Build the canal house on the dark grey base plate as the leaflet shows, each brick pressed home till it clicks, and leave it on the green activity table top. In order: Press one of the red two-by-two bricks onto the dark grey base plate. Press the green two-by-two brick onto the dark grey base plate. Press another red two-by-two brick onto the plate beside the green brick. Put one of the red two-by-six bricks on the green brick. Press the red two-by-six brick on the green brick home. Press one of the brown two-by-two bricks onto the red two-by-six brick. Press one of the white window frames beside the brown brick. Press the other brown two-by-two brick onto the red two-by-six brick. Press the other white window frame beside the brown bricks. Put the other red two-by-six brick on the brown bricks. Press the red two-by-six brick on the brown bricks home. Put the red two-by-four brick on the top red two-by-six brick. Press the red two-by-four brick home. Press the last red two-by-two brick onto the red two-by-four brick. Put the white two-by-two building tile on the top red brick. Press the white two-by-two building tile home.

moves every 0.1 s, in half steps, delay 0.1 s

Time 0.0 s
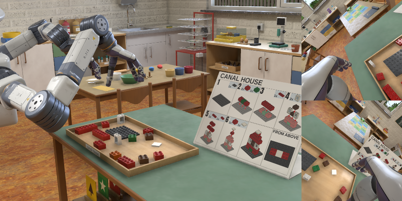C516 R478579594500600500582500557096t515488623i521606624m504606625r487607622l472604602e428585526 L431594678500600500418500443096t515512623i521394624m504394625r487393622l472396602e370548737

hold
B500496500
B500484500
B500469500
B500454500
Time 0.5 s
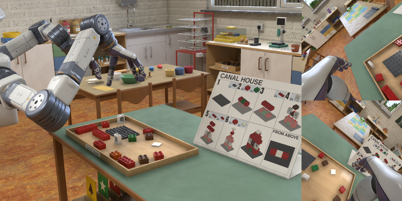C516 R479579592500600499582500557096t515488623i521606624m504606625r487607622l472604602e429585524 L432594675500600499418500443096t515512623i521394624m504394625r487393622l472396602e372548735

B500445500
B500440501
B500442501
B500447500
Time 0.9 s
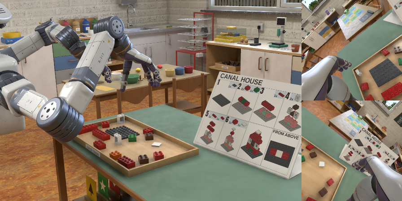C516 R493580572500600500582500557096t515488623i521606624m504606625r487607622l472604602e441585506 L446594655500600500418500443096t515512623i521394624m504394625r487393622l472396602e384548718

B500458500
B500472500
B500487500
hold
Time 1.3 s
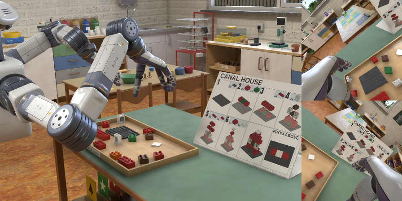C516 R503580558500600500582500557096t515488623i521606624m504606625r487607622l472604602e452585491 L456594641500600500418500443096t515512623i521394624m504394625r487393622l472396602e394548702

hold
hold
hold
hold
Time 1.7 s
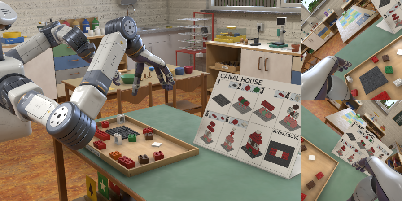C516 R502579560500600500582500557096t515488623i521606624m504606625r487607622l472604602e452585491 L455594643500600500418500443096t515512623i521394624m504394625r487393622l472396602e394548702

hold
hold
hold
R500494500 L500494500
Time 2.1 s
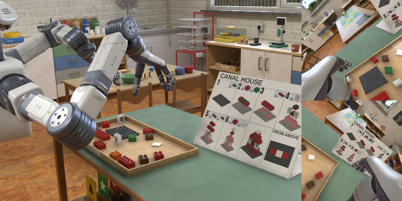C516 R502579559500600500582500557096t515488623i521606624m504606625r487607622l472604602e452585491 L455594643500600500418500443096t515512623i521394624m504394625r487393622l472396602e394548702

R500484500e500484500 L500484500e500484500
R500470500e500472500 L500470500e500470500
R500458500e500460500 L500458500e500458500
R500450500e498446498 L500450500e500454498
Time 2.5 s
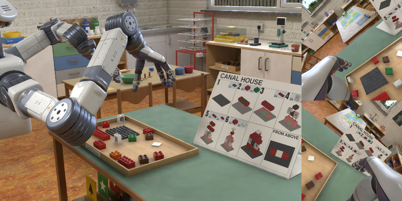C516 R502575559500600500582500557096t515488623i521606624m504606625r487607622l472604602e452582490 L455590642500600500418500443096t515512623i521394624m504394625r487393622l472396602e394545702

R500444500e498440498 L500444500e498450498
R500450500e500450500 L500450500e500454500
R500452500e500454500 L500454500e500454500
R500454500e500454500 L500454500e500454500
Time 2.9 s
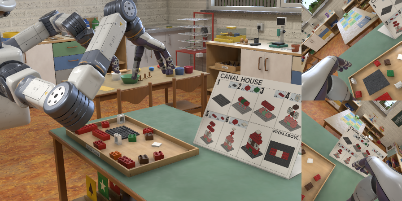C516 R502565559500600500582500557096t515488623i521606624m504606625r487607622l472604602e452571490 L455580642500600500418500443096t515512623i521394624m504394625r487393622l472396602e394536702

R500456500e500454500 L500456500e500454500
R500456500e500456500 L500454500e500454500
R500454500e500454500 L500454500e500454500
R500456500e500456500 L500456500e500454500
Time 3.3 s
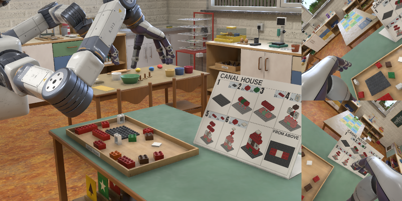C516 R502557559500600500582500557096t515488623i521606624m504606625r487607622l472604602e452562490 L455571642500600500418500443096t515512623i521394624m504394625r487393622l472396602e394527702

R500456500e500456500 L500456500e500456500
R500456500e500456500 L500456500e500456500
R500456500e500456500 L500456500e500456500
R500456500e500458500 L500458500e500456500
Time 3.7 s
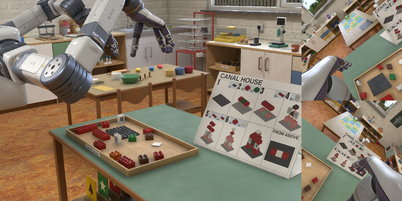C516 R502549559500600500582500557096t515488623i521606624m504606625r487607622l472604602e452554490 L455564642500600500418500443096t515512623i521394624m504394625r487393622l472396602e394518702

R500458500e500458500 L500458500e500456500
R500456500e500458500 L500456500e500456500
R500460500e500460500 L500458500e500458500
R500464500e502468502 L500466500e502462502
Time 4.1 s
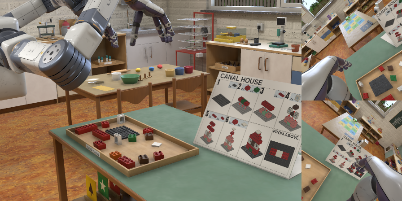C516 R502540559500600500582500557096t515488623i521606624m504606625r487607622l472604602e452545490 L455554642500600500418500443096t515512623i521394624m504394625r487393622l472396602e394510702

R500478500e504482504 L500478500e502470502
hold
hold
hold
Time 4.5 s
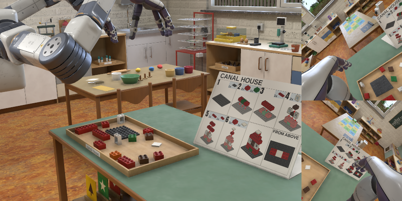C516 R502536559500600500582500557096t515488623i521606624m504606625r487607622l472604602e452541491 L455551642500600500418500443096t515512623i521394624m504394625r487393622l472396602e394504702

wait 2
R500498500
hold
Ri501500500r500487501l500497502
Ri502500500m501500500r500460494l502476507
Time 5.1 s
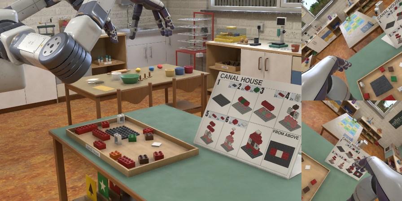C516 R502536559500600500582500557096t515488623i521606624m504606625r487607622l472604602e452541491 L455550642500600500418500443096t515512623i521394624m504394625r487393622l472396602e394504702

Ri502500500m502500500r502440468l506444494
Rm502500500r503451451l507440465
Rr502478455l504465454
Rr501496477l501493468
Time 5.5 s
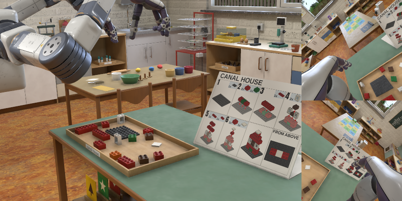C516 R502536559500600500582500557096t515488623i523605624m506606625r489544591l478546594e452541491 L455550642500600500418500443096t515512623i521394624m504394625r487393622l472396602e394504702

Rl500501487
Rt500502501i500497501m500498500r500500497l501501495
R500524506500502500500t500512501i500485501m500488500 L484500522
R502556514500506500500t500511501m500488500 L463500554
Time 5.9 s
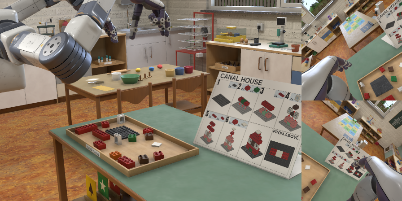C516 R502536559500600500582500557096t515488623i523605625m506606625r490540567l479539561e452541491 L455550642500600500418500443096t515512623i521394624m504394625r487393622l472396602e394504702

R504590522500510500500t500513500i501489500m500488500 L441500587
R504602528500512500500t500512500i501490500m500488500 L431500601
R502608528500514500500t500513500i500489500m500488500 L427500603e395514579
R504612526500514500500t500507500i500496500m500489500 L425500603
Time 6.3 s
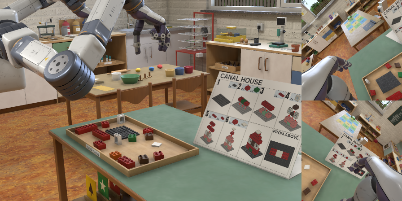C516 R503550563500600500585500552069t515505624i524587626m506590625r490540566l479539560e453555493 L446550656501600500418500443096t515512623i521394624m504394625r487393622l472396602e383507714

R504612524500514500500t500505500i500496500m500495500 L427498601
R504612526500512500500t500499500i500499500m500499500e474556504 L427500603
R504610526498512500500t500510499i499493499m500496499r500500499l500500499e474548502 L429500603
R504610526498512500500t500501500i500499500m500499500r500501500 L427500603
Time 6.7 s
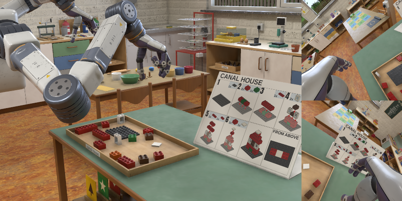C516 R504572568500600501590500544053t515512624i524580626m506580625r490540566l479539560e449569496 L432550676501600500418500443096t515512623i521394624m504394625r487393622l472396602e360512727

R504610526500514500500t500501500 L427500603
R504610526500514498500r500500501 L427500603
R506612526500514498500l500500501 L429500601e366542503
R506612526500512500500 L429500599e372538491
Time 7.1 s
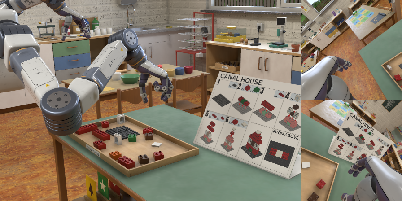C516 R505593573500600500593500536049t515515624i524579626m506579625r490540566l479539559e445578497 L419550696500600500418500443096t515512623i521394624m504394625r487393622l472396602e334520733

R506612526500512500500 L437500591
R504610526500512500500 L445500579
R504608526500514500500 L465500552
R504602524500512500500 L482500526
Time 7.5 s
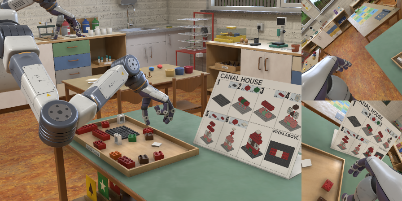C516 R506614578500600500596500529049t515515624i524579626m506579625r490540566l478539560e441587501 L406550713500600500418500443096t515512623i521394624m504394625r487393622l472396602e313527731

R504590520500510498500
R504576516500508498500
R502550512500506498500
R502522506
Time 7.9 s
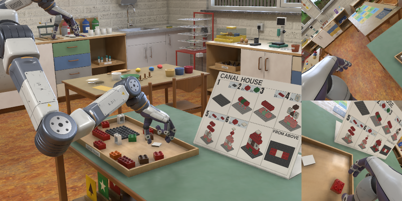C516 R507632582500600500598500522049t515515624i524579626m506579625r490540566l478539560e437596507 L404550716500600500418500443096t515512623i521394624m504394625r487393622l472396602e309529730

R500504502
hold
hold
R500522500t500505500i500495500m500495500
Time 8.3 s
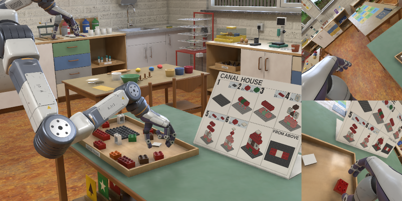C516 R507635583500600500598500520049t515515624i524579626m506579625r490540566l478539560e436598509 L404550716500600500418500443096t515512623i521394624m504394625r487393622l472396602e309528730

R498544502
R498552502500498502500i500494500m500495500
R500540502t500504500i500494500m500495500
R500522500t500504500i500494500m500495500
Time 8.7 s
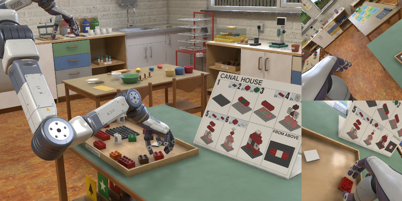C516 R507642583500600500598500521039t515519624i524573626m506573625r490540566l478539560e434600510 L404550716500600500418500443096t515512623i521394624m504394625r487393622l472396602e309528730

Rt500504500i500494500m500495500
Rt500504500i500494500m500495500
Rt500504500i500494500m500495500
Rt500499500i500499500m500495500
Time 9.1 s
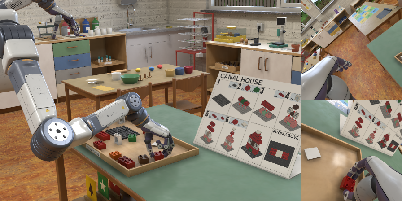C516 R506644583500600500598500521029t515523625i524566626m506567626r490540566l478539560e433600510 L404550716500600500418500443096t515512623i521394624m504394625r487393622l472396602e309528730

Rt500508498i499495498m500497498r500500499l500500499
Rt502521494i498490496m500493496r500500497l501500497
Rt503533489i498485495m500488494
Rt503533488i498483494m499486494r500500497l501501497
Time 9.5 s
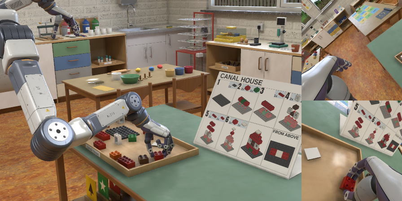C516 R506644583500600500598500521026t515524624i524565625m506566625r490540565l479539558e433600510 L404550716500600500418500443096t515512623i521394624m504394625r487393622l472396602e309528730

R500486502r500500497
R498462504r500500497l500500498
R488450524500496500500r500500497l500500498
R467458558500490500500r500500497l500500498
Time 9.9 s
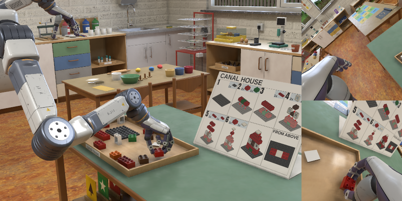C516 R506639583500600500598500521026t515525624i524565625m506566625r490540561l479540555e434600510 L404550716500600500418500443096t515512623i521394624m504394625r487393622l472396602e309528730

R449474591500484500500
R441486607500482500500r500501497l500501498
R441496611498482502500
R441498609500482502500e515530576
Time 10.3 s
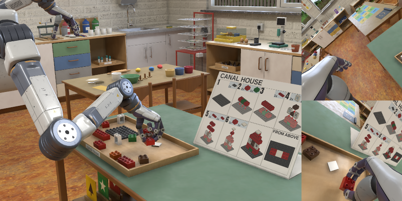C516 R499635598500600500596500529026t515525624i524565625m505566625r490540558l478540553e437603518 L404550716500600500418500443096t515512623i521394624m504394625r487393622l472396602e309528730

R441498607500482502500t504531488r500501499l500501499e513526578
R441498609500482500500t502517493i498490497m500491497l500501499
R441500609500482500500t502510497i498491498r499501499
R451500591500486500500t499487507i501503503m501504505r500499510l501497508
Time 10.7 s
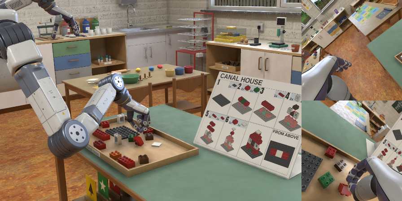C516 R486634621499600499591501542000t516547617i522554623m505552620r490541556l478542551e439609533 L404550716500600500418500443096t515512623i521394624m504394625r487393622l472396602e309528730

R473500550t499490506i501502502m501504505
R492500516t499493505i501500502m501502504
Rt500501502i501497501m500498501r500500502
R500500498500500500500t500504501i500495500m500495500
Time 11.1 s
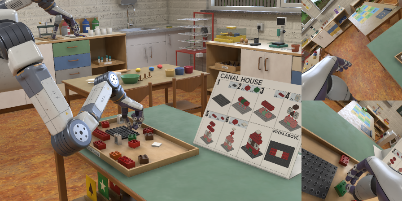C516 R481634630499600499589501546003t515538624i523556625m506556625r490540566l479539559e439612543 L404551717500600500418500443096t515512623i521394624m504394625r487393622l472396602e309528730

Rt500505500m500495500
Rt500500501i500502501m500496499
Rt500486503i501519504m499491490
Rt500473503i499536503m498486471
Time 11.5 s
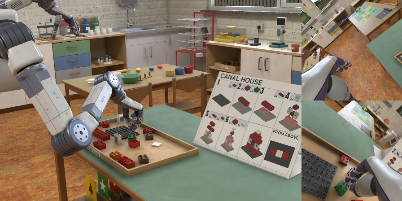C516 R481634630499600499589501546000t515540625i524554627m506550625r490540566l479539559e439612543 L404550717500600500418500443096t515512623i521394624m504394625r487393622l472396602e309528730

Rt500457499i493539499m499492458
Rt501465497i492532495m501501466
Rt501478496i494520495
Rt500487497i497510497
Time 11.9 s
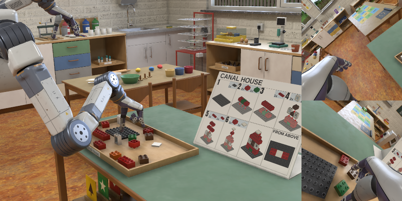C516 R481634630499600499589501546058t515497626i518600626m505541579r490540566l479539559e439612542 L404550716500600500418500443096t515512623i521394624m504394625r487393622l472396602e309528730

Rm501502497
Rm500502497
hold
R500500498498498498500t500513501i499492501
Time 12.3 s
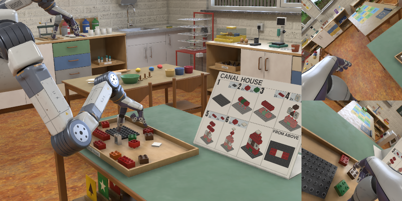C516 R481634630499600499589501546071t515488623i516604624m506543575r490540566l479539559e439612542 L404550716500600500418500443096t515512623i521394624m504394625r487393622l472396602e309528730

R496498494488492490500t500517501i499488501
R492496488478488482500t500514500i500489500
R488496484472484478500t500512500i500493499
R488496484472484476500i500491499
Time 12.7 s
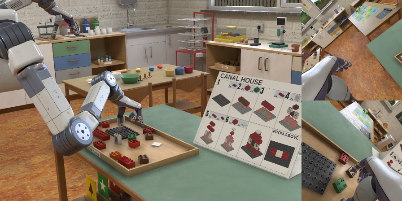C516 R480634628507599490586499551048t515505624i515591626m506544575r490540566l479539559e440611542 L404550716500600500418500443096t515512623i521394624m504394625r487393622l472396602e309528730

R488496484472484476500t500507500i500488500
R488498484472484476500t500505500i500490500
R488498484472484478500
R488500482472484478500t500503500
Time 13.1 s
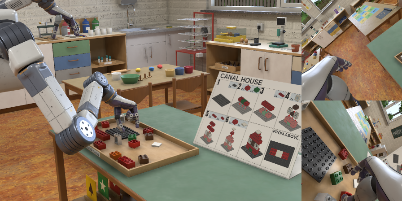C516 R479633625524593473580497560033t515513624i515579625m506544575r490540566l479539559e443610542 L404550716500600500418500443096t515512623i521394624m504394625r487393622l472396602e309528730

R488500482472484478500t500503500i500495500m500500499
R488502482472484476500t500499500i500499500m501500500
R488502482472484476500t500501500i500501500
R490508484474484478500i500502500
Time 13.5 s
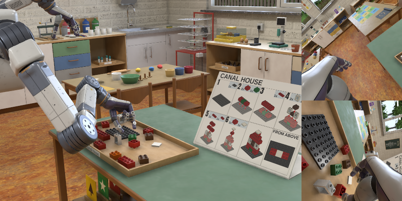C516 R477633621541582460572497569030t515515624i515576625m506544574r490540566l479539559e444609542 L404550716500600500418500443096t515512623i521394624m504394625r487393622l472396602e309528730

R492518488478488482500
R496524492484490488500m499500500e504496496
R496518496e504496498
R500508498496498498500
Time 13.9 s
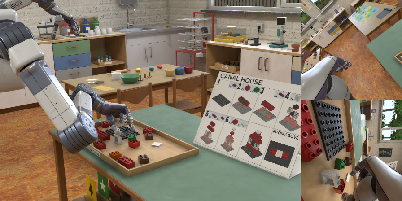C516 R476635618553571454566500575030t515516624i515577625m506544574r490540566l479539559e445608541 L404550716500600500418500443096t515512623i521394624m504394625r487393622l472396602e309528730

hold
hold
R510514494
R522528486
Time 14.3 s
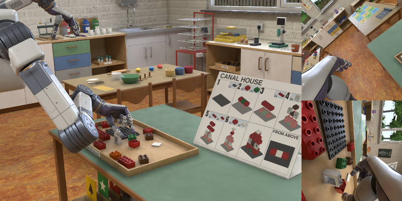C516 R476636618553570453566500575030t515516624i515577625m506544574r490540566l479539559e446607541 L404550716500600500418500443096t515512623i521394624m504394625r487393622l472396602e309528730

R528536480
R524530480
R518524484502500500500
R514518488
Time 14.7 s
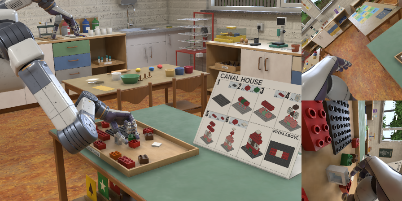C516 R481642615553571453566500575030t515516624i515577625m506544574r490540566l479539559e446606537 L404550716500600500418500443096t515512623i521394624m504394625r487393622l472396602e309528730

R508512492
R504504498
hold
hold
hold
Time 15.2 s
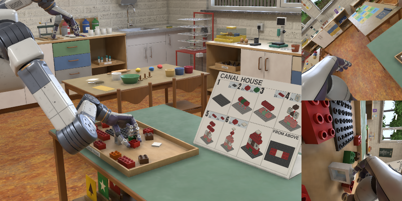C516 R482644613553571453566500575030t515516624i515577625m506544574r490540566l479539559e445606535 L404550716500600500418500443096t515512623i521394624m504394625r487393622l472396602e309528730

Rt500505500i500495500
hold
Ri500495500
Rt500504500i500495500
Ri500495500
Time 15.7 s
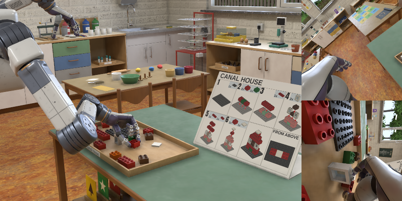C516 R482644613553571453566500575022t515521624i515573626m506544574r490540566l479539559e446606535 L404550716500600500418500443096t515512623i521394624m504394625r487393622l472396602e309528730

Rt500504500i500495500
Rt500504500i500495500
Rt500504500i500494500
Ri500495499
Rt500510498i501489497m500500497r500500497l500501498
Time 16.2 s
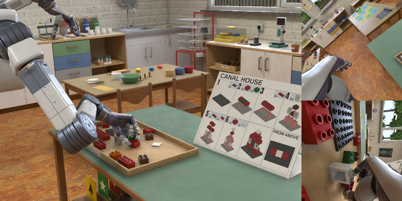C516 R482644613553571453566500575017t515524625i515568626m506544574r490540566l479539559e446606535 L404550716500600500418500443096t515512623i521394624m504394625r487393622l472396602e309528730

Rt501516496i502484495l501500497
Rt501518495m500500497r500500497l501500497
Rt502519495i503482495m500500497r500500497l501500498
Rm500500497r500500497l500500498
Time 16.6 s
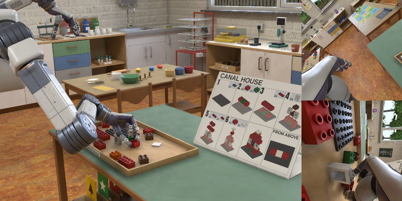C516 R482644613553571453566500575015t515525624i515566625m506544571r490540563l479539557e446606535 L404550716500600500418500443096t515512623i521394624m504394625r487393622l472396602e309528730

Rm500500497r500500497l500500498
Ri502482494m500500497r500500497l500500498
hold
Rm500500497r500501498l500501498
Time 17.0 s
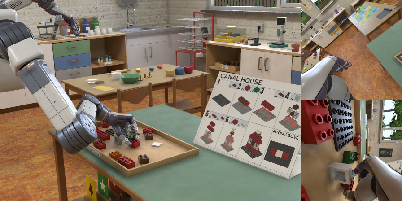C516 R482644613553571453566500575015t515525624i516566626m506544567r491540559l479539554e446606535 L404550716500600500418500443096t515512623i521394624m504394625r487393622l472396602e309528730

hold
Rm500500497r499501498
R500488500
R500468500m500501498r499501499l500501499
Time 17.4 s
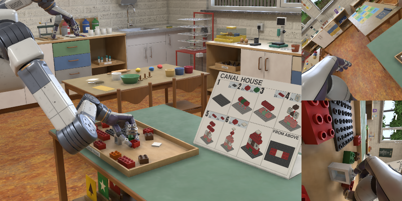C516 R482644613553571453566500575015t515525624i516566626m506544564r490541557l479540552e446606535 L404550716500600500418500443096t515512623i521394624m504394625r487393622l472396602e309528730

R502458498506500506500
R502466498514500518500
R504476496522500528500r500502499l500501499
R504482496526500532500
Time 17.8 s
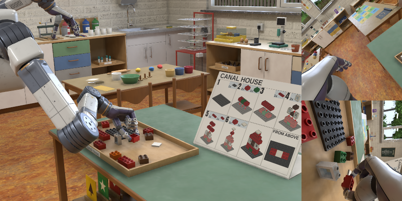C516 R482638613550575456566500575015t515525624i516566626m506545562r490542557l478541551e447604533 L404550717500600500418500443096t515512623i521394624m504394625r487393622l472396602e309528730

R506482494528502532500e512474460
R506482496528502532500
R506482496526502532500
R506484496526500532500
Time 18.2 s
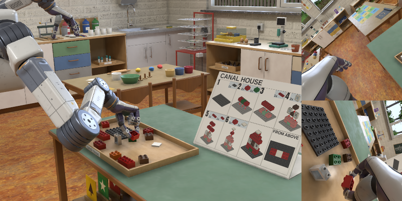C516 R482635613530592473567500574015t515525624i516566626m506545562r490543556l478542550e449600526 L404550716500600500418500443096t515512623i521394624m504394625r487393622l472396602e309528730

R506486494526500530500
R508486492528500530500
R508488492528500532500
R512492490528500532500
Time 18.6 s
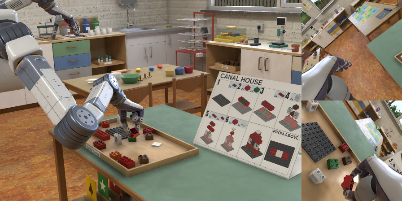C516 R483632613510599490567500574015t515525624i516566626m506545562r490543556l478542550e449595518 L404550716500600500418500443096t515512623i521394624m504394625r487393622l472396602e309528730

R512498490526500532500
R510506490526500532500
R508512492526502532500
R508514494528502532500
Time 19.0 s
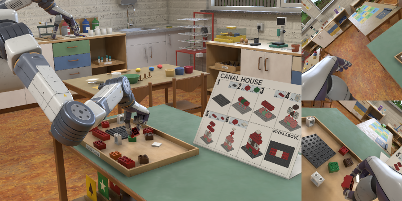C516 R484632611489599508567501575015t515525624i516566626m506545562r490543556l478542550e449589511 L404550716500600500418500443096t515512623i521394624m504394625r487393622l472396602e309528730

R508516494528500532500
R506516494528500532500
R506518494526500532500
R504516496526502532500
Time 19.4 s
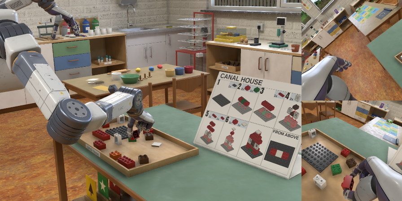C516 R484635611469592526567501574015t515525624i516566626m506545562r490543556l478542550e447586506 L404550716500600500418500443096t515512623i521394624m504394625r487393622l472396602e309528730

R506518496528502532500
R504518496528502532500
R504520498524500528500
R502524498518500522500
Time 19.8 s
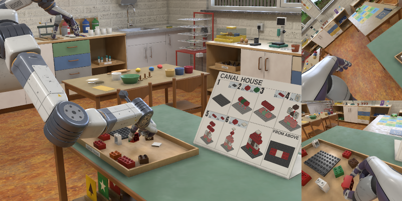C516 R485638611452577542567502574015t515525624i516566626m506545562r490543556l478542550e445588506 L404550716500600500418500443096t515512623i521394624m504394625r487393622l472396602e309528730

R500522500512500514500
hold
R500502500502500502500
hold
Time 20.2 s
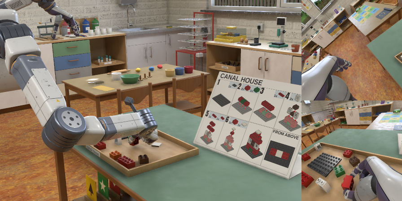C516 R485641611446570547567502574015t515525624i516566626m506545562r490543556l478542550e443593509 L404550716500600500418500443096t515512623i521394624m504394625r487393622l472396602e309528730

R500500500
hold
R498504500498498498500
R498506500496498498500
R500508500496498498500
R500510500t503518495i502483495
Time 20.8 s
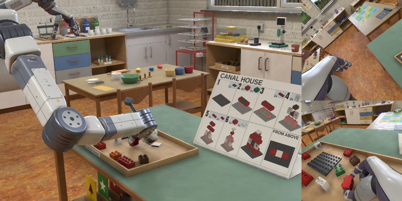C516 R484642611446571545566502575015t515525624i516566626m506545562r490543556l478542550e443593509 L404550716500600500418500443096t515512623i521394624m504394625r487393622l472396602e309528730

R500510500
R498508500
hold
R500502500
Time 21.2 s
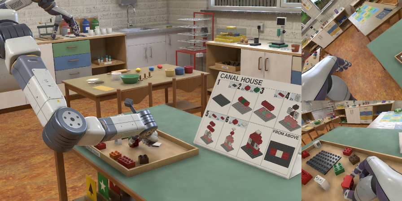C516 R484643611446572545566502575015t516525624i515566626m506545562r490543556l478542550e443593509 L404550716500600500418500443096t515512623i521394624m504394625r487393622l472396602e309528730

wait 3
Rt501509498i501491498
R500498500t499500500i500499500
Rt500498500i500502500
Rt500496500i500504500
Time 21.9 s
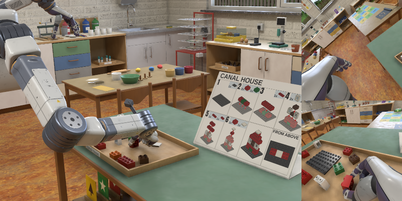C516 R484643611446571545566503575017t516524624i515567626m506545562r490543556l478542550e443593509 L404550716500600500418500443096t515512623i521394624m504394625r487393622l472396602e309528730

Rt500490500i500511500m500499503r500499502l500499501
Rm500499507r500497504l501498505
Rt499496500m500498507r500499505l500498504
Ri500501500m500500506r500499503l501499505
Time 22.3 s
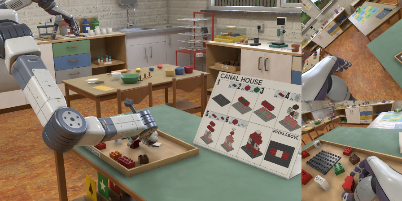C516 R485643611446572545566502575030t516516625i515577626m506544566r490542558l478541552e443593509 L404550716500600500418500443096t515512623i521394624m504394625r487393622l472396602e309528730

Rm500500505r500500502l501499504
Rr500500502l501499504
R504494496i500500499m500500502r500500502l500500502
R508488492m500500501r500500502l500500502
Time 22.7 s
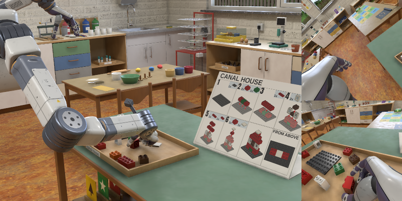C516 R485643611446572545566503575030t515515625i515578626m506543573r490541562l479539558e443593509 L404550716500600500418500443096t515512623i521394624m504394625r487393622l472396602e309528730

R516480486r500500502l500500501e512482490
R520474484r500500502
R528464478
R530458476r500499501
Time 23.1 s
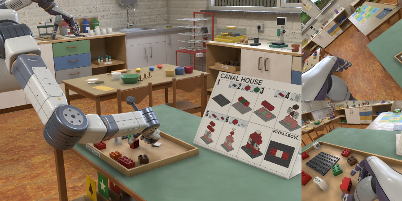C516 R487640608446572545566503575030t515515625i515578625m506543574r490541565l478539560e444591508 L404550716500600500418500443096t515512623i521394624m504394625r487393622l472396602e309528730

R522470482
R510486492
hold
hold
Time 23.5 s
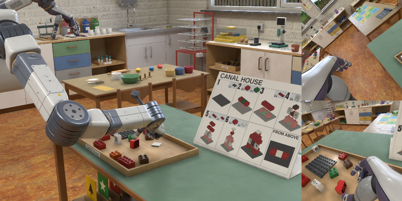C516 R491634605446572545566503575030t515515625i515578625m506543574r490540566l478539560e446587506 L404550716500600500418500443096t515512623i521394624m504394625r487393622l472396602e309528730

hold
R494500506490500488500
R488498512480500476500
R482496516472498468500
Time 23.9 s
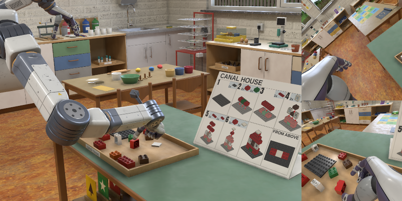C516 R491634606450575542566503575030t515515625i515578625m506543574r490540566l478539560e446587506 L404550716500600500418500443096t515512623i521394624m504394625r487393622l472396602e309528730

R480496516472498468500
R480498516474498466500
R482498514474500466500
R482500514474500466500
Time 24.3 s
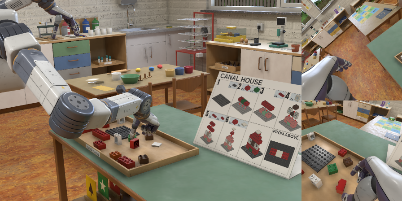C516 R488635608467591526566502575030t515515625i515578625m506543574r490540566l478539560e450582504 L404550716500600500418500443096t515512623i521394624m504394625r487393622l472396602e309528730

R482498516474500468500
R480500516472500468500
R482500516472500466500
R482500516472498466500
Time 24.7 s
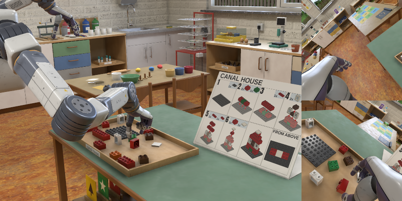C516 R485635610488599509566502575030t515515625i515578625m506543574r490540566l478539560e450585508 L404550716500600500418500443096t515512623i521394624m504394625r487393622l472396602e309528730

R482500516474498468500
R482500516472498466500
R482502516472500466500
R482502516472500468500
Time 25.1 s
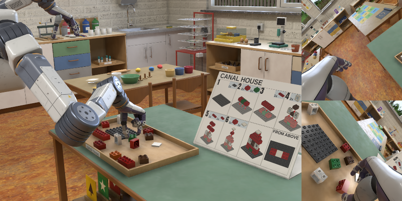C516 R482635613509599490566501575030t515515625i515578625m506543574r490540566l478539560e451592515 L404550716500600500418500443096t515512623i521394624m504394625r487393622l472396602e309528730

R480504516474500468500
R480504516474498466500
R480504516472498466500
R482502516472500468500
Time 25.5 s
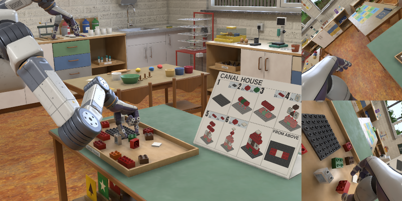C516 R480635615530592474566500575030t515515625i515578625m506543574r490540566l478539560e450599525 L404550716500600500418500443096t515512623i521394624m504394625r487393622l472396602e309528730

R482504516472500468500
R482506516474500468500
R482506514474498468500
R488504510
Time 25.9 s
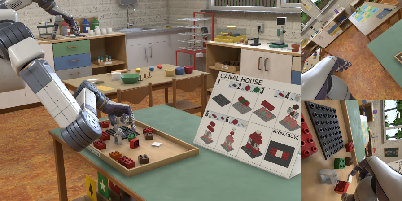C516 R477635618548577458566500575030t515515625i515578625m506543574r490540566l478539560e449604536 L404550716500600500418500443096t515512623i521394624m504394625r487393622l472396602e309528730

R494502504492500490500
R500500500
hold
hold
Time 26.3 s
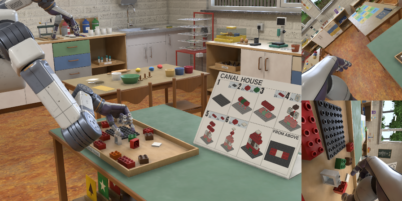C516 R476635618553571454566500575030t515515625i515578625m506543574r490540566l478539560e448606541 L404550716500600500418500443096t515512623i521394624m504394625r487393622l472396602e309528730

R514514488
R526528476
R530536472500500502500
R524530478
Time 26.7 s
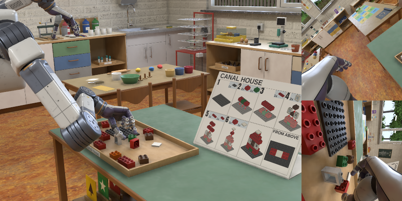C516 R479638615553571453566500575030t515515625i515578625m506543574r490540566l478539560e448605538 L404550717500600500418500443096t515512623i521394624m504394625r487393622l472396602e309528730

R520522484
R516518488
R508512494
hold
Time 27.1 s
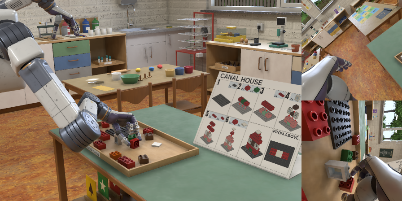C516 R483643612553571454566500575030t515515625i515578625m506543574r490540566l478539560e448604534 L404550716500600500418500443096t515512623i521394624m504394625r487393622l472396602e309528730

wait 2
Rt500505500i500495500
hold
Rt500505500
Rt500505500i500496500
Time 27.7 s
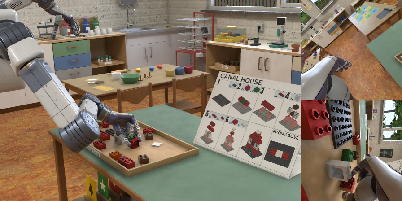C516 R483643612553571454566500575025t515519625i515574625m506543574r490540566l478539560e448604534 L404550716500600500418500443096t515512623i521394624m504394625r487393622l472396602e309528730

Rt500504500i500496500
Rt500505500i500496500
Rt500505500i500496500
Rt499505500i499496500
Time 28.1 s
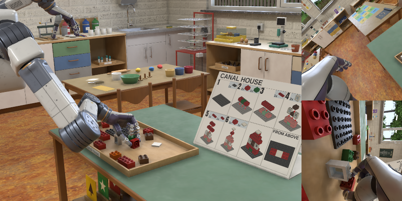C516 R483643612553571454566500575018t516524625i515570625m506543574r490540566l478539560e448604534 L404550716500600500418500443096t515512623i521394624m504394625r487393622l472396602e309528730

Rt500503499i500498500
Rt500509498i501491498m500500498r500500498l501500498
Rt501515496i502485496m500500497r500500497
Rt501516495i502483495m500500497r500500497l501500497
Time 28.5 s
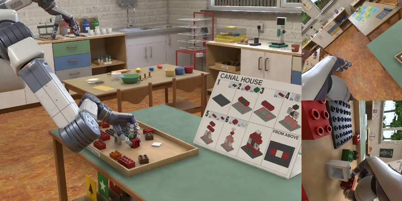C516 R483643612553571454566500575015t515526624i515569625m506543573r490540565l479539559e448604534 L404550716500600500418500443096t515512623i521394624m504394625r487393622l472396602e309528730

Rt502518495i503483495m500500497r500500497
Rm500500497r500500497l501500497
Ri502483495m500500497r500500497
Rm500500497r500500497l500500498
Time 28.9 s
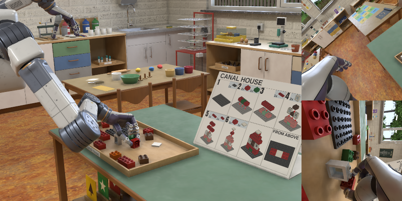C516 R483643612553571454566500575013t515527624i516568625m506543569r490540561l479539556e448604534 L404550716500600500418500443096t515512623i521394624m504394625r487393622l472396602e309528730

Rt502517495m500500497r500501497l500500498
hold
Rm500501497l500501498
R500496498
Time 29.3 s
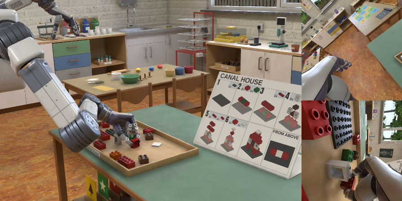C516 R483643612553571454566500575013t515527624i515568625m506543565r490540558l479539553e448604534 L404550716500600500418500443096t515512623i521394624m504394625r487393622l472396602e309528730

R500478498r499501499l500501499
R500460498502500502500e514486496
R502458498510500512500
R504470496518500522500t501517495m500501499r500502499l500501499
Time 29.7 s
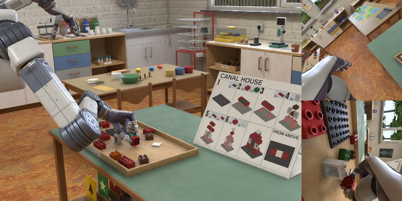C516 R483640612553572454566500575014t516527624i515568625m506544563r490541557l478540552e449603533 L404550716500600500418500443096t515512623i521394624m504394625r487393622l472396602e309528730

R506480496524500528500
R506482496528500530500
R504484496528500532500
R504484496528500532500
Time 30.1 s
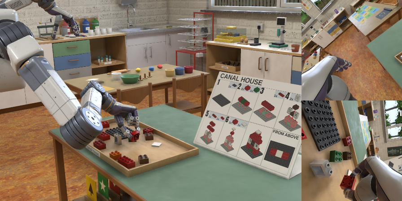C516 R483635612540585466566500576014t515527624i515568625m506545562r490543556l478541551e451599527 L404550716500600500418500443096t515512623i521394624m504394625r487393622l472396602e309528730

R506484496526500532500
R506484494526500532500
R508488492526500532500
R510494492528500532500
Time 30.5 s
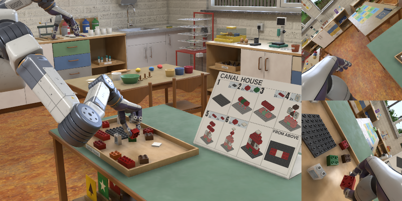C516 R483633612521596482566500575014t515527624i515568625m506545562r490543556l478541551e452593519 L404550716500600500418500443096t515512623i521394624m504394625r487393622l472396602e309528730

R508504492528500532500
R508510492528500532500e500464458
R506514492526500532500
R508514494526500530500
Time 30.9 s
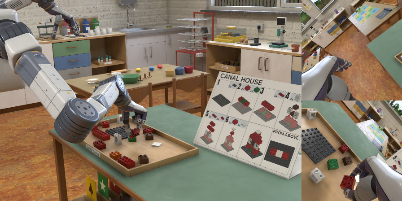C516 R484633611500600500566500576014t515527624i515568625m506545562r490543556l478541551e451587511 L404550716500600500418500443096t515512623i521394624m504394625r487393622l472396602e309528730

R506514494528500532500
R506514494528500532500
R506516494526500532500
R506516496526500532500
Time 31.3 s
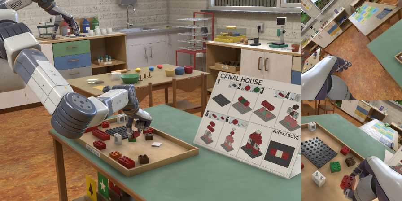C516 R484635610480596518566500576014t515527624i515568625m506545562r490543556l478541551e451582505 L404550716500600500418500443096t515512623i521394624m504394625r487393622l472396602e309528730

R506518496528500532500
R504518496528500532500
R504518496528502532500
R504516498526502530500
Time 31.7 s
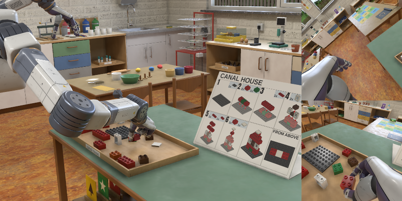C516 R484638610461585534565500576014t515527624i515568625m506545562r490543556l478541551e450581504 L404550716500600500418500443096t515512623i521394624m504394625r487393622l472396602e309528730

R504520498522500526500
R502524500516500518500
R500518500508500510500
hold
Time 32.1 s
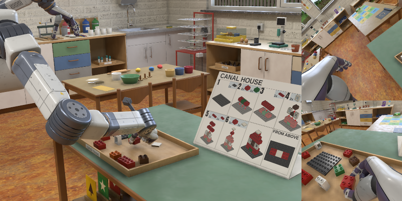C516 R485642610448572547566499575014t515527624i515568625m506545562r490543556l478541551e446587506 L404550716500600500418500443096t515512623i521394624m504394625r487393622l472396602e309528730

hold
hold
R498504500502498498500
R498510500
R498512500
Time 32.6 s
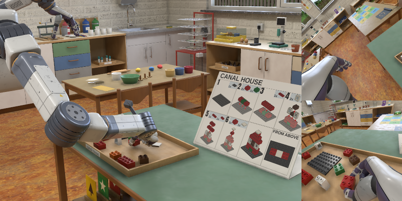C516 R484643610447570547566499575014t515527624i515568625m506545562r490543556l478541551e446589507 L404550716500600500418500443096t515512623i521394624m504394625r487393622l472396602e309528730

R500510500
R500508500
R500508500
hold
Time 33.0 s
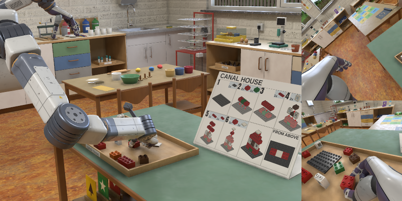C516 R484645610447570548565498576014t515527624i515568625m506545562r490543556l478541551e445590508 L404550716500600500418500443096t515512623i521394624m504394625r487393622l472396602e309528730

hold
hold
Rt500513497i502487497
R500498500t500504499i501495499
Rt500499500i500501500
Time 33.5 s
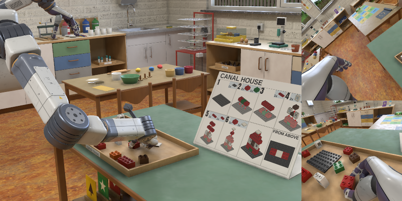C516 R484645610447570547565498576015t515527624i515568625m506545562r490543556l478541551e445591508 L404550716500600500418500443096t515512623i521394624m504394625r487393622l472396602e309528730

Rt501497500i500503500
Rt501495500i500505500
Rt500489500i500509500m500499505r500498503l500500503
Rt499492500i500506500m500498507r500498506l500499503
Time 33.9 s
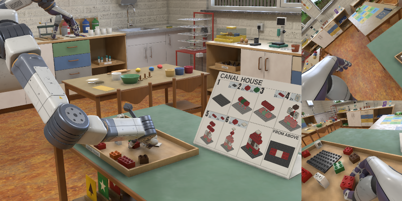C516 R484645610447570547565498576020t516524624i515572625m506545562r490543556l478541551e445590508 L404550716500600500418500443096t515512623i521394624m504394625r487393622l472396602e309528730

Rm500499508r500499504l501498506
Rm500500506r500500502l500499503
R502500500m500500504r500500502l500500503
R504494496m500500503
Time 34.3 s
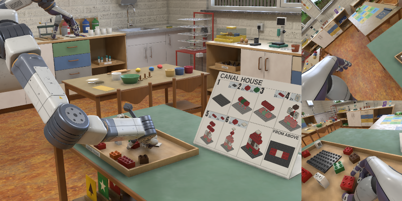C516 R484645610447570547565498576030t515516624i515578625m506544571r490541561l478539556e445590508 L404550716500600500418500443096t515512623i521394624m504394625r487393622l472396602e309528730

R510488492r500500502l501500502
R516480486r500500502
R522474482r500500502
R528464476r500500502l500500501
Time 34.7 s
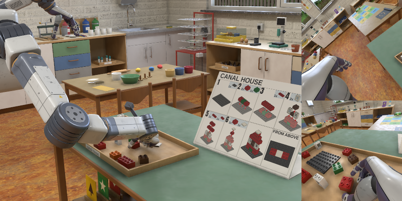C516 R486643609447570547565498576030t515516624i515578625m506544574r490541564l478540558e445589507 L404550716500600500418500443096t515512623i521394624m504394625r487393622l472396602e309528730

R530462476
R520472482r500499501l500499501
hold
R502498498
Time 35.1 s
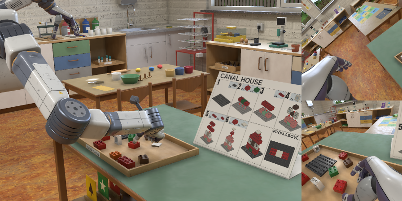C516 R491637605447570548565498576030t515516624i515578625m506544574r490541566l478539559e447585505 L404550716500600500418500443096t515512623i521394624m504394625r487393622l472396602e309528730

hold
R500500500
Ri500501501m500500501
Rt500494501i502508502m499501512
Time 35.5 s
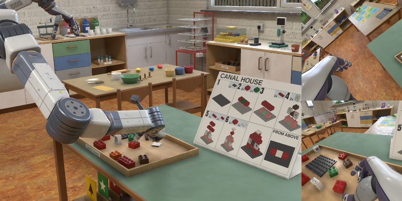C516 R491637604447570547565498576030t515516624i515578625m506544574r490540566l478539560e447585505 L404550716500600500418500443096t515512623i521394624m504394625r487393622l472396602e309528730

Rt500484501i504517501m498514535
Rt500477499i507523498m499537545
Rt500479498i506516498m501557535
Ri505510498m502545515
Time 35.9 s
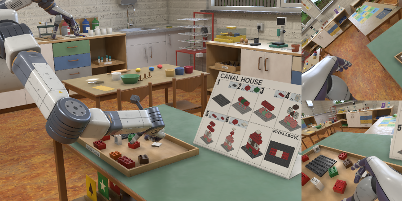C516 R491637604447570547565498576072t515496625i521599626m504568618r490540566l478539560e447585505 L404550716500600500418500443096t515512623i521394624m504394625r487393622l472396602e309528730

Ri502504499m502527502
hold
Rm500504499
hold
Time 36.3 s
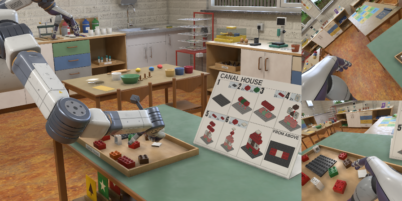C516 R491637604447570547565498576096t515488623i524606624m507606625r490540566l478539560e447585505 L404550716500600500418500443096t515512623i521394624m504394625r487393622l472396602e309528730

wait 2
R494498506490500490500t500511501i500490501m500492500
R488496512480500478500t500516501i500485501m500487500e520460486
R484492516474500470500t500514500i500487500m500487500
R484492516474500470500t500512500i500489500m500488500
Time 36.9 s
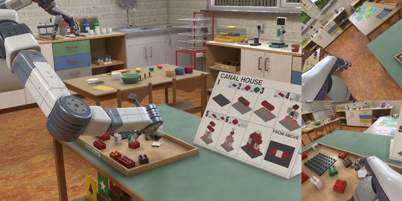C516 R490637605451576543565499576084t515498624i524595626m506598625r490540566l478539560e449582504 L404550716500600500418500443096t515512623i521394624m504394625r487393622l472396602e309528730

R482494516474500470500t500512500i500488500m500488500
R482494516474500470500t500507500i500495500m500488500
R482494516476500470500t500505500i500495500m500495500
R484494516476500470500t500499500i500499500m500501500
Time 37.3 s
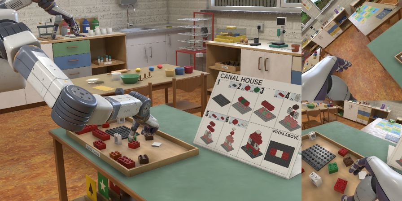C516 R487636608468590528565500576055t515512624i524582625m506583625r490540566l478539560e452576503 L404550716500600500418500443096t515512623i521394624m504394625r487393622l472396602e309528730

R484496516474500470500t500505500i500496500m500499500l501500499
R484498518474502470500t500502500i500498500m500497500l501500500
R484498518474502468500t501506500i500497500l500500499
R484496516476500470500t500499500i500499500m500500501l500501500
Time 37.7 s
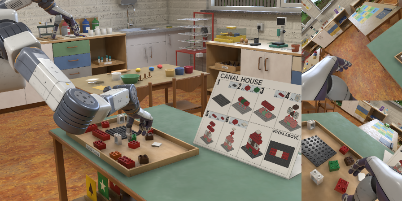C516 R485635610486598512565500576049t515515624i524579625m506580625r490540566l479539559e453580506 L404550716500600500418500443096t515512623i521394624m504394625r487393622l472396602e309528730

R490496510482500480500t500499500i500501500m500499500
Ri500501500l500500501
R500500500498500498500m500499500
hold
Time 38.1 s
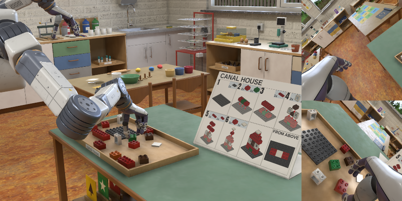C516 R483635612500600500566500575049t515515624i524579625m506579625r490540566l479539559e453585511 L404550717500600500418500443096t515512623i521394624m504394625r487393622l472396602e309528730

R500500500
R500512500t500505500i500495500m500495500
R500534500
R498548500i500495500m500494500
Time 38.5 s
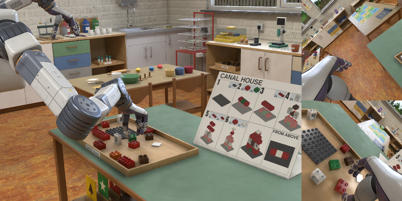C516 R483635612500600500565500576046t515516624i524577625m506577626r490540566l478539560e453586511 L404550716500600500418500443096t515512623i521394624m504394625r487393622l472396602e309528730

R500546500t500504500i500495500m500494500
R500530500i500495500m500494500
R500514500t500504500i500495500m500494500
R500504500t500504500i500495500m500494500
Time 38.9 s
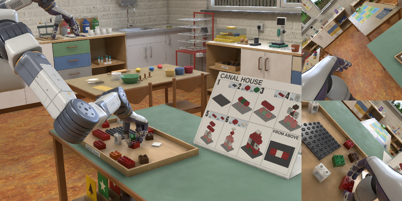C516 R483643612500600500565500576033t515521624i524570625m506569626r490540566l478539560e451588512 L404550716500600500418500443096t515512623i521394624m504394625r487393622l472396602e309528730

Rt500504500i500495500m500497500
Rt500499500i500494500m500500499
Rt501511497i499495498m500493497r500500499l501500499
Rt502524493i499490496m499488495r500500497l501500497
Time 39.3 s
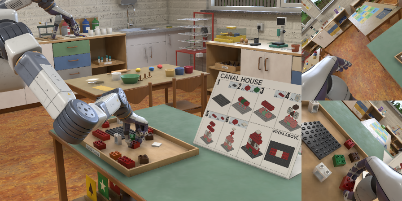C516 R483644612500600500565500576029t515522625i524566626m506566626r490540566l478539560e451589512 L404550716500600500418500443096t515512623i521394624m504394625r487393622l472396602e309528730

Rt503534488i498486495m499484494
Rr500500497l501500497
R500496500i498485495r500500497l501500497
R500474502m499484493
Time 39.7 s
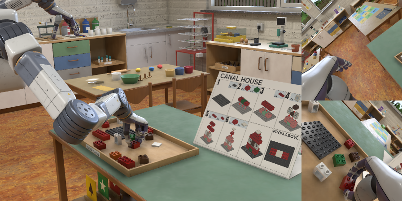C516 R483644612500600500565500576026t515525624i524565625m506565625r490540563l479539557e451589512 L404550716500600500418500443096t515512623i521394624m504394625r487393622l472396602e309528730

R496452512500504500500t503531489r500500497l500500498
R486450546500510500500
R473466582500518500500r500501497l500501498
R465480608500522500500e503572618
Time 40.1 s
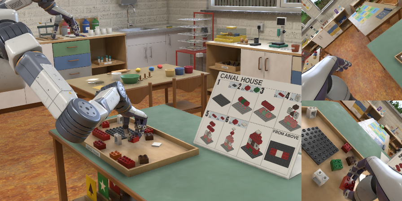C516 R483637615500600500568500574026t515525624i524565625m505565625r490540559l479539554e452589514 L404550716500600500418500443096t515512623i521394624m504394625r487393622l472396602e309528730

R463490614500524500500e499568630
R467498606500522500500r499501499l500501499
R469506590500520500500
R479516564500516500500
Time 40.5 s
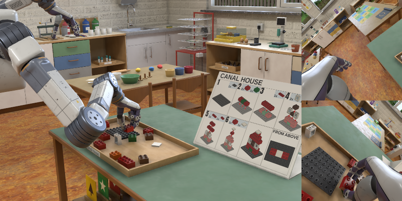C516 R477635633500600500577500564026t515525624i524565625m505565625r490541557l479540552e452602537 L404550717500600500418500443096t515512623i521394624m504394625r487393622l472396602e309529730

R486526540500510500500r500501499l500501499
R494522516
R498512506
hold
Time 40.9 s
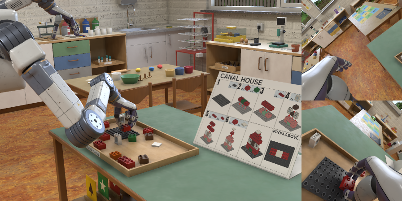C516 R473638645499600500582500557026t515525624i524565625m505565625r490542556l478542551e449607549 L404550717500600500418500443096t515512623i521394624m504394625r487393622l472396602e309528730

R500500500
hold
R500502498
R502506498498498498500
R502510498498496496500
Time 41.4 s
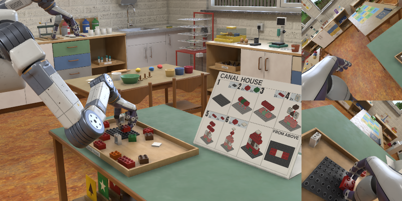C516 R473639645500600500582500557026t515525624i524565625m505565625r490542556l478542551e449607548 L404550716500600500418500443096t515512623i521394624m504394625r487393622l472396602e309529730

R500510498
R500510498
R500508500
R500508500
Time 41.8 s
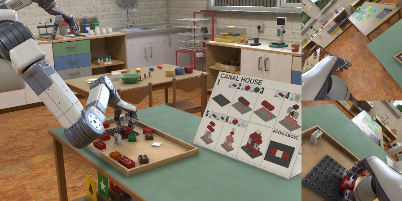C516 R473641644501600499581499558026t515525624i524565625m505565625r490542556l478542551e449607548 L404550716500600500418500443096t515512623i521394624m504394625r487393622l472396602e309529730

R498512500
R500518500
R500524500
R500526500
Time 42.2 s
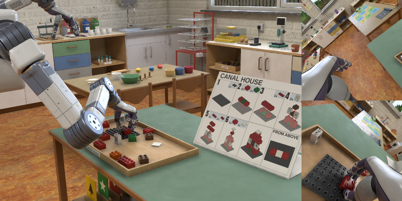C516 R473642644502600500581499558025t515524624i524565625m505565625r490542556l478542551e448607548 L404550716500600500418500443096t515512623i521394624m504394625r487393622l472396602e309528730

hold
Rt502532489m500485494r500501500
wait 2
R500514500t502517496i499492498m500492497
R500508500t501500500i500499500m499500500r500499500
R500502500500500500500t500498500i500502500m500502500
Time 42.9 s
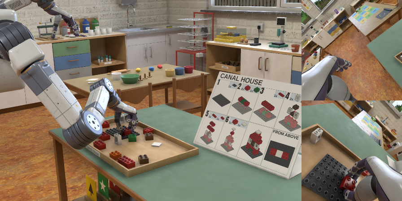C516 R473643645502600500581499558026t515524624i524565625m506565625r490543556l478542551e448607548 L404550716500600500418500443096t515512623i521394624m504394625r487393622l472396602e309529730

R500494500t500496500i500504500m500504500
R500472498502502500500t500492500i500511500m500512500r500499502l500499501
R500452496502508500500t500491500i500512500m500512500r500498503l501497503
R506454486500522500500t500495500i500508500r500499506l501498505e506494510
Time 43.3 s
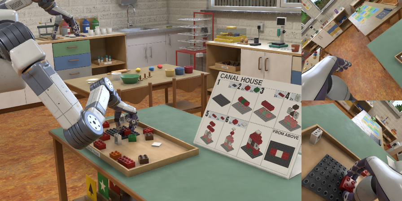C516 R474641645502600500582499558037t515519624i524571625m506571625r490541557l478541551e448607548 L404550717500600500418500443096t515512623i521394624m504394625r487393622l472396602e309529730

R512468476500534500500t500499500m501503500l500499503
R518486468500542500500r500500503l500500502
R520496462500544502500t500501500r500500502l500500502
R522500460500544502500r500500502
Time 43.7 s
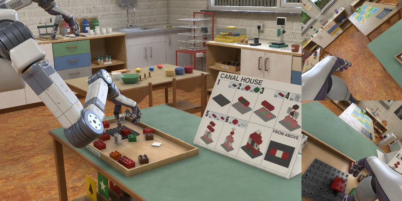C516 R475634641502600501591498541050t515514624i524578625m506579625r490540562l478539556e448607549 L404550717500600500418500443096t515512623i521394624m504394625r487393622l472396602e309528730

R520504460498542502500r500500502
R520504460498544500500r500500502l501500502
R518506464500540500500r500500502
R514504474500528500500l500500502
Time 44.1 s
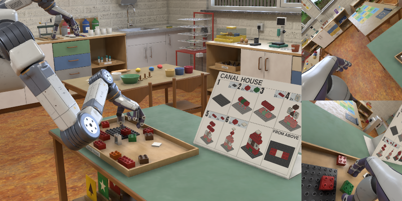C516 R479634634500600500599500517049t515515624i524578625m506579625r490540565l478539557e445609549 L404550716500600500418500443096t515512623i521394624m504394625r487393622l472396602e309528730

R506502488l500500501
hold
hold
hold
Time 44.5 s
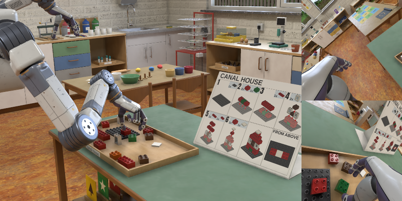C516 R481635629500600500600500501049t515515624i524578625m506579625r490540566l479539559e443610550 L404550716500600500418500443096t515512623i521394624m504394625r487393622l472396602e309528730

R502522500t500505500i500495500m500496500e502500494
R502544498
R502550498t500505500m500496500
R500540498500498500500t500504500i500496500m500496500
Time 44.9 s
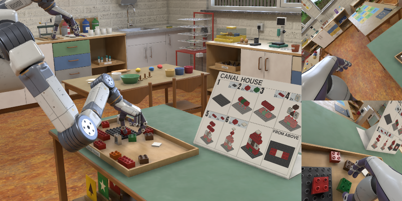C516 R481640629500600500600500501041t515519624i524574625m506575625r490540566l479539560e443611549 L404550716500600500418500443096t515512623i521394624m504394625r487393622l472396602e309529730

R500522500t500503500i500496500m500496500
R500510500t500503500i500496500m500496500
Rt500504500i500496500m500496500
Ri500496500m500496500
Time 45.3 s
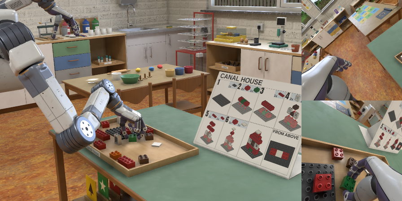C516 R481644629500600500600500502033t515522624i524569625m506570625r490540566l479539560e442611548 L404550716500600500418500443096t515512623i521394624m504394625r487393622l472396602e309528730

Rt500504500i500496500m500496500
Rt500499500i500501500m500496500
Rt501511498i499495499m500496499r500500499l500500499
Rt502524493i499489497m499491496r500500497l500500497
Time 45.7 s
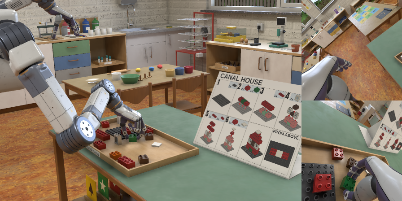C516 R481644629500600500600500502030t515523625i524568625m506567625r490540566l479539559e442611548 L404550716500600500418500443096t515512623i521394624m504394625r487393622l472396602e309528730

Rt503533488i498485495m499487494l501500497
R500488500i498485495r500500497
R500464502500498500500i498483495m500485494r500500497l501501498
R492450514500488500500r500500497l500500498
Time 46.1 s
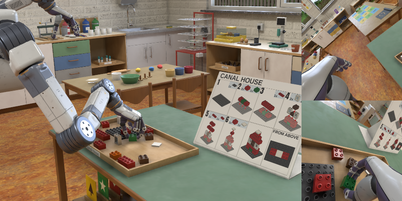C516 R481643629500600500600500502026t515526624i523567625m506567625r490540563l479539556e442611548 L404550716500600500418500443096t515512623i521394624m504394625r487393622l472396602e309528730

R480452532500474502500r500500497l500500498
R469466550500464502500r500500497l500500498
R465476560500460500500e518490526
R463484564500460500500r500501498l500501498e516490528
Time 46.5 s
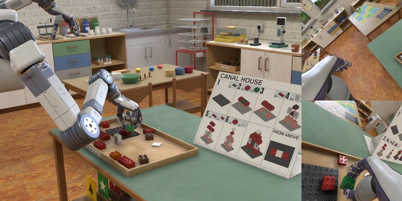C516 R477634636500600500598500519026t515526624i524567625m507567625r491540559l479540553e445610551 L404550716500600500418500443096t515512623i521394624m504394625r487393622l472396602e309528730

R463488564500460500500e514492530
R463498562502460502500e508494528
R465512558502460502500r499501499l500501499
R476526544502466500500
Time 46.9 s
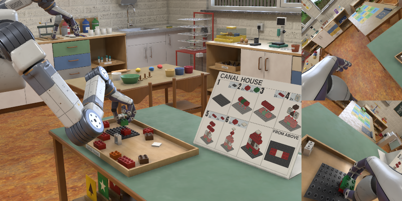C516 R470633648500600500589500545026t515526624i524567625m507567625r491541558l479541552e448608556 L404550716500600500418500443096t515512623i521394624m504394625r487393622l472396602e309528730

R488540520500478500500
R500536502500490500500r500501499
R502522496
hold
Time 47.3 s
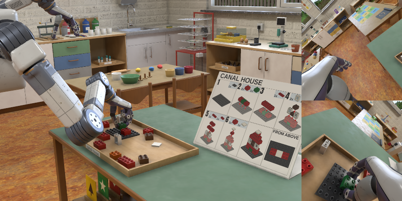C516 R468639652500600500583501556025t515526624i524567625m507567625r490542557l478541551e447608557 L404550716500600500418500443096t515512623i521394624m504394625r487393622l472396602e309528730

hold
R502502494504500500500
R504504490506500500500
R504506490
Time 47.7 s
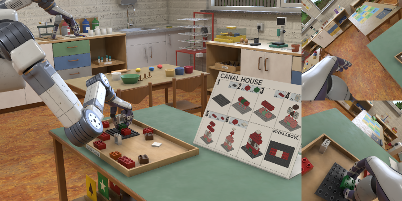C516 R468640652500600501583500556025t515526624i524567625m507567625r490542556l478541551e447608556 L404550717500600500418500443096t515512623i521394624m504394625r487393622l472396602e309528730

R502506496
R500508500
R500508502
R498512502
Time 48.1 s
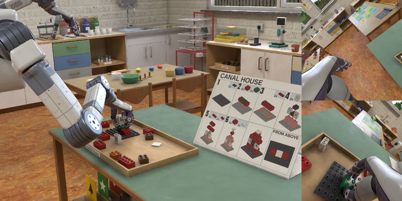C516 R469641651499600502583499556025t515526624i524567625m507567625r490542556l478541551e447609553 L404550716500600500418500443096t515512623i521394624m504394625r487393622l472396602e309528730

R500516500
R500520500
R500524498
R500524500
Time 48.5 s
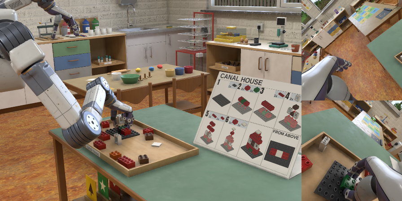C516 R469643651500600503583498556025t515526624i524566625m507567625r490542556l478541551e446609553 L404550716500600500418500443096t515512623i521394624m504394625r487393622l472396602e309528730

hold
hold
R500514498t503524492i498488496m499489496r500501499
R500508500500500500500t501508498i499496499m500496499r500501500
R500502500t500499500i500501500m500501500r500499500
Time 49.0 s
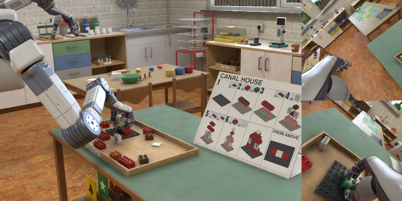C516 R469643651500600503583498556026t515525624i524566625m507567624r490543556l478541551e446609553 L404550716500600500418500443096t515512623i521394624m504394625r487393622l472396602e309528730

R500494500t500497500i500503500m500503500r500499500
R500478500t500496500i500505500m500505500
R496460504500502500500t500490500i500512500m500512500r500500503l500500503
R480456522500508500500i500510500m500509500r500499504l500499503e504498540
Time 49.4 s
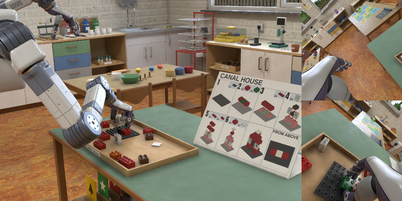C516 R469640651500600503583498556035t515521624i524571625m507571625r490542556l478541551e446609553 L404550716500600500418500443096t515512623i521394624m504394625r487393622l472396602e309528730

R460464542498518500500t500495500i500506500r500499507l501498506e491506570
R445480563496524500500i500501500
R437492573496526500500r500500504l500500503
R437500573496524500500l500500502
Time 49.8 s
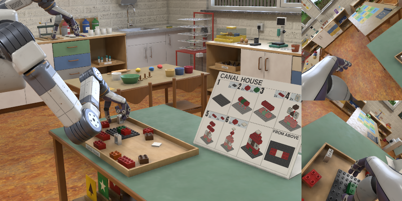C516 R461634660500600502589499546050t515514624i524579625m507579625r490541564l479539557e445610564 L404550716500600500418500443096t515512623i521394624m504394625r487393622l472396602e309528730

R441504565498524500500m500500501r500500502
R449504557498520500500
R458504546498516500500l500500501
R474502528498510500500
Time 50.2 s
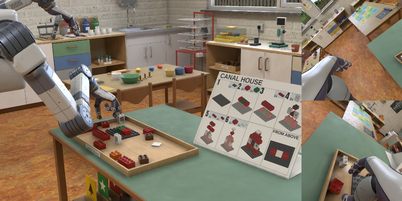C516 R450635672500600501595500532050t515514624i524579625m507579625r490541566l479539559e435611582 L404550716500600500418500443096t515512623i521394624m504394625r487393622l472396602e309528730

hold
R500500500
hold
hold
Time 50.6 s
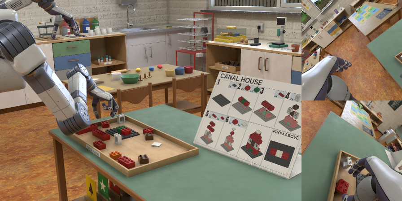C516 R448635674500600500596500529050t515514624i524579625m507579626r490541566l478539560e432611587 L404550716500600500418500443096t515512623i521394624m504394625r487393622l472396602e309528730

hold
R500522500t500505501i500495500m500495500e504500492
R502544498
R502552498t500505500i500495500m500494500
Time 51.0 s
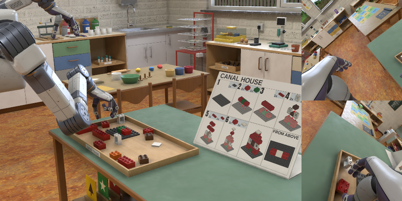C516 R448637674500600500596500529045t515517624i524576625m507576626r490541566l478539560e433611587 L404550717500600500418500443096t515512623i521394624m504394625r487393622l472396602e309528730

R500540500t500505500i500495500m500494500
R500520500t500505500i500495500m500494500
R500508500t500504500i500495500m500494500
Rt500505500i500495500m500494500
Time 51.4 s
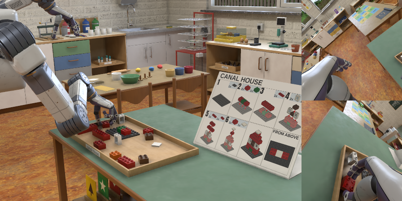C516 R449644674500600500596500529032t515523625i524570625m507569626r490541566l478539560e432612585 L404550716500600500418500443096t515512623i521394624m504394625r487393622l472396602e309528730

Rt500501500i500495500m500499500
Ri500495500
Rt501513497i499495499m499493497r500500499l501500499
Rt502526492i498491497m499487495r500500497l501500497
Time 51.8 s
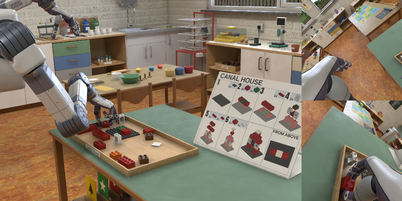C516 R449644674500600500596500529029t515522625i524566626m507567626r490541566l478539560e432612585 L404550716500600500418500443096t515512623i521394624m504394625r487393622l472396602e309528730

Rt504535487i498486495m499483493
Ri498485495r500500497l500500497
R502490496500496500500i498484494m499483493r500500497
R508472492500492500500t503532488r500500497l500500498
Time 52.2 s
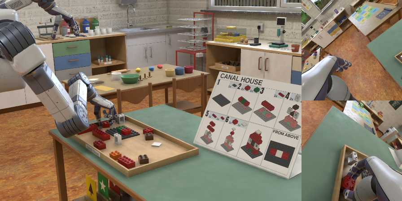C516 R449644674500600500596500529026t515525624i523566625m506566625r490540563l479539556e432612585 L404550716500600500418500443096t515512623i521394624m504394625r487393622l472396602e309528730

R526460478502484500500r500500497l501501498
R548464458502476502500
R561476443500468502500i499484495r500501497l500501498
R563486439500468500500e559488413
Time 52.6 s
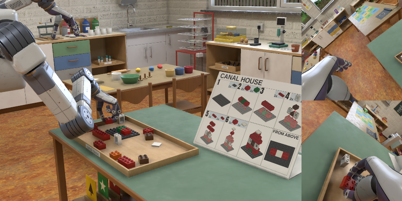C516 R454638669500600501591500541025t515525624i523566625m506566625r490540559l479540554e436611579 L404550717500600500418500443096t515512623i521394624m504394625r487393622l472396602e309528730

R551500449502472500500e547488424
R536518464502482500500r499501499l500501498e529492440
R520524478500490502500
hold
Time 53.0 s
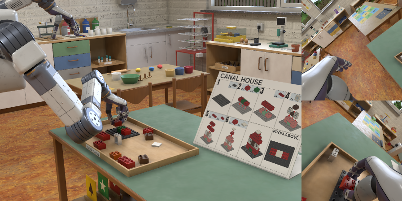C516 R463638660500600501583500555025t515525624i524566625m506566625r490542557l478541551e445609565 L404550716500600500418500443096t515512623i521394624m504394625r487393622l472396602e309529730

R502504498500498500500r500501499
R500500500
hold
hold
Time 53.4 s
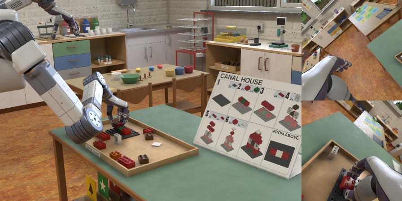C516 R464640659499600501583500556025t515525624i524566625m506566625r490543556l478542551e446609563 L404550716500600500418500443096t515512623i521394624m504394625r487393622l472396602e309528730

R502502496498498498500
R502504492498496496500
R502506492
R502508496
hold
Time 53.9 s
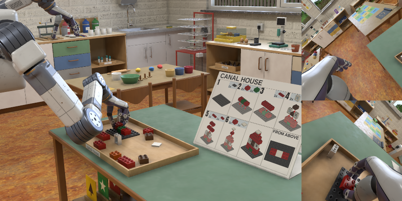C516 R464640658501600500582499558025t515525624i524566625m506566625r490543556l478542551e446609561 L404550716500600500418500443096t515512623i521394624m504394625r487393622l472396602e309528730

R500508500
R500512500
R500518500
R500520500
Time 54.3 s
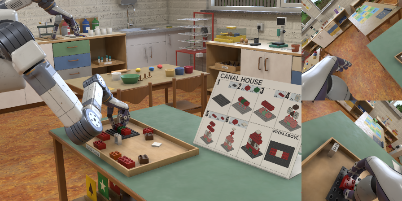C516 R464642658501600500582499558025t515525624i524566625m506566625r490543556l478542551e446609561 L404550716500600500418500443096t515512623i521394624m504394625r487393622l472396602e309528730

R500524500
R500524500498500500500
hold
hold
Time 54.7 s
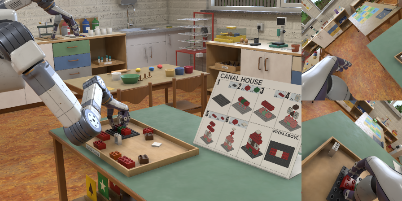C516 R464643658502600501582498558025t515525624i524565625m506565625r490543556l478542551e445610561 L404550716500600500418500443096t515512623i521394624m504394625r487393622l472396602e309528730

R500514498t502526492i498489496m500488495
R500508498t501509498i499496499m500496499
R500502500500500500500t500499500i500501500m500501500
R500494500t500497500i500503500m499503500
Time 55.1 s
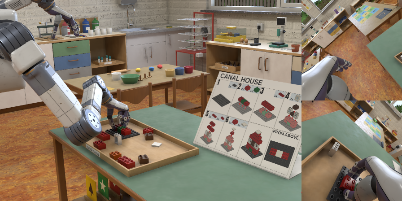C516 R464643658502600500582499558027t515524624i524566625m506566625r490543556l478542551e445610561 L404550716500600500418500443096t515512623i521394624m504394625r487393622l472396602e309529730

R500476500t500496500i500505500m500505500
R496458496t500489500i500513500m500513500r500500503l500498504
R476454478t500492500i500510500m500510500r500499504l500499503
R454466458500498502500t500496500m500506500r500498507l500498505
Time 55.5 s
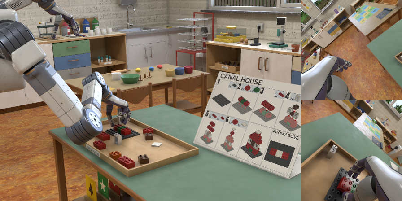C516 R464637657502600501582498558045t515516624i524576625m506576625r490542558l478540553e446609561 L404550716500600500418500443096t515512623i521394624m504394625r487393622l472396602e309528730

R439484443i500501500r500499504e488506454
R437496441r500501503l500500502e485508450
R441504445498498502500r500500502l501500502
R452506456r500500502
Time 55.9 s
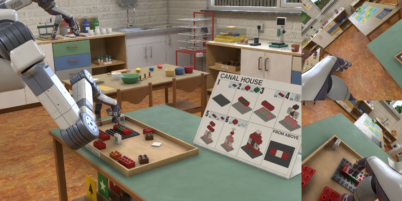C516 R453634647501600501581498558049t515514624i524579625m506579625r490542563l478540557e444610554 L404550716500600500418500443096t515512623i521394624m504394625r487393622l472396602e309528730

R472502474
R488502488r500499501l500500502
Rr500499501
R500502500r500499501
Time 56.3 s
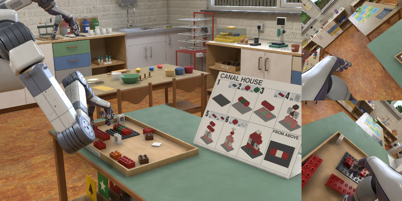C516 R448635642501600500581499559049t515514624i524579625m506579625r490541565l479539559e441612549 L404550716500600500418500443096t515512623i521394624m504394625r487393622l472396602e309528730

R500500500500500502500
hold
R500500500
hold
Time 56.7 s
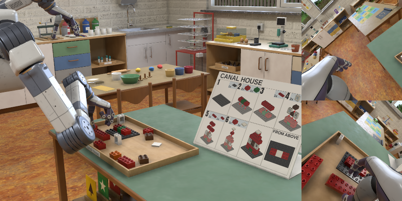C516 R447635642500600500581500559049t515514624i524579625m506579625r490540566l478539560e441612549 L404550716500600500418500443096t515512623i521394624m504394625r487393622l472396602e309528730

R500512500t500505500i500495500m500495500
R500534500
R500548498t500505500i500495500m500495500
R500544498t500504500i500496500m500495500
R502530500t500504500i500496500m500495500
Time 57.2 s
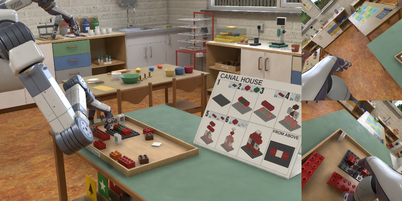C516 R447640642500600500581500559040t515519624i524574625m506574625r490540566l478539560e440612547 L404550716500600500418500443096t515512623i521394624m504394625r487393622l472396602e309528730

R502516500t500504500i500496500m500495500
Rt500504500i500496500m500495500
Rt500504500i500496500m500495500
Rt500499500i500496500m501500500
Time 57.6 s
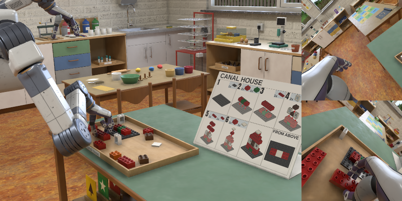C516 R448644642500600500581500559030t515523624i524569625m506568625r490540566l478539560e439613546 L404550716500600500418500443096t515512623i521394624m504394625r487393622l472396602e309528730

Ri500495500m500501500
Rt500508498i500498499m500496498
Rt501517496i499496498m499492497r500500497l501500497
Rt502522495i499494498m500490497
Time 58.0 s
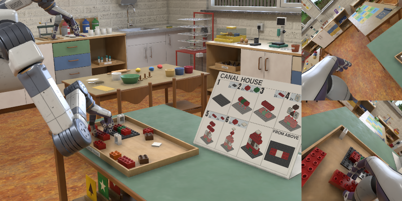C516 R448644642500600500581500559029t515522624i524566625m506567625r490540566l478539560e439613546 L404550716500600500418500443096t515512623i521394624m504394625r487393622l472396602e309528730

R500496502t502520495i499492498r500500497
R508478504t502518495r500500497l501500498
R522458512m499489496l501500498
R552450523500504500500r500500497l500500498e536482532
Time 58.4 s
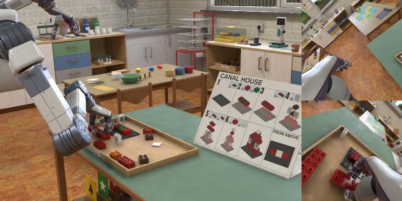C516 R448643642500600500581500559026t515525624i524567625m507567626r490540562l479539556e439612546 L404550716500600500418500443096t515512623i521394624m504394625r487393622l472396602e309528730

R576454533500506500500r500500497l500500498
R588462537500506500500
R580474535500504500500t501518495m500490496r500501498l500501498
R558496525500504500500
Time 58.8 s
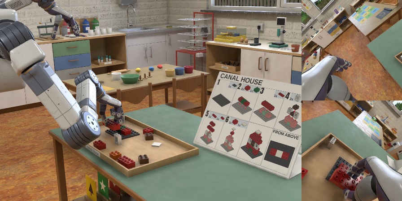C516 R461634648500600500582500557026t516525624i524567625m506567625r490540559l479539554e446609553 L404550716500600500418500443096t515512623i521394624m504394625r487393622l472396602e309528730

R536512516
R518516506r499501499l500501499
R506508502
hold
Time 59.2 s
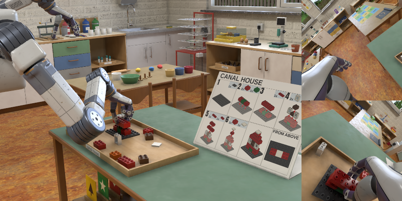C516 R469635651499600500583500555026t516525624i524567625m507567625r490541557l479541552e449607557 L404550716500600500418500443096t515512623i521394624m504394625r487393622l472396602e309528730

Rr500501499l500501499
R500500500
R500500500500498498500
R498502498500496496500
R496504498498494496500
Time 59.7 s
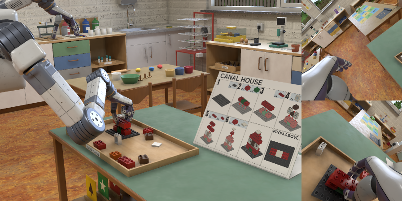C516 R469635651500600500583500555026t516525624i524567625m507567625r490542556l478542551e449607556 L404550716500600500418500443096t515512623i521394624m504394625r487393622l472396602e309528730

R496508498
R500508500
R500508500
R500508500
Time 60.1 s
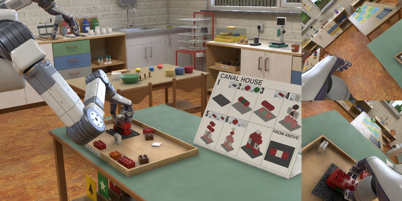C516 R469636651502600499582499558026t516525624i524567625m507567625r490542556l478542551e449607556 L404550716500600500418500443096t515512623i521394624m504394625r487393622l472396602e309528730

R500510500
R500508500
hold
hold
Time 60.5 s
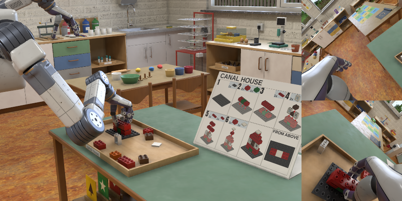C516 R469637651502600499582499558026t516525624i524567625m507566625r490542556l478542551e448608555 L404550716500600500418500443096t515512623i521394624m504394625r487393622l472396602e309528730

Rt500513497i499494499m499493498r500501500
R500502500t500505499i500498499m500497499
Rt500499500i500501500m500501500r500499500
R500498500t500497500i500503500m500503500r500499500
R500486500t500495500i500505500m500505500
R500474502t500490500i500511500m500512500r500500503l500498504
R506468506t500493500i500509500m500510500r500499504l500499503
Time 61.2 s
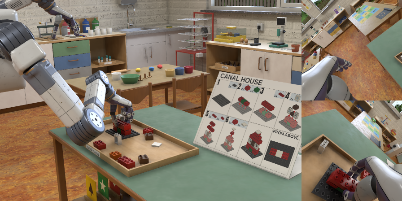C516 R469636651502600499582499558033t515522624i524570625m506570625r490542556l478542551e448608556 L404550716500600500418500443096t515512623i521394624m504394625r487393622l472396602e309528730

R514472510m500505500r500499507l501498505
R528482520l500500503
R536492526500502502500r500500504l500500503
R530502522502502504500l500500502e514490518
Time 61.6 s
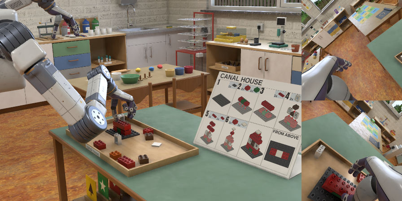C516 R471631653502600499582499558049t515515624i524579625m506579625r490540563l478540556e450606558 L404550716500600500418500443096t515512623i521394624m504394625r487393622l472396602e309528730

R518504514r500500502
R506512504
R502516502l501500501
R500520500
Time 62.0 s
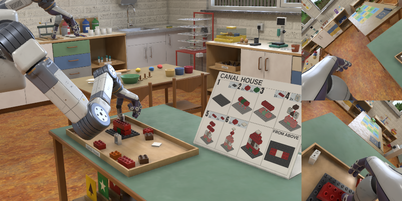C516 R476632656500600500582500557049t515515624i524579625m506579625r490540566l478540558e452605561 L404550716500600500418500443096t515512623i521394624m504394625r487393622l472396602e309529730

R500522500
R500526498l500499501
R500534498
R500542498
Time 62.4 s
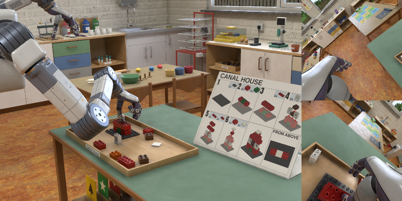C516 R476634656500600501582499557050t514514624i524579625m506579625r490540566l479540559e452605561 L404550716500600500418500443096t515512623i521394624m504394625r487393622l472396602e309528730

R500548498t501502501
R500546496
hold
Rt503503502
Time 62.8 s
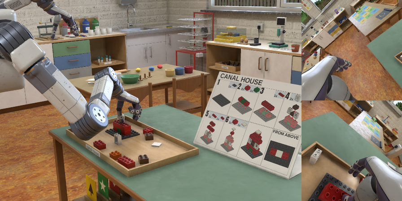C516 R476635657499600501582501557050t513513623i524579625m506579625r490540566l479539560e451605561 L403550716500600500418500443096t515512623i521394624m504394625r487393622l472396602e309528730

hold
Rt504503502
R500532494
R500510494t505503501
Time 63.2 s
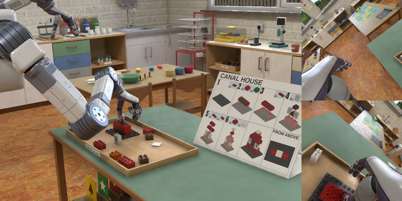C516 R475635657498600500582501557050t513514624i524579625m506579625r490540566l479539560e452605561 L403550716500600500418500443096t515512623i521394624m504394625r487393622l472396602e309529730

R502490490
R504474484502504494500
R510468462502506496500
R513480432500510498500t498499500
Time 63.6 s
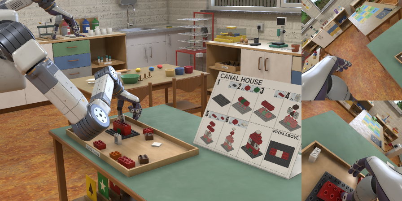C516 R476633655499600499583501556047t518517625i524579625m506579625r490540566l479539560e452605560 L404551717500600500418500443096t515512623i521394624m504394625r487393622l472396602e309529730

R521494406500512498500t497498499e503490414
R525504396500514498500e499486402
R527508392500516500500e497482396
R525510392500516500500
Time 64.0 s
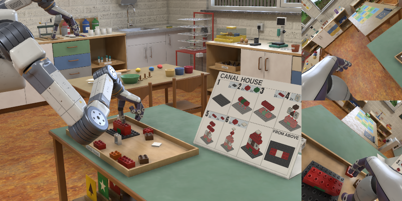C516 R479630639501600500587500550048t515515624i524579625m506579625r490540566l479539560e452604546 L404550716500600500418500443096t515512623i521394624m504394625r487393622l472396602e309528730

R525508392500516500500
R525506392500514500500
R525508392500514500500
R525508390500514500500
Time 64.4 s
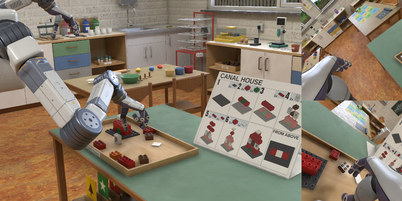C516 R484632618501600500591499541049t515515624i524579625m506579625r490540566l479539560e450599527 L404550716500600500418500443096t515512623i521394624m504394625r487393622l472396602e309528730

R525508392500516500500
R527508390498516500500
R525508394498516500500e487424412
R523508400500514500500
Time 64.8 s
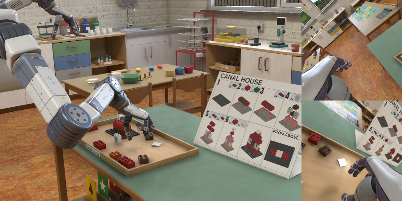C516 R489633597501600500595499531049t515515624i524579625m506579625r490540566l479539560e446589508 L404550716500600500418500443096t515512623i521394624m504394625r487393622l472396602e309528730

R521508410500512500500
R519506422500510502500
R513504448500508500500
R508502474
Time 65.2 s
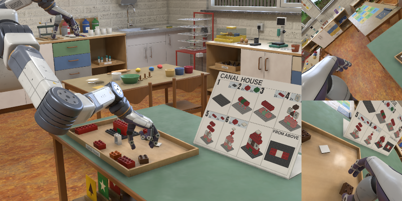C516 R492635579500600500597500523049t515515624i524579625m506579625r490540566l479539560e444574494 L404550716500600500418500443096t515512623i521394624m504394625r487393622l472396602e309528730

hold
hold
hold
R498522500t500505500i500495500m500495500
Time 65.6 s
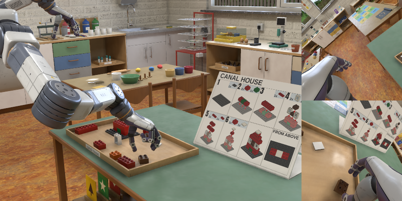C516 R493635576501600500598499522049t515515624i524579625m506579625r490540566l479539560e444570492 L404550717500600500418500443096t515512623i521394624m504394625r487393622l472396602e309528730

R498544500498500502500
R498552500t500505500i500495500m500495500
R502538500t500504500i500496500m500495500
R500522500t500504500i500496500m500495500
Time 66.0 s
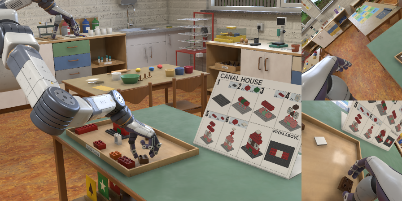C516 R493642576499600499598501522038t515520624i524573625m506573625r490540566l479539560e442575494 L404550716500600500418500443096t515512623i521394624m504394625r487393622l472396602e309528730

Rt500504500i500496500m500495500
Rt500504500i500496500m500495500
Rt500504500i500496500m500495500
Rt500499500i500496500m500500499
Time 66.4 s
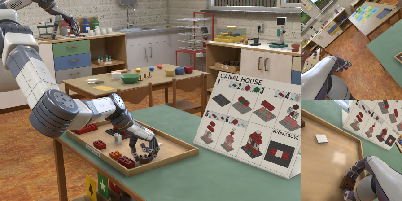C516 R493644576500600499598501522030t515523624i524569625m506568626r490540566l479539560e441577494 L404550716500600500418500443096t515512623i521394624m504394625r487393622l472396602e309528730

Rt500501499i499500500m500498499
Rt501514497i499496499m500493498r500500499l500500499
Rt502527492i498490497m499487496r500500497l501500497
Rt503533488i498485495m499484493
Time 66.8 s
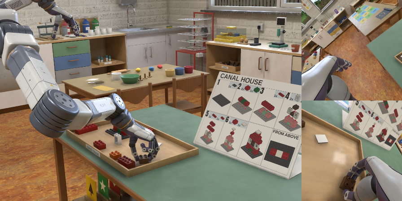C516 R493644576500600499598500522027t516525624i523567625m507567625r490540565l479539559e441577494 L404550716500600500418500443096t515512623i521394624m504394625r487393622l472396602e309528730

R500490506500498500500r500500497l501501497
R496472516500496500500i499484495m499483493r500500497l501500497
R488462540502494500500r500500497l500500498
R477466568500490500500r500500497l500500498
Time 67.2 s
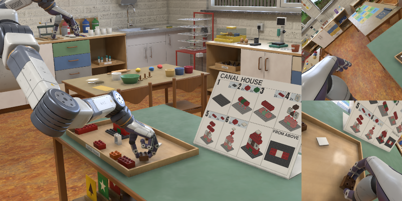C516 R493641578500600499597500523025t516526624i524567625m506566625r490540561l479539555e442576494 L404550716500600500418500443096t515512623i521394624m504394625r487393622l472396602e309528730

R467472592500486500500
R465476606500484500500r500501497l500501498
R463478610500482500500e521570584
R463482610500482500500e523562590
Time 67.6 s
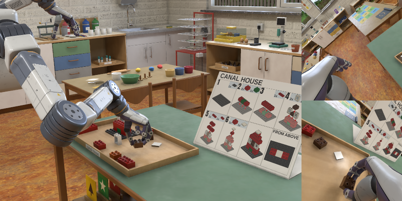C516 R487635596500600500595500532025t516526624i524567625m506566625r491541558l479540553e444587504 L404550716500600500418500443096t515512623i521394624m504394625r487393622l472396602e309528730

R463482610500482500500t502531489r499501499l500501499
R463480610502484502500
R463480610502484502500
R463480610502482500500r500501499l500501499
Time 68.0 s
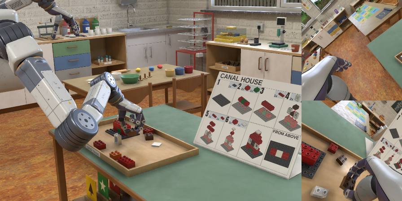C516 R480632617499600500591501542026t515526624i524567625m506566625r490542557l478541552e448598522 L404550716500600500418500443096t515512623i521394624m504394625r487393622l472396602e309528730

R463482608500482500500
R463480608500484500500
R467484602502486500500e511512598
R469488592502486500500
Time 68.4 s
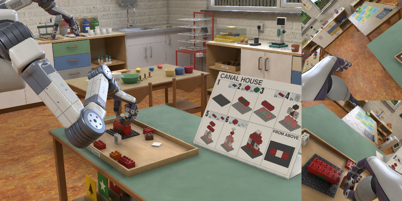C516 R473628638499600500585501552026t515526624i524567625m506566625r490542556l478542551e450605543 L404550716500600500418500443096t515512623i521394624m504394625r487393622l472396602e309528730

R477500570500488500500
R482516546500492500500
R492522524
R496514508502498500500
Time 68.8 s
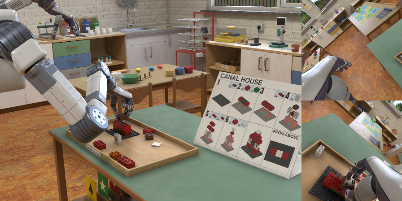C516 R469629651499600500581501558026t515526624i524567625m506566625r490542556l478542551e451606556 L404550717500600500418500443096t515512623i521394624m504394625r487393622l472396602e309528730

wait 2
R500500500
hold
R500502500500498498500
R498504500
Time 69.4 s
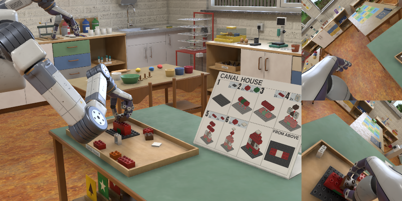C516 R469630651499600501581500559026t515526624i524567625m506566625r490542556l478542551e451606556 L404550716500600500418500443096t515512623i521394624m504394625r487393622l472396602e309529730

R498506500498498498500
R498506500
R500506500
R500508500
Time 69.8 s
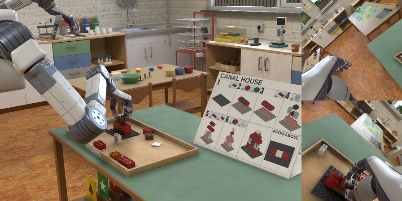C516 R469631651501600500580500559026t515526624i524567625m506566625r490542556l478542551e450606556 L404550716500600500418500443096t515512623i521394624m504394625r487393622l472396602e309529730

R500512500
R500516500
R500518500
R500524500500500500500
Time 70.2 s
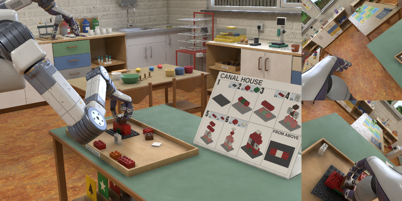C516 R469632651501600500580499559025t515526624i524566625m506566625r490542556l478542551e450607556 L404550716500600500418500443096t515512623i521394624m504394625r487393622l472396602e309528730

hold
R500518498
hold
hold
R500514500t501517496i499493498m500491497
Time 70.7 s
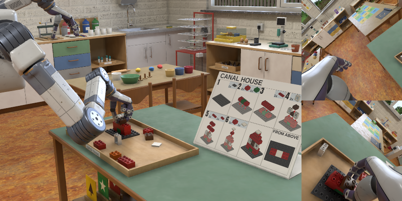C516 R469633651501600501580498559025t515526624i524566625m506566625r490542556l478542551e449607555 L404550716500600500418500443096t515512623i521394624m504394625r487393622l472396602e309529730

R500508500t501500500i500499500m500499500
R500502500500500500500t500498500i500502500m500502500
R500494500t500496500i500504500m500504500
R500472496t500495500i500506500m500506500r500499502l500499501
R500450486t500497500i500505500r500497503l501497503
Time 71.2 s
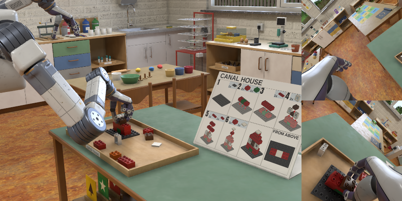C516 R469633651501600501580499559031t515522624i524569625m506568625r490542556l478542551e449607555 L404551717500600500418500443096t515512623i521394624m504394625r487393622l472396602e309529730

R498458452500502500500t500499500i500502500r500499506l500499504
R495484414t500501500r500499504l500499503e505488420
R495508390498504502500m501500500r500500503l501499505e497484388
R497516388r500500502
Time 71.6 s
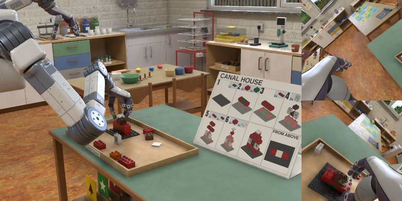C516 R468626643501600501581498559038t515520624i524573625m506573625r490540561l478540555e451606549 L404550717500600500418500443096t515512623i521394624m504394625r487393622l472396602e309529730

R497520402498502502500r500500502l501500504
R495518420498502502500r500500502l500500502
R498510454r500500502
R498504480r500500502
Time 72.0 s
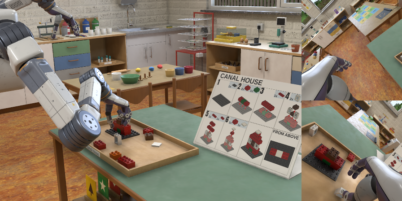C516 R467629624500600500582500557037t515520624i524573625m507573625r490540564l479539559e448601529 L404550716500600500418500443096t515512623i521394624m504394625r487393622l472396602e309528730

hold
hold
hold
R502522500t500505500i500496500m500495500
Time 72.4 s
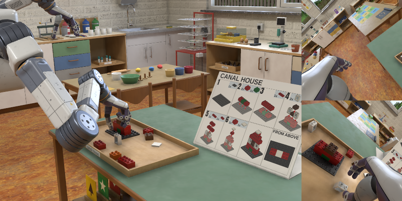C516 R467630622500600500582500557037t515520624i524573625m507573625r490540566l479539560e448600526 L404550716500600500418500443096t515512623i521394624m504394625r487393622l472396602e309528730

R502544498
R502552498t500505500i500496500m500495500
R500540498t500504500i500496500m500495500
R500522500t500504500m500495500
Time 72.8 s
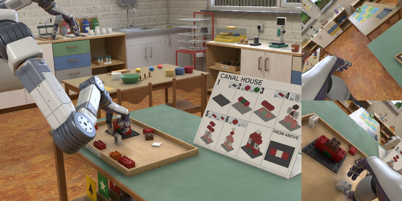C516 R467637621500600499582500557027t515526624i524568625m507567625r490540566l479539560e446601525 L404550716500600500418500443096t515512623i521394624m504394625r487393622l472396602e309528730

R500510500t500504500i500496500m500495500
Rt500504500i500496500m500495500
Rt500504500i500496500m500495500
Rt500504500i500496500m500495500
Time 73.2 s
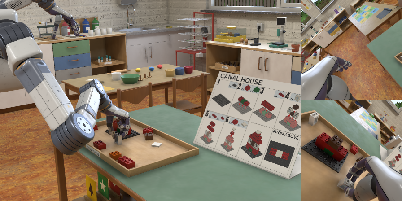C516 R467639621500600500582500557018t515530624i524564625m507562625r490540566l479539560e445602524 L404550716500600500418500443096t515512623i521394624m504394625r487393622l472396602e309528730

Rt500505500i500496501m500494500
Rt499500500i500496501m500500499
Rt500500499i500497500
R500500500t501512496i499496498m499493497r500500499l500500499
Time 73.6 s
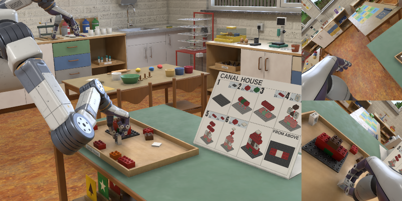C516 R467639621500600500582500557014t515531625i524560626m507559626r490540566l479539560e445602524 L404550716500600500418500443096t515512623i521394624m504394625r487393622l472396602e309528730

Rt502522493i498493497m499488496r500500497l501500497
Rt503529489i498489495m499486494
R502488504i498488495r500500497l501501497
R504466512t502526490m499486493r500500497l501500497
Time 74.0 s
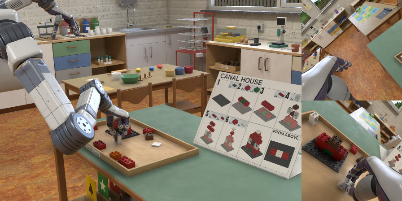C516 R467639621500600500582500557010t515533624i524559625m507558626r490540563l479539557e445602524 L404550716500600500418500443096t515512623i521394624m504394625r487393622l472396602e309528730

R510444532r500500497l500500498
R521434556502498502500i498489496m498486493r500500497l500500498
R527438574
R527446578r500501497l500501498e539498592
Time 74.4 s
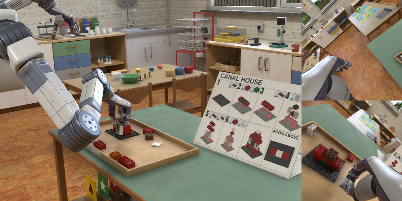C516 R470629628500600501582500557010t515533624i524558625m507558626r490540559l479539554e449602531 L404550716500600500418500443096t515512623i521394624m504394625r487393622l472396602e309528730

R519466570500498500500
R509492552
R500510532t503526490r499501499l500501499
hold
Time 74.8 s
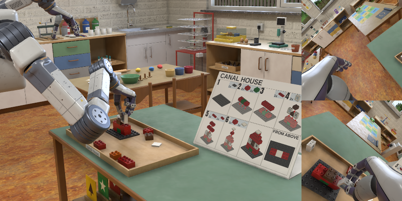C516 R473624640499600500581501558010t515533624i524559625m507558626r490541557l479540552e454602546 L404550717500600500418500443096t515512623i521394624m504394625r487393622l472396602e309528730

R500504504
Rm498485493r500502499l500501499
hold
R498500500500498498500
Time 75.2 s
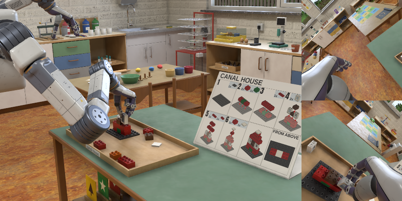C516 R473625642499600501581500558010t515533624i524559625m505557626r490542556l478542551e454603548 L404550716500600500418500443096t515512623i521394624m504394625r487393622l472396602e309528730

R492502506498496494500
R488504512494492488500
R490506512
R494508506
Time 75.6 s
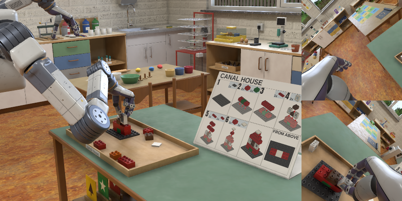C516 R472625643504600498579498561010t516533625i524559625m505557626r490543556l478542551e454603549 L404550716500600500418500443096t515512623i521394624m504394625r487393622l472396602e309528730

R498510500500500498500
R500510500
R500510500
R500512500t501526490
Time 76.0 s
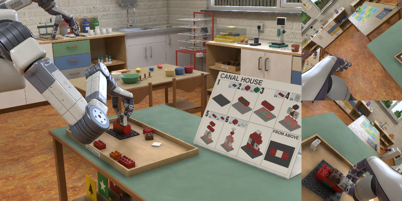C516 R472627643506600498579497561010t516533625i524559625m505557626r490543556l478542551e453604549 L404550716500600500418500443096t515512623i521394624m504394625r487393622l472396602e309528730

R498516500
R500520500
hold
hold
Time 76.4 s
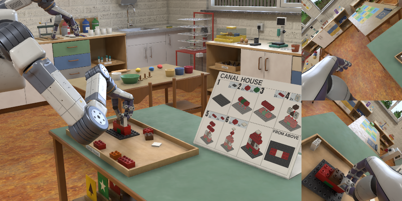C516 R472628644506600498579496561010t515533624i524558625m505557626r490543556l478542551e452604549 L404550716500600500418500443096t515512623i521394624m504394625r487393622l472396602e309528730

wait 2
R500508498t501514496i499495498m501492496
R500504498t500501500i500500501m500499500
R500500500500500500500t500498500i500502500m499502500
R502496500t500496500i500504500m499504500
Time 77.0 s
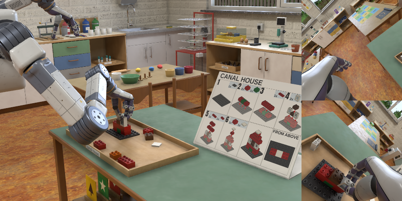C516 R472628643506600498579496561012t515532625i524560626m505558626r490543556l478542551e452604549 L404550716500600500418500443096t515512623i521394624m504394625r487393622l472396602e309528730

R508484496502504500500t500491499i500510499m500512499r500499502l500499501
R520476492502512502500t500481499i500519500m501521499r500500504l501497503
R538488484502522502500t500486500i500515500m501516500r500499504l500499504
R556508477502530504500t500493500m501508500r500497504l500499503
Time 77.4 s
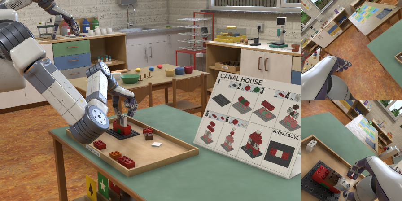C516 R474625642505600499582496557042t515518624i524575625m505575625r490542559l478540553e453604549 L404550716500600500418500443096t515512623i521394624m504394625r487393622l472396602e309528730

R564524473502536504500r500498504l500501504
R568528471502538504500m501500500r500499505l501499504
R566530471502536504500r500501503l501499504
R566530471502536504500r500500502e500500500
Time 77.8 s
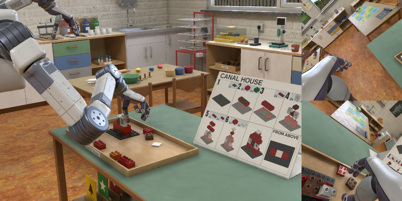C516 R486629637502600499593498537049t515515624i524579625m506579625r490540564l478539558e452604548 L404550716500600500418500443096t515512623i521394624m504394625r487393622l472396602e309528730

R560528475500534502500r500500501e502498504
R554524477500532502500
R534516486500520502500
hold
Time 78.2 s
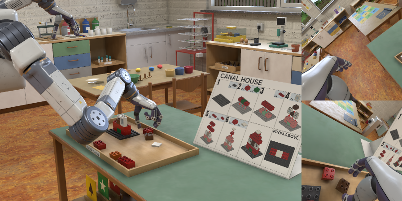C516 R497634632500600500599500516049t515515624i524579625m506579625r490540566l479539560e452604549 L404550716500600500418500443096t515512623i521394624m504394625r487393622l472396602e309528730

hold
R500500500
hold
R500512500t500505500i500495500m500495500
R498534500
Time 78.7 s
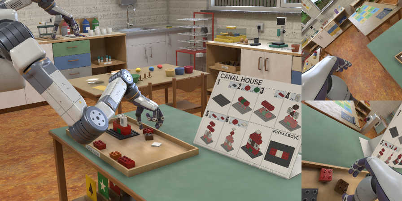C516 R498635632500600500599500515049t515515624i524579625m506579625r490540566l479539560e452604549 L404550716500600500418500443096t515512623i521394624m504394625r487393622l472396602e309528730

R498546500t500505500i500495500m500495500
R500546500500500498500t500504500i500495500m500495500
R500530502t500504500i500495500m500495500
Rt500504500i500495500m500495500
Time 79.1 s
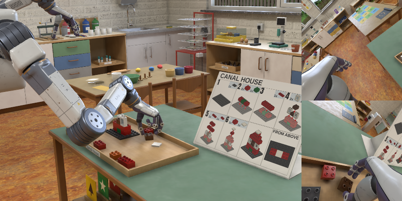C516 R498642632500600500599500514037t515520624i524573625m506572625r490540566l479539560e450606549 L404550716500600500418500443096t515512623i521394624m504394625r487393622l472396602e309528730

Rt500504500i500495500m500495500
R500500500t500504500i500495500m500495500
Rt500499500i500498500m500499500
Rt501512497i499495498m500495497r500500499l500500499
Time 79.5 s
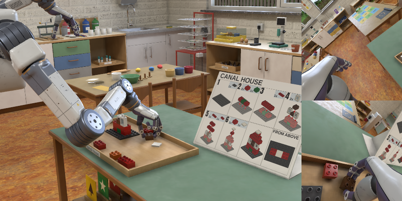C516 R497644632500600500599500515029t515523625i524567626m506567626r490540566l479539560e449606549 L404550716500600500418500443096t515512623i521394624m504394625r487393622l472396602e309528730

Rt502525493i498490497m499489495r500500497l501500497
Rt504534488i498486496m499485494
Rt503532488i498486495r500500497l501501497
R500496500i498484495m500484494r500500497l501500497
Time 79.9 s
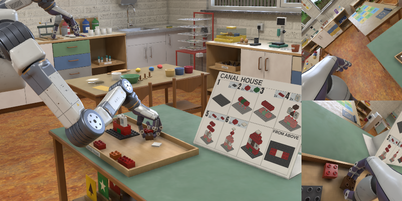C516 R497644632500600500599500515026t515525624i523567625m506566625r490540563l479539557e449606549 L404550716500600500418500443096t515512623i521394624m504394625r487393622l472396602e309528730

R500476500l500500498
R498452502500498500500r500500497l500500498
R488432508500490500500
R470422520500480502500m499483493r500501497l500501498e524482506
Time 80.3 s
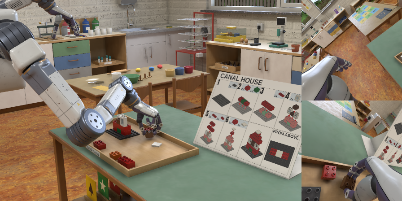C516 R497640632501600500599499515026t515526624i524567625m507567625r490540560l479539554e450606549 L404550716500600500418500443096t515512623i521394624m504394625r487393622l472396602e309528730

R450424535502474502500e522484516
R434432545502470502500
R423442553500470502500r500501499l500501499
R421446557500470502500
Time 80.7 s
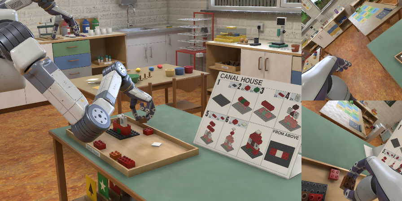C516 R489626638500600501596500530025t515526624i524567625m507567625r490541557l479540552e454603551 L404550716500600500418500443096t515512623i521394624m504394625r487393622l472396602e309528730

R419456559500470502500
R423470553500472502500r499501499l500501499
R434500543500474502500
R454528528500478502500
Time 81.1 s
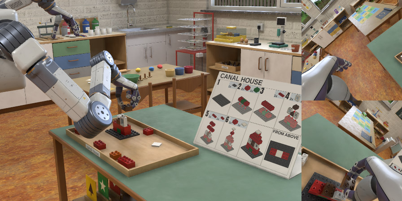C516 R474617649499600501588500548025t515526624i524567625m507567625r490542557l478541551e454603560 L404550717500600500418500443096t515512623i521394624m504394625r487393622l472396602e309528730

R476546512502484502500
R492546500e494508476
R502532496
hold
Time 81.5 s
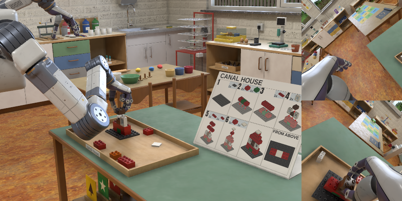C516 R468623652498600501582501558025t515526624i524567625m507567625r490542556l478542551e452605560 L404550716500600500418500443096t515512623i521394624m504394625r487393622l472396602e309528730

hold
hold
hold
R500502496500500496500
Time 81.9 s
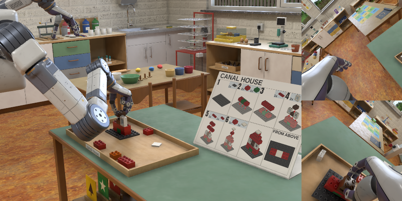C516 R468625652498600501582501557025t515526624i524567625m507567625r490542556l478542551e452605559 L404550716500600500418500443096t515512623i521394624m504394625r487393622l472396602e309529730

R502502492500498492500
R502506494
R502506496
R500508500
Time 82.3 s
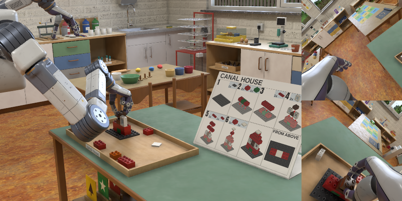C516 R468626651501600501581498558025t515526624i524567625m507567625r490542556l478542551e452605557 L404550716500600500418500443096t515512623i521394624m504394625r487393622l472396602e309529730

R500506500
R500510500
R500516500
R500520500
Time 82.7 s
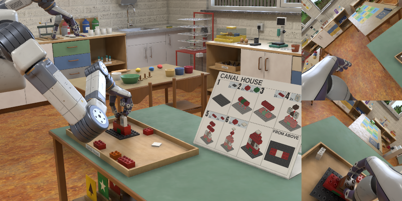C516 R468627651501600501581498558025t515526624i524567625m507567625r490542556l478542551e451606557 L404550716500600500418500443096t515512623i521394624m504394625r487393622l472396602e309529730

R500524500
R500524500
hold
hold
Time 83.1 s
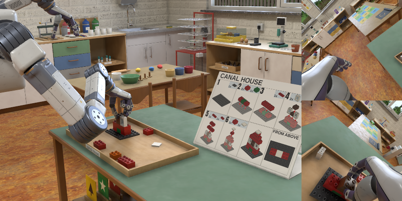C516 R468628651502600502581497558025t515526624i524566625m507566625r490542556l478542551e451606556 L404550716500600500418500443096t515512623i521394624m504394625r487393622l472396602e309528730

R500510500
R500498500
R500478500500500500500
R502458506500498500500
R520450532500490498500
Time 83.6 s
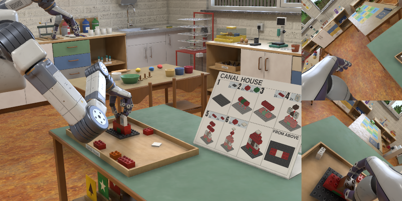C516 R469626651501600502581498558025t515526624i524566625m507566625r490542556l478542551e451606557 L404551717500600500418500443096t515512623i521394624m504394625r487393622l472396602e309529730

R539460562500480500500
R557478585500476500500
R565488597500474500500e533458568
R567494601502472500500
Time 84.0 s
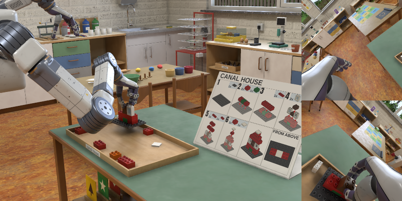C516 R476620663501600501574498568025t515526624i524566625m507566625r490542556l478542551e456601566 L404550716500600500418500443096t515512623i521394624m504394625r487393622l472396602e309529730

R567496601502472500500
R565496601502472500500
R565498601502472500500
R567500601502472498500
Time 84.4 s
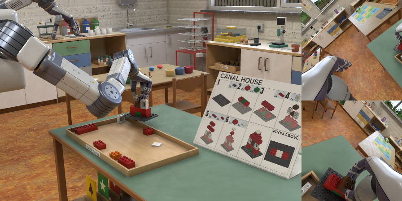C516 R489619682501600501560499580025t515526624i524566625m507566625r490542556l478542551e461592580 L404550716500600500418500443096t515512623i521394624m504394625r487393622l472396602e309528730

R563506595502474498500
R553516579502478498500
R541528564502480500500
R524538538
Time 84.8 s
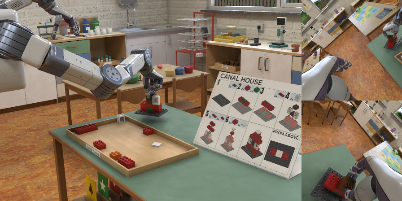C516 R501621699500600502546498589025t515526624i524566625m507566625r490542556l478542551e461580598 L404550717500600500418500443096t515512623i521394624m504394625r487393622l472396602e309528730

R510540516502494498500
R502536502
R500524498
R500514500
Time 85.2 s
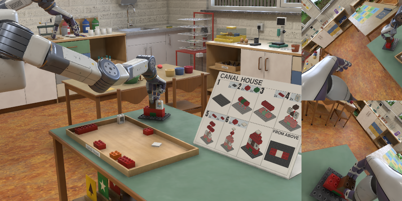C516 R503628703501600502542498591025t515526624i524566625m507566625r490542556l478542551e458577605 L404550716500600500418500443096t515512623i521394624m504394625r487393622l472396602e309528730

R500510500e504496498
hold
hold
hold
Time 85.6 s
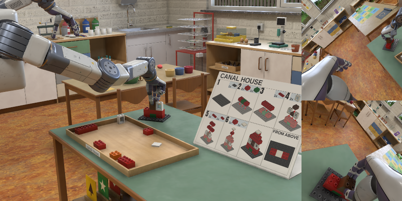C516 R503629703501600503542497591025t515526624i524566625m507566625r490542556l478542551e459577605 L404550716500600500418500443096t515512623i521394624m504394625r487393622l472396602e309528730

Rt503524493i499488497m499487495
R500500500t501508498i500496499m499496498
R500498500t500499500i500501500m500501500
R500492500t500497500i499503500m500503500
R498472498500496500500t500496500i499505500m501505500
R494454496500492500500t500496500i500505500m500505500r500500503l500498504
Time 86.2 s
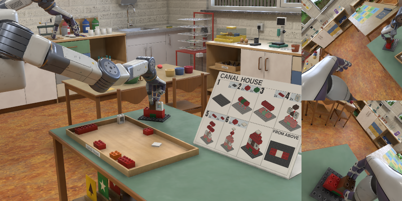C516 R503628703501600502542498591031t515523624i524569625m507569625r490542556l478542551e459577605 L404550717500600500418500443096t515512623i521394624m504394625r487393622l472396602e309528730

R480458490500480500500t500498500i500503500r500499504l500499503
R464478482500468500500m499501500r500500505l501498505
R454498476498458500500r500500504l500500503
R452506476498456500500r500500503l500500503
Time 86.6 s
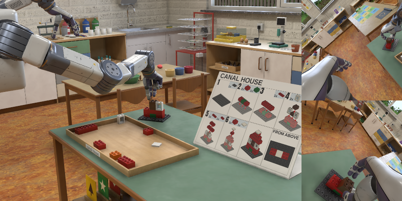C516 R498622701501600503527497596038t514520624i523573625m506573625r490542561l478540555e461577601 L404550716500600500418500443096t515512623i521394624m504394625r487393622l472396602e309528730

R450510477498456500500r500500502l500500502
R450510477500458500500r500500502
R452512474500458502500l501500501
R452514474498456502500l501500501
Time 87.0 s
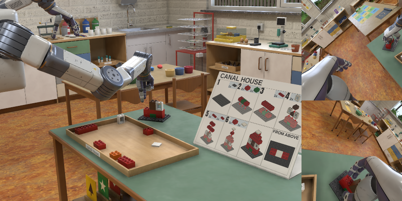C516 R488624696501600502499498600038t514520624i523573625m506573625r490542564l478540558e462581596 L404550716500600500418500443096t515512623i521394624m504394625r487393622l472396602e309528730

R452514476498456500500r500499501
R452514476498458500500l500499501
R452512476498458500500r500499501
R452512476498458502500r500499501
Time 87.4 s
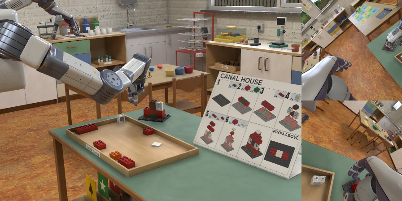C516 R479626691501600501470499595038t514520624i523573625m506573625r490541565l478539559e462584593 L404550716500600500418500443096t515512623i521394624m504394625r487393622l472396602e309528730

R452514476498456502500
R452514476498456502500l501500500
R452512478500458500500
R454510478500460500500
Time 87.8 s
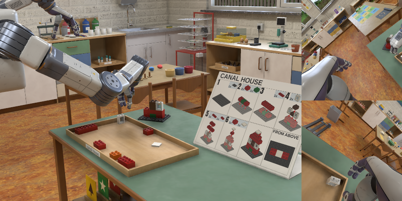C516 R470629687500600500444500583038t514520624i523573625m506573625r490540566l479539559e461586592 L404550716500600500418500443096t515512623i521394624m504394625r487393622l472396602e309528730

R468508484500474500500
R486504494498488500500
hold
hold
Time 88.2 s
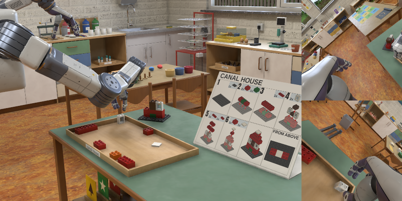C516 R464630685501600500432500573038t514520624i523573625m506573625r490540566l479539559e460587592 L404550716500600500418500443096t515512623i521394624m504394625r487393622l472396602e309528730

hold
R502522500500500502500t501504501i500495500m500495500
R502542500e494506502
R500552500t500504500i500495500m500495500
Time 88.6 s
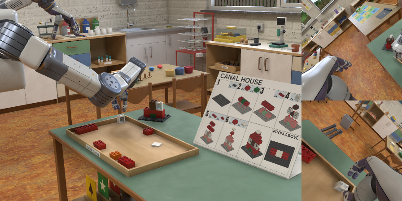C516 R465632685500600500432500573033t515522624i523570625m506570625r490540566l479539559e460587592 L404550716500600500418500443096t515512623i521394624m504394625r487393622l472396602e309528730

R500540502t500505500i500495500m500495500
Rt500505500i500495500m500495500
R500508500t500505500i500495500m500495500
Rt500505500i500495500m500495500
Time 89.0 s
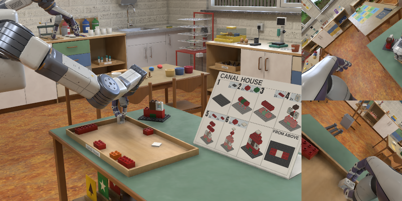C516 R465639685499600500432500573021t515528625i523564625m506564625r490540566l479539559e458588593 L404550716500600500418500443096t515512623i521394624m504394625r487393622l472396602e309528730

Rt500505500i500495500m500495500
Rt500505500i500495500m500495500
Rt500500499
Rt501510497i499496498m500496498r500500499l500500499
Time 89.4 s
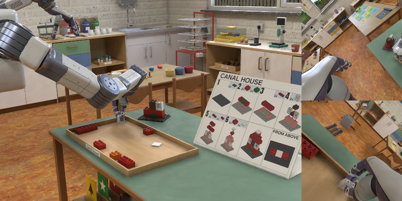C516 R465639685500600500432500573013t515531625i524559626m506559626r490540566l479539559e458588593 L404550716500600500418500443096t515512623i521394624m504394625r487393622l472396602e309528730

Rt502520493i498492496m499492495r500500497l500500497
Rt503528489i498489495m499489494
Rt502525490r500500497l501501497
Ri498488496r500500497
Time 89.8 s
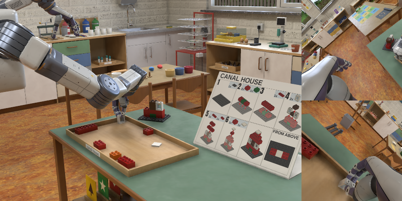C516 R465639685500600500432500573010t516533624i523559625m506558625r490540563l479539557e458588593 L404550716500600500418500443096t515512623i521394624m504394625r487393622l472396602e309528730

R502490502500504500500l501501498
R506472506500510500500r500500497l500500498
R516462514500522500500
R524466520500532500500i499487495r500501497l500500498
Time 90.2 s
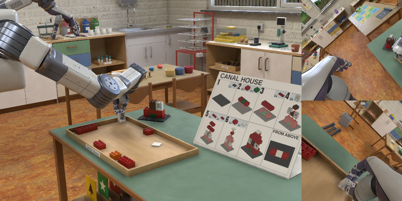C516 R465636686500600500435500576010t516534624i523559625m506558625r490540560l479540554e459588592 L404550716500600500418500443096t515512623i521394624m504394625r487393622l472396602e309528730

R530474526500540500500
R534478528500544500500
R536480530500544500500r500501498l500501499
R536482530502544500500
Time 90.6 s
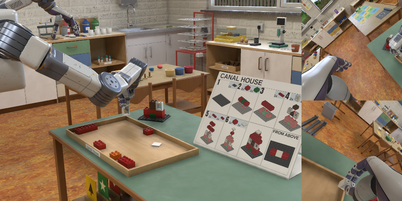C516 R471631690499600500457500590010t516534624i524558625m506558625r490541558l479540552e460586593 L404550716500600500418500443096t515512623i521394624m504394625r487393622l472396602e309528730

R534482530502544500500
R534484530500544500500r500502499l500501499
R534482530500542500500
R534484530500542500500
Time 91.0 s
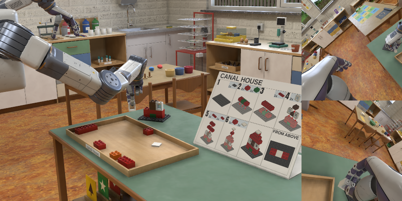C516 R477628695499600500482499598010t516534624i524558625m506558625r490542556l478541551e460585595 L404550716500600500418500443096t515512623i521394624m504394625r487393622l472396602e309528730

R536484530500544498500
R536484530500544498500
R536486530502542500500
R538490528502542500500
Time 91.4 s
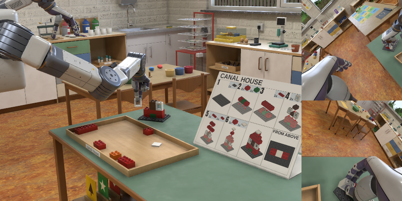C516 R485624702499600500514500599010t516534624i524558625m506558625r490543556l478542551e459582599 L404550716500600500418500443096t515512623i521394624m504394625r487393622l472396602e309528730

R536498524500538500500
R532512516500532498500
R522518508500520498500
R512512502500510498500
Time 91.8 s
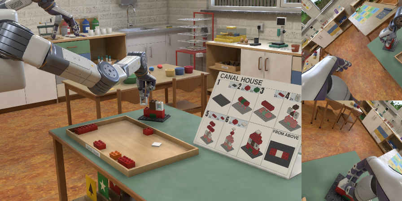C516 R491624705499600501535500594010t516534624i524558625m506558625r490543556l478542551e458579604 L404550716500600500418500443096t515512623i521394624m504394625r487393622l472396602e309528730

hold
R500500500
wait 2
R506500498502502500500
R510502494504504500500
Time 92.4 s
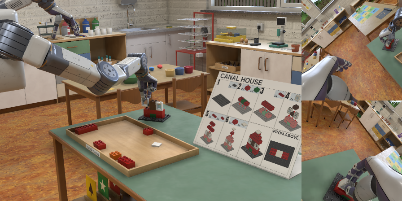C516 R493626706500600501539499592010t516534624i524558625m506558625r490543556l478542551e457579605 L404550716500600500418500443096t515512623i521394624m504394625r487393622l472396602e309528730

R512504492504504500500
R508504494504502500500
R506504496502502500500
R502508498
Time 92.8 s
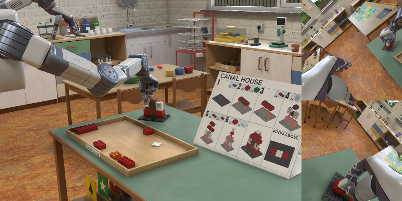C516 R494626705500600503541497591010t516534624i524558625m506558625r490543556l478542551e458580603 L404550716500600500418500443096t515512623i521394624m504394625r487393622l472396602e309528730

R500508500
R498508500t501523491i497487494
R500510500
R500514500
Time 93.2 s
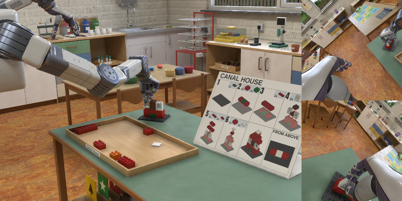C516 R495627705500600504541497591010t515533624i524558625m506558625r490543556l478542551e457581603 L404550716500600500418500443096t515512623i521394624m504394625r487393622l472396602e309528730

R500516500
R502520498
R502520498
hold
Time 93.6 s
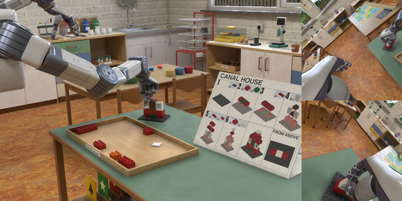C516 R494628705500600504541496591010t515533624i524558625m506558625r490543556l478542551e457581603 L404550716500600500418500443096t515512623i521394624m504394625r487393622l472396602e309528730

hold
R502500500
R502488496
R502484498
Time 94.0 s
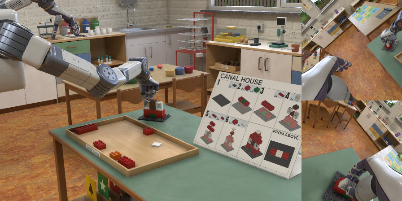C516 R494629705500600504541497591010t515533624i524558624m506558625r490543556l478542551e457581603 L404550716500600500418500443096t515512623i521394624m504394625r487393622l472396602e309528730

R502480500t503524491i497488496e510490496
hold
hold
R498498500
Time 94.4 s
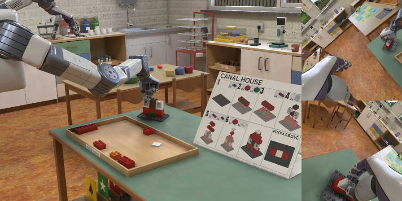C516 R495626704500600504541497591010t515533624i523558625m506558625r490543556l478542551e458580603 L404550716500600500418500443096t515512623i521394624m504394625r487393622l472396602e309528730

hold
hold
hold
hold
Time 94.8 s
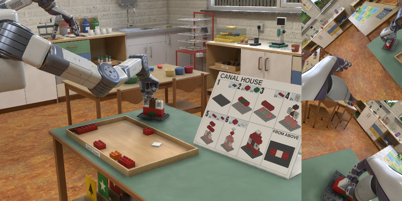C516 R495626704500600504541497591010t515533624i522558625m506558625r490543556l478542551e458580603 L404550716500600500418500443096t515512623i521394624m504394625r487393622l472396602e309528730

hold
R500504500
R500508500
R500510500
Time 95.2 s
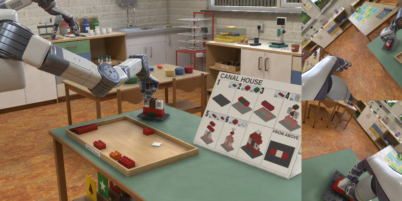C516 R495626704500600504541497591010t515533624i522558625m506558625r490543556l478542551e458580603 L404550716500600500418500443096t515512623i521394624m504394625r487393622l472396602e309528730

R500510500
R500510500
R500508500
hold
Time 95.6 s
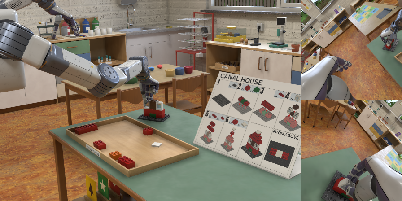C516 R495628704500600504541497591010t515533624i522558625m506558625r490543556l478542551e458580603 L404550716500600500418500443096t515512623i521394624m504394625r487393622l472396602e309528730

R500502500
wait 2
Rt501512497i499493498m500494498
Rt500499500i500499500m500499500
Rt500498500i500502500m500502500
Rt500497500i500504500m500504500
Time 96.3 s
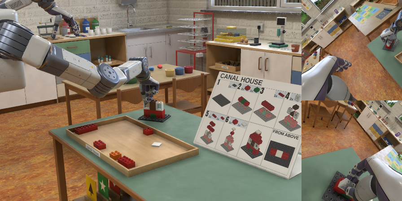C516 R495629704500600504541497591013t515531624i523559626m506559626r490543556l478542551e458580603 L404550716500600500418500443096t515512623i521394624m504394625r487393622l472396602e309528730

Rt500491500i500511500m500512500r500499502l500499501
R500500500t500482500i500519500m500519500r500496504l501497503
Rt500486500i501515500m500515500r500499505l500499504
Rt500493500r500499503l500499503
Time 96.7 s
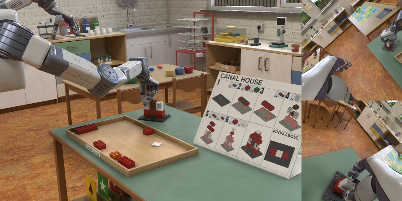C516 R495629704500600504541497591041t515518624i523574626m506575626r490540559l478540553e458581603 L404550716500600500418500443096t515512623i521394624m504394625r487393622l472396602e309528730

Rr499501505l500501504
Rl501499504
Rl501499504
Rr500500502
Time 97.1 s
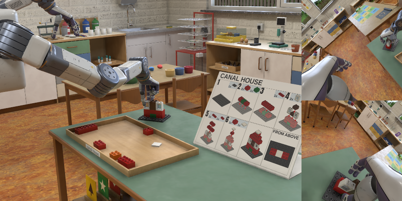C516 R495629704500600504541497591049t514515624i523579625m506579626r490541564l478539558e458580603 L404550716500600500418500443096t515512623i521394624m504394625r487393622l472396602e309528730

hold
Rr500499501
R498486500500498500500
R496462498500496500500
R476452486502486500500
R444466469504474500500
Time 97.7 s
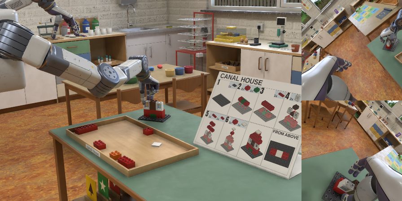C516 R494626704500600504540497591049t514515624i523579625m506579626r490540566l479539560e458580603 L404550717500600500418500443096t515512623i521394624m504394625r487393622l472396602e309528730

R418492453504462500500
R405508447504458502500
R403514447504456502500
R403518449504456502500e503534436
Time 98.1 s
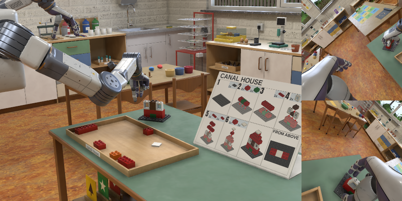C516 R481622697499600506520494598049t514515624i523579625m506579626r490540566l479539560e460587591 L404550716500600500418500443096t515512623i521394624m504394625r487393622l472396602e309528730

R403518449506456502500
R405518449506456502500
R405518447504456502500
R403518449504456500500
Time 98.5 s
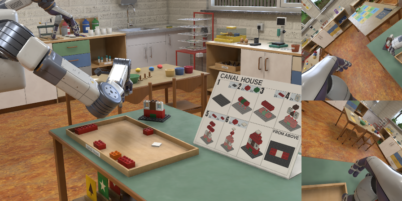C516 R463626688497600509492491599049t515515624i523579625m506579626r490540566l479539560e460594579 L404550716500600500418500443096t515512623i521394624m504394625r487393622l472396602e309528730

R403518449504456502500
R405518449504456502500
R405518449504456502500
R407518451504456502500
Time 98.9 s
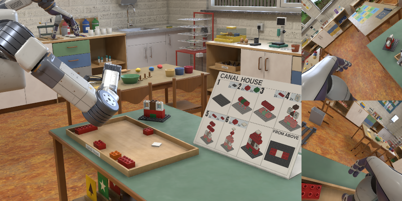C516 R444629678494599511464488593049t515515624i523579625m506579626r490540566l479539560e459598571 L404550716500600500418500443096t515512623i521394624m504394625r487393622l472396602e309528730

R414516453504460502500
R424514459504464500500
R444510471504474500500
R472506484
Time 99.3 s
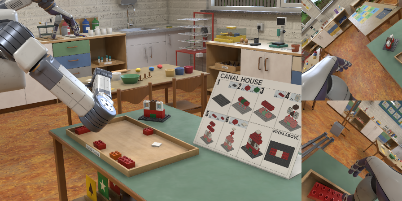C516 R428632669491599512441485579049t515515624i523579625m506579626r490540566l479539560e457600566 L404550716500600500418500443096t515512623i521394624m504394625r487393622l472396602e309528730

hold
R500500500
hold
R500502500
R502518500
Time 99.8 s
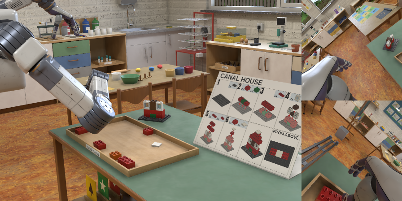C516 R424632667490599512437484576049t515515624i523579625m506579626r490540566l479539560e456601565 L404550716500600500418500443096t515512623i521394624m504394625r487393622l472396602e309528730

R502536500
R502540500
R500532500
R500520500
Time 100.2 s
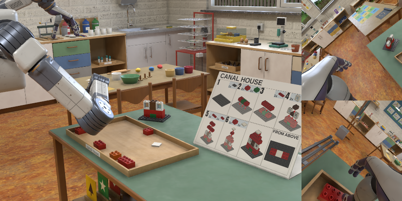C516 R424638667490599512437484576049t515515624i523579625m506579626r490540566l479539560e455602565 L404550716500600500418500443096t515512623i521394624m504394625r487393622l472396602e309528730

R500510498
R506506492
R512506484t501500500
R518506478
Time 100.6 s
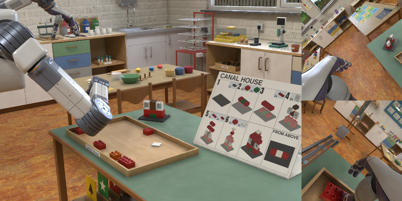C516 R424640667490599512437484576048t514516624i523579625m506579626r490540566l479539560e454603564 L404550716500600500418500443096t515512623i521394624m504394625r487393622l472396602e309528730

R518504476t501496501
R512504482t501494501
R506502490
R502494498t501493500
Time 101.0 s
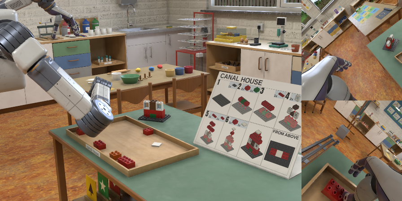C516 R427640663490599512437484576045t515518624i523579625m506579626r490540566l479539560e456602560 L404550716500600500418500443096t515512623i521394624m504394625r487393622l472396602e309528730

R502482498498500500500t501493500
R508474490492500496500
R518472480486500490500t500501500
R524488474484498486500t499503500
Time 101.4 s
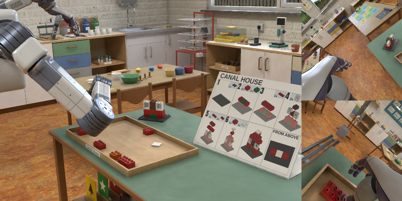C516 R428637662491599510437486576052t516512624i523579625m506579626r490540566l479539560e457601560 L404550717500600500418500443096t515512623i521394624m504394625r487393622l472396602e309528730

R522504474484498486500
R514510482488500490500
hold
hold
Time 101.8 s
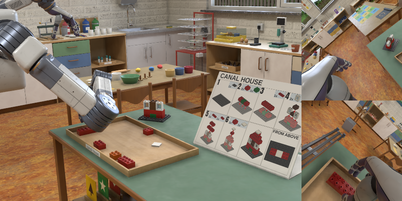C516 R432636657499600500436499576049t515514624i523579625m506579626r490540566l479539560e460598560 L404550716500600500418500443096t515512623i521394624m504394625r487393622l472396602e309528730

hold
R500518502500514500500t500505500i500495500m500495500
R500534502500528500500
R500542498500526500500t500505500i500495500m500495500
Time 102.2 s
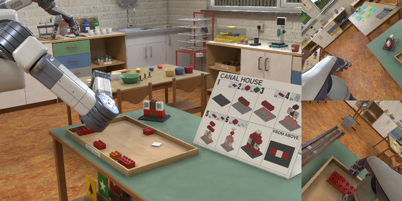C516 R432638657500600499440500580044t515517624i523576626m506576626r490540566l479539560e460598560 L404550716500600500418500443096t515512623i521394624m504394625r487393622l472396602e309528730

R500534498t500504500i500495500m500495500
R500522500t500504500i500495500m500495500
Rt500504500i500495500m500495500
Rt500504500i500494500m500495500
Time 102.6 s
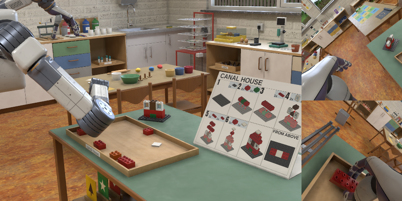C516 R432644657500600500447500585033t515522624i523570626m506570626r490540566l479539560e457601557 L404550716500600500418500443096t515512623i521394624m504394625r487393622l472396602e309528730

Rt500505500i500494500m500495500
Rt500501500i500499500m500499500
Rt501508498i500497499m500497498r500500499l500500499
Rt501516496i499494498m500494497r500500497l501500497
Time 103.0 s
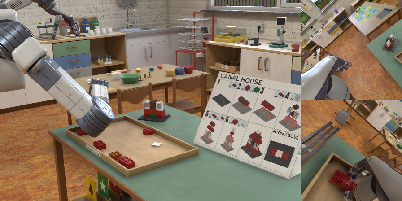C516 R432644657500600500447500585029t515523625i524567626m506567626r490540566l479539560e457601558 L404550716500600500418500443096t515512623i521394624m504394625r487393622l472396602e309528730

Rt502520494i499491497m500491496
Rt501518495r500500497l501501497
R504490502500502500500t501519495i499490497m500490497r500500497l501500497
R512472508500506500500l500500498
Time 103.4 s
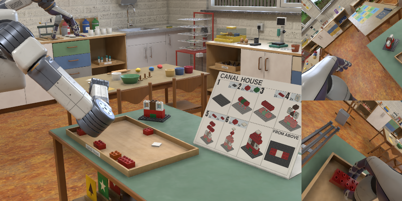C516 R432644657500600500447500585026t515525624i524566625m506567625r490540562l479539556e457601558 L404550716500600500418500443096t515512623i521394624m504394625r487393622l472396602e309528730

R532458522500514500500t502519495r500501497l500500498
R556458537500524500500
R577464551500532500500r500501497l500501498
R589468557500536500500
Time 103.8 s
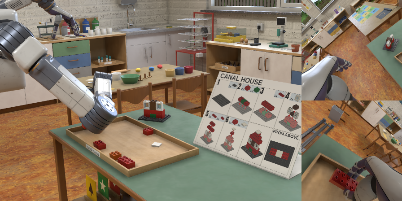C516 R439637662500600500457500590026t515525624i524566625m507567625r490541559l479539554e459599560 L404550716500600500418500443096t515512623i521394624m504394625r487393622l472396602e309528730

R593470561500536500500
R591472561500536500500r500501498l500501499
R593472561500538500500
R593470559500538500500
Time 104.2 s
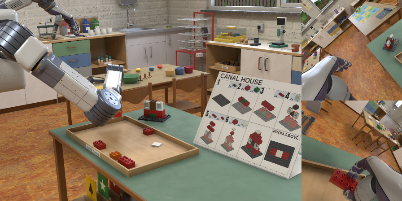C516 R455632672499600499476500597026t515525624i524566625m507567625r490542557l478540552e461596569 L404550716500600500418500443096t515512623i521394624m504394625r487393622l472396602e309528730

R593470559500538498500
R591470561500538498500
R591472561500538498500
R593472561500538500500
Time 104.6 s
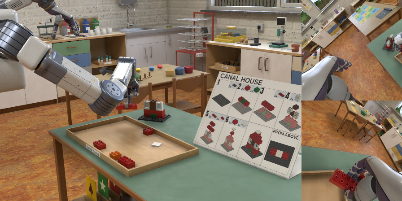C516 R475626685499600499505501600026t515525624i524566625m507567625r490542556l478541551e463591580 L404550716500600500418500443096t515512623i521394624m504394625r487393622l472396602e309528730

R593472561500536500500
R589472559502536498500
R583476555502534498500
R577482549500530498500
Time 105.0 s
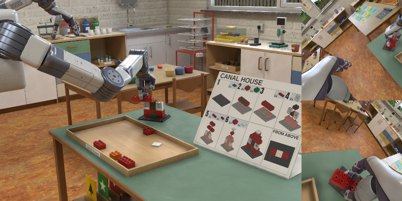C516 R492620696498600499528501596026t515525624i524566625m507567625r490542556l478541551e463582593 L404550716500600500418500443096t515512623i521394624m504394625r487393622l472396602e309528730

R558494539500524498500
R540512528500516498500
R520520514500510498500
R508514504
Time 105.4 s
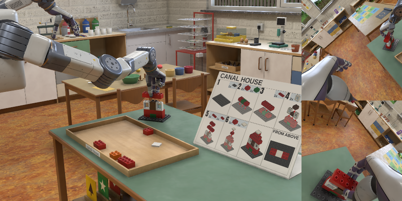C516 R503620703498600499542502591026t515525624i524566625m507567625r490542556l478541551e461573605 L404550717500600500418500443096t515512623i521394624m504394625r487393622l472396602e309528730

hold
R500502500
hold
hold
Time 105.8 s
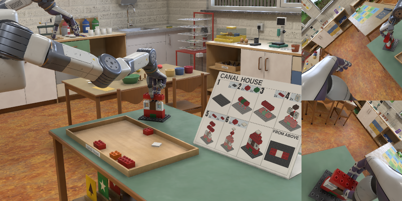C516 R503622703499600499543501590026t515525624i524566625m507567625r490542556l478541551e460573607 L404550716500600500418500443096t515512623i521394624m504394625r487393622l472396602e309528730

hold
hold
R498500500500500498500
R498502498502498496500
R498506498
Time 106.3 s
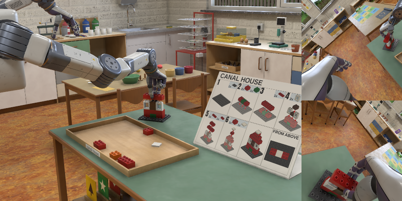C516 R503621703499600499543501590026t515525624i524566625m507567625r490542556l478541551e460573607 L404550716500600500418500443096t515512623i521394624m504394625r487393622l472396602e309528730

R500508498500500498500
R502508500
R500506500
R500508500
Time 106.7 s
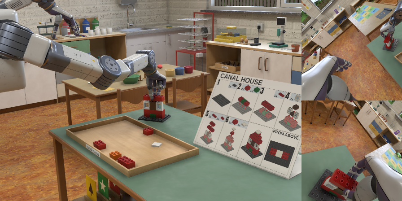C516 R503623703501600500543500590026t515525624i524566625m507567625r490542556l478541551e460574606 L404550716500600500418500443096t515512623i521394624m504394625r487393622l472396602e309528730

R500508500
R500508500
hold
Rt503519495r500501500l500501499
hold
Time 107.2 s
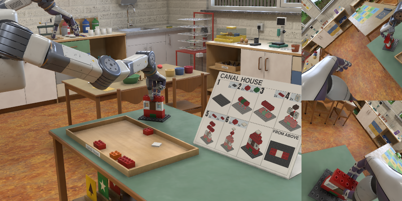C516 R503624703501600500543500590026t516525624i524566625m507566625r490543556l478542551e459574606 L404550716500600500418500443096t515512623i521394624m504394625r487393622l472396602e309528730

hold
R500504500t501510498i499495499m499495498
R500502500t499500500i500499500m500499500r500499500l500499501
R500500500500500500500t500498500i500502500m500502500
R500498500t500496500i500504500m500504500
R500488500t500491500i500511500m500512500r500499502l501500501
R500474502t500491500i500511500m500511500l501499504
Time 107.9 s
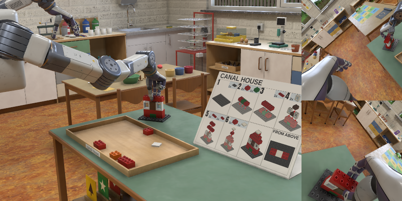C516 R503624703501600500543500590032t515522624i524569625m506569625r490542556l478541551e460574606 L404550716500600500418500443096t515512623i521394624m504394625r487393622l472396602e309528730

R504468508t500495500i500507500m500507500r500499506l501499503
R506472516r500499504l501498503e506466516
R512484530500500502500l501498503e494446540
R516492540r500500502e477430564
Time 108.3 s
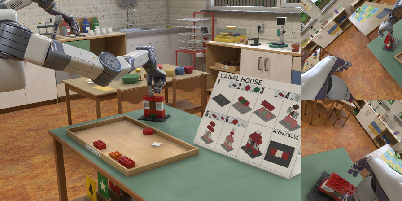C516 R504618705501600500543500590050t515514624i524579625m506579625r490540562l479539555e460571607 L404550716500600500418500443096t515512623i521394624m504394625r487393622l472396602e309528730

R514500534r500500502l500500502e467436566
R508504520r500500502
R504510508r500500502l500500501
R502518502r500500502l500500501
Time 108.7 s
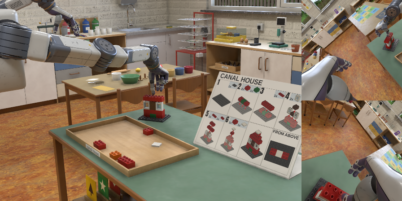C516 R506618710500600500543500590050t515514624i524579625m506579625r490540564l479539558e456560618 L404550717500600500418500443096t515512623i521394624m504394625r487393622l472396602e309528730

R500524500l500500501e472482530
R498526498l500501501e464476538
R496524496e472478530
Rt502501500e486494516
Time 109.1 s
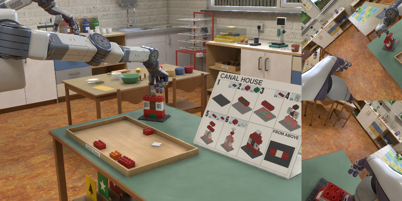C516 R506620710500600500542500591049t513515624i524579625m506579625r490540566l478539559e451555623 L404550716500600500418500443096t515512623i521394624m504394625r487393622l472396602e309528730

R502522498
Rt502498501
Rt503498501
hold
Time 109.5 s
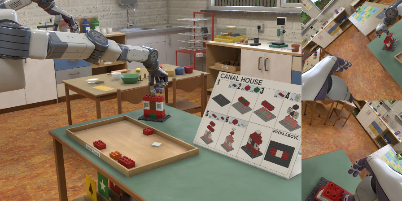C516 R506620710500600500542500591048t514516624i524579625m506579625r490540566l478539559e448553626 L404550716500600500418500443096t515512623i521394624m504394625r487393622l472396602e309528730

hold
R502526500t504497501e512528484
R502530498e520540478
Re518536480
hold
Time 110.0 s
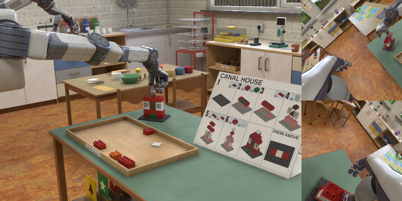C516 R506621710501600500542500591048t514516624i524579625m506579625r490540566l478539559e450555624 L404550716500600500418500443096t515512623i521394624m504394625r487393622l472396602e309528730

hold
Rt504497501
Rt504496501
R500532498e494512504
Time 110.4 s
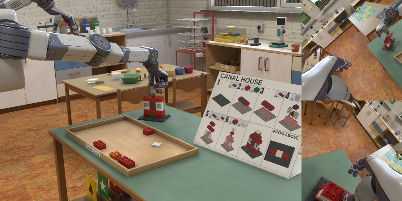C516 R506621710500600499542500591048t514516624i524579625m506579625r490540566l478539559e451556623 L404550716500600500418500443096t515512623i521394624m504394625r487393622l472396602e309528730

R500536498e494512502
R498538498e494518502
Re498520498
Rt505494501
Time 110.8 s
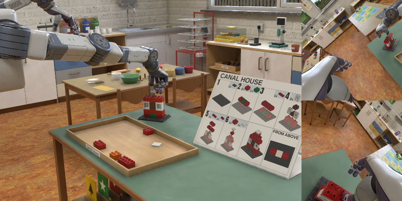C516 R506621710501600499542500591047t513517624i524579625m506579625r490540566l478539559e450555623 L403550716500600500418500443096t515512623i521394624m504394625r487393622l472396602e309528730

R500536498
Rt506493502
R502530500
R504504502t507492501e526530472
R504478500e549534449
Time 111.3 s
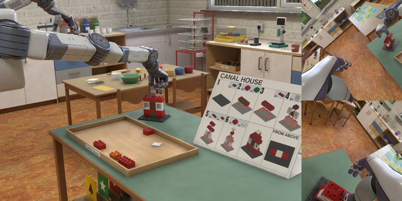C516 R506621710500600499542500591047t514517625i524579625m506579625r490540566l478539559e450555623 L403550716500600500418500443096t515512623i521394624m504394625r487393622l472396602e309528730

R504452498t505494500e559520441
R498438490t498502500
R492454468502504500500t496505499
R487478444500506500500t495505499
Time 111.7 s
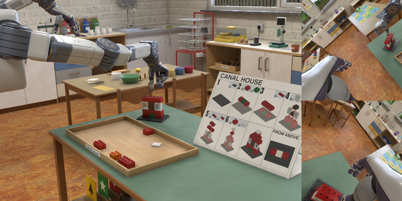C516 R506612709500600500543500590053t519511625i524579625m506579625r490540566l478539559e459559614 L404550716500600500418500443096t515512623i521394624m504394625r487393622l472396602e309528730

R489500426500508502500
R485508410500508502500
R481514394500510502500
R477518382500512500500
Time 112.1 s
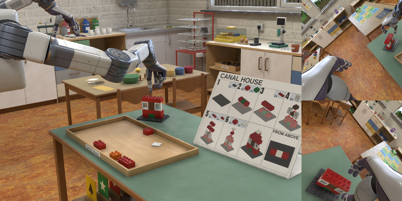C516 R503612694500600500548500588049t515515624i524579625m506579625r490540566l478539559e470566596 L404550717500600500418500443096t515512623i521394624m504394625r487393622l472396602e309528730

R477518382500512500500
R479520384500512502500
R481520384498512502500e513516384
R481520386498512502500
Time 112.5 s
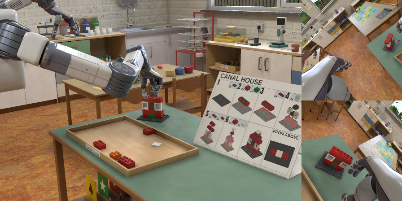C516 R498616672501600501555499584049t515515624i524579625m506579625r490540566l478539559e476573571 L404550716500600500418500443096t515512623i521394624m504394625r487393622l472396602e309528730

R479520382498512500500
R479520384500512502500
R481520384500512500500
R481520384498512502500
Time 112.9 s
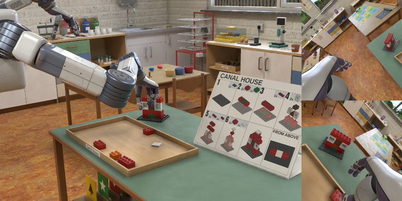C516 R494619650500600501561499579049t515515624i524579625m506579625r490540566l478539559e476575549 L404550716500600500418500443096t515512623i521394624m504394625r487393622l472396602e309528730

R479520384498512502500
R479520382498512500500
R477520384500512500500
R477520386500512500500e467458396
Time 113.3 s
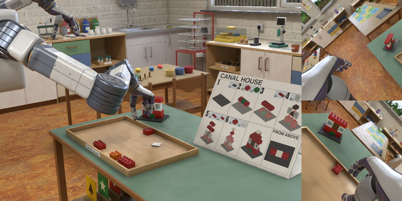C516 R490623627501600500568499574049t515515624i524579625m506579625r490540566l478539559e471574528 L404550716500600500418500443096t515512623i521394624m504394625r487393622l472396602e309528730

R479520386500512502500
R479520384498512502500
R479520384498512500500
R479520384498512500500
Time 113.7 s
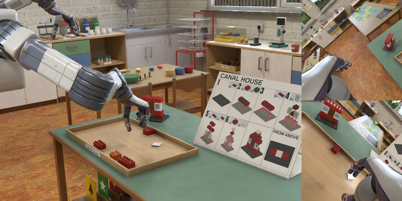C516 R485627605500600500573500568049t515515624i524579625m506579625r490540566l478539559e464565508 L404550716500600500418500443096t515512623i521394624m504394625r487393622l472396602e309528730

R479520384500512500500
R479520390500512502500
R479518398500510502500
R483516412500510500500
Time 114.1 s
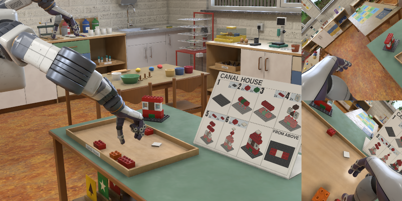C516 R481630586500600500578499563049t515515624i524579625m506579625r490540566l478539559e455550493 L404550716500600500418500443096t515512623i521394624m504394625r487393622l472396602e309528730

R485512426500508500500
R492508456
hold
hold
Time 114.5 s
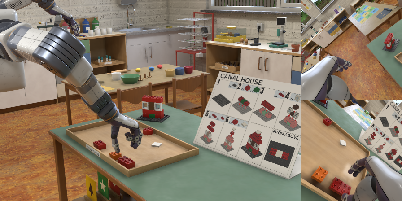C516 R478632571500600501581500558049t515515624i524579625m506579625r490540566l478539559e450537488 L404550716500600500418500443096t515512623i521394624m504394625r487393622l472396602e309528730

hold
hold
R504532502t500505500i500495500m500495500
R506560502498498500500
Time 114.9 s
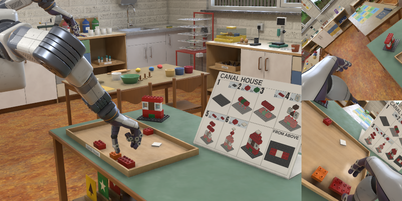C516 R478633571500600500581500558049t515515624i524579625m506579625r490540566l478539559e450537488 L404550716500600500418500443096t515512623i521394624m504394625r487393622l472396602e309528730

R504568502i500495500m500495500
R502548502t500504500i500495500m500495500
R500524500t500504500i500495500m500495500
Rt500504500i500494500m500495500
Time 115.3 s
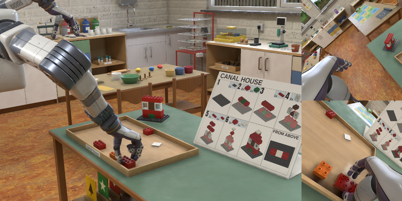C516 R479644572500600500581500559036t515521624i524571626m506572626r490540566l478539559e452545490 L404550716500600500418500443096t515512623i521394624m504394625r487393622l472396602e309528730

Rt500504500i500494500m500495500
Rt500505500i500494500m500495500
Rt500500499i500499500m500494500
Rt501507499i499496499m500497499
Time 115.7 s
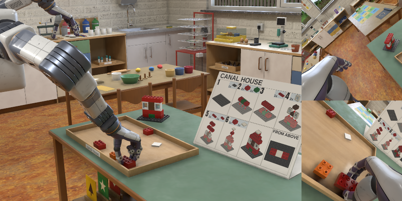C516 R479644572500600499581500559029t515523625i524566626m506567626r490540566l478539559e452546491 L404550716500600500418500443096t515512623i521394624m504394625r487393622l472396602e309528730

Rt501515496i499493498m500495497r500500497l501500498
Rt502522494i498491497m499493496
Rt501520495r500500497l501500497
R500486502i499490497m499491497r500500497
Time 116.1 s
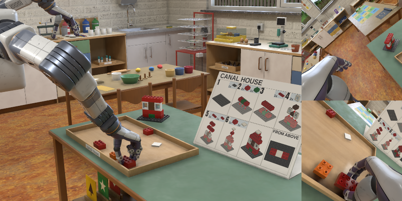C516 R479644572500600499581500559026t515525624i524566626m506566625r490540563l479539557e452546491 L404550716500600500418500443096t515512623i521394624m504394625r487393622l472396602e309528730

R500462504i499489497m500491497l500500498
R504446526500498500500r500500497l500500498
R511448560500494500500
R517460592500488500500r500500497l500501498
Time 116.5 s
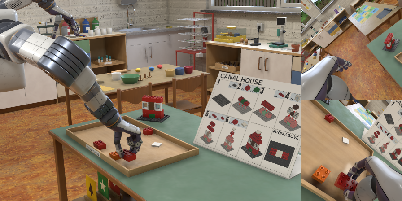C516 R480637574500600500580500560026t515524624i524566625m506566625r491540560l479539555e451543490 L404550716500600500418500443096t515512623i521394624m504394625r487393622l472396602e309528730

R519470610500486500500
R521478614500488500500r499501498l500501498e543580560
R521478616500488500500
R521478618500488500500
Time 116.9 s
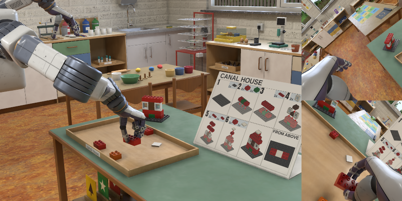C516 R484631595500600499575500566026t515524624i524565625m506566625r490541557l479541552e457556497 L404550716500600500418500443096t515512623i521394624m504394625r487393622l472396602e309528730

R519478618500488500500r500501499l500501499
R521480618500488500500
R521480616500488500500
R521480616502488498500r500502499
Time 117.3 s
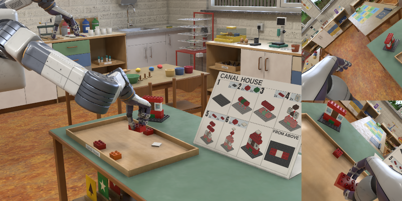C516 R488627617500600499569501572026t515524624i524565625m506566625r490541556l478542551e466569514 L404550716500600500418500443096t515512623i521394624m504394625r487393622l472396602e309528730

R519478616502488498500
R519478614500488500500e531516608
R519478616500488500500
R521480618500488500500
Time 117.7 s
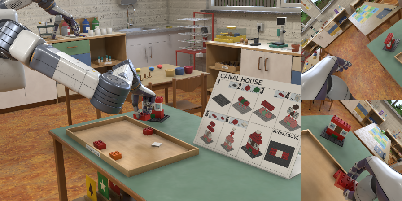C516 R492623639500600499563501577026t515524624i524565625m506566625r490543556l478542551e472575535 L404550716500600500418500443096t515512623i521394624m504394625r487393622l472396602e309528730

R519480616502488498500
R521478616502488498500
R519478616502488498500
R519480616500488500500
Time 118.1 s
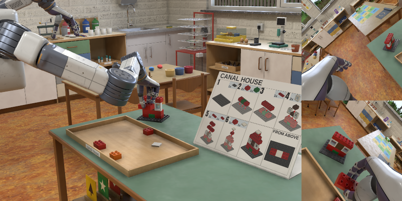C516 R496619662500600499557501582026t515524624i524565625m506566625r490543556l478542551e476576556 L404550716500600500418500443096t515512623i521394624m504394625r487393622l472396602e309528730

R519480614500488500500
R521480614500488500500
R521480614502488498500
R519484608502488498500
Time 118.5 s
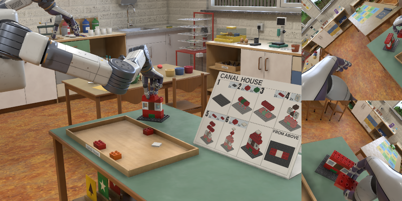C516 R500615684499600499550501587026t515524624i524565625m506566625r490543556l478542551e475572579 L404550716500600500418500443096t515512623i521394624m504394625r487393622l472396602e309528730

R517488596502490498500
R513500574502492498500
R511514550
R506522524
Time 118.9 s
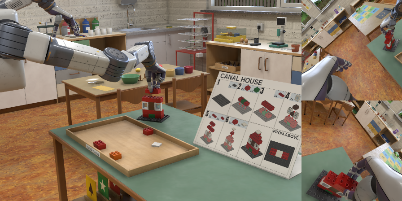C516 R503614701500600499544501590026t515524624i524565625m506566625r490543556l478542551e468566600 L404550717500600500418500443096t515512623i521394624m504394625r487393622l472396602e309528730

R504514508500500500500
hold
hold
R500500500
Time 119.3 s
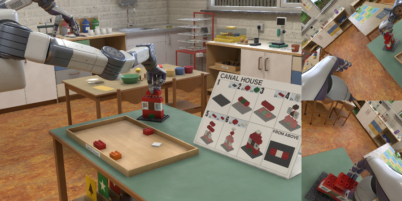C516 R503616703500600499543501590026t515524624i524565625m506566625r490543556l478542551e465565604 L404550716500600500418500443096t515512623i521394624m504394625r487393622l472396602e309528730

hold
R496502498502502500500
R492502496t503520495
R492502494502504502500
R494502496
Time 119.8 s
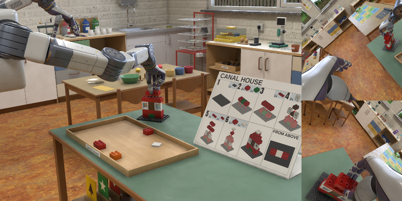C516 R503617703500600500544500590026t515524624i524566625m506566625r490543556l478542551e466566603 L404550716500600500418500443096t515512623i521394624m504394625r487393622l472396602e309528730

R496506498e504498494
R498508500
R500508500
R500508500
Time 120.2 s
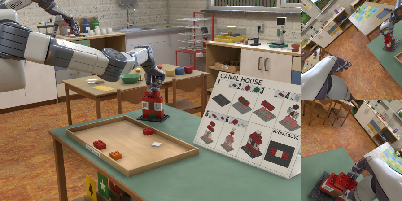C516 R502618702499600500545500589026t515524624i524566625m506566625r490543556l478542551e466566602 L404550716500600500418500443096t515512623i521394624m504394625r487393622l472396602e309528730

R500508500
R500510500
hold
hold
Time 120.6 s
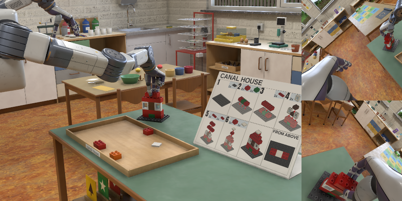C516 R502619702499600501545500589026t515524624i524566625m506566625r490543556l478542551e466567602 L404550716500600500418500443096t515512623i521394624m504394625r487393622l472396602e309528730

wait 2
R500504500500500500500t501510498i499495499m500496499
Rt501500500i500499500m500499500
R500502500t500498500i500502500m500502500
R500498500t500496500i500504500m500504500
R500488500t500491500i500512500m500512500r500499502l500499501
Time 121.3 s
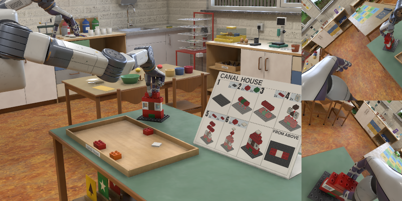C516 R502619702499600501545500589030t515522624i524567626m506568625r490543556l478542551e466567602 L404550716500600500418500443096t515512623i521394624m504394625r487393622l472396602e309528730

R502476502t500491500i500512500m500511500r500496503l500500503
R504470506t500495500i500508500r500499505l500499503
R506472516t500499500i500502500m500502500r500499504l501497504
R512482530500498498500t500501500l501498504
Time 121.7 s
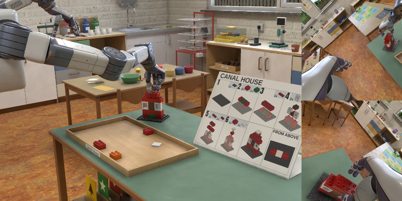C516 R502615703499600501545500589050t515514624i524579626m506579625r490541560l478541554e467566602 L404550716500600500418500443096t515512623i521394624m504394625r487393622l472396602e309528730

R516492540500496498500r500501504l501499503
R514502534r500501504e469464556
R508504520r500500502l500500502
R504510506r500499501
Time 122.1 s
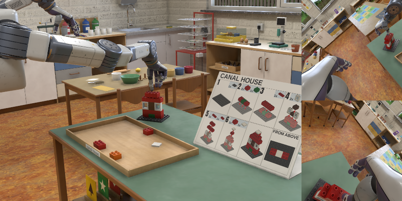C516 R505614709500600500543500590049t515515624i524579626m506579625r490541565l479539558e461560612 L404550717500600500418500443096t515512623i521394624m504394625r487393622l472396602e309528730

R502516502500500500500r500499501
R502524500
R500528502e490498510
R498534500
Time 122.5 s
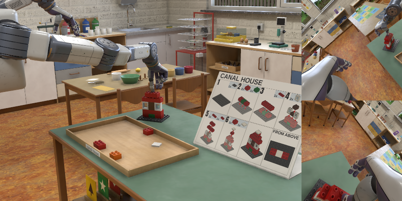C516 R505615710500600501543499590050t514514624i524579626m506579625r490540565l478539559e459559615 L404550716500600500418500443096t515512623i521394624m504394625r487393622l472396602e309528730

R500542498
R504542498t502501501
Rt503501501
Rt504501501
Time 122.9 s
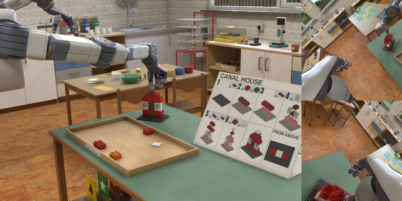C516 R505616710500600500543500590049t513515624i524579626m506579625r490540566l478539559e458557617 L403550716500600500418501443096t515512623i521394624m504394625r487393622l472396602e309528730

hold
Rt505500501
R504526500
R504506500e520504482
R504484500t505499501e530490474
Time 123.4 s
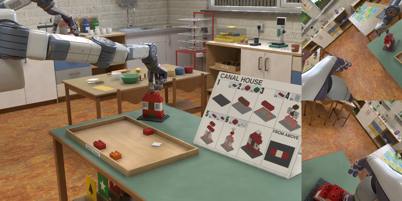C516 R505616710500600499543501590048t514516624i524579626m506579625r490540566l478539559e457557617 L403550716500600500418500443096t515512623i521394624m504394625r487393622l472396602e309528730

R502460498502496500500
R498452476502488500500t500499500
R489466442502474500500t498500500
R489494412502464500500t497500500
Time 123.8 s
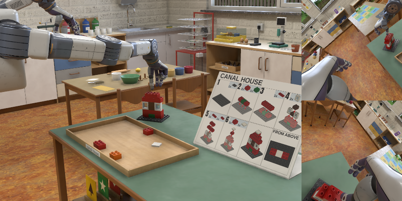C516 R505611709500600499541501591049t518515625i524579626m506579625r490540566l478539559e463555611 L404550717500600500418500443096t515512623i521394624m504394625r487393622l472396602e309528730

R489512400502458500500
R489520400500456500500
R485522400500456502500
R485522402498456502500
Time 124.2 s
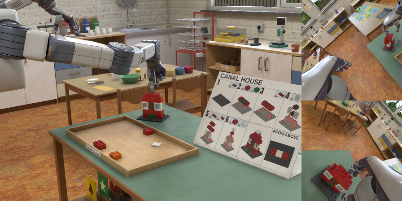C516 R503611691501600500517499599049t515515625i524579626m506579625r490540566l478539559e476560589 L404550716500600500418500443096t515512623i521394624m504394625r487393622l472396602e309528730

R487522402500458502500
R489522402500458502500
R489524402500458502500
R487526404498456500500
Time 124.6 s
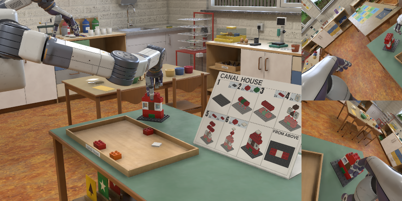C516 R500615673501600501489499599049t515515625i524579626m506579625r490540566l478539559e479565571 L404550716500600500418500443096t515512623i521394624m504394625r487393622l472396602e309528730

R487530404498456500500
R487542414500456502500
R489556424500458502500
R493568444498464502500
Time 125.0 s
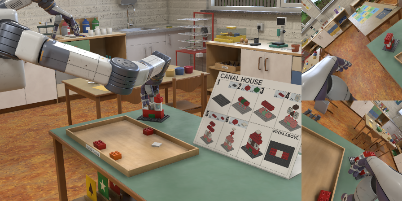C516 R497621655501600501461500592049t515515625i524579626m506579625r490540566l478539559e479569559 L404550716500600500418500443096t515512623i521394624m504394625r487393622l472396602e309528730

R498572468498472500500
R498558488500484500500
R498534498500492500500
hold
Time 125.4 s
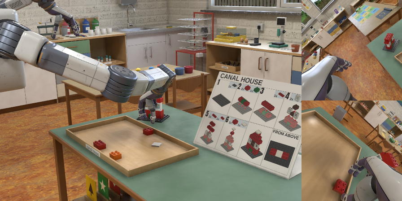C516 R496634647500600500444500583049t515515625i524579626m506579625r490540566l478539559e477574557 L404550716500600500418500443096t515512623i521394624m504394625r487393622l472396602e309528730

hold
hold
R500522500t500505500i500494500m500495500e500502504
R500544500
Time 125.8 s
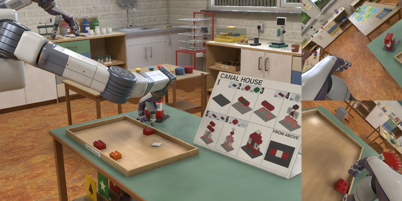C516 R496635647500600500443500582049t515515625i524579626m506579625r490540566l478539559e476575558 L404550716500600500418500443096t515512623i521394624m504394625r487393622l472396602e309528730

R500552500t500505500i500494500m500495500
R500540500t500505500i500494500m500495500
R500522500500498500500t500505500i500494500m500495500
Rt500505500i500494500m500495500
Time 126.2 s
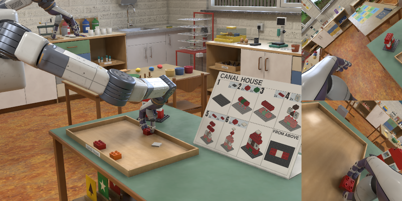C516 R496644647500600500443500582034t515521625i524570626m506572625r490540566l478539559e475577560 L404550716500600500418500443096t515512623i521394624m504394625r487393622l472396602e309528730

Rt500506500i500494500m500495500
Rt500501500i500499500m500495500
Rt500504499i499497499m500499499
Rt501516496i499491498m500494498r500500499l500500499
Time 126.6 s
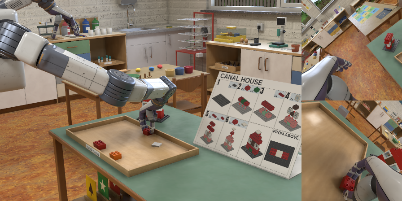C516 R496644647500600500442500582029t515523625i524567626m506567626r490540566l478539559e475578560 L404550716500600500418500443096t515512623i521394624m504394625r487393622l472396602e309528730

Rt502528491i498486496m499489496r500500497l501500497
Rt504535487i498482494m499485494
Rm499485493r500500497l501501497
R500488500500502500500i497481493m499484493r500500497
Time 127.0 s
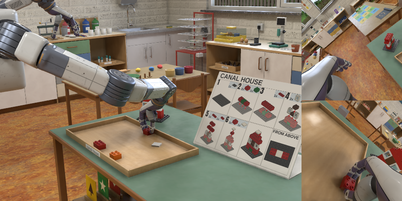C516 R496644647500600500442500582026t515526624i524566626m506567625r490540563l479539557e475578560 L404550716500600500418500443096t515512623i521394624m504394625r487393622l472396602e309528730

R500464502500504500500l500501498
R502444514500512500500t504534487r500500497l500500498
R502438536500524500500
R505442556500534500500r500501497l500501498
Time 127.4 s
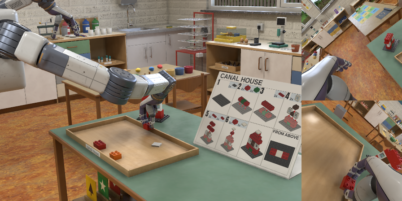C516 R497637649500600500447500585025t515525625i524566626m506566625r491540559l479540554e476576559 L404550716500600500418500443096t515512623i521394624m504394625r487393622l472396602e309528730

R505448568500538500500
R507454572500540502500
R505456572500540502500r499501499l500501499e508474540
R507456572500542500500
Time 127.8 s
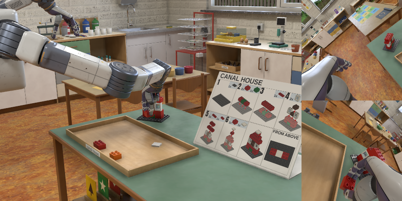C516 R498627661499600500470500595025t515525625i524566626m506566625r491541557l479541552e477572563 L404550717500600500418500443096t515512623i521394624m504394625r487393622l472396602e309528730

R507456574500542498500
R507458574500540500500r500501499
R507458574500540500500
R507458574500540500500
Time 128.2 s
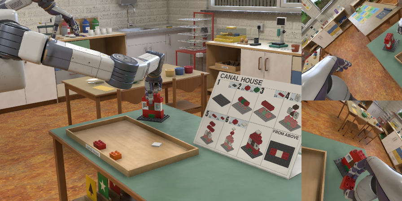C516 R499619675499600500496500600025t515526625i524566626m506566625r490542556l478542551e478567572 L404550716500600500418500443096t515512623i521394624m504394625r487393622l472396602e309528730

R507458572500540500500
R507458572500540500500
R507460572500540500500
R507468574500540498500
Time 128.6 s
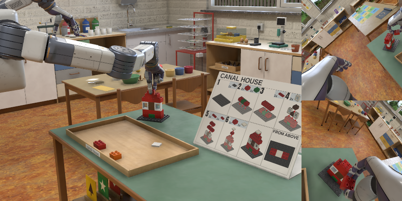C516 R501611689499600500523501597025t515526625i524566626m506566625r490542556l478542551e477562585 L404550716500600500418500443096t515512623i521394624m504394625r487393622l472396602e309528730

R507480574500538498500
R505500560500532500500
R502524534502520500500
R502532512
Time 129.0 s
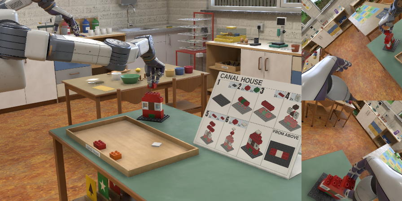C516 R502608702498600500545501589025t515526625i524566626m506566625r490542556l478542551e471557599 L404550717500600500418500443096t515512623i521394624m504394625r487393622l472396602e309528730

R502524500500502498500
hold
hold
hold
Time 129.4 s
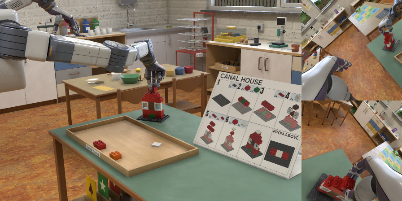C516 R502612702499600500547500588025t515526625i524566626m506566625r490542556l478542551e469559601 L404550716500600500418500443096t515512623i521394624m504394625r487393622l472396602e309528730

hold
hold
R498502498502500502500
hold
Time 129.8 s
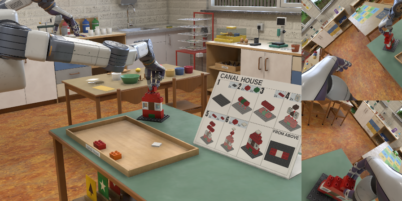C516 R502612703499600500547500589025t515526625i524566626m506566625r490542556l478542551e469559601 L404550716500600500418500443096t515512623i521394624m504394625r487393622l472396602e309528730

R498506498502500502500
R498506500
R500508500
R500508500
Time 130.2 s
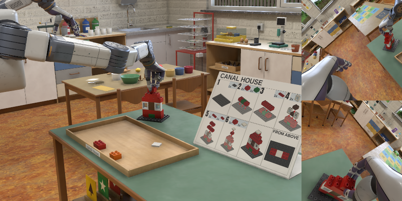C516 R502613702498600501547500589025t515526625i524566626m506566625r490542556l478542551e470560601 L404550716500600500418500443096t515512623i521394624m504394625r487393622l472396602e309528730

R500512500e500496502
R500516500
R500520500
R500524498
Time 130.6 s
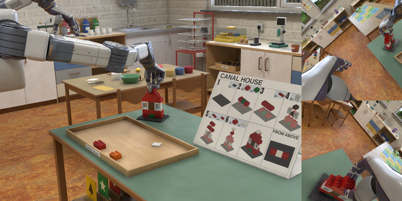C516 R502614703498600502546499589025t515525625i524565626m506566625r490542556l478542551e470559601 L404550716500600500418500443096t515512623i521394624m504394625r487393622l472396602e309528730

R500524500
R500520500
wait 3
R500514498t502518495i499491497m500493497
R500508500500500500500t501500500i500499500m500499500
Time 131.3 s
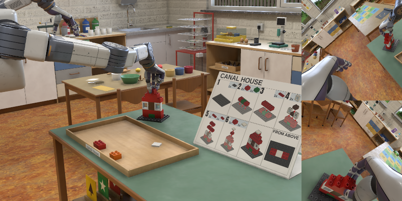C516 R502615703499600502547499589025t514525625i524565625m506566625r490542556l478542551e469560601 L404550716500600500418500443096t515512623i521394624m504394625r487393622l472396602e309528730

R500502500t500498500i500502500m500502500
R500496500t500496500i500504500m500504500
R500482498t500491499i500511499m500511500r500499502l500499501
R500468500t501488499i500514499m500514500r500497503l500500503
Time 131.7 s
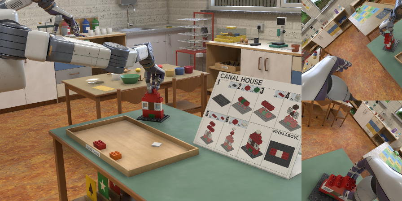C516 R502615703498600502547499589031t514522625i524568626m506569625r490542556l478542551e470560600 L404550716500600500418500443096t515512623i521394624m504394625r487393622l472396602e309528730

R500450500t501492500i500510500m500508500r500499506l500499504
R500444500t500498500r500499504l501497504
R500458500r500500503l501498504
Rt500501500i500499500r500500502l501499504
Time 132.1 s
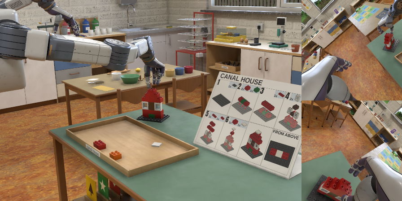C516 R502607702499600502547499588054t515512624i524581625m506580625r490540561l478540555e471556600 L404550716500600500418500443096t515512623i521394624m504394625r487393622l472396602e309528730

Rr500500502
Rr500500502
R500500500r500500502
Ri500501500
Rt500494501i498508501m500490497
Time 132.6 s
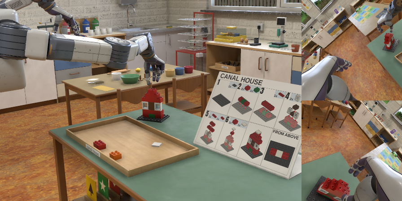C516 R502605703499600502547499589052t515513624i524580625m506580625r490540565l479539559e471555600 L404550716500600500418500443096t515512623i521394624m504394625r487393622l472396602e309528730

Rt500485501i495517501m499471480
Rt500479499i494521499m500466460
Rt501482498i494516497m501478457r500500501
Rt500489498m501492476
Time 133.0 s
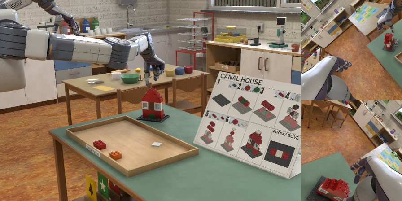C516 R502604702499600502547499589061t515498625i519598626m505550602r490540565l479539559e472555600 L404550716500600500418500443096t515512623i521394624m504394625r487393622l472396602e309528730

Rt500496499i498502499m501499490
Rm500500496
hold
R500488498t500511501i500488501
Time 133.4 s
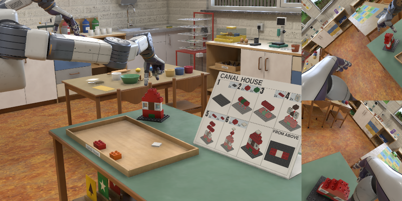C516 R502604702499600502547499589070t515488623i515603625m506543576r490540566l479539559e472555600 L404550716500600500418500443096t515512623i521394624m504394625r487393622l472396602e309528730

R500464496t500516501
R502462474t500514498i500488498
R503490436500498500500t500511493i500490489
R507524404t500512485i500488483e543518398
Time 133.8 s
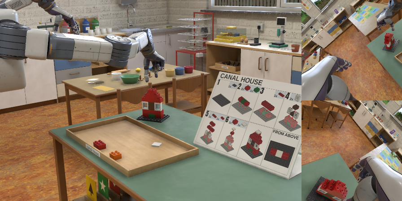C516 R501600701499600502546499589049t515503624i516590625m506543575r490540566l479539559e473554598 L404550717500600500418500443096t515512623i521394624m504394625r487393622l472396602e309528730

R507544390500496500500t501510485i501490485
R507552390t501506495i499500500
R505556392498496500500t500508497i501494498m500500498r500500498l500500499
R505554394t499501500i500498498m500500499r500500499l500501500
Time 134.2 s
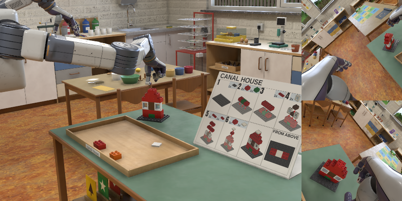C516 R503606682499600502545498589030t516516609i516578610m506543575r490540566l479539559e480558577 L404550716500600500418500443096t515512623i521394624m504394625r487393622l472396602e309528730

R505556392498496500500t500507498i502491494m500500498r500500498l500501498
R505554394t500498498i500502499m500500501r500500501l500500501e501514398
R505554392498496502500e495510398
R505554392498496502500e491506402
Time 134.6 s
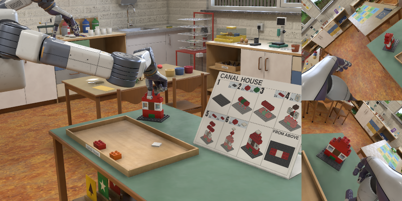C516 R503616661500600502543499590021t516521608i517572607m506543573r490540565l479540558e481563557 L404550716500600500418500443096t515512623i521394624m504394625r487393622l472396602e309528730

R505554392498496500500e485506404
R505554394498496500500e481504410
R505554394500496500500e477500412
R507554396500496500500e477496420
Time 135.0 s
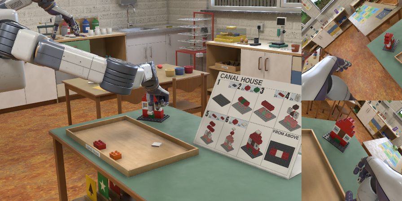C516 R504627640500600501541500591027t516518607i516576608m506543574r490540566l479539560e478564538 L404550716500600500418500443096t515512623i521394624m504394625r487393622l472396602e309528730

R505552400
R505546410498498500500
R503540422498498500500
R503528444
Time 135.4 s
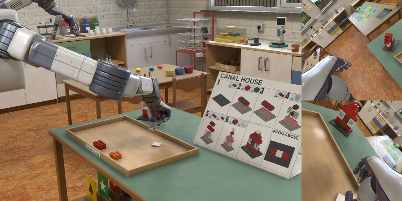C516 R505636621500600500539500592027t516518607i516576608m506543574r490540566l479539560e474563524 L404550716500600500418500443096t515512623i521394624m504394625r487393622l472396602e309528730

R502514472
R500504492
hold
hold
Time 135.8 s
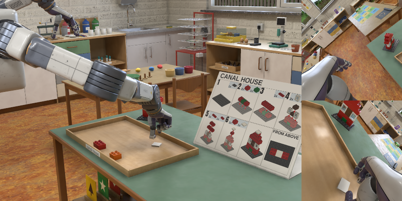C516 R505640614500600500538500592027t516518607i516576608m506543574r490540566l479539560e472562519 L404550716500600500418500443096t515512623i521394624m504394625r487393622l472396602e309528730

R500526500500498500500
R500550500
R500554500
R500536502
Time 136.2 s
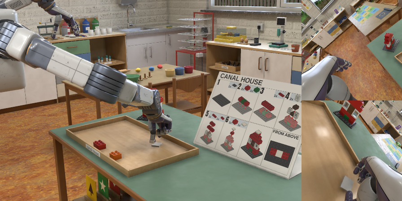C516 R505646614500600500537500593027t516518607i516576608m506543574r490540566l479539560e471564520 L404550716500600500418500443096t515512623i521394624m504394625r487393622l472396602e309528730

R500520502
R498512500
hold
R500502500
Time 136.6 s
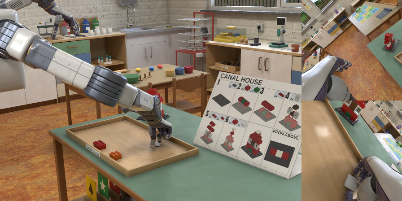C516 R505650614500600500538500593027t516518607i516576608m506543574r490540566l479539560e471567522 L404550716500600500418500443096t515512623i521394624m504394625r487393622l472396602e309528730

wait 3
Rt501506499i501495500
hold
Ri501495500
Ri500495500
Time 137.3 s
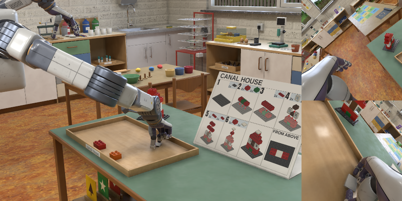C516 R505650614500600500538500593021t517522606i517572608m506543574r490540566l479539560e471567522 L404550716500600500418500443096t515512623i521394624m504394625r487393622l472396602e309528730

Ri500495500
Rt499497500i500495500
Rt499495500i500495500
Rt500501500i500499499l500500499
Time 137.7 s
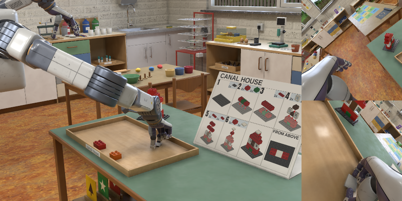C516 R505650614500600500538500593017t517523606i517567608m506543574r490540566l479539560e471567522 L404550716500600500418500443096t515512623i521394624m504394625r487393622l472396602e309528730

R500502500t501506499i501498498m500500497r500500497l500500497
R500504500l501500497
Ri500497499m500500497r500500497
Ri500496499m500500497r500500497l501501498
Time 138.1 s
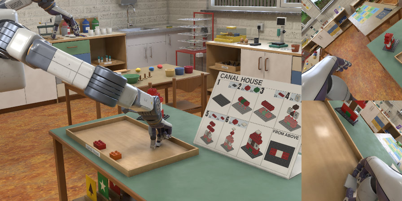C516 R505650614500600500538500593016t517524606i518567607m506543572r490540564l479539557e471567522 L404550716500600500418500443096t515512623i521394624m504394625r487393622l472396602e309528730

R500506500m500500497r500500497l500500498
Rm500500497r500500497l500500498
Rm500500497r500501497l500500498
hold
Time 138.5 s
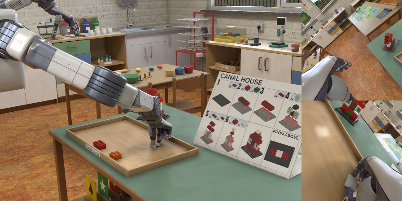C516 R505650614500600500538500593016t517525606i517567607m506544568r490540560l479539555e471567522 L404550716500600500418500443096t515512623i521394624m504394625r487393622l472396602e309528730

Rt499502499m500501498l500501498
R500502502
R500484510500500502500m500501498r499501499l500501499
R498462526
R499446556502502504500
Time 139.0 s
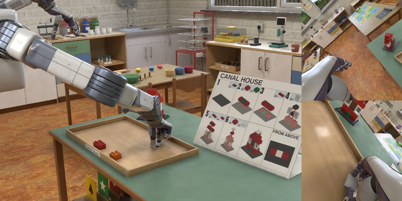C516 R505649615500600500538500593016t517525606i517567608m506545565r490541558l479541552e471567522 L404550716500600500418500443096t515512623i521394624m504394625r487393622l472396602e309528730

R497444584504502506500
R495448604504502508500
R495450612504502508500
R495450614504502508500
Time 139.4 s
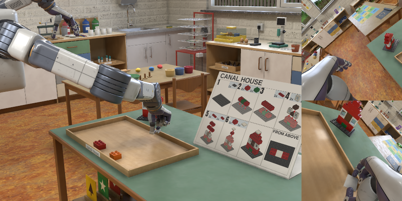C516 R504639629496600502539500592016t517525607i517567608m506545564r490542558l478541552e475567530 L404550716500600500418500443096t515512623i521394624m504394625r487393622l472396602e309528730

R495450614504502508500e523494594
R495448612504502508500e519492596
R495450610504502508500
R495450612504504510500
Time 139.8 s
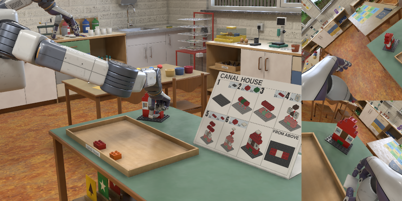C516 R504630650491599505540499592016t517525607i517567608m506545564r490542558l478541552e479567547 L404550716500600500418500443096t515512623i521394624m504394625r487393622l472396602e309528730

R495452612504504508500
R495450612504502508500
R495450612504502508500
R495450610504502508500
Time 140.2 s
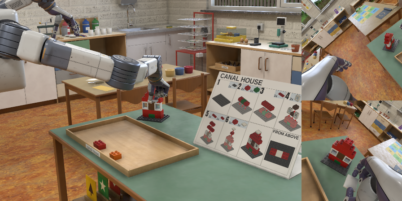C516 R503620672484599507541500591016t517525607i517567608m506545564r490542558l478541552e480566567 L404550716500600500418500443096t515512623i521394624m504394625r487393622l472396602e309528730

R495452610504502508500
R495460600502502506500
R497470588502502504500
R497490564502502502500
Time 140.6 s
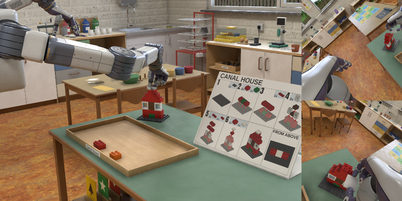C516 R502611693479597510542500591016t517525607i517567608m506545564r490542558l478541552e475562588 L404550716500600500418500443096t515512623i521394624m504394625r487393622l472396602e309528730

R498510538502502502500
R500520516
R502516506
hold
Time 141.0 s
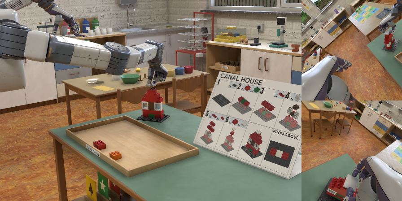C516 R501611702477597510543501590016t517525606i517567608m506545564r490542558l478541552e470561599 L404550717500600500418500443096t515512623i521394624m504394625r487393622l472396602e309528730

R500502500
hold
hold
hold
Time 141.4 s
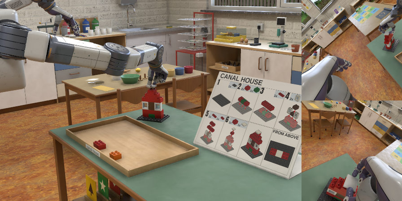C516 R501612702477597511543500590016t517525606i517567608m506545564r490542558l478541552e470561600 L404550716500600500418500443096t515512623i521394624m504394625r487393622l472396602e309528730

R500502500502500500500
R500504502
R500508502
R500508502e498498502
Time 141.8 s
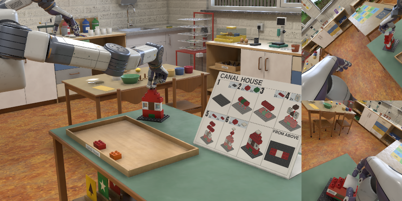C516 R501613702477597512543499590016t517525606i517567608m506545564r490542558l478541552e470562599 L404550716500600500418500443096t515512623i521394624m504394625r487393622l472396602e309528730

R500508500e500498500
R500506500e500498498
R500508498
R500508500
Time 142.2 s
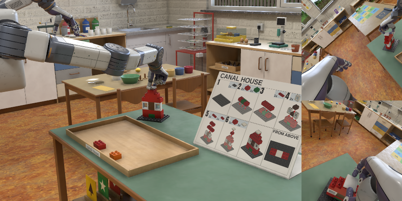C516 R501614702477597512543499590016t517525606i517567608m506545564r490542558l478541552e470561600 L404550716500600500418500443096t515512623i521394624m504394625r487393622l472396602e309528730

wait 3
Rt499501499i501496499r500501500
R500502500t499500500i500499500r500501500
R500500500t500499500i500501500r500499500
R500498500500500500500t500497500i500504500r500499500
R500492500t499494500i499506500
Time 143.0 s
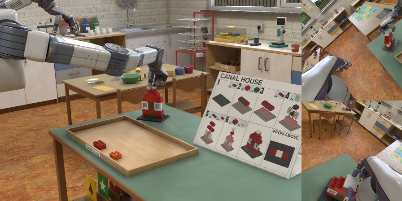C516 R501615702477597512543499590016t517525606i517567608m506545564r490542558l478541552e470562600 L404550716500600500418500443096t515512623i521394624m504394625r487393622l472396602e309528730

R500484500t500494500i499508500m500499505r500500503l500499503
R502480506498500494500t500496500i499505500m500499507r500500504l500499504
R504482514494500486500m500499507r500499503l500499502
R506488522490500480500m500500505r500500502l500500502
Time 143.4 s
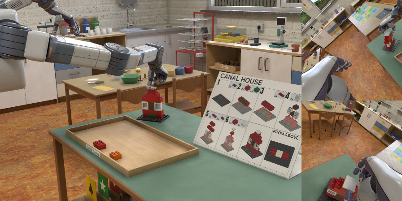C516 R502612703478597512544499590026t517518606i516575608m506544568r490541560l478540555e470561600 L404550716500600500418500443096t515512623i521394624m504394625r487393622l472396602e309528730

R508494522490500480500m500500503r500500502
R508498524490500478500m500500502r500500502
R508500522490500478500r500500502l501500502
R506502518492500482500r500500502
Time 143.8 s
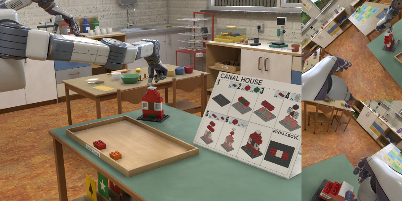C516 R503611706491599505543499590027t517518606i516576608m506543574r490541563l478540557e467557606 L404550717500600500418500443096t515512623i521394624m504394625r487393622l472396602e309528730

R504504512494500488500r500500502
R502512506l500500501
R502518502
R500522500l500499501
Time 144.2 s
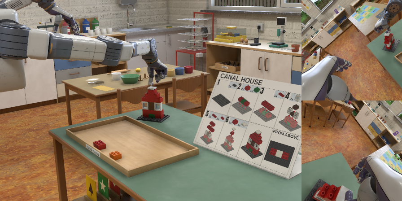C516 R505612709500600501543500590027t517518606i516576608m506543574r490541565l479540558e464555611 L404550716500600500418500443096t515512623i521394624m504394625r487393622l472396602e309528730

R500524500
R500524500
R500528498
R500526500
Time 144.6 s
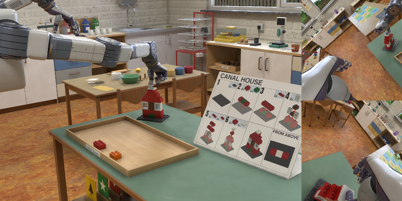C516 R505615709500600501543499590026t516518606i516576608m506543574r490541566l478539559e462556612 L404550716500600500418500443096t515512623i521394624m504394625r487393622l472396602e309528730

Rt500499501
hold
Rt501498501
Rt501498501
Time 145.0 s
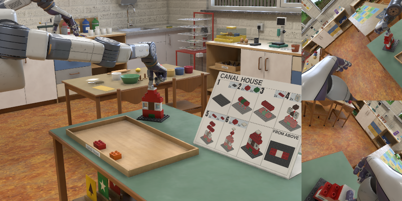C516 R504615709500600500543500590026t515519606i516576608m506543574r490541566l478539559e462557613 L403550716500600500418500443096t515512623i521394624m504394625r487393622l472396602e309528730

R504518500
R504504500
R504486500t501497502
R502466500t501497501
R502444488t500499500
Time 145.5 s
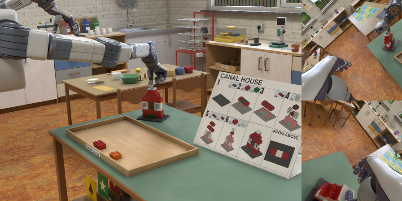C516 R505614709500600500543500590027t516518607i516576608m506543574r490541566l478539559e462556612 L404551717500600500418500443096t515512623i521394624m504394625r487393622l472396602e309528730

R502430468t500501499e547470446
R505436442e561472419
R509452420e565480401
R509472412e555492397
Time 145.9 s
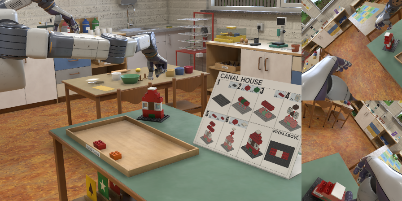C516 R505603704500600501543499590027t516517607i516576608m506543574r490541566l478539559e471552603 L404550717500600500418500443096t515512623i521394624m504394625r487393622l472396602e309528730

R509480416e543496406
R505488438e527496434
R502496466
hold
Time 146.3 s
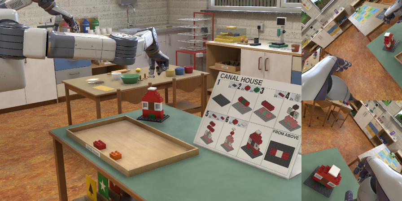C516 R507598688500600501543499590027t516518607i516576608m506543574r490541566l478539559e479550585 L404550716500600500418500443096t515512623i521394624m504394625r487393622l472396602e309528730

hold
hold
hold
hold
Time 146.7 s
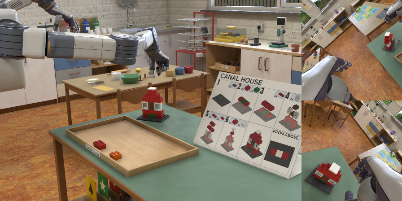C516 R507598687500600501543500590027t516518607i516576608m506543574r490541566l478539559e480550584 L404550717500600500418500443096t515512623i521394624m504394625r487393622l472396602e309528730

hold
hold
hold
hold
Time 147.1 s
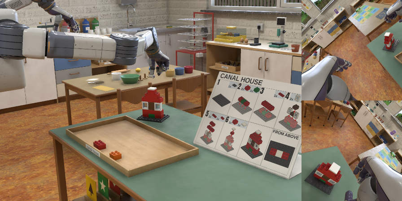C516 R507598687500600501543500590027t516518607i516576608m506543574r490541566l478539559e480550584 L404550716500600500418500443096t515512623i521394624m504394625r487393622l472396602e309528730

hold
hold
hold
hold
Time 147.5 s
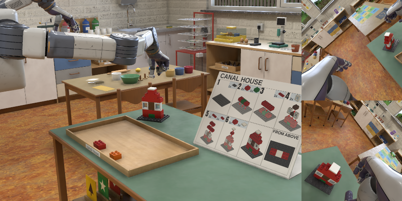C516 R507598687500600501543500590027t516518607i516576608m506543574r490541566l478539559e480550584 L404550716500600500418500443096t515512623i521394624m504394625r487393622l472396602e309528730

done
